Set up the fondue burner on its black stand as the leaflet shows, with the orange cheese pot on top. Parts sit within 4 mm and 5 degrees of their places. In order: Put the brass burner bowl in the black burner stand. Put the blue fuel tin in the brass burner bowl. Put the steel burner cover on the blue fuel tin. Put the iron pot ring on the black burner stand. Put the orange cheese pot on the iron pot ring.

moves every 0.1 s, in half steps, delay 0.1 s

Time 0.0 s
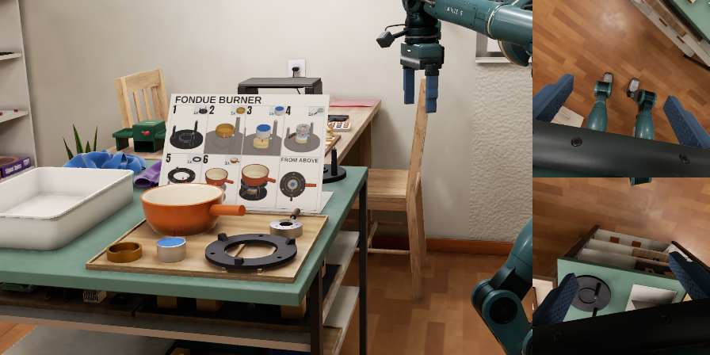C514 R600552721500600501516501401110e644481779 L578557623499600500484500599110e623520565

hold
R500494500 L500494500
R500480500e500482500 L500480500e500482500
R500464500e500464500 L500464500e500464500
R500456500e500454500 L500456500e500454500
R500460500e498456500 L500460500e500458500
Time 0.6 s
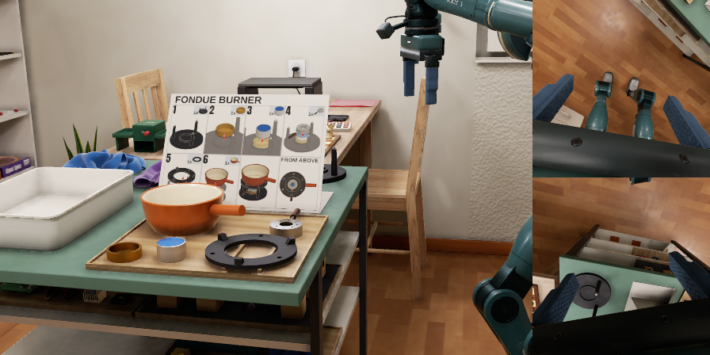C514 R600547721500600501516501401110e645477779 L578552623499600500484500599110e623516565

R500472500e498468500 L500472500e500470500
hold
hold
hold
hold
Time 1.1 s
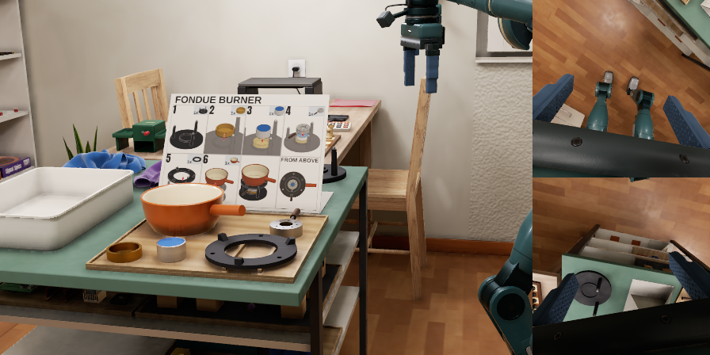C514 R600542721500600501516501401110e644471779 L578547623499600500484500599110e623510565

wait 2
R498498502500502500500
R497498509498504500500
R496496515498508502500
R493496523496512503500
R492494529496516503500e524518523
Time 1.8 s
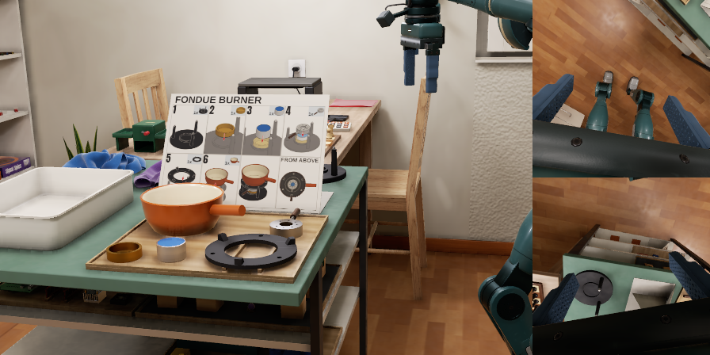C514 R599542723499600500513500401110e646472780 L578547623499600500484500599110e623510565

R493496533494518503500e528522524
R493496537492520503500e532528527
R494498539490524503500
R496502539490524501500
R495506537488524500500
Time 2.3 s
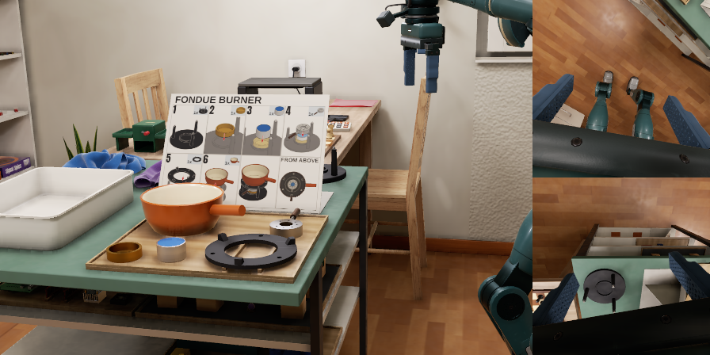C514 R597540732496600494496494400110e653480788 L578547623499600500484500599110e623510565

R495512535488524498500
R496516529486522498500e516564528
R497520519485520496500e508570525
R495524509485516494500e497576521
R492528501487512494500e486576514
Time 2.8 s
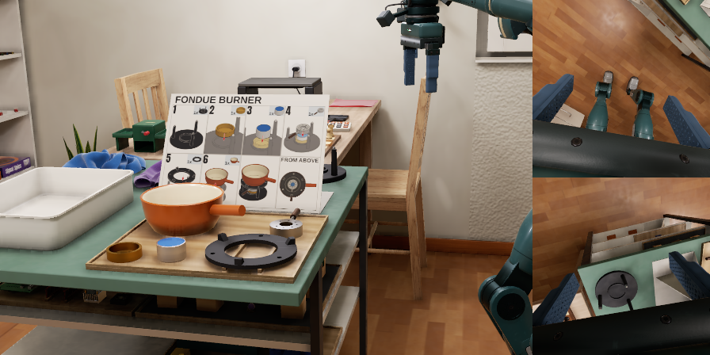C514 R597544739495598482475481405110e658496796 L578547623499600500484500599110e623510565

R490530489487508494500e477576509
R489528479489506492500e466574505
R487526470493502491500e455572495
R486524462495498493500e446562488 Le500500502
R485520456497494494500e439550483
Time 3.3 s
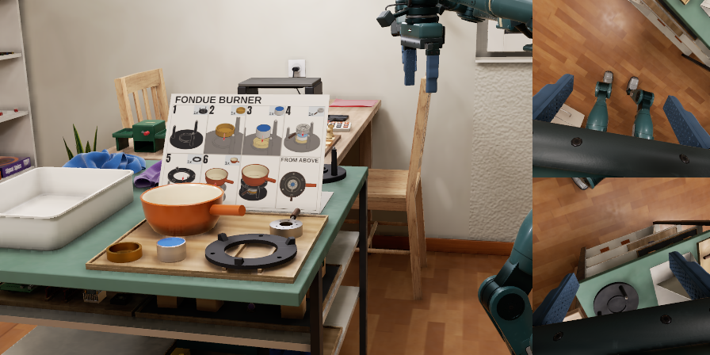C514 R594551736500596472467473409110e651516797 L578547623499600500484500599110e623510565

R483514452501492496500e436534479
R482510450506490497500e431526472
R484506450508490499500e430516466
R485502454512490500500e432506464
R486498458514490502500e436496463
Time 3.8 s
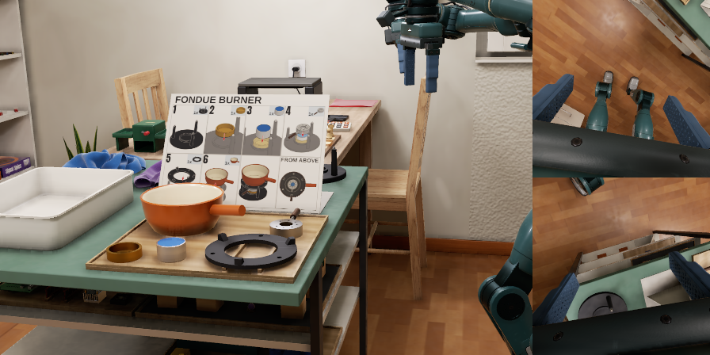C514 R590555724506596474473476407110e634525791 L578547623499600500484500599110e623510565

R486496462515490504500e444486466
R487494466515490504500e451480467
R488492472515492506500e457482470
R489492477515494506500e461478467
R491492481515496506500e468478474
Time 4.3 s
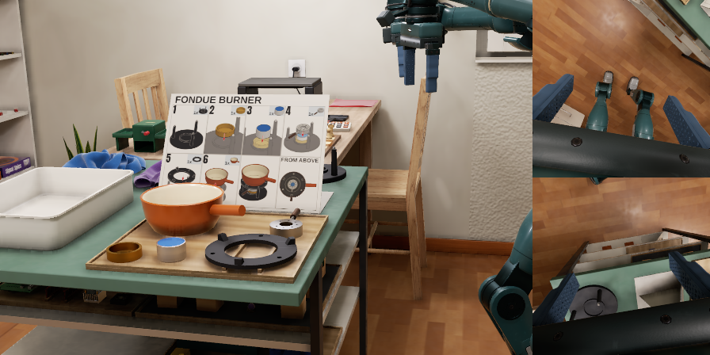C514 R586554714505599488481489402110e620521782 L578547623499600500484500599110e623510565

R492490485513496506500e475478480
R494494489511496504500e483486482
R495494493509498503500e488484488
R497498496
R498498498502500502500
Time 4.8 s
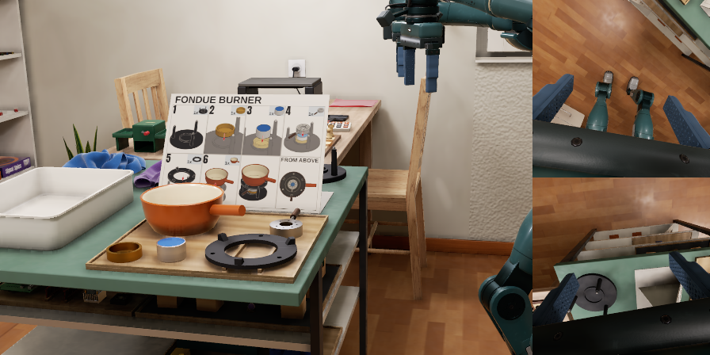C514 R584552711501600499485499401110e613516777 L578547623499600500484500599110e623510565

hold
hold
hold
B503501501
B509504503
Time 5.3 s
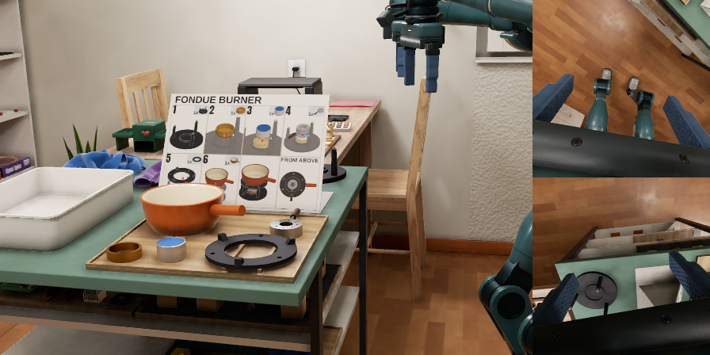C514 R583552710500600500485500401110e613516776 L578547623499600500484500599110e623510565

B517508506
B525513510
B533517513
B540520515
B546523518
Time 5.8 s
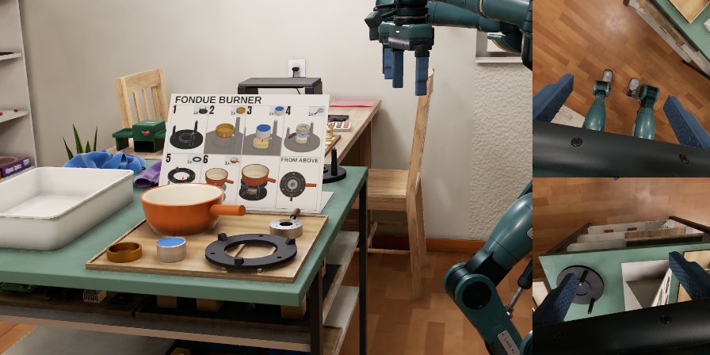C514 R572552699500600500488500401110e601516768 L569547612499600500480500598110e617510557

B552526520
B556528522
R500500498 B560530523
B562532524
B564533525
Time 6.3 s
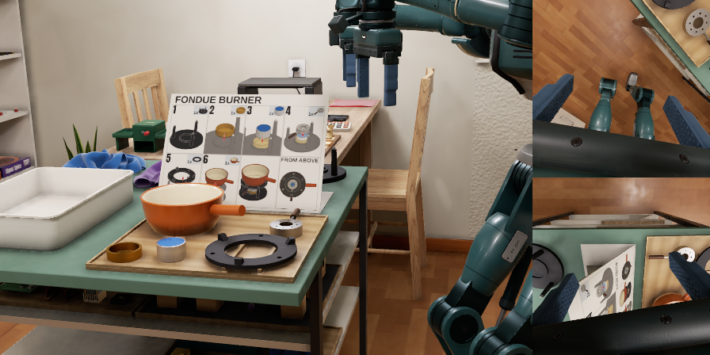C514 R544552671500600500496500400110e569516742 L548547583499600500473500596110e600510534

B565533525
B565533525
B564532524
B561531524
B557529522
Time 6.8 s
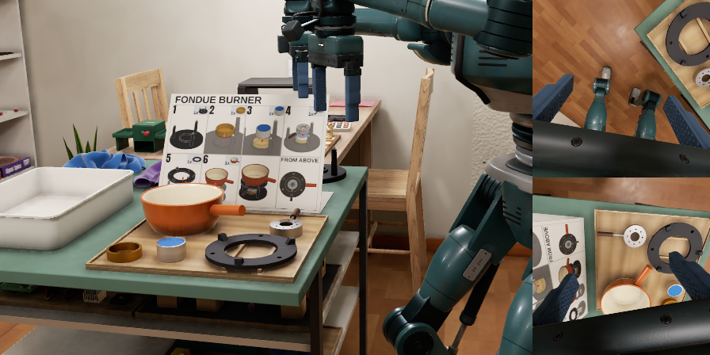C514 R514552634500600500505500400110e533516708 L526547547499600500464500593110e583510503

B553527521
B548524518
B541520516
B534517513
B527513511
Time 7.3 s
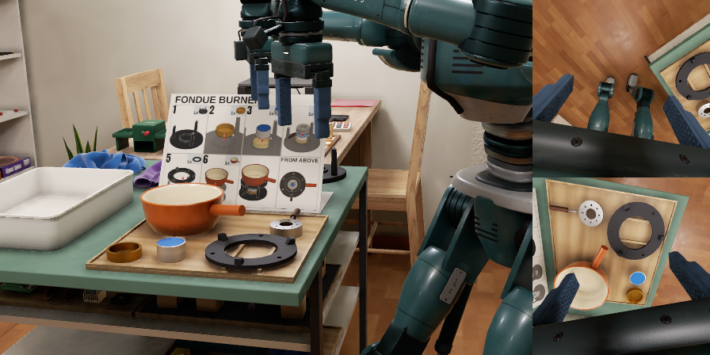C514 R494552605500600501512500401110e507516679 L512548519500600500458500591110e571510478

B520510508
B512505504
hold
hold
hold
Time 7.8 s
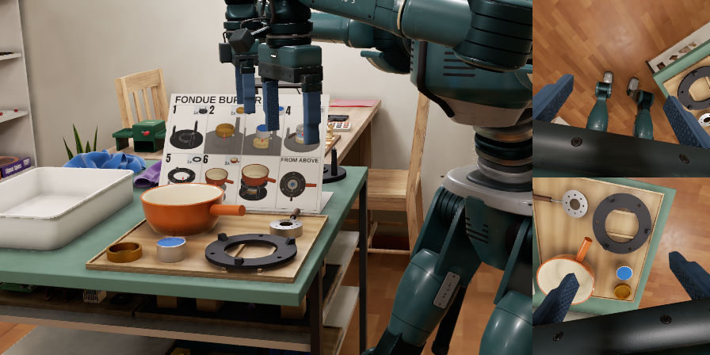C514 R489552597500600500513500401110e498516668 L508547511500600500456500590110e567510469

hold
hold
hold
hold
R488508500
R474520500500500502478
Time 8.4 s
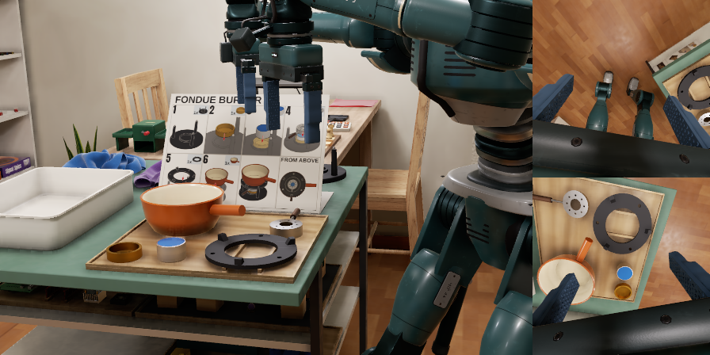C514 R489552597500600500513500401110e499516669 L508547512499600500456500590110e568510469

R454536503499502504500
R438546503499506506500
R424556503499508508500
R413562503498508510500
R410566503498510512500
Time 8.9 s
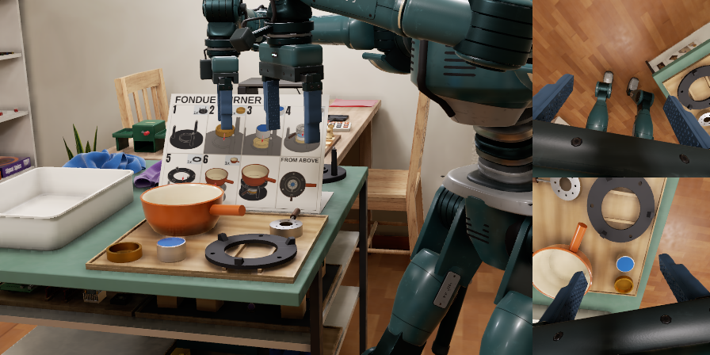C514 R476561598496600500510500401088e498520669 L508547512499600500456500590110e567510469

R410566503498510514500
R409566501498510514500
R410568503498510514500
R411570503498510514500
R413570503500510514500
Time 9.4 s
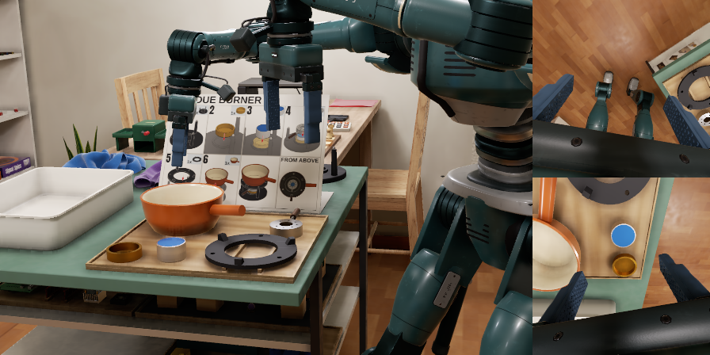C514 R453579599485599500502500400088e497526665 L508547511499600500456500590110e567510469

R413572503500508514500
R417576502498508514500
R426578503498510514500
R436576504500508512500
R452568501499506508500
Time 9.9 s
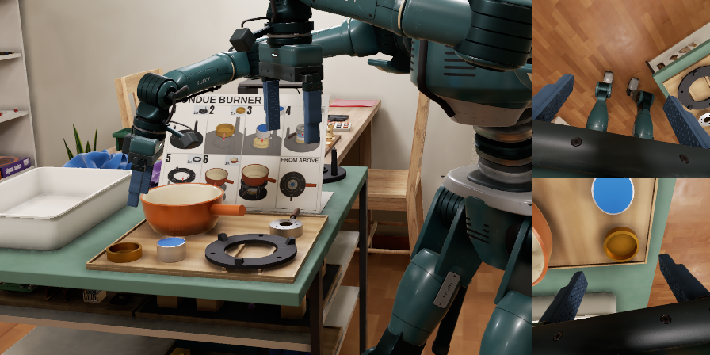C514 R432598601474597502494500400088e495534656 L508547512499600499456500590110e567510469

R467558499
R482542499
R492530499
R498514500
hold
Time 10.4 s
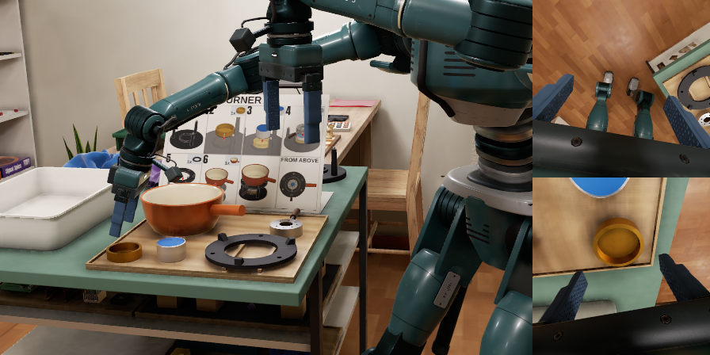C514 R424612602471596502491500400088e494540649 L508547511499600500456500590110e567510469

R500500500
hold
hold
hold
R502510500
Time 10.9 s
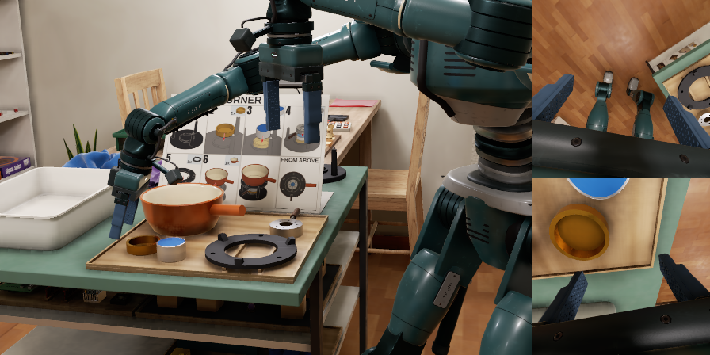C514 R424612602471596502491500400088e494540648 L508547511499600500456500590110e567510469

R502520502502500500500
R503532504
R502538502502500502500
R502536500
R502530500
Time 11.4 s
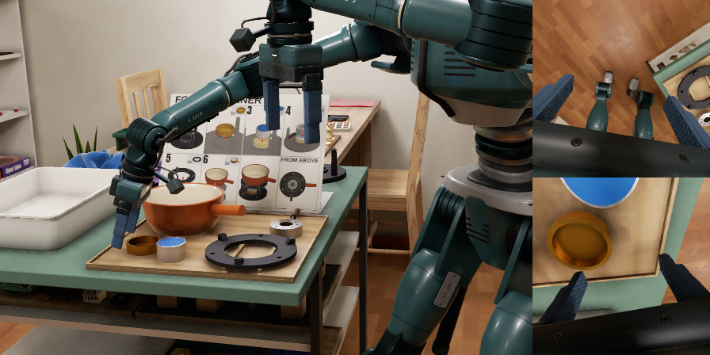C514 R424618602470595503491501400088e495542647 L508547512499600500456500590110e567510469

R500522502
R500520502
R500520502500500498460
R500520502498500498460
R500518498496498499460
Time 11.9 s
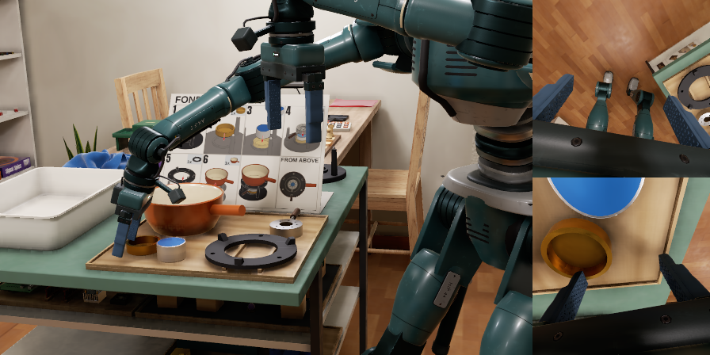C514 R424621602470595506491503400085e495544645 L508547511499600500456500590110e568510469

R501518496496498499460
R503518495495500497460
R504518497495500497460
R504518497496500499460
R503518493494498499460
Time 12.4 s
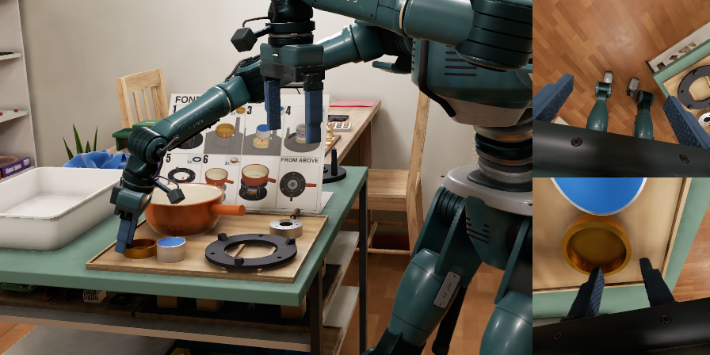C514 R424621603470595506491503401040e495544645 L508547511499600500456500590110e567510469

hold
hold
hold
hold
hold
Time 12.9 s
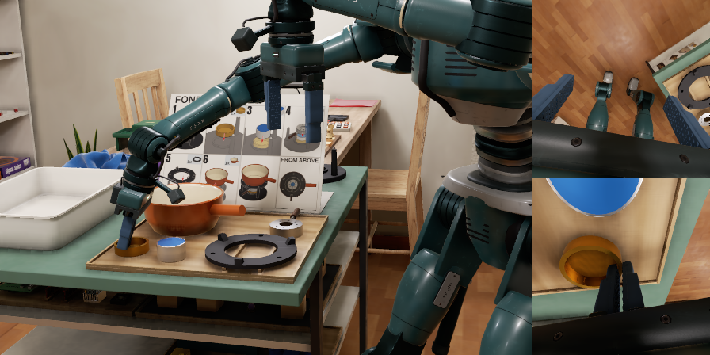C514 R424621602469595503491501400005e495544645 L508547511499600500456500590110e568510469

hold
R503512504
R503502504
R503488504
R502468502
R500456500
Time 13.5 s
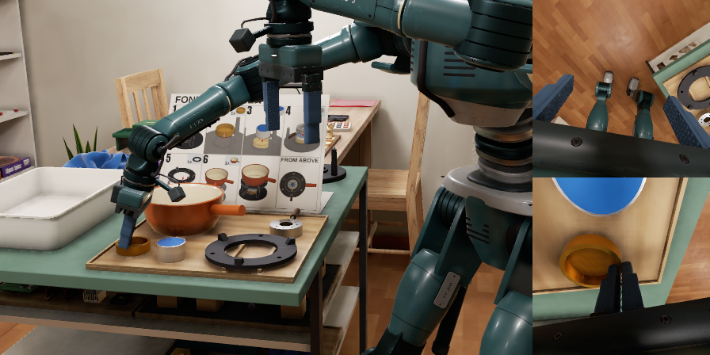C514 R425620602470595503492501400004e495543646 L508547512500600500456500590110e567510469

R500462498
R500482502
R500494500
hold
hold
R501492506500506500500 L500500500
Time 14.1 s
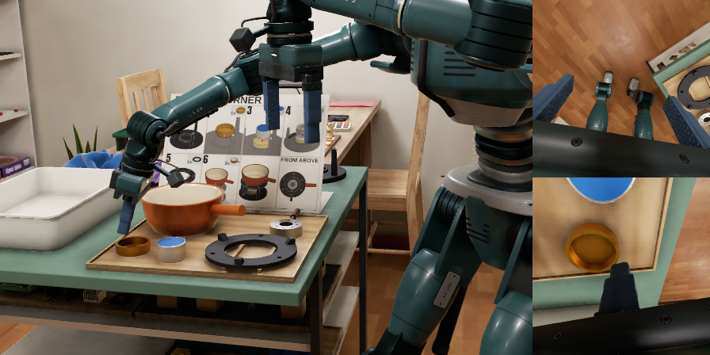C514 R425613602470595503491501400000e494540649 L508547512499600500456500590110e567510469

R503484510500512500540
R504482514500522500540
R504486514500530500540
R502488516500536500540
R504490516500538500540
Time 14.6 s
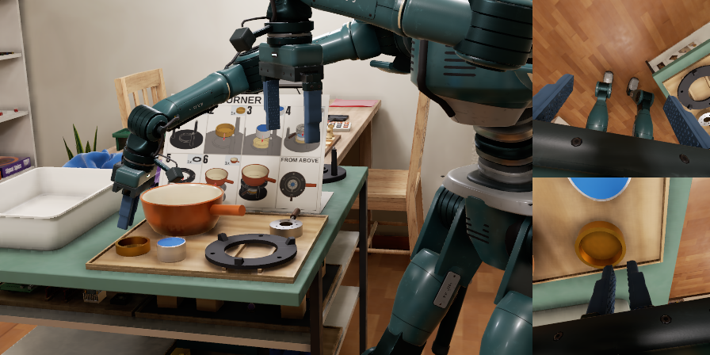C514 R425610605471595507477501403020e494539650 L508547512499600500456500590110e567510469

R507490517500536498540
R507494517500534498540
R505502519500530500540
R505512518500524500532
R504520512500514500500
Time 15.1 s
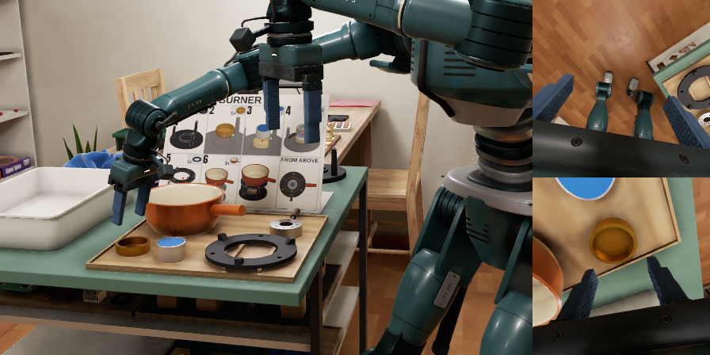C514 R427608609474595516448500415065e494538650 L508547512499600500456500590110e567510469

R503520504
R500514502
hold
R500502500
hold
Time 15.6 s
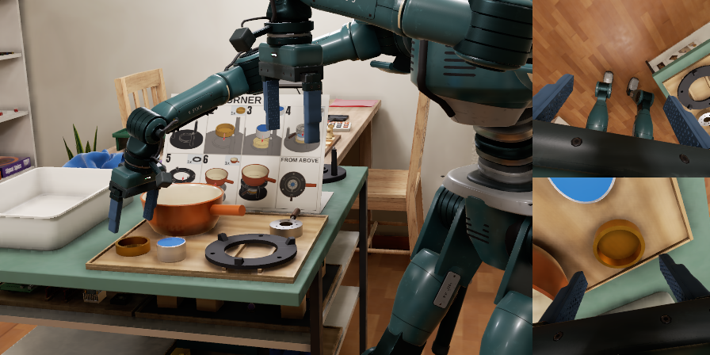C514 R427612611475595517443500418088e494540650 L508547512499600500456500590110e567510469

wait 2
R500510500
R500522500
R500532500502500500500
R500536500
R500536500
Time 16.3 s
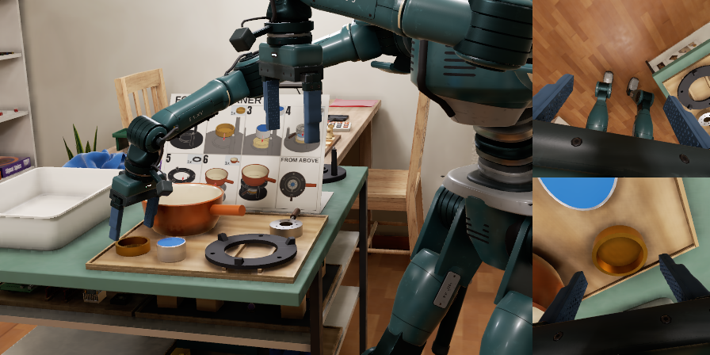C514 R427617611476595518443501418088e495542648 L508547512499600500456500590110e567510469

R500532500
R500522500
R500514500
hold
hold
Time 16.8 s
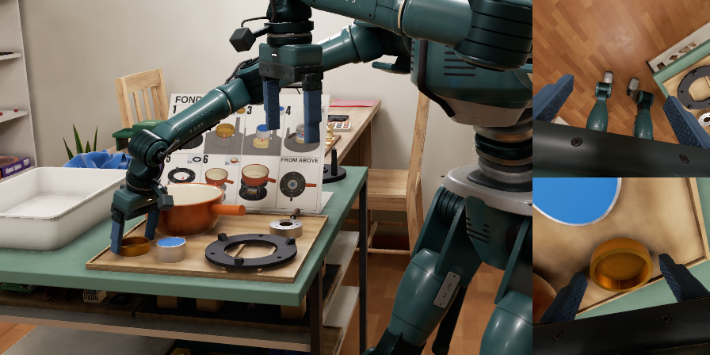C514 R427623611475595518443501418088e495545645 L508547512499600500456500590110e567510469

R500500500
R500500500500500500460
R500500500500500500460
R500500500500500500460
R500500500500500500460
R500500500500500500490
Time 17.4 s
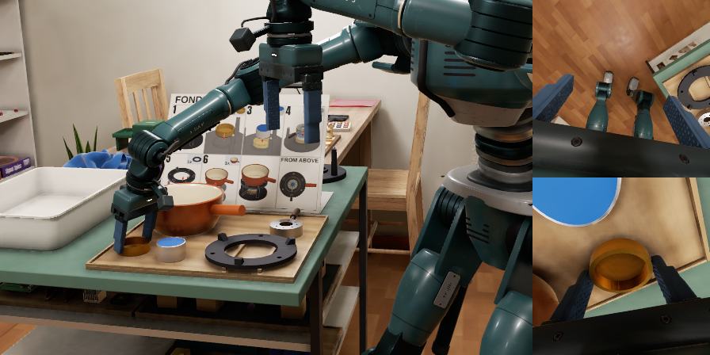C514 R427623611475595518443501418071e495545645 L508547512499600500456500590110e567510469

R500500500500500500490
R500494500500500500490
R500484500
R500470500
R500456500
R500454500
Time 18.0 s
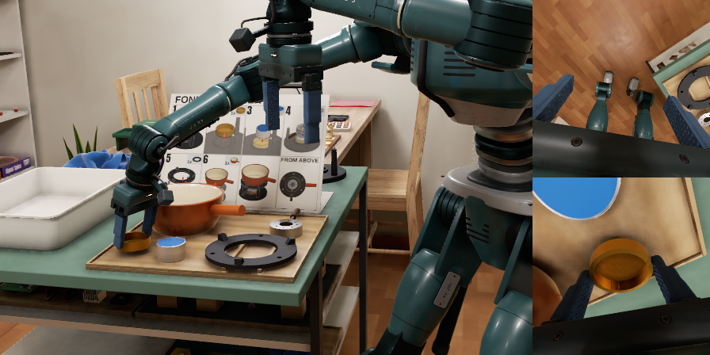C514 R427620611475595518443501418071e495544646 L508547512499600500456500590110e567510469

R500464500
R500480500
R498490500
hold
hold
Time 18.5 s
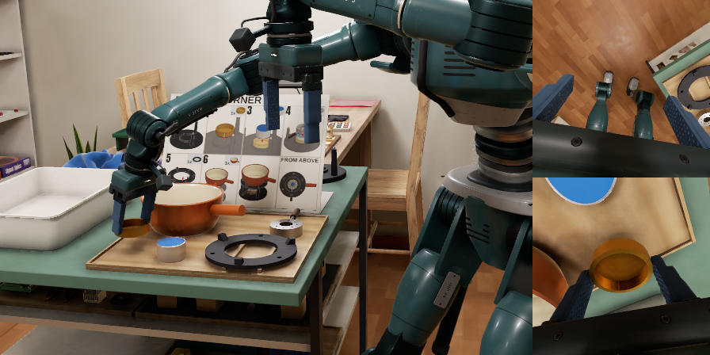C514 R427613611476595518443501418071e494540649 L508547512499600500456500590110e567510469

R502482502
R503464506
R511442517
R519430530
R527420546500504500500
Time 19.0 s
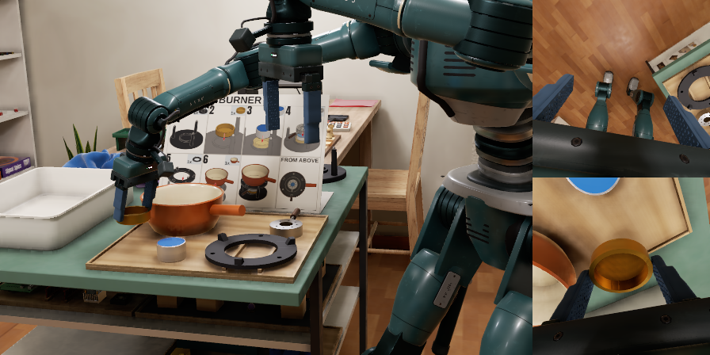C514 R429605613475595518443501418071e495537653 L508547511499600500456500590110e567510469

R535418561500508500500
R543420572500516500500
R548426576500522498500
R550432579500530498500
R551436581500536500500
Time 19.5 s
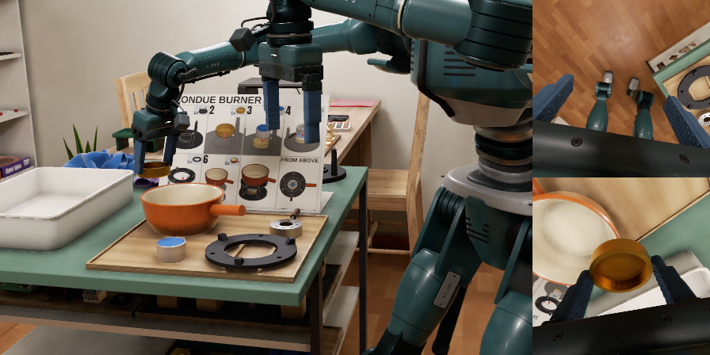C514 R439585629478595520433500426071e501528672 L508547512499600500456500590110e567510469

R551440585502540500500
R553442587502540498500
R555446587500540498500
R556448589500538500500
R556452591500540500500
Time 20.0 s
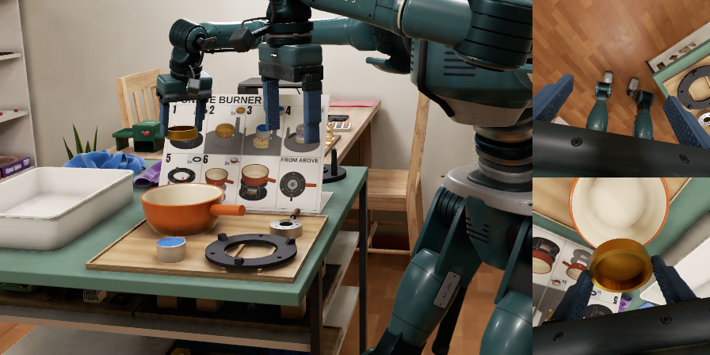C514 R453571651486595527412500453071e513522687 L508547512500600500456500590110e567510469

R556456591500540498500
R558460592500540498500
R558462592500538500500
R558464592500538500500
R558468592500540500500
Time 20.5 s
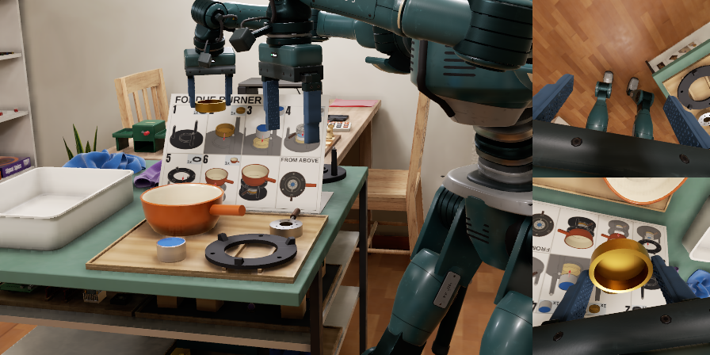C514 R468560675496595529401500486071e530517700 L508547512499600500456500590110e567510469

R559470594502540500500
R559474594502538500500e568492524
R559476594500538500500e572482520
R560480592500538498500e569466514
R560482592500538498500e570448508
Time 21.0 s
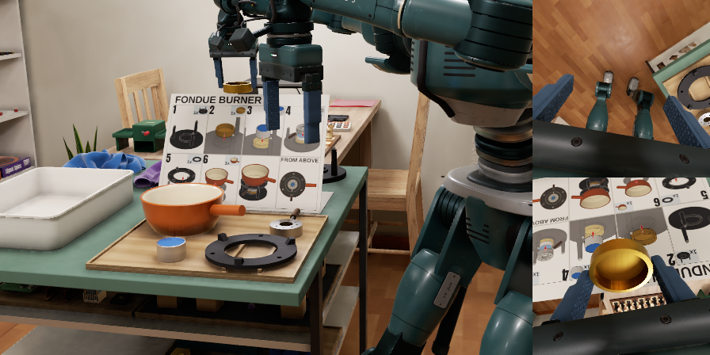C514 R484553699506596529402500522071e549513707 L508547512499600500456500590110e567510469

R558486592500538500500e565438500
R559492594500538502500e562436495
R558498592500538502500e554454494
R560508592502538500500
R560518590502538500500
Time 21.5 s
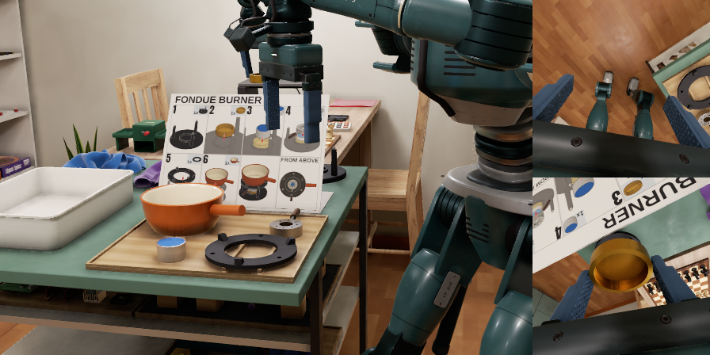C514 R500552723515596525416500554071e566499707 L508547512499600500456500590110e567510469

R557530586500538500500
R555542583500540500500
R552556575500540500500e510516502
R549568568500538500500e503524506
R543580556500538500500e495530507
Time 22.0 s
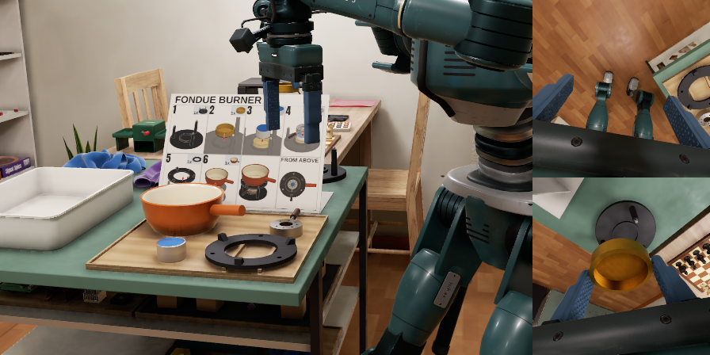C514 R516563744523596518440500580071e572499707 L508547512499600500456500590110e567510469

R537590547502538500500
R535596541502536500500
R532596538500532500500
R527598534500524500500e471546506
R525600533500516500500e470552504
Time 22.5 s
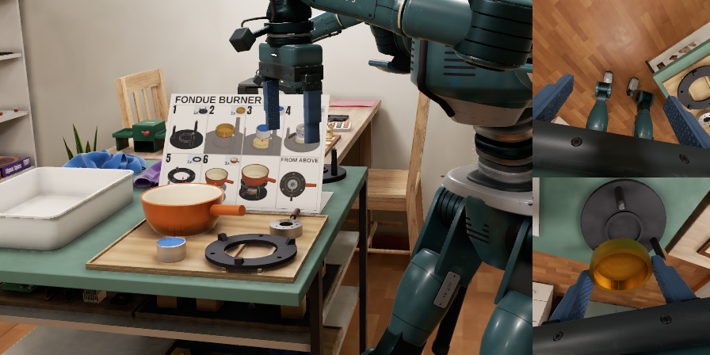C514 R526587756528596510468500595071e568508709 L508547512499600500456500590110e567510469

R522598527500508500500
R518592524
R511580517502500502500e473550498
R508564511e484548498
R505546503
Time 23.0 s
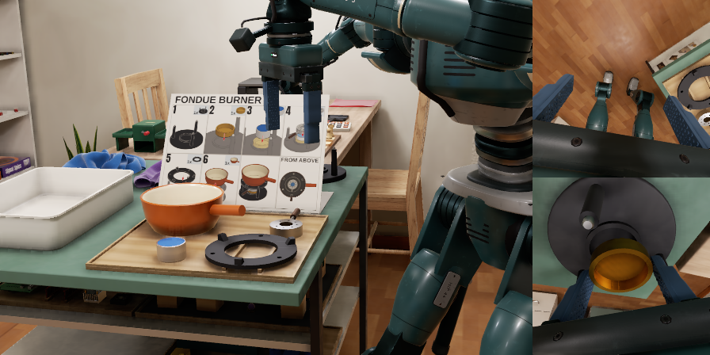C514 R531611762528596509473499596071e559521709 L508547512499600500456500590110e568510469

R502528502500500500500
R500512500
R500502500
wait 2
R505502493500500498500
R510504488501500496500
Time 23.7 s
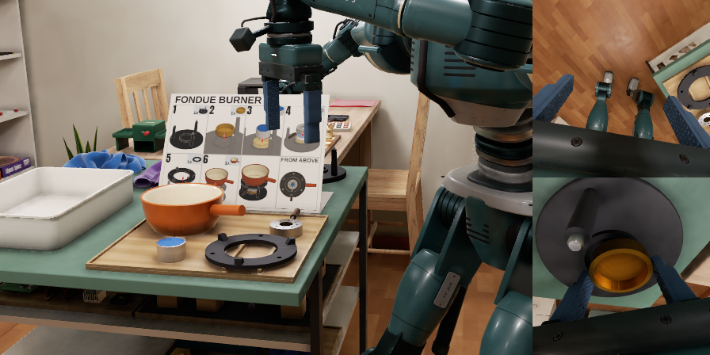C514 R531617763528596509473499596071e557526708 L508547512499600500456500590110e567510469

R513504490
R507502493
R503508495
R500512498
R500514500
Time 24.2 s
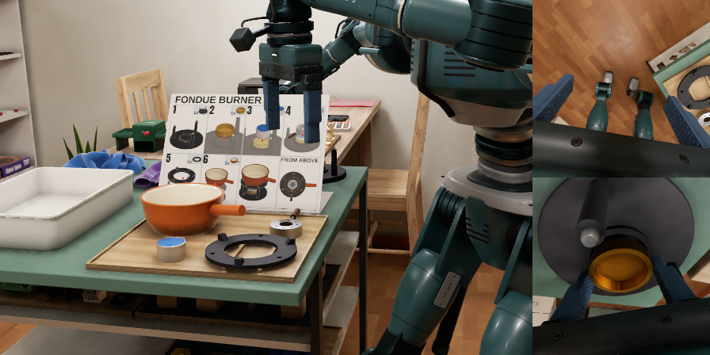C514 R534619761530595509473499596071e559525709 L508547512499600500456500590110e567510469

R500510500
hold
R500500500
hold
hold
R500500500500500500517
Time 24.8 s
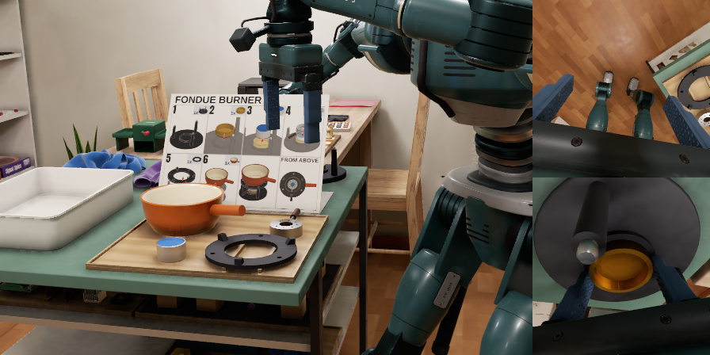C514 R534621761530595509473499596071e558527708 L508547512499600500456500590110e567510469

hold
hold
hold
hold
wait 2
R500484500
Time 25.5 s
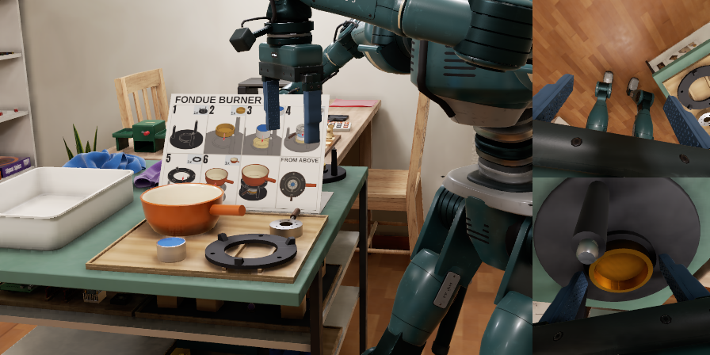C514 R534621761530595509473499596088e558527708 L508547512499600500456500590110e567510469

R500464498
R499440496
R497422494500500500490
R492406489
R488394486e535448501
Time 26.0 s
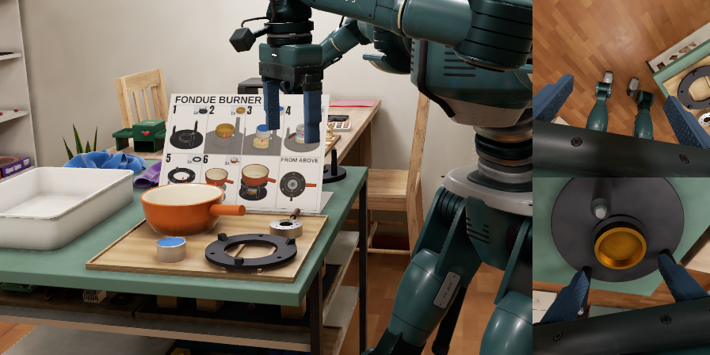C514 R533607760530595510473499596081e562519709 L508547512499600500456500590110e567510469

R483392478498500500500e534458499
R477394471498500502500
R473396466498502502500
R470398460497502505500
R465406453497502505500
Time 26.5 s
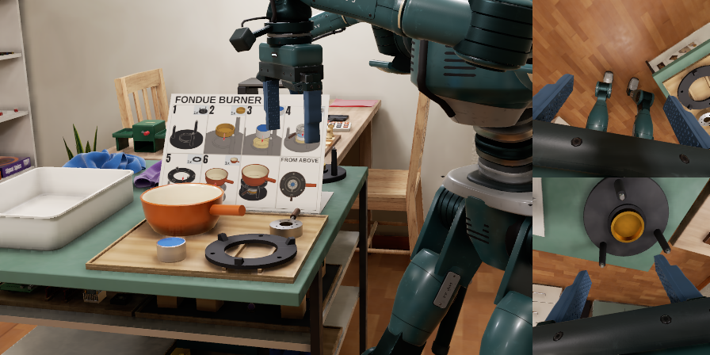C514 R527580753528596509473499596078e571506708 L508547512499600500456500590110e567510469

R460410447497502505500e507476495
R454420438497502505500e501482496
R453430428497502505500e495484497
R451446416497502505500e493488497
R450458408497502505500e486496500
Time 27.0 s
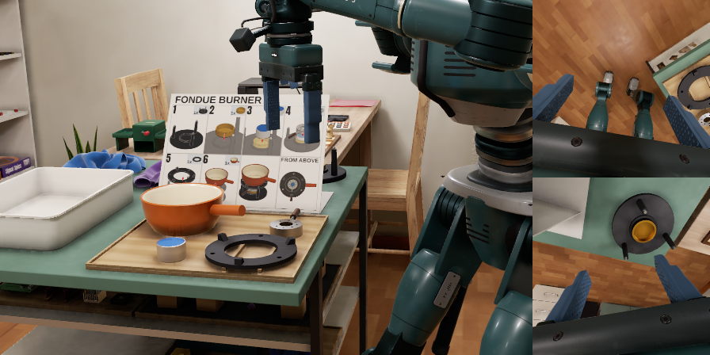C514 R515558738523597507475499597078e572499707 L508547512499600499456500590110e567510469

R449472402497502505500e480500501
R449482401497502505500e474504502
R450494398499502504500e470508502
R452500396499502504500e462510502
R454508396497502505500e462514502
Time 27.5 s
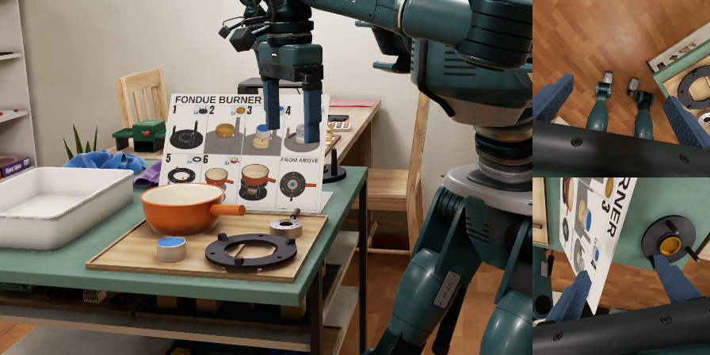C514 R501553712519598506476499597078e567499707 L508547512499600500456500590110e567510469

R456512397497502505500e456518501
R457518399497502507500
R456522397497502507500
R457524399497502505500
R457524399499502504500
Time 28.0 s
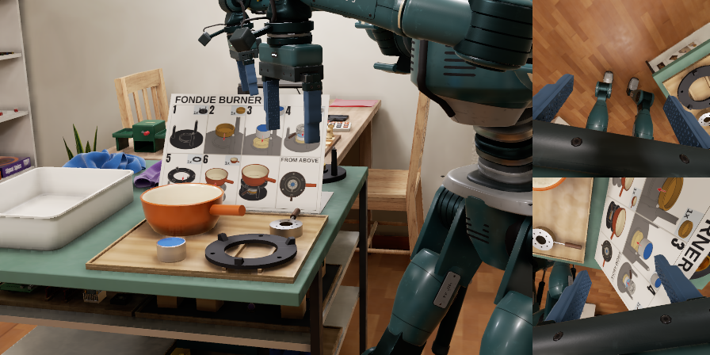C514 R489557685514599504478500598078e554504707 L508547512499600500456500590110e567510469

R457528399499502504500
R458528397497502507500
R459530399497502507500
R459530401497502507500
R457532401499502506500
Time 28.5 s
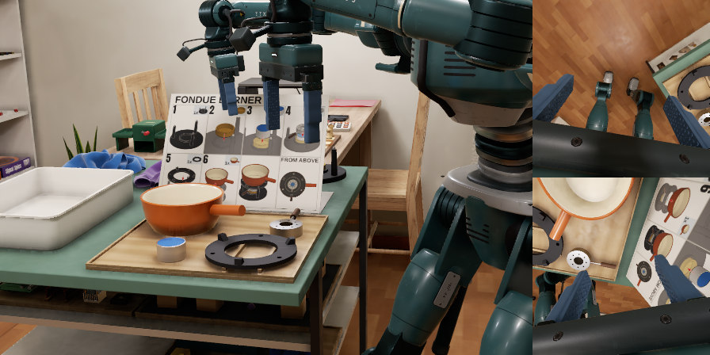C514 R477565659509600502480500598078e535513702 L508547512499600499456500590110e567510469

R457534401499502506500
R457536401499502504500
R457538403497502505500e432546439
R457542405497502507500e440540438
R457546405499502506500e443540432
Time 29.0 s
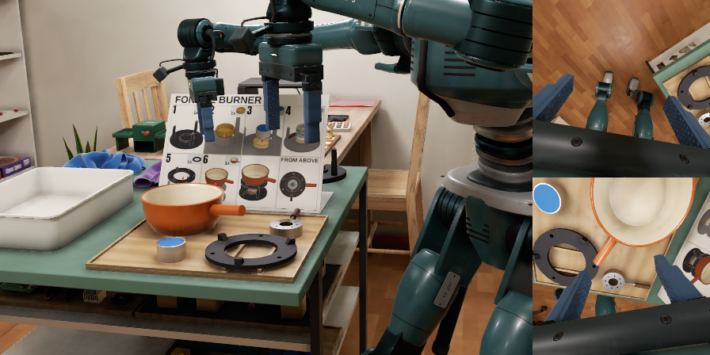C514 R466574634505600501482500598078e515527689 L508547512499600499456500590110e567510469

R458550407499502506500e449540429
R458554409
R461562415499500504500
R462568419
R467572430
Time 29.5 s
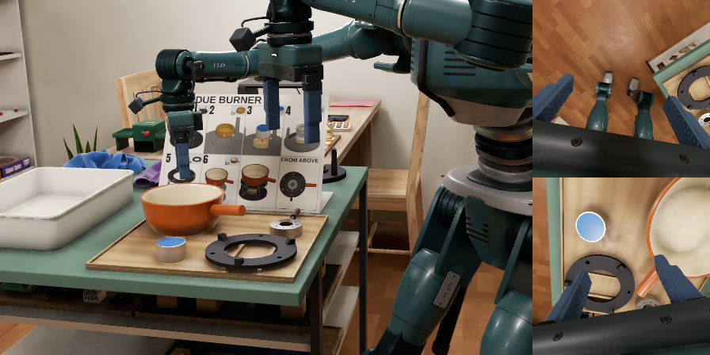C514 R455589610501600500482500598078e502537670 L508547512499600499456500590110e567510469

R471574440
R480572459
R488564473
R494548489
R497532494
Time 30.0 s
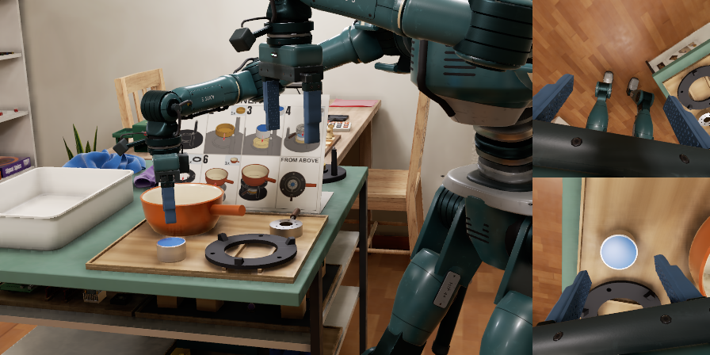C514 R449606598501600501482500598078e498545655 L508547512499600500456500590110e567510469

R498516500
hold
hold
hold
R500510500
R502522500
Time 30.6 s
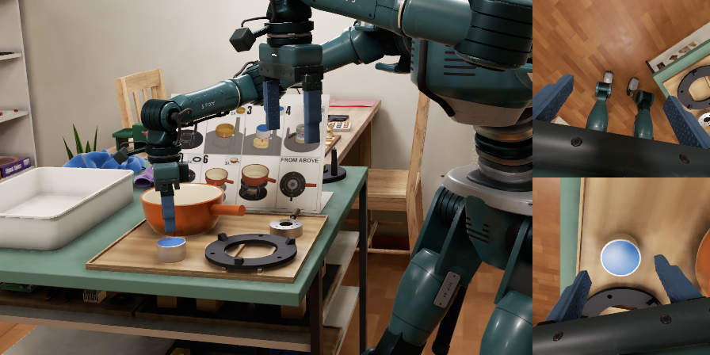C514 R449609598500600500482500598078e498547654 L508547512499600500456500590110e567510469

R504536499
R502542500
R502540500
R500532500
R500524500
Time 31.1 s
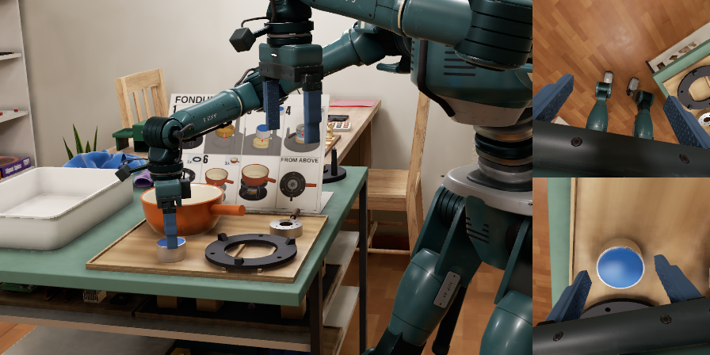C514 R449618598500600500482500598078e499550652 L508547512499600500456500590110e567510469

R500516500
R500508500
hold
hold
R500500500500500500460
R500500500500500500460
R500500500500500500460
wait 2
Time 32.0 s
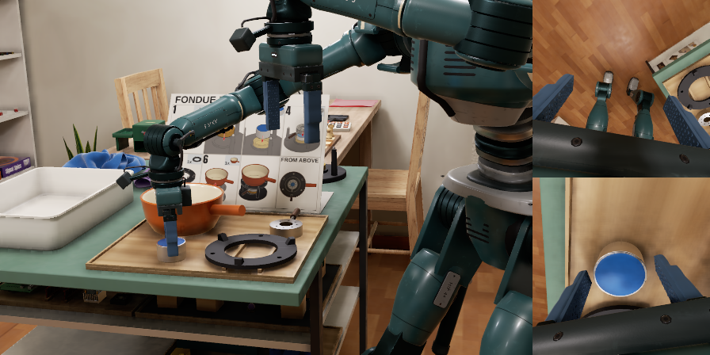C514 R449621598500600500482500598078e499551651 L508547512499600500456500590110e567510469

hold
R500500500500500500460
R500500500500500500460
R500500500500500500490
R500500500500500500490
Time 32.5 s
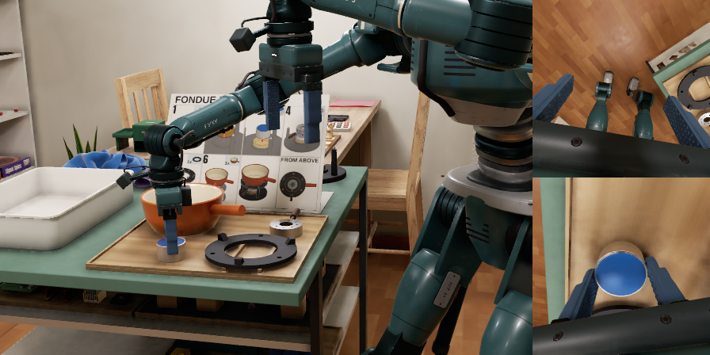C514 R449621598500600500482500598057e499551651 L508547512499600500456500590110e567510469

R500498500500500500490
R500488500
R500476500
R498464500
R500458500
R500462500
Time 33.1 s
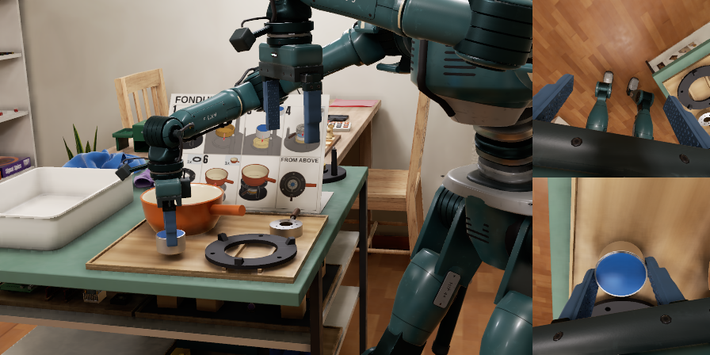C514 R449616598500600500482500598057e499550652 L508547512499600500456500590110e567510469

R500472500
R500486500
hold
hold
R500484502
R503466506
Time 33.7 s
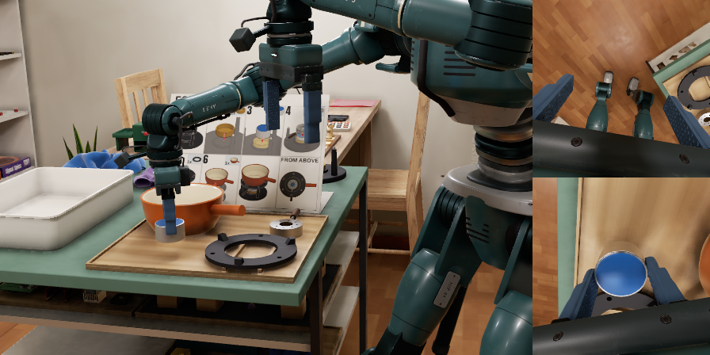C514 R449611598500600500482500598057e498548653 L508547512499600500456500590110e567510469

R506442515
R514428528
R521416545
R529416560
R533418570
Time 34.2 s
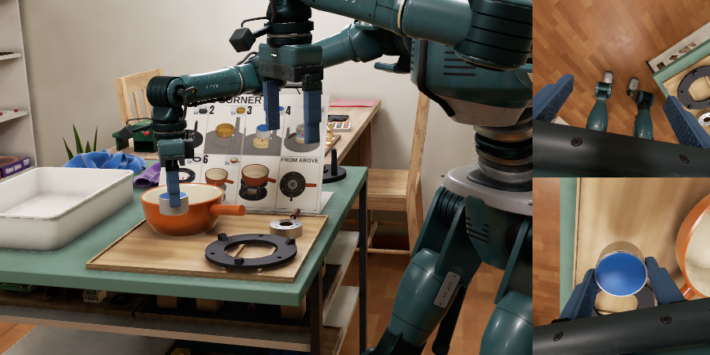C514 R452596604500600500482500598057e499542662 L508547511499600500456500590110e567510469

R538424575500498498500
R538430579
R541436583502498500500
R541440587502498500500
R542442589500498498500
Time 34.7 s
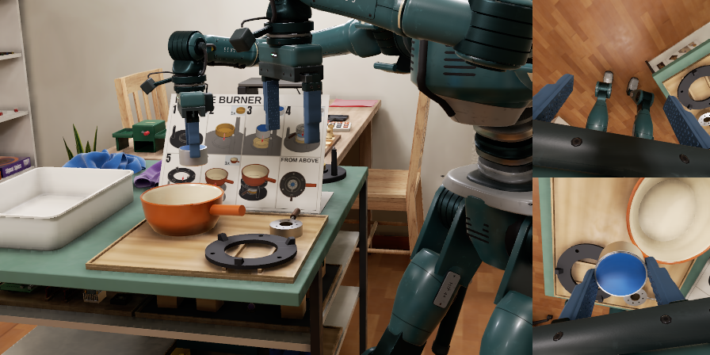C514 R462577623500600500481500598057e508532681 L508547512499600500456500590110e567510469

R544448592500498498500
R544452592
R544456594502498498500
R545460596
R545464596500498498500
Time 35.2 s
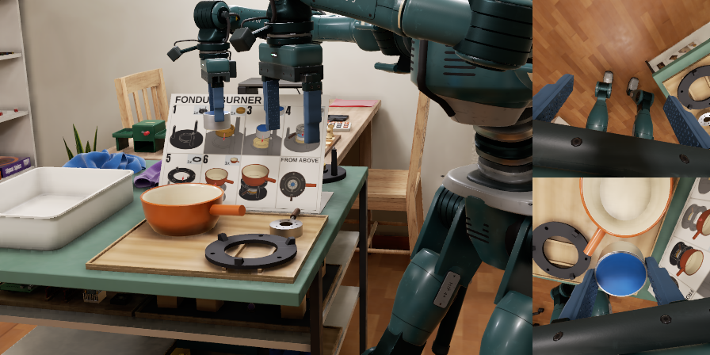C514 R473563646501600500480500598057e526519698 L508547512499600500456500590110e567510469

R545466596500498500500e592454537
R545470598500498500500e598458530
R545474598500498500500
R545476600
R543478601500498500500
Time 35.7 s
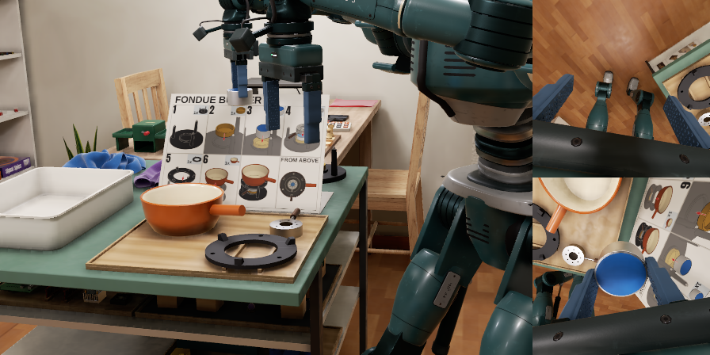C514 R486555672501600500478501598057e551506707 L508547512499600500456500590110e567510469

R545480600
R545482600502498498500e569486500
R545486600e563496499
R546490602502498500500
R546492602
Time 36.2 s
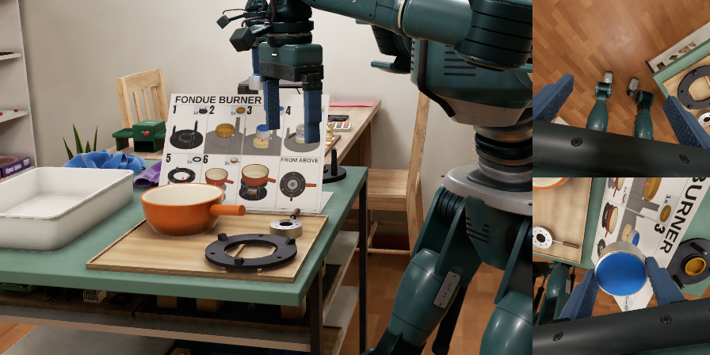C514 R498550698502600500477501597057e571501707 L508547512499600500456500590110e567510469

R546496602500498500500
R545504600
R547510600
R547518600502498500500e522512499
R547528596e518516499
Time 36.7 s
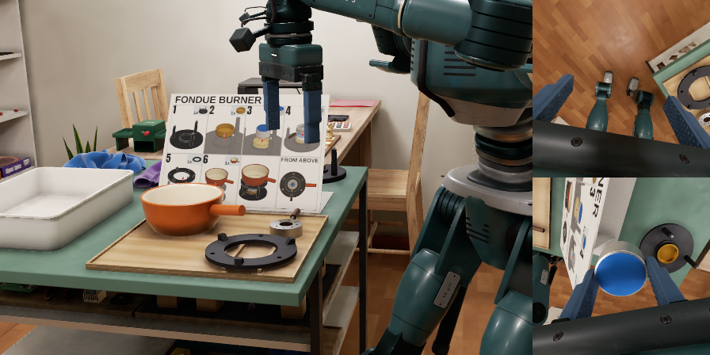C514 R511551724502600499475501597057e582500706 L508547512499600500456500590110e567510469

R546542592e509520503
R543556585
R539570573502498500500
R535584559
R529594548
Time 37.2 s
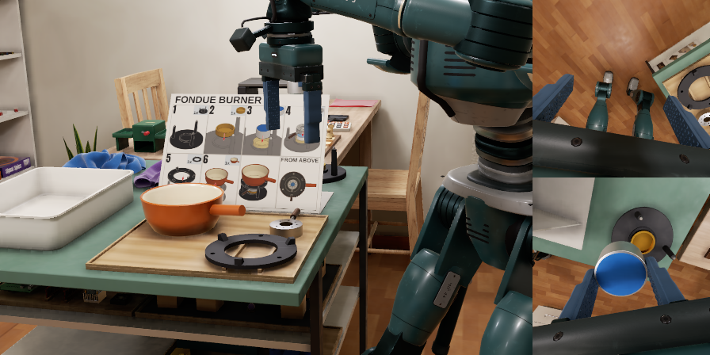C514 R523563747503600499474501597057e585506706 L508547512499600500456500590110e567510469

R524600541500498500500e495546505
R521602535e489548506
R521602531e487548506
R518600526e482548503 Le500502500
R513596520e478548503
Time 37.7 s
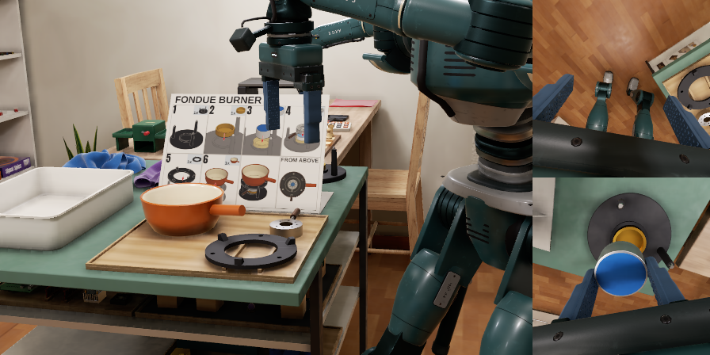C514 R531589757503600499473502596057e582517708 L508547512499600500456500590110e567510469

R508584513e480542501
R503568508e484534498
R501546504e486528500
R500530502
R500514500
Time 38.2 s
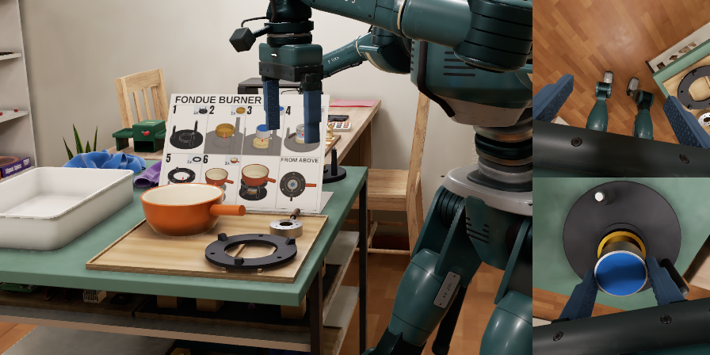C514 R533609760503600499472502596057e577527708 L508547512499600500456500590110e567510469

hold
hold
R502506500
R504516497
R502520498
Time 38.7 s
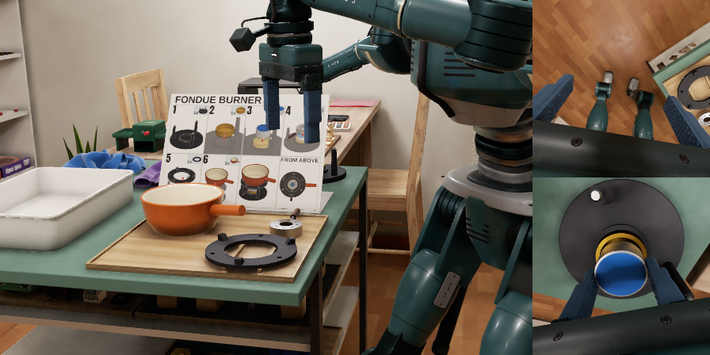C514 R533612760503600499472501596057e577529708 L508547512499600500456500590110e567510469

R500520500
R500520500
R500520500
R500516500
R500512500
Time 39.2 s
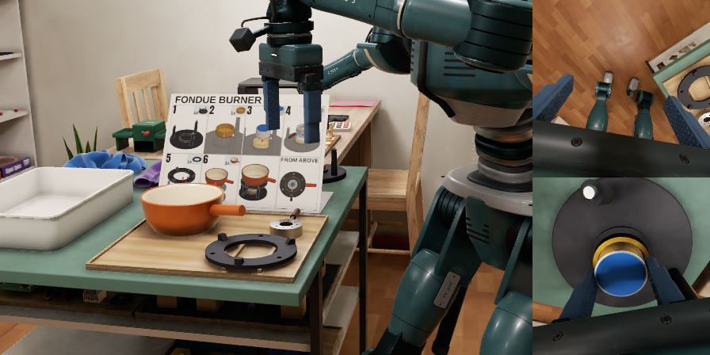C514 R533618760503600499472502596057e575532708 L508547512499600500456500590110e567510469

hold
R500502500
hold
hold
R502502500500500500519
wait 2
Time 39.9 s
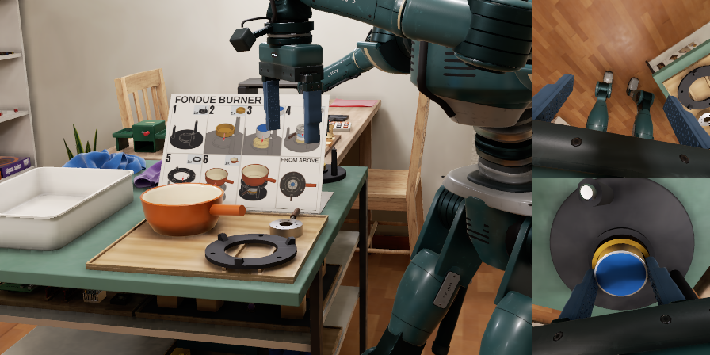C514 R533619760503600499472501596061e575533707 L508547511499600500456500590110e567510469

hold
hold
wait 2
R500484498
R500466498500500500512
R497440492
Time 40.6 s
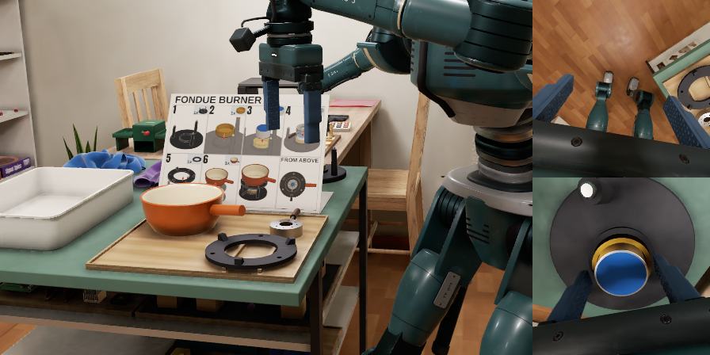C514 R533618760503600499472501596076e576532708 L508547512499600500456500590110e567510469

R492420487
R482404476500498500500e525450502
R477398471500494500500e526450498
R472396464500488500500e520452497 Le500498500
R470398460500482500500e512454498
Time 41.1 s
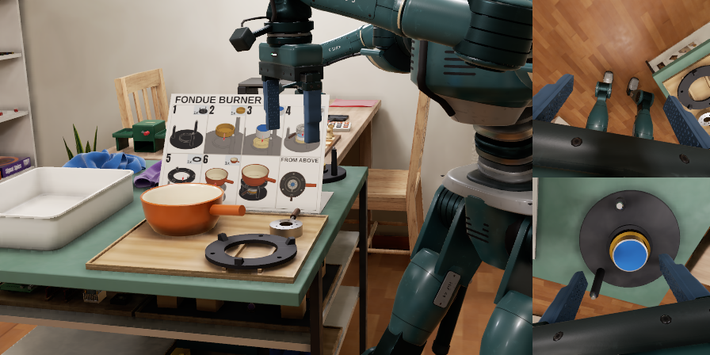C514 R530597756503600500471501596088e582520708 L508547512499600500456500590110e567510469

R465400455498478500500e506456497
R465402453498478500500e502464498
R463406445500476500500
R461412439500476500500
R459422427498476500500
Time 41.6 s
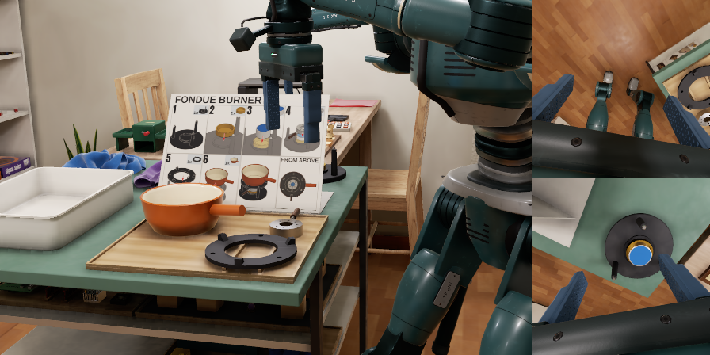C514 R521571744502600501454501589088e585509707 L508547512499600499456500590110e567510469

R459434417498478500500
R460450407500478500500e494488499
R463464398500476500500e486496502
R464480394498476500500e482498503
R466494392498478500500e476498504
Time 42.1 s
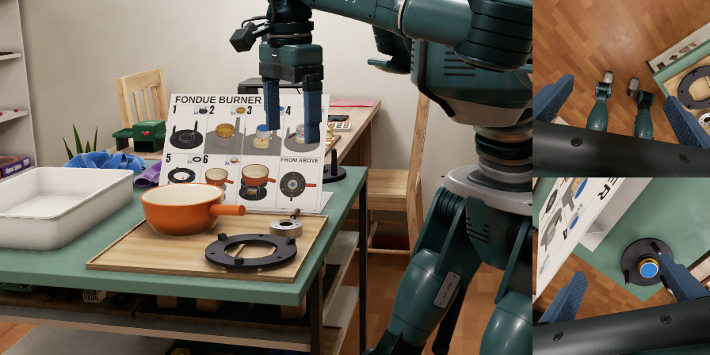C514 R510555722502600501436500577088e582504706 L508547512499600500456500590110e567510469

R470506391498478500500e473508506
R471516389498478500500
R475524390498478500500
R478530392498476500500
R482536393498476502500
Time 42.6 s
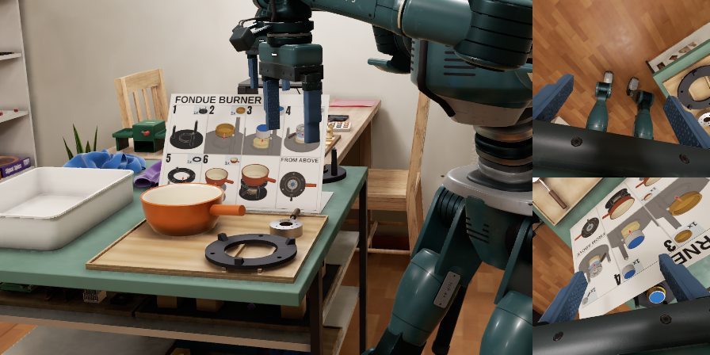C514 R502557694501600501422501563088e574505708 L508547512499600500456500590110e567510469

R486542395498478502500
R493548396500478500500
R495554400500478500500e433520498
R500560405498478500500
R507566410498478500500
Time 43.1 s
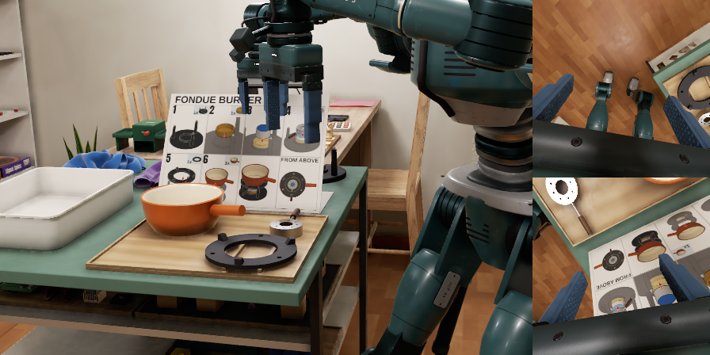C514 R498569667501600501411500545088e559507708 L508547511499600500456500590110e567510469

R516574415498478500500
R520580420498480500500
R523584424498484500500
R526584429498490500500
R524584434500494500500
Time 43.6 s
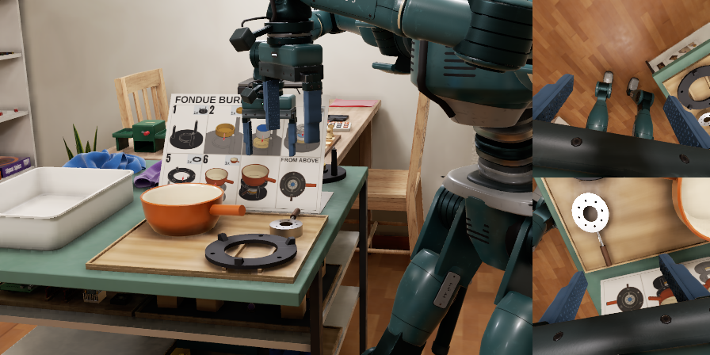C514 R501588645500600500404500528088e541513705 L508547512499600500456500590110e567510469

R523582440
R519572451
R513558464
R507542479
R506530489
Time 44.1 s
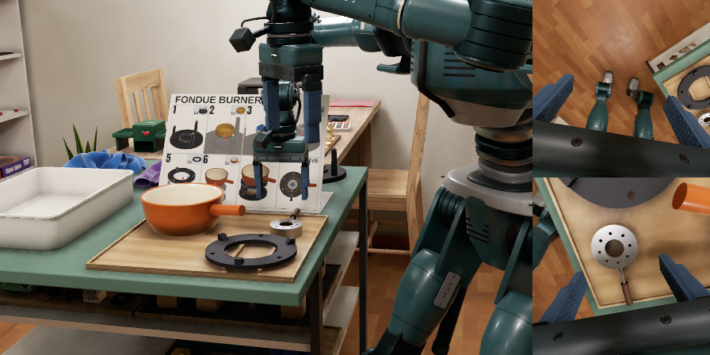C514 R506608631500600501403500525088e525524697 L508547512499600500456500590110e567510469

R503516495
hold
hold
hold
R500510500
R502524498
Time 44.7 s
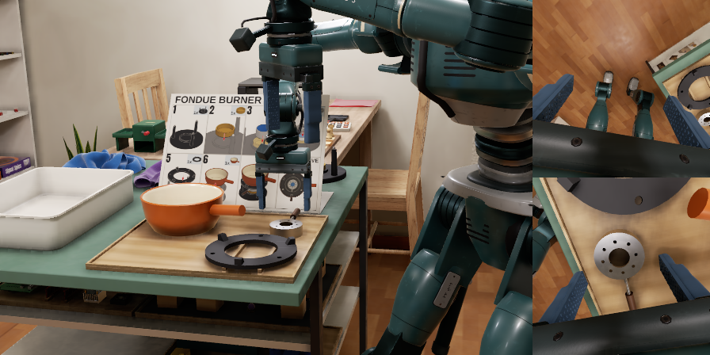C514 R507612629500600500403500525088e523527695 L508547512499600500456500590110e567510469

R502538498
R502542498
R500540500e488512490
R502534500e488510488
R500524500
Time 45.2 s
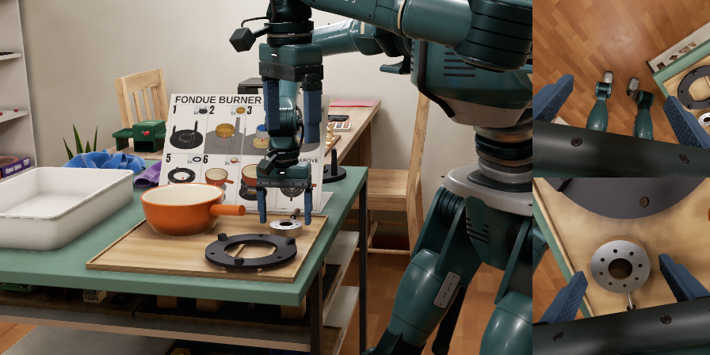C514 R508621629500600500403500525088e521530693 L508547512499600500456500590110e567510469

R500516500
R500508500
hold
hold
R500500500500500500460
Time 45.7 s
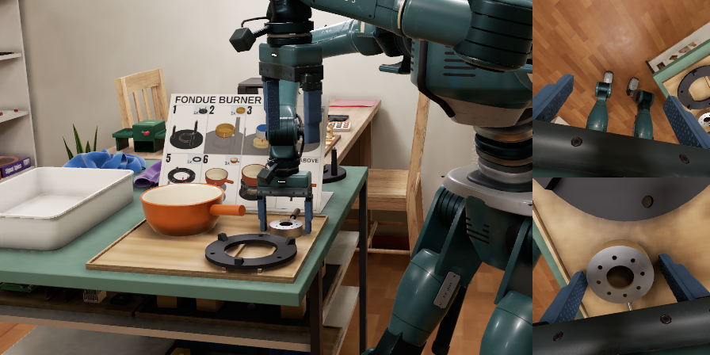C514 R508625629500600500403500525088e519531692 L508547512499600500456500590110e567510469

R500500500500500500460
R500500500500500500460
R500500500500500500460
R500498500500500500490
R500490500500500500490
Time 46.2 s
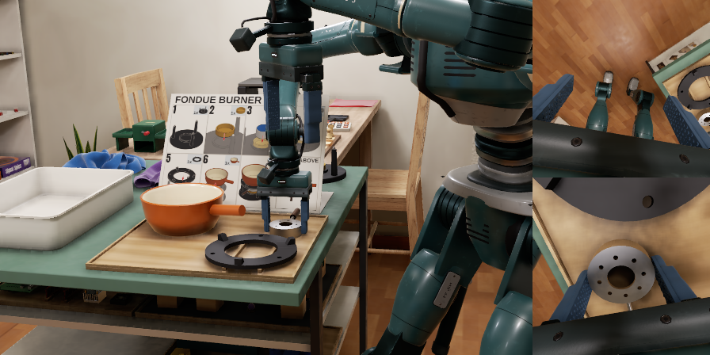C514 R508625629500600500403500525071e519531692 L508547512499600500456500590110e567510469

R500476500500500500490
R500462500
R500456502
R500462500
R498474500
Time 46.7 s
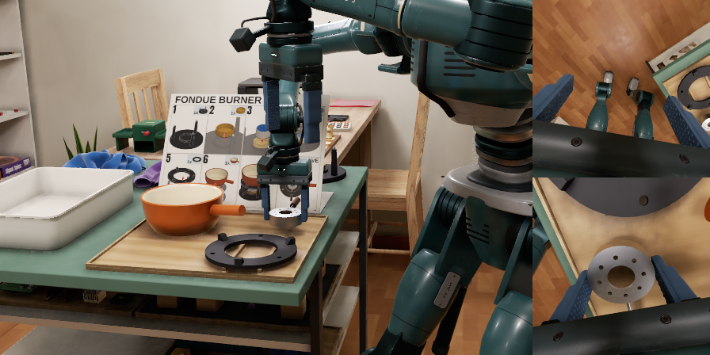C514 R508617629500600500403500525071e521529694 L508547512499600500456500590110e567510469

R500486500
hold
hold
hold
R500484500
R499464504
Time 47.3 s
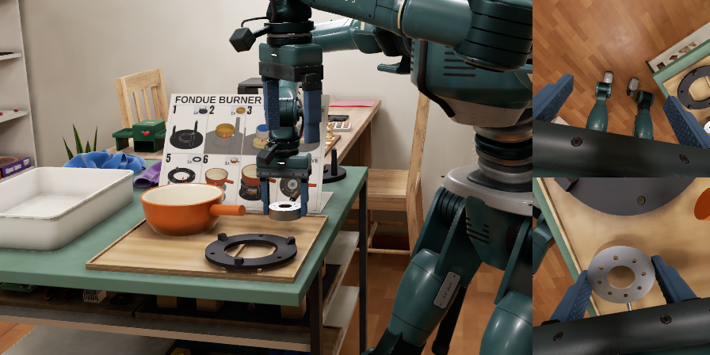C514 R508615629500600500403500525071e522527695 L508547512499600500456500590110e567510469

R500440510
R501422520500504500500
R501406534500514500500
R501400546502526500500
R501406550502536500500
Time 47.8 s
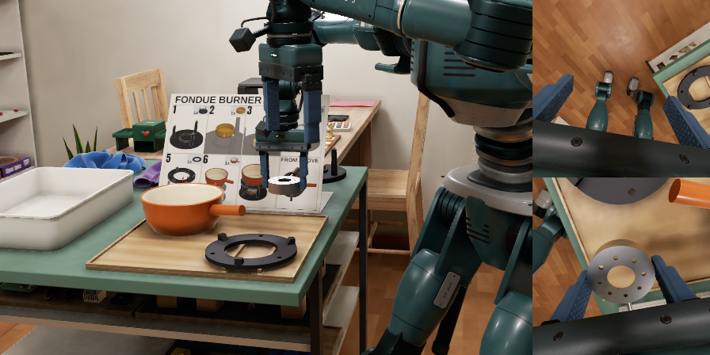C514 R507598633500600500405500530071e530519700 L508547512499600500456500590110e567510469

R501420550500542500500
R501430550500544500500
R501434550500546500500e569482516
R500438553500546500500e569490514
R500440557500546500500
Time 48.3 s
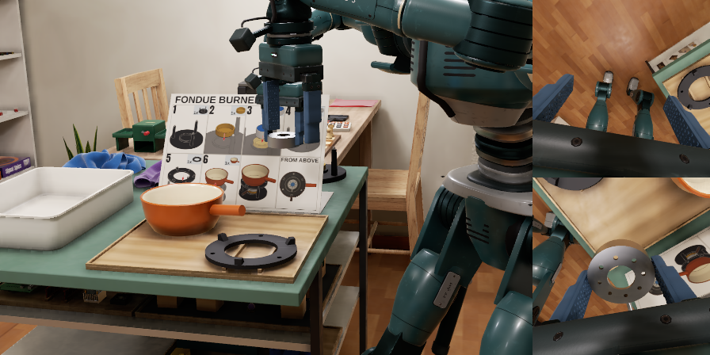C514 R508577646500600500422500562071e550510707 L508547512499600500456500590110e567510469

R503442560502544500500
R505446562502544500500
R504450564500546500500
R506454568500546500500
R509460572500546500500e558496495
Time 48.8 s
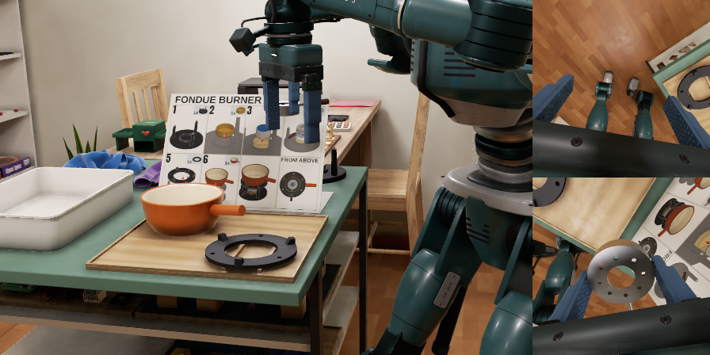C514 R509563662499600500454500589071e568507708 L508547512499600500456500590110e567510469

R511464573502546500500
R511470575500546500500
R512474577500544500500
R514478579500546500500
R516480579502546500500
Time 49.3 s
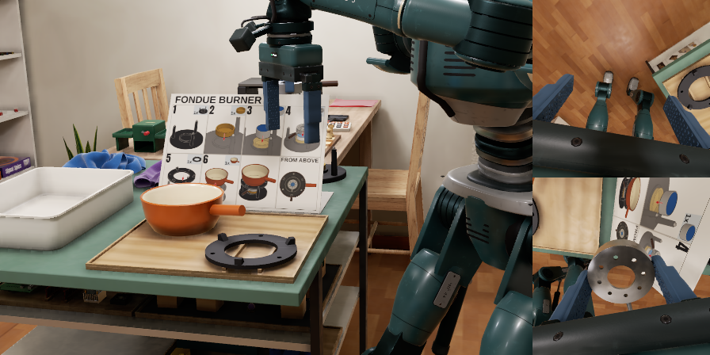C514 R512554681499600500494500600071e583505706 L508547512499600500456500590110e567510469

R516486581502546500500e537498490
R516490581502544500500
R518494580500544500500
R520496580500546498500
R518500580500546500500
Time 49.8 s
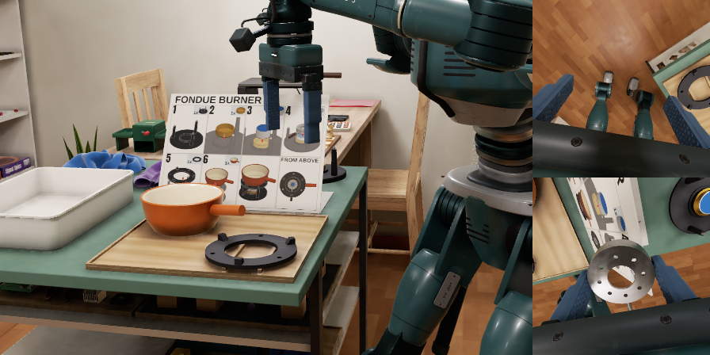C514 R517551702499600501534499594071e592503704 L508547512499600500456500590110e567510469

R518504578502546500500
R518506580502546500500
R520510580500546500500e502504500
R520514578500544500500e498508502
R517520576500544500500e496506503
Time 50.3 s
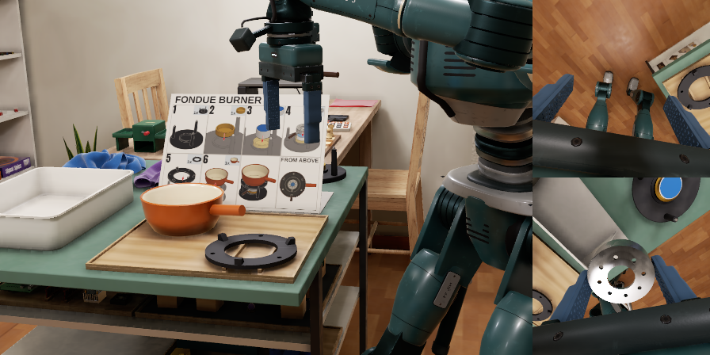C514 R523552723500600501570499572071e595502702 L508547512499600500456500590110e567510469

R517528574502546500500e491506505
R517534570502546500500
R516542566500546500500
R515550562500546500500
R514558553500544500500
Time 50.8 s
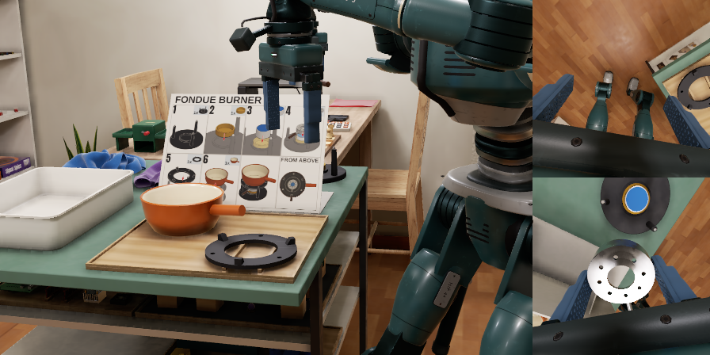C514 R528560742501600501593499537071e593504704 L508547512499600500456500590110e567510469

R513564545500544498500
R510568539500546498500e483534509
R507574535500546500500
R507586531500544500500
R509598531500540500500
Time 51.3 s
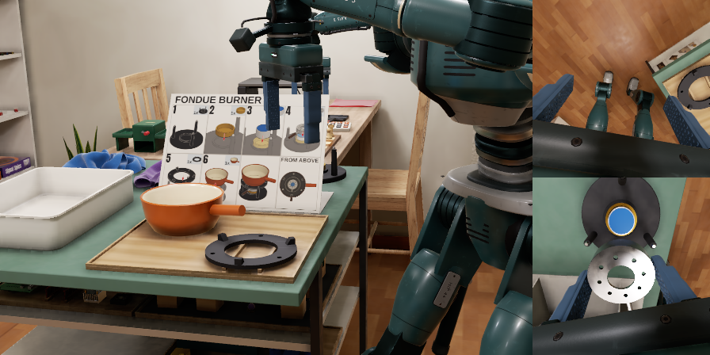C514 R531578753502600501600498497071e588512706 L508547512499600500456500590110e567510469

R508602527502528500500
R508598523502516500500e476550504
R504584516e476552504
R501568508
R500548502
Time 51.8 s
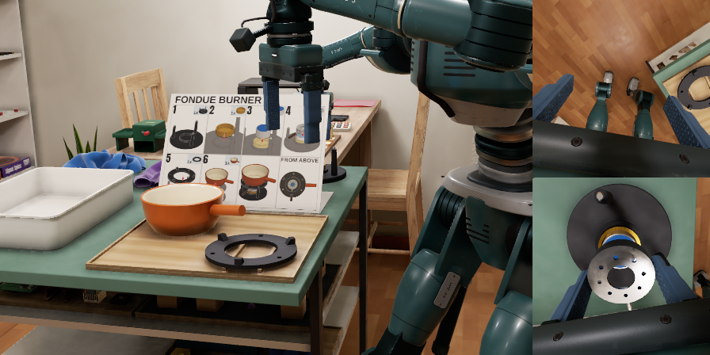C514 R533603760502600501597498475071e581524708 L508547512499600500456500590110e567510469

R500530500
R500512500
hold
hold
R500506500
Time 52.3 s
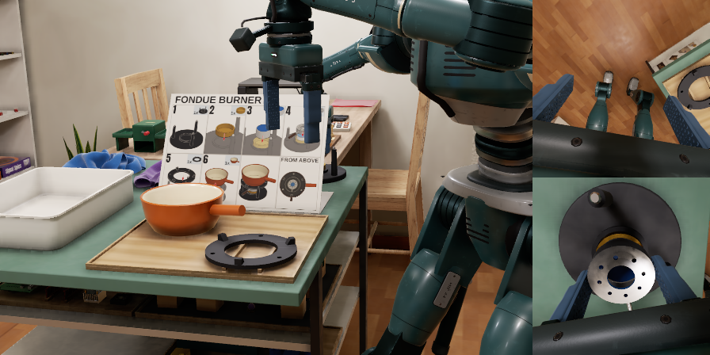C514 R533611760502600501597498475071e579528708 L508547512499600500456500590110e567510469

R500514498498500500500
R498518498
R498520500
R500520500
R500520500
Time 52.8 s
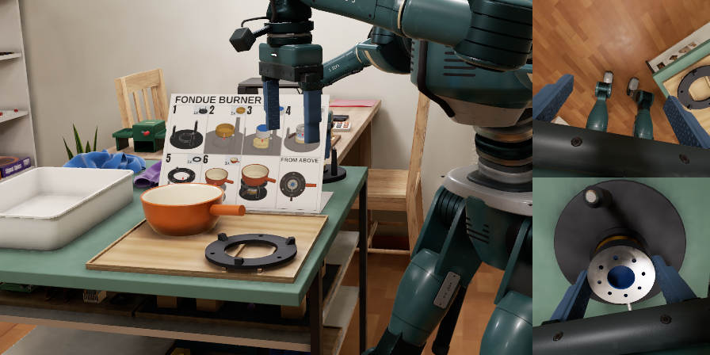C514 R533615760502600501597498475071e577530708 L508547512499600500456500590110e567510469

R500516500
R500512500
hold
hold
hold
R502502500500500500517
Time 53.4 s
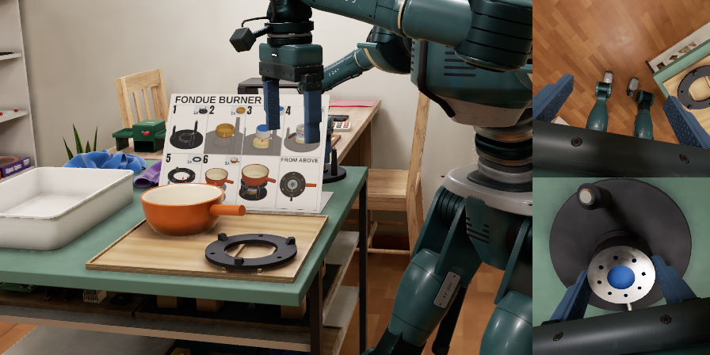C514 R533618760502600501597499476071e576532708 L508547511499600500456500590110e567510469

hold
hold
hold
hold
hold
hold
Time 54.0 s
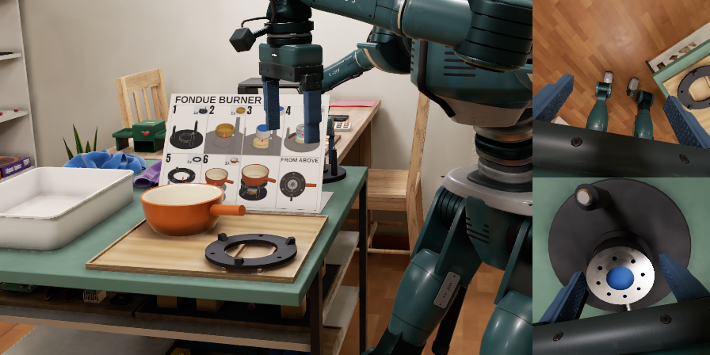C514 R533619760502600501597499476088e576532707 L508547512499600500456500590110e567510469

R500484500
R500468498
R499444494
R494424489500500500486e528460500
R489408481
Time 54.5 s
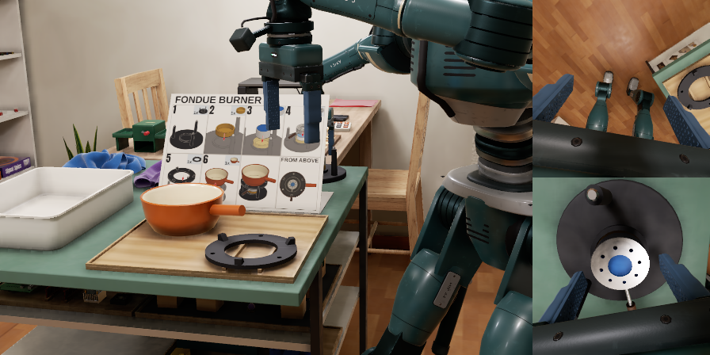C514 R533610759502600501597499475088e578528708 L508547512499600500456500590110e567510469

R486400474498498500500
R481398466498494500500
R476398461500490500500e519450495
R473402454500486500500e519460493
R470406448500482500500e513464494
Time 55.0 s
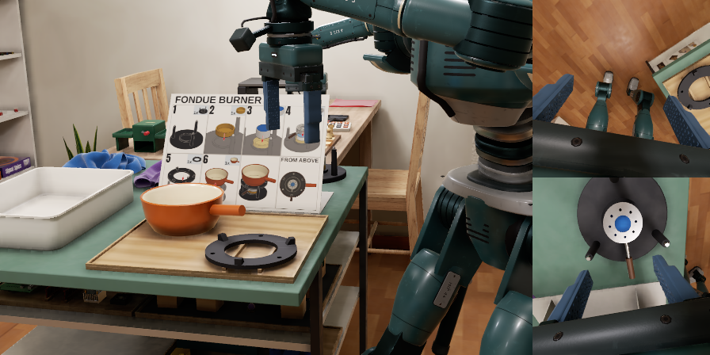C514 R528584752501600501598499480074e585514707 L508547512499600500456500590110e567510469

R467410444498480500500e505466495
R466414438498480500500e499466496
R465424428498480498500e497472496
R464434420500480500500
R463448413500480500500
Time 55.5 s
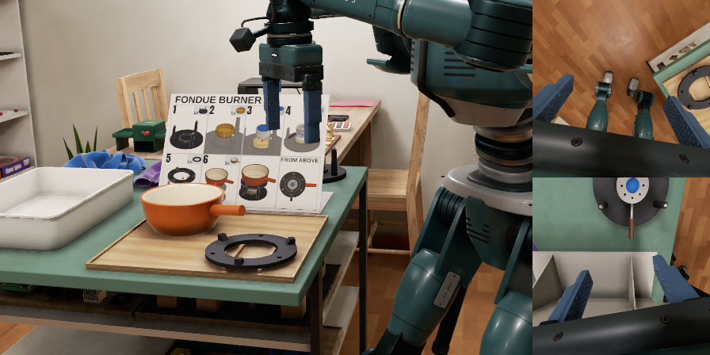C514 R519562735501600501600499497074e587505706 L508547512499600500456500590110e567510469

R465460404498482500500
R466474398498482500500e486494502
R468484396498480500500e482502505
R468494394498480500500e475502506
R470504393498480500500e467504507
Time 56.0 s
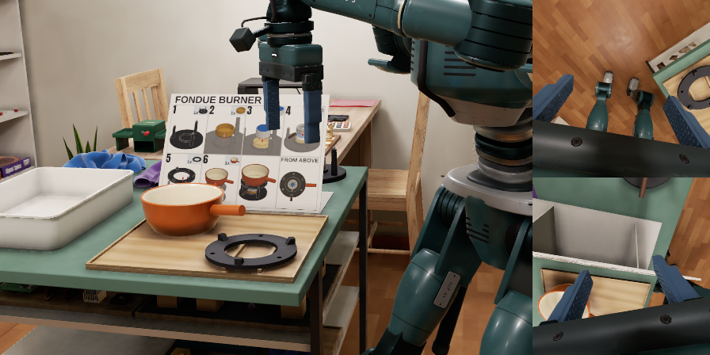C514 R509554710500600501599499515074e584502706 L508547512499600499456500590110e567510469

R474512393500482500500
R476516394498482500500
R476522394498480500500
R476526394498480500500
R476530394500482500500e426518505
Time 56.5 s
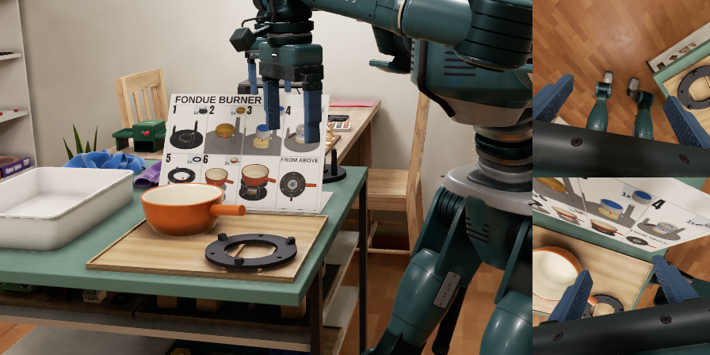C514 R502558682500600501595500532074e574502707 L508547512499600499456500590110e567510469

R478530396498482500500e421524502
R478532396498480500500
R479534398498480500500
R481536398500482500500
R483538397500482500500
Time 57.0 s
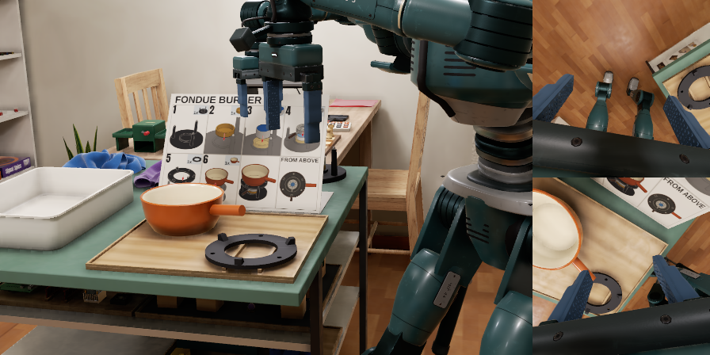C514 R495566655500600501588500548074e552508707 L508547512499600499456500590110e567510469

R483540399498480500500
R483542399498480500500
R485546401498482500500
R487550401500482500500
R492556406500482500500
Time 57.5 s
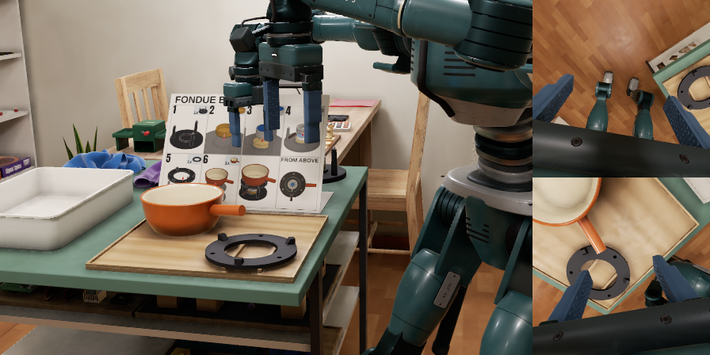C514 R491578629500600500579500562074e526520698 L508547512499600499456500590110e567510469

R494560408498484500500
R495566412498488500500e441548432
R495570416498492500500
R495572424
R496574436
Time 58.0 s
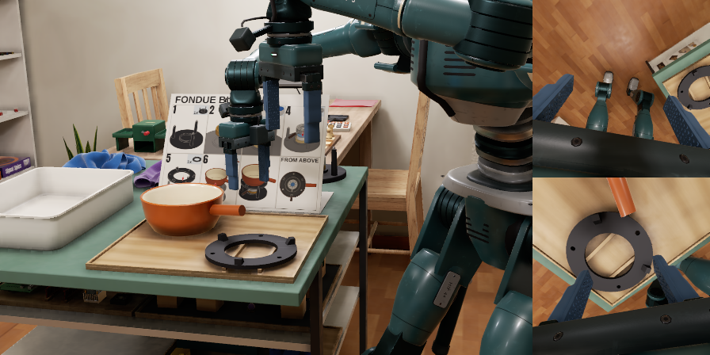C514 R489595606501600500571500570074e508534680 L508547512499600499456500590110e567510469

R497570454500500502500
R500560472
R500544486
R499530494
R500516498
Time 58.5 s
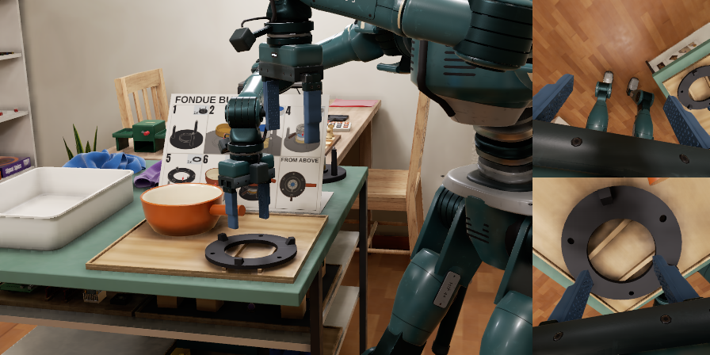C514 R488610597500600500571500571074e504543669 L508547512499600500456500590110e567510469

hold
hold
R500510500
R500522500
R500536500502500500500
R500540498
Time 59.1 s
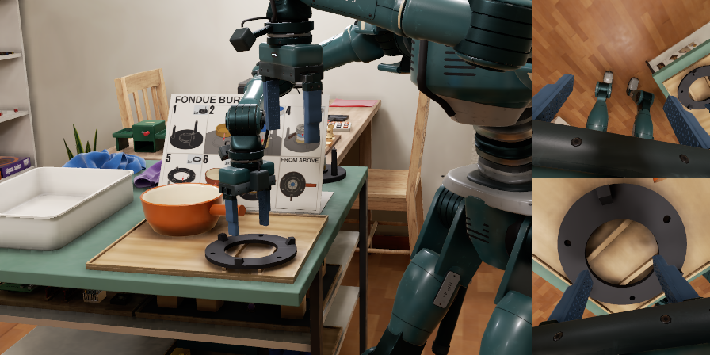C514 R488613597500600500571500571074e504545669 L508547512499600500456500590110e567510469

R502540498
R502532498
R502524500
R500516500500500500536
R500510500
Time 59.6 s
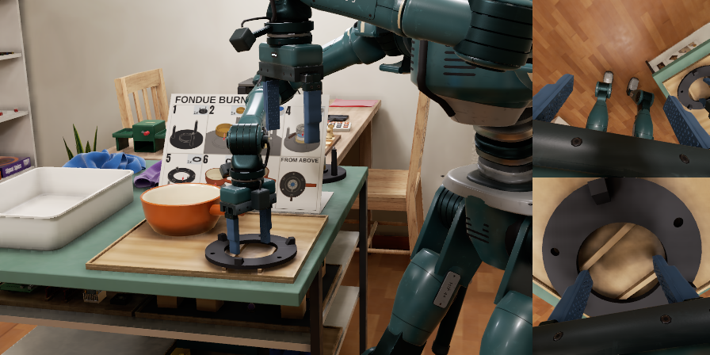C514 R489622596500600501571499571074e505549667 L508547512499600500456500590110e567510469

R500506500
hold
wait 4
R500500500
R500490500
R500478498
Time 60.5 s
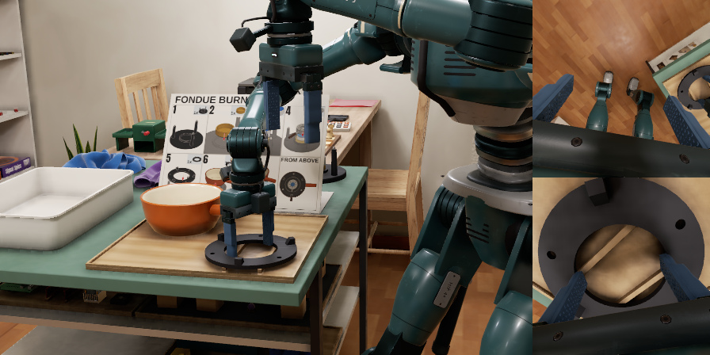C514 R489624597500600501571499571089e505549666 L508547512499600500456500590110e567510469

R500462490
R501450480e487482492
R503456479
R504468485
R503480493
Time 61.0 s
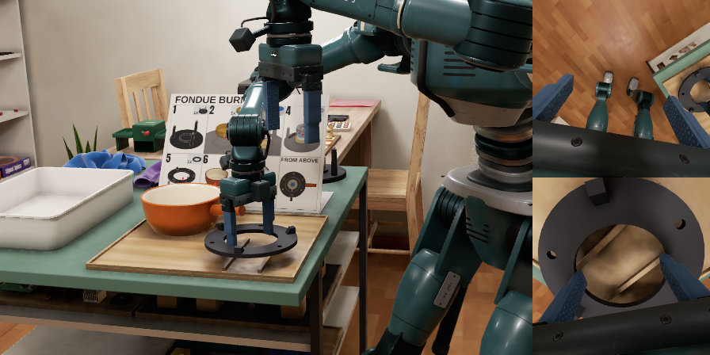C514 R489616594500600501571499571089e503547665 L508547511499600500456500590110e567510469

hold
hold
hold
hold
R500494500
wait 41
R500478500
R498458502
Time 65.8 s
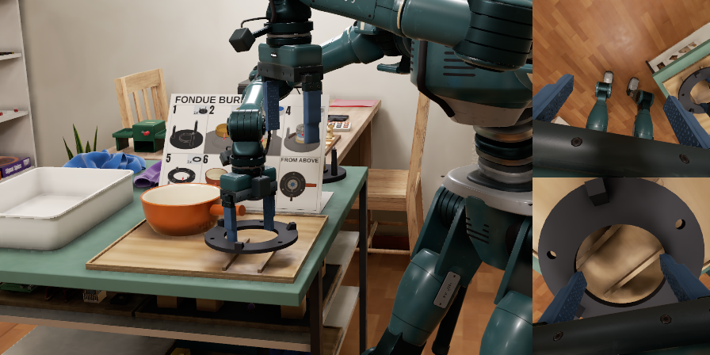C514 R489615593500600501571499571090e503547665 L508547512499600500456500590110e567510469

R499432506
R502414512
R503396522
R507390533
R509394549
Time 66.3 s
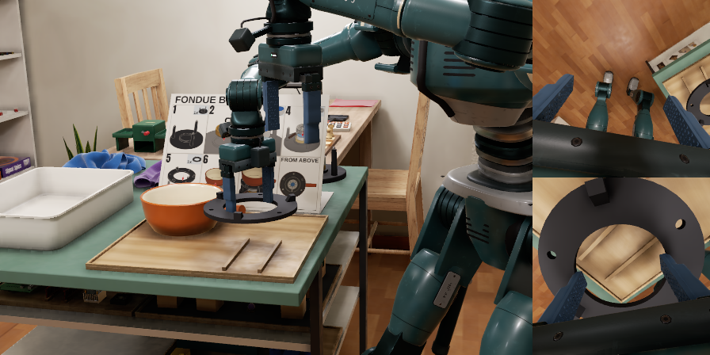C514 R489598595500600501571499571090e502540669 L508547511500600500456500590110e567510469

R511400561
R511410575
R513420585
R516432595
R517440601
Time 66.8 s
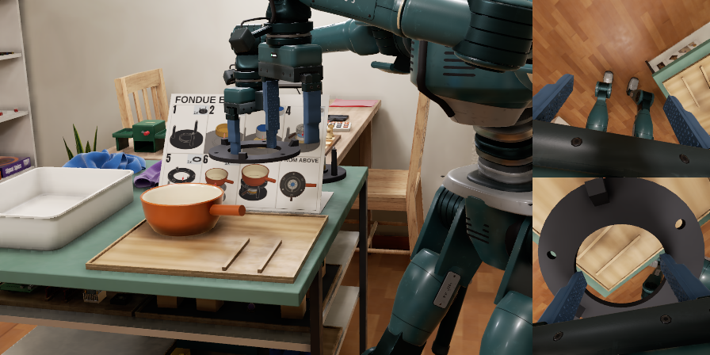C514 R492574612500600500571500571090e510528684 L508547512500600500456500590110e567510469

R520448604
R520454606
R522460606
R522464608e619456549
R523466610e621468538
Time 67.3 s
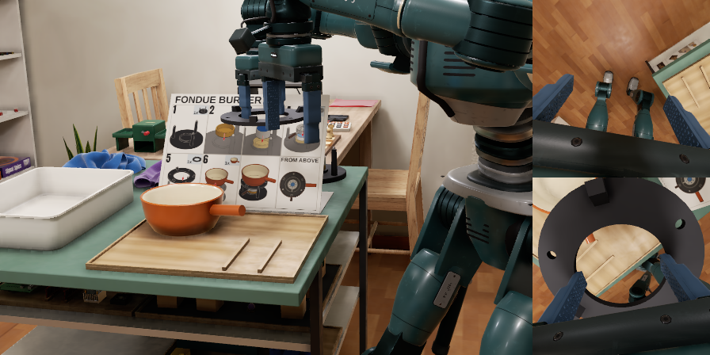C514 R498562638501600500571500571090e535514703 L508547512500600500456500590110e567510469

R523470610
R525474610502500500500
R525476610
R525476610
R525476612e586496495
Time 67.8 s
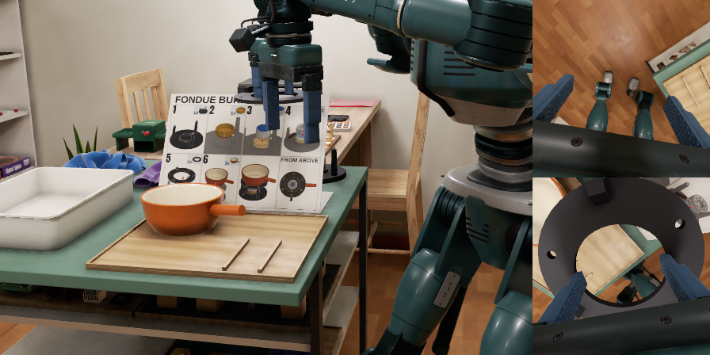C514 R505556667501600500570499571090e566507709 L508547512500600500456500590110e567510469

R527480611e576504493
R527482611
R527482611
R527484611
R527488611
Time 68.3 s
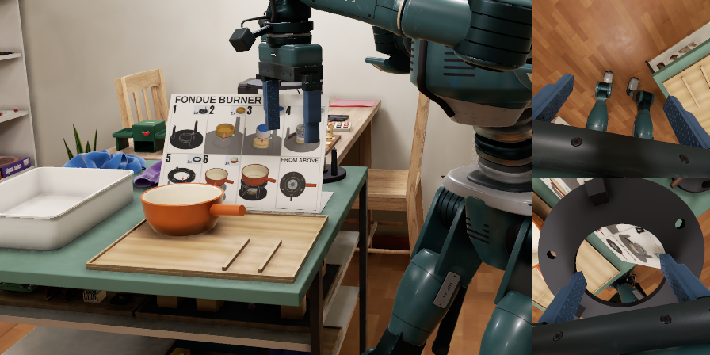C514 R512552696501600500570499571090e585506706 L508547512499600500456500590110e567510469

R527490611500500500500e519504495
R527494611e510508499
R527498611
R527506611
R528512609
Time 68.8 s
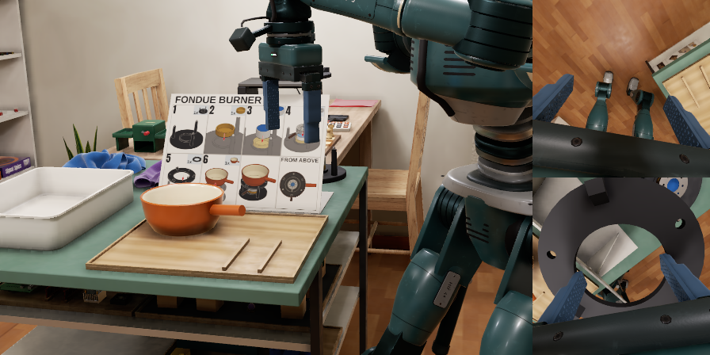C514 R520552725501600499570500571090e591508705 L508547512499600500456500590110e567510469

R528526605
R527542597502502500500
R524562581e483526507
R522578563e485534506
R517590548e485538506
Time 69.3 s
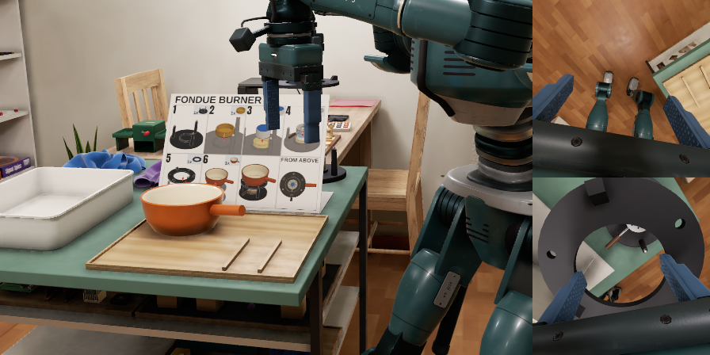C514 R528562750501600499570500571090e588511706 L508547512499600499456500590110e567510469

R514596536e485540506
R508598527e484542504 Le498498500
R505594518e482540503
R501580510e482536503
R499564504
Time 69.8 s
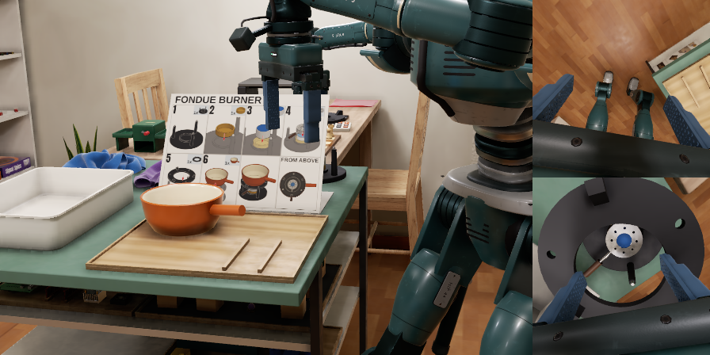C514 R532589759501600499570500571090e584522707 L508547512499600499456500590110e567510469

R498542502
R498524500
R500508500
hold
hold
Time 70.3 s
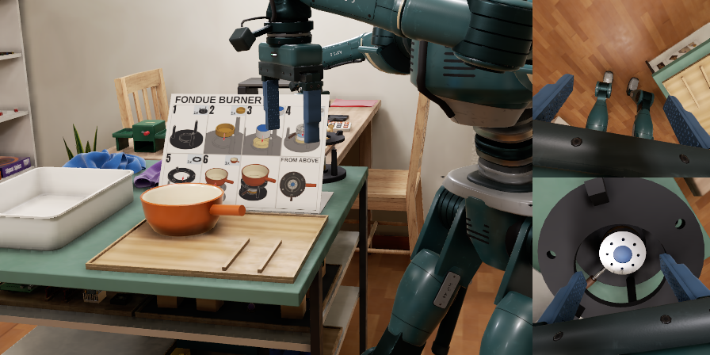C514 R532601760502600499570499571090e581528707 L508547512499600499456500590110e567510469

hold
R500492498
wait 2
R502496502
R502502502
R500506500
R500508498
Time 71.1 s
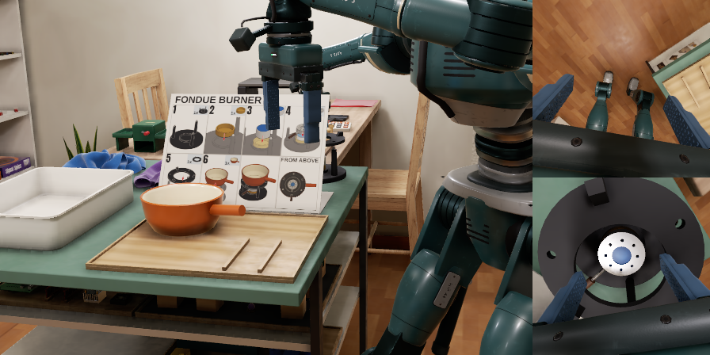C514 R533602760502600500570499571090e581528707 L508547512499600499456500590110e567510469

R500508500
R502504500
R500500500
hold
hold
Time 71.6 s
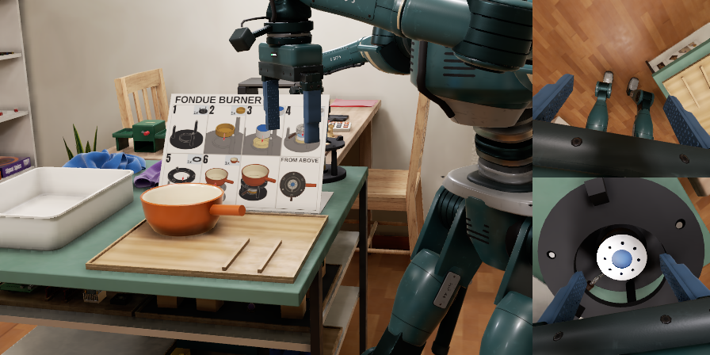C514 R533605760502600500570499571090e580529707 L508547512499600499456500590110e567510469

hold
R500492500500500500483
hold
hold
hold
hold
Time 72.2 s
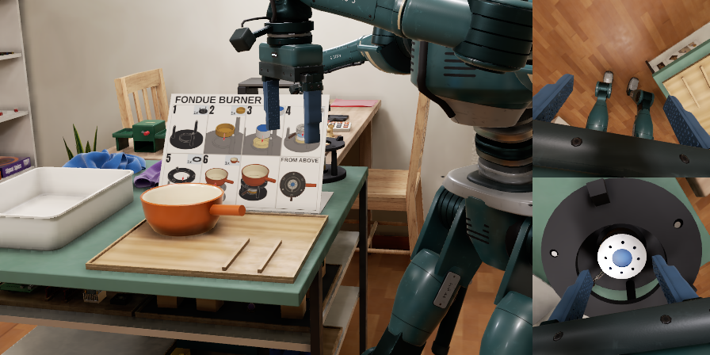C514 R533604760502600500570499571073e580529707 L508547511499600500456500590110e567510469

hold
hold
R500486498
R498466498500500500464
R495442491e514478500
R491424483
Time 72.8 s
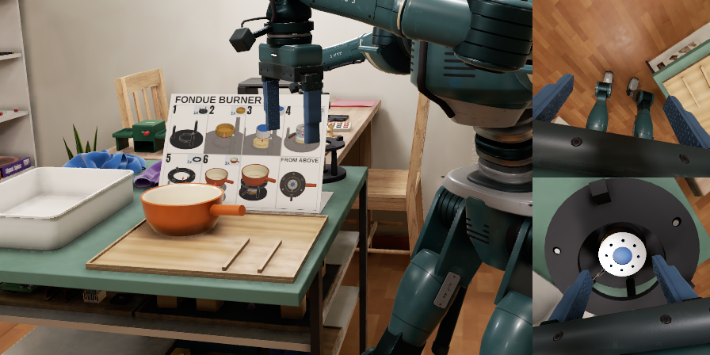C514 R532601760502600500570499571070e581527708 L508547512499600500456500590110e567511469

R483412470498502500500
R474406459498506500500
R466406448498512500500e514466498
R463410441498516502500
R458418436496518503500
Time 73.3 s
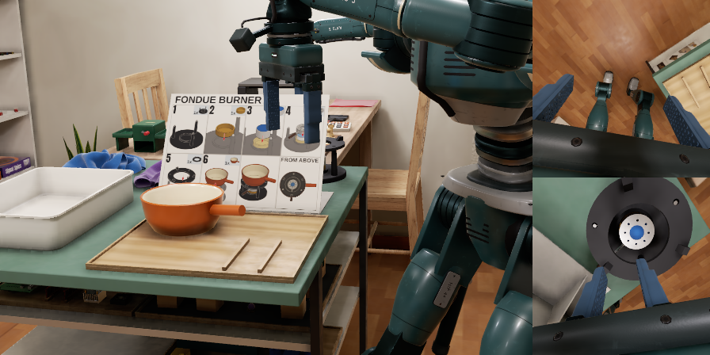C514 R527579752501600499573499568037e585518707 L508547511499600500456500590110e567510469

R457424432496520503500
R452432424496520503500
R451442418496520503500e486488502
R450456410496520503500e484492502
R449466404498520502500e480494503
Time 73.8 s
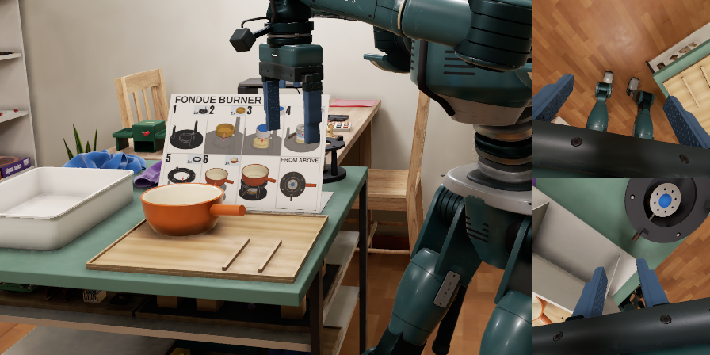C514 R515560734498600498584503554037e585511707 L508547511499600500456500590110e567510469

R451478400498520500500e472494504
R451488400498520502500e471502506
R453500400496520503500
R453508400496520503500
R455518400498520502500
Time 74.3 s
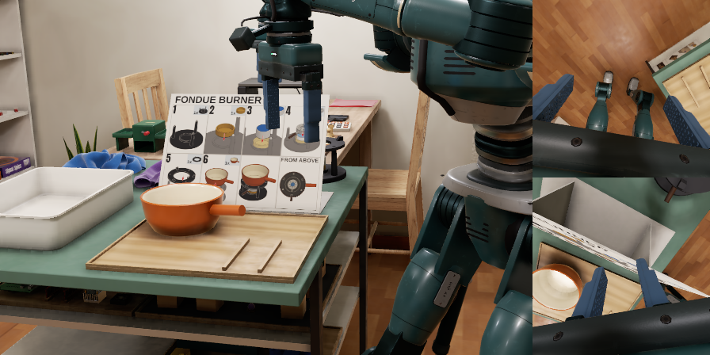C514 R501554708495600498592505538037e578510708 L508547512499600500456500590110e567510469

R454520398499520504500e450508503
R457526399498520502500
R455530402498520502500
R455536404498520502500
R457542405499520504500
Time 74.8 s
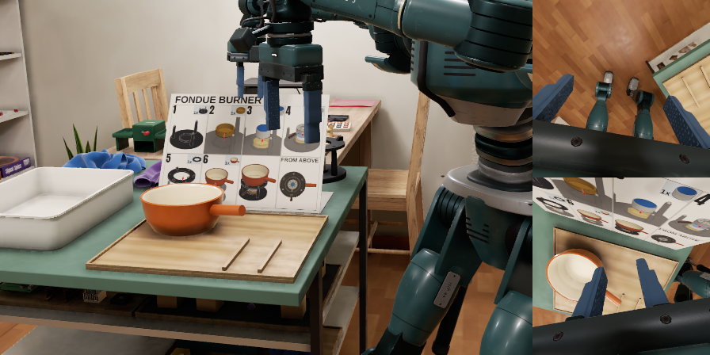C514 R489560682492600498598508521037e563511709 L508547512499600500456500590110e567510469

R458550409499520504500
R459556415498520502500
R460566421498516502500
R463574427498512502500
R468580436500508502500
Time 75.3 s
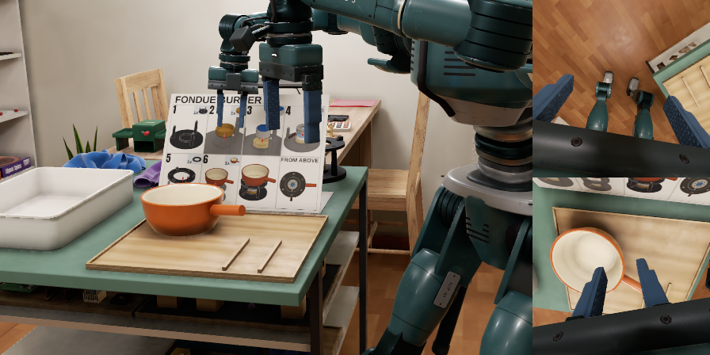C514 R477574660490599500599510504037e542514705 L508547512499600499456500590110e567510469

R474580447
R483574464
R489564477
R494548489
R497530496498500500500
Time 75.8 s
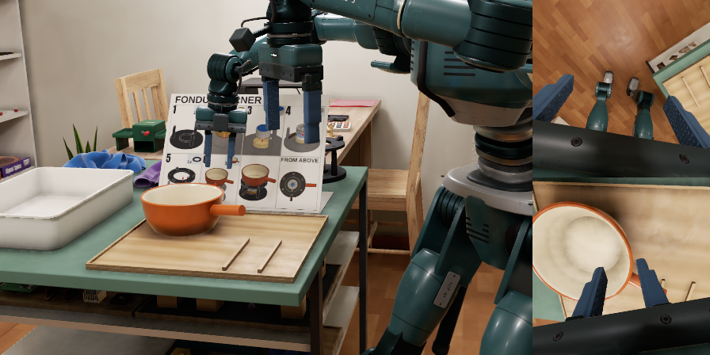C514 R471594648489599500599511501037e528519699 L508547512499600500456500590110e567510469

R500514500
hold
hold
hold
R504512499
R506526499
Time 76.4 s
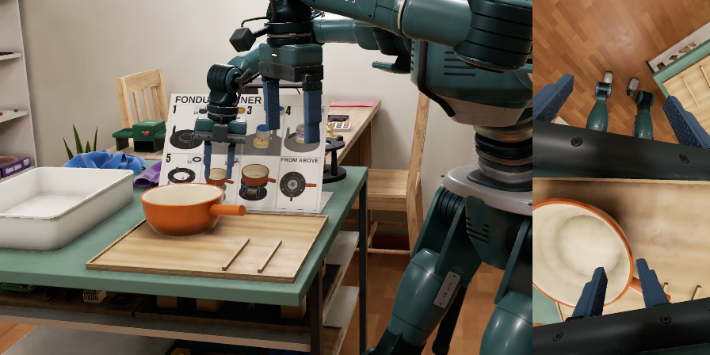C514 R471598647489599500599511501037e527520698 L508547512499600500456500590110e567510469

R508542499502500500500
R504552497
R502558500
R498556500
R496548501
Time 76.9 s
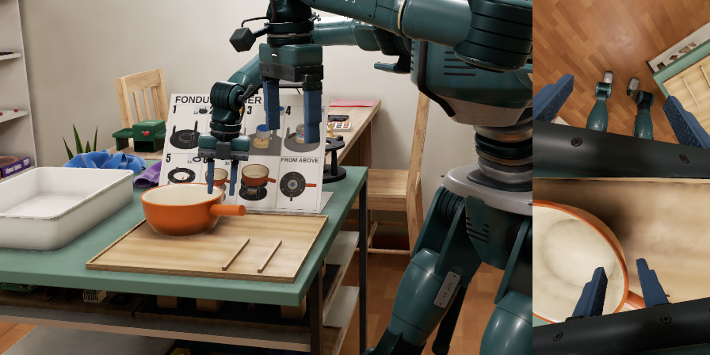C514 R472609647489599501599511501037e524523697 L508547511499600500456500590110e567510469

R496540501
R496528501
R498520500
hold
R498502500
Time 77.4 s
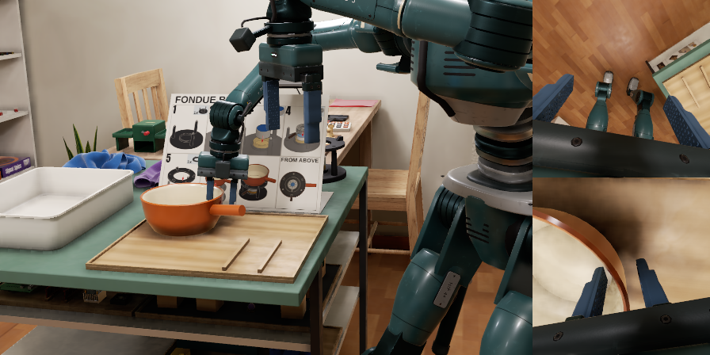C514 R471618647489599500599511501037e522526694 L508547512499600500456500590110e567510469

hold
R500500500500500500463
hold
R500500500
hold
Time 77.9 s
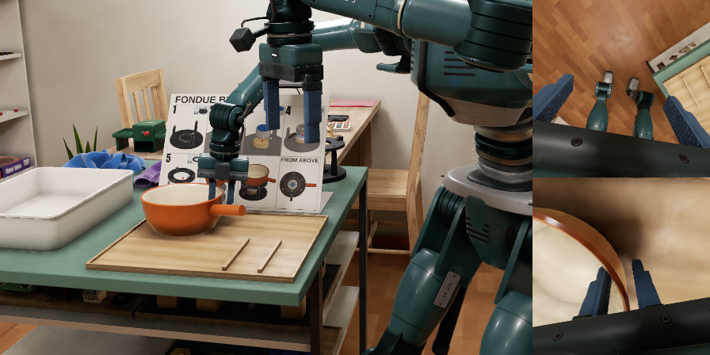C514 R471619647489599500599511501023e521527694 L508547512499600500456500590110e567510469

hold
hold
hold
hold
R505500503
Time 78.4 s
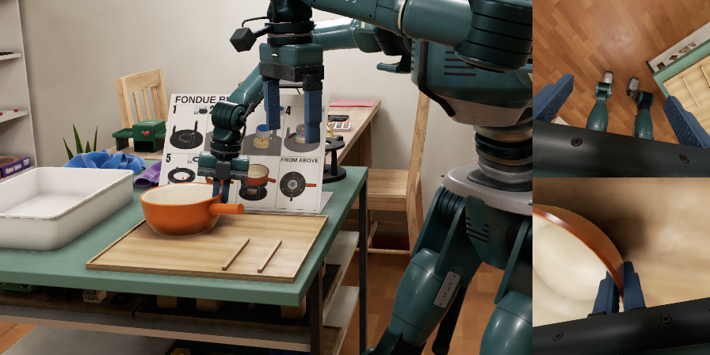C514 R471618647485599500599515502007e522526694 L508547511499600500456500590110e567510469

R507488503
R507474503
R502460502
R498456498
R493458497
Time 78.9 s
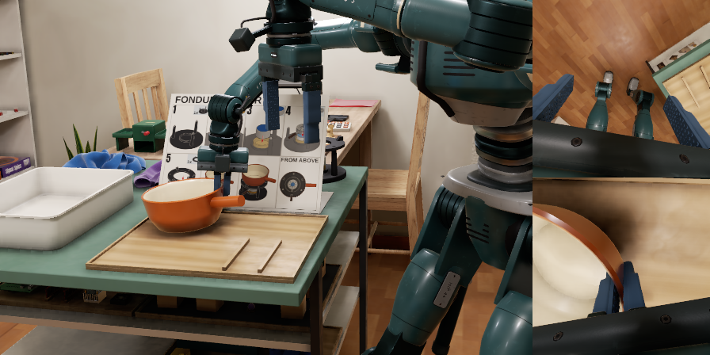C514 R472613647492600501600508501006e523525695 L508547512500600500456500590110e567510469

R496470499
R498478500
hold
R498490498
R498492498499500508500
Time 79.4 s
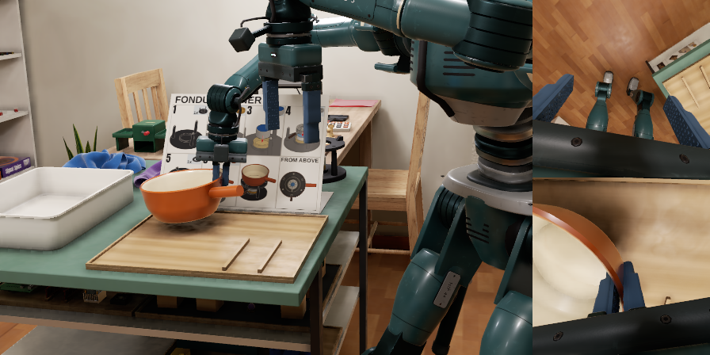C514 R472609647491600501600509501006e524523696 L508547512500600500456500590110e567510469

hold
hold
hold
R500478502
R501458506
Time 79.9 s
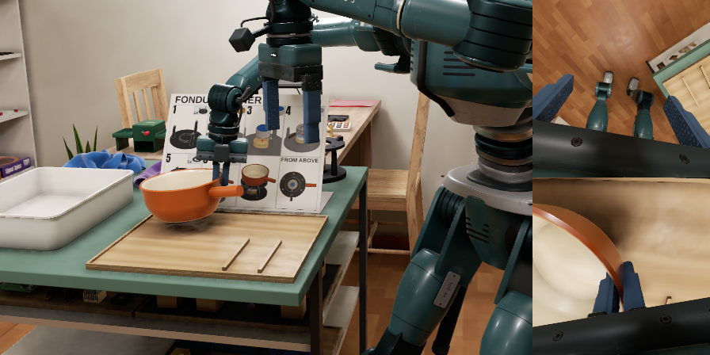C514 R471609647490599501599510501006e524523696 L508547512500600500456500590110e567510469

R504432514
R512416525
R520404537
R526400549501498506500e566472535
R531400558501494506500
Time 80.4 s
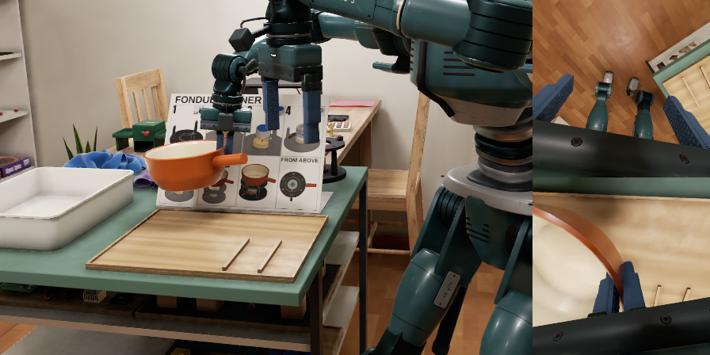C514 R475590653490599500599510501006e532517701 L508547512500600500456500590110e567510469

R534404562499492506500
R537408569501492506500
R535410572501492506500
R537414573501492506500
R538416575499492506500e576498507
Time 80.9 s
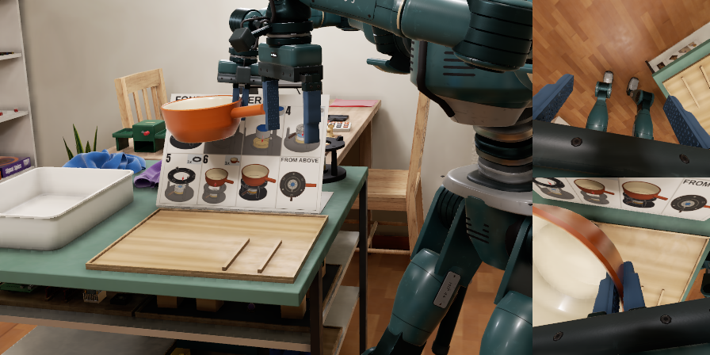C514 R484567670488599499599512508006e553511708 L508547512500600500456500590110e567510469

R540422579501492506500
R543428583501492506500
R546436588501492506500
R546440590499492506500
R546448594499492506500e560506493
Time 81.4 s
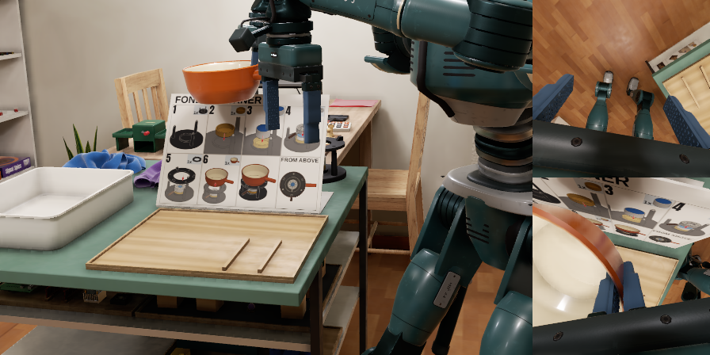C514 R496550691487599499598513517006e573510709 L508547512500600500456500590110e567510469

R547458598499492506500
R549468600499492506500
R550476602501492506500
R550484602501492506500
R551492599499492506500e527512494
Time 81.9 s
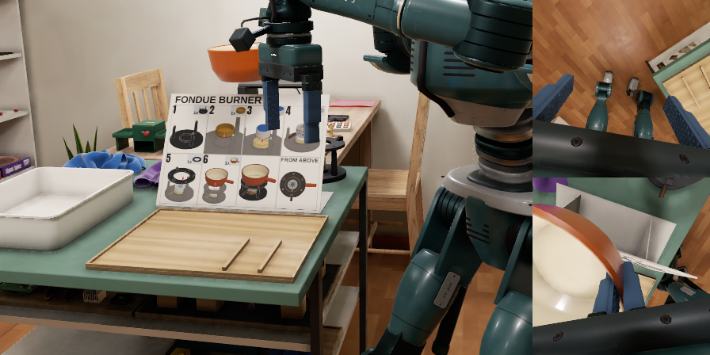C514 R509542717486599497596514525006e586510706 L508547512499600500456500590110e567510469

R553500599499492506500e518512497
R553506599499492506500e518508495
R557516597501492506500e512508498
R560524590501492506500e512514498
R561534584499492506500e510518499
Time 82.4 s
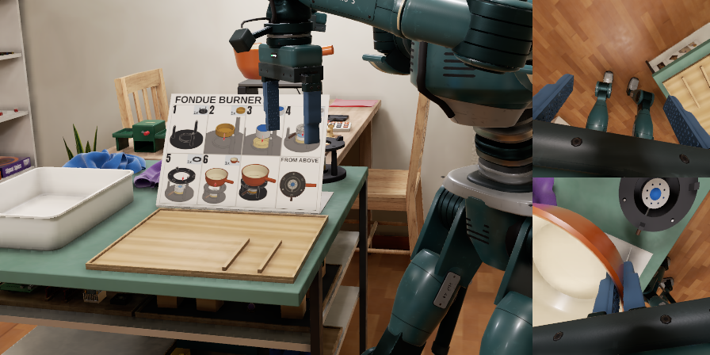C514 R524546742486599495593515533006e591513705 L508547512500600500456500590110e567511469

R562546578499492506500
R563556567499492506500
R561566558499494506500
R560576550499494506500
R553582543
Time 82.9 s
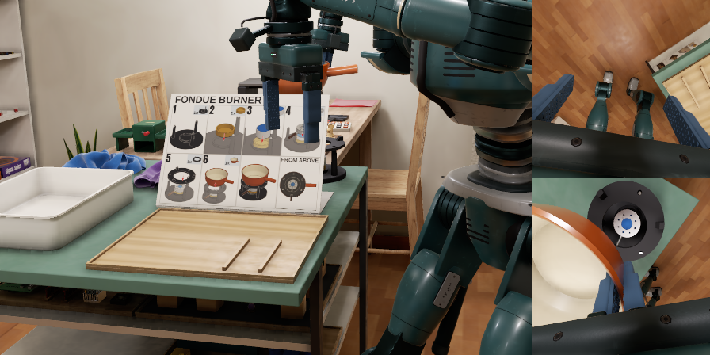C514 R541561760484599494590517540006e594518704 L508547512499600500456500590110e567510469

R544586534499498504500
R534584527
R523576517e488540502
R511562508e486538502
R502542502
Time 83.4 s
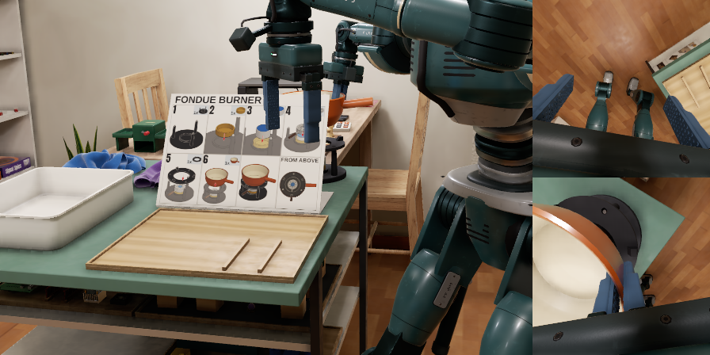C514 R551584768484599494590517541006e593528704 L508547512499600499456500590110e567510469

R502524500
R500506498
hold
hold
hold
hold
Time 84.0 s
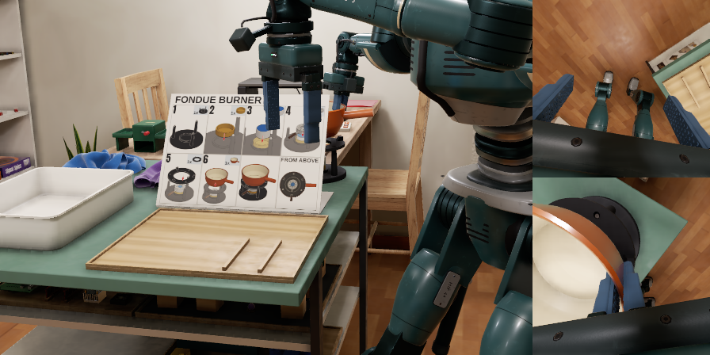C514 R551590768484599494589517541006e592532704 L508547512499600499456500590110e567510469

hold
hold
R499490496497500505500
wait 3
R502496498496502503500
R501500496496504501500
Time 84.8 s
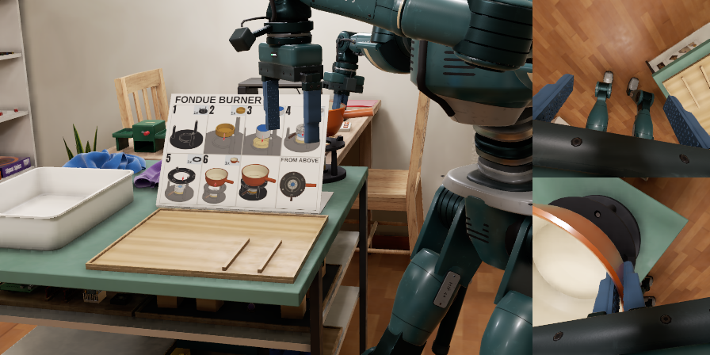C514 R551590768484599493590517541006e592531704 L508547512499600499456500590110e567510469

R501500496
R499498496498502502500
R500502498
R500508498
R500510498
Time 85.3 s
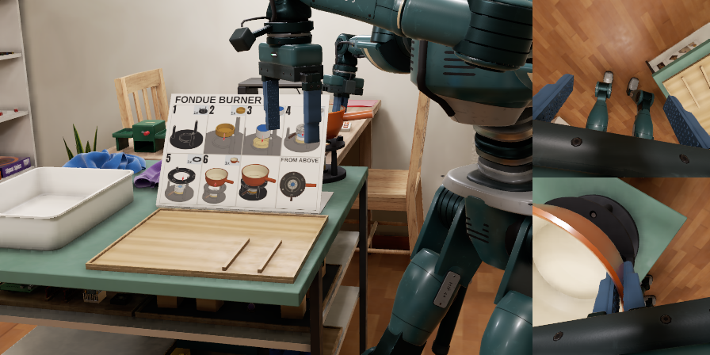C514 R551592768486599493591515539006e592532704 L508547512499600499456500590110e567510469

R500508498
R500504498
R500502498
hold
hold
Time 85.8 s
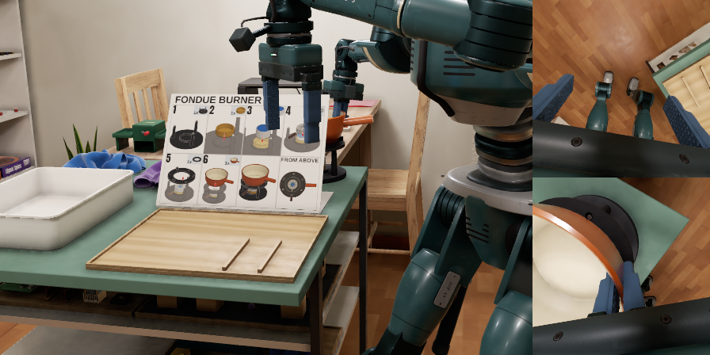C514 R551596768486599493591515539006e591534704 L508547512499600499456500590110e567510469

hold
R500498498500500500523
hold
hold
hold
hold
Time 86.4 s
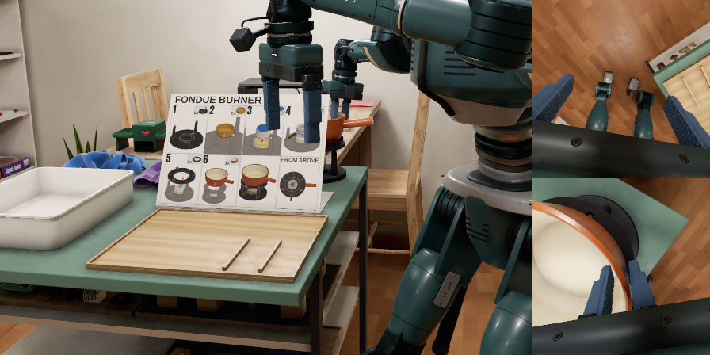C514 R551595768487599494591515539024e591533704 L508547511499600500456500590110e567510469

hold
hold
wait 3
R502502502
R502504502
hold
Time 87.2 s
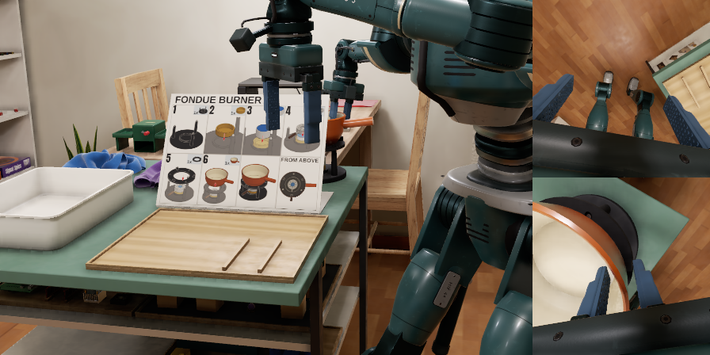C514 R552596768486599493591515539029e591534704 L508547511499600500456500590110e567510469

R498500500
hold
R500498500
R502486500
R504472499
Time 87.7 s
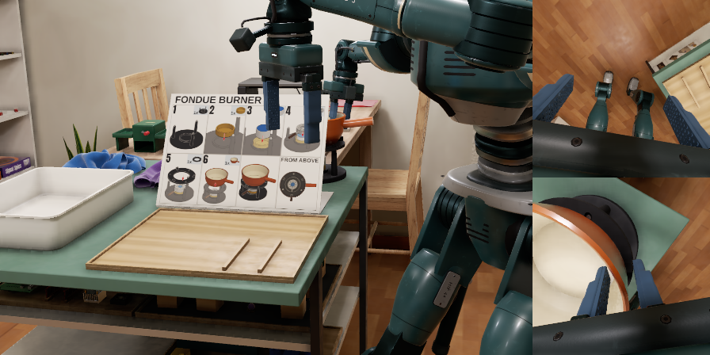C514 R552596768486599493591515539029e591534704 L508547512499600500456500590110e567510469

R506450501
R507432503500500500540
R507414503501500496540
R510404502503500493540e509450503
R519398503505500491540e507452503
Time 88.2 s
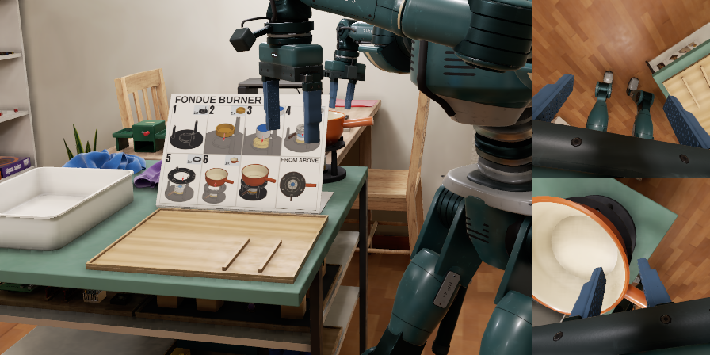C514 R553579768488599494591513539045e593526704 L508547512499600500456500590110e567510469

R529402506504500489540
R542414508506500487540
R552428506506500489533
R554446506505500491500
R547462505503500493500
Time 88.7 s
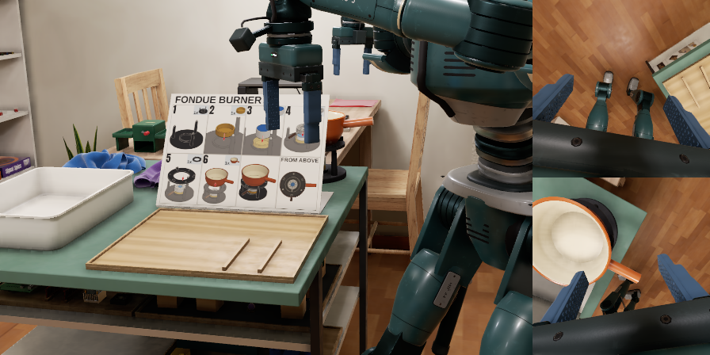C514 R563556770497600499592503539090e596513703 L508547512499600500456500590110e567510469

R535478505
R527486502500500498500
R514494502
hold
hold
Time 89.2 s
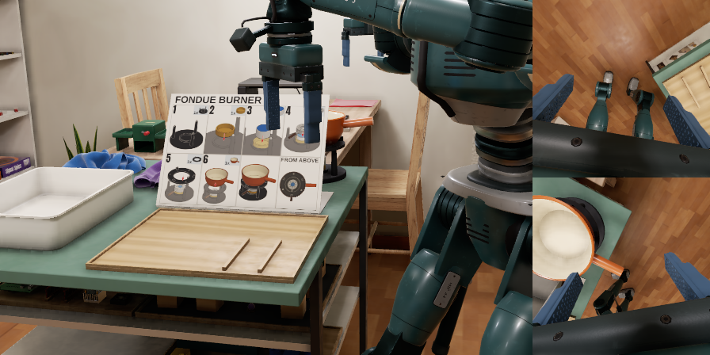C514 R570551770500600500592500539100e598509702 L508547512499600500456500590110e567510469

hold
hold
hold
hold
hold
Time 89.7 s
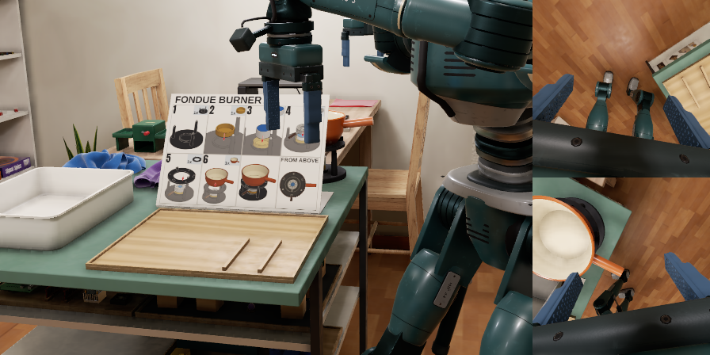C514 R570552770500600500592500539100e598509702 L508547512499600500456500590110e567510469

hold
hold
hold
hold
hold
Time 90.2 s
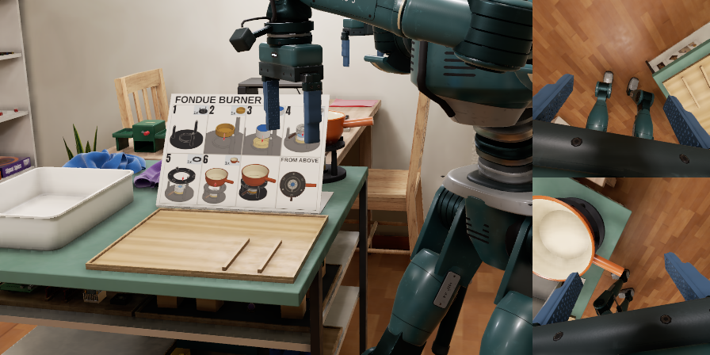C514 R570552770500600500592500539100e598509702 L508547512499600500456500590110e567510469

done
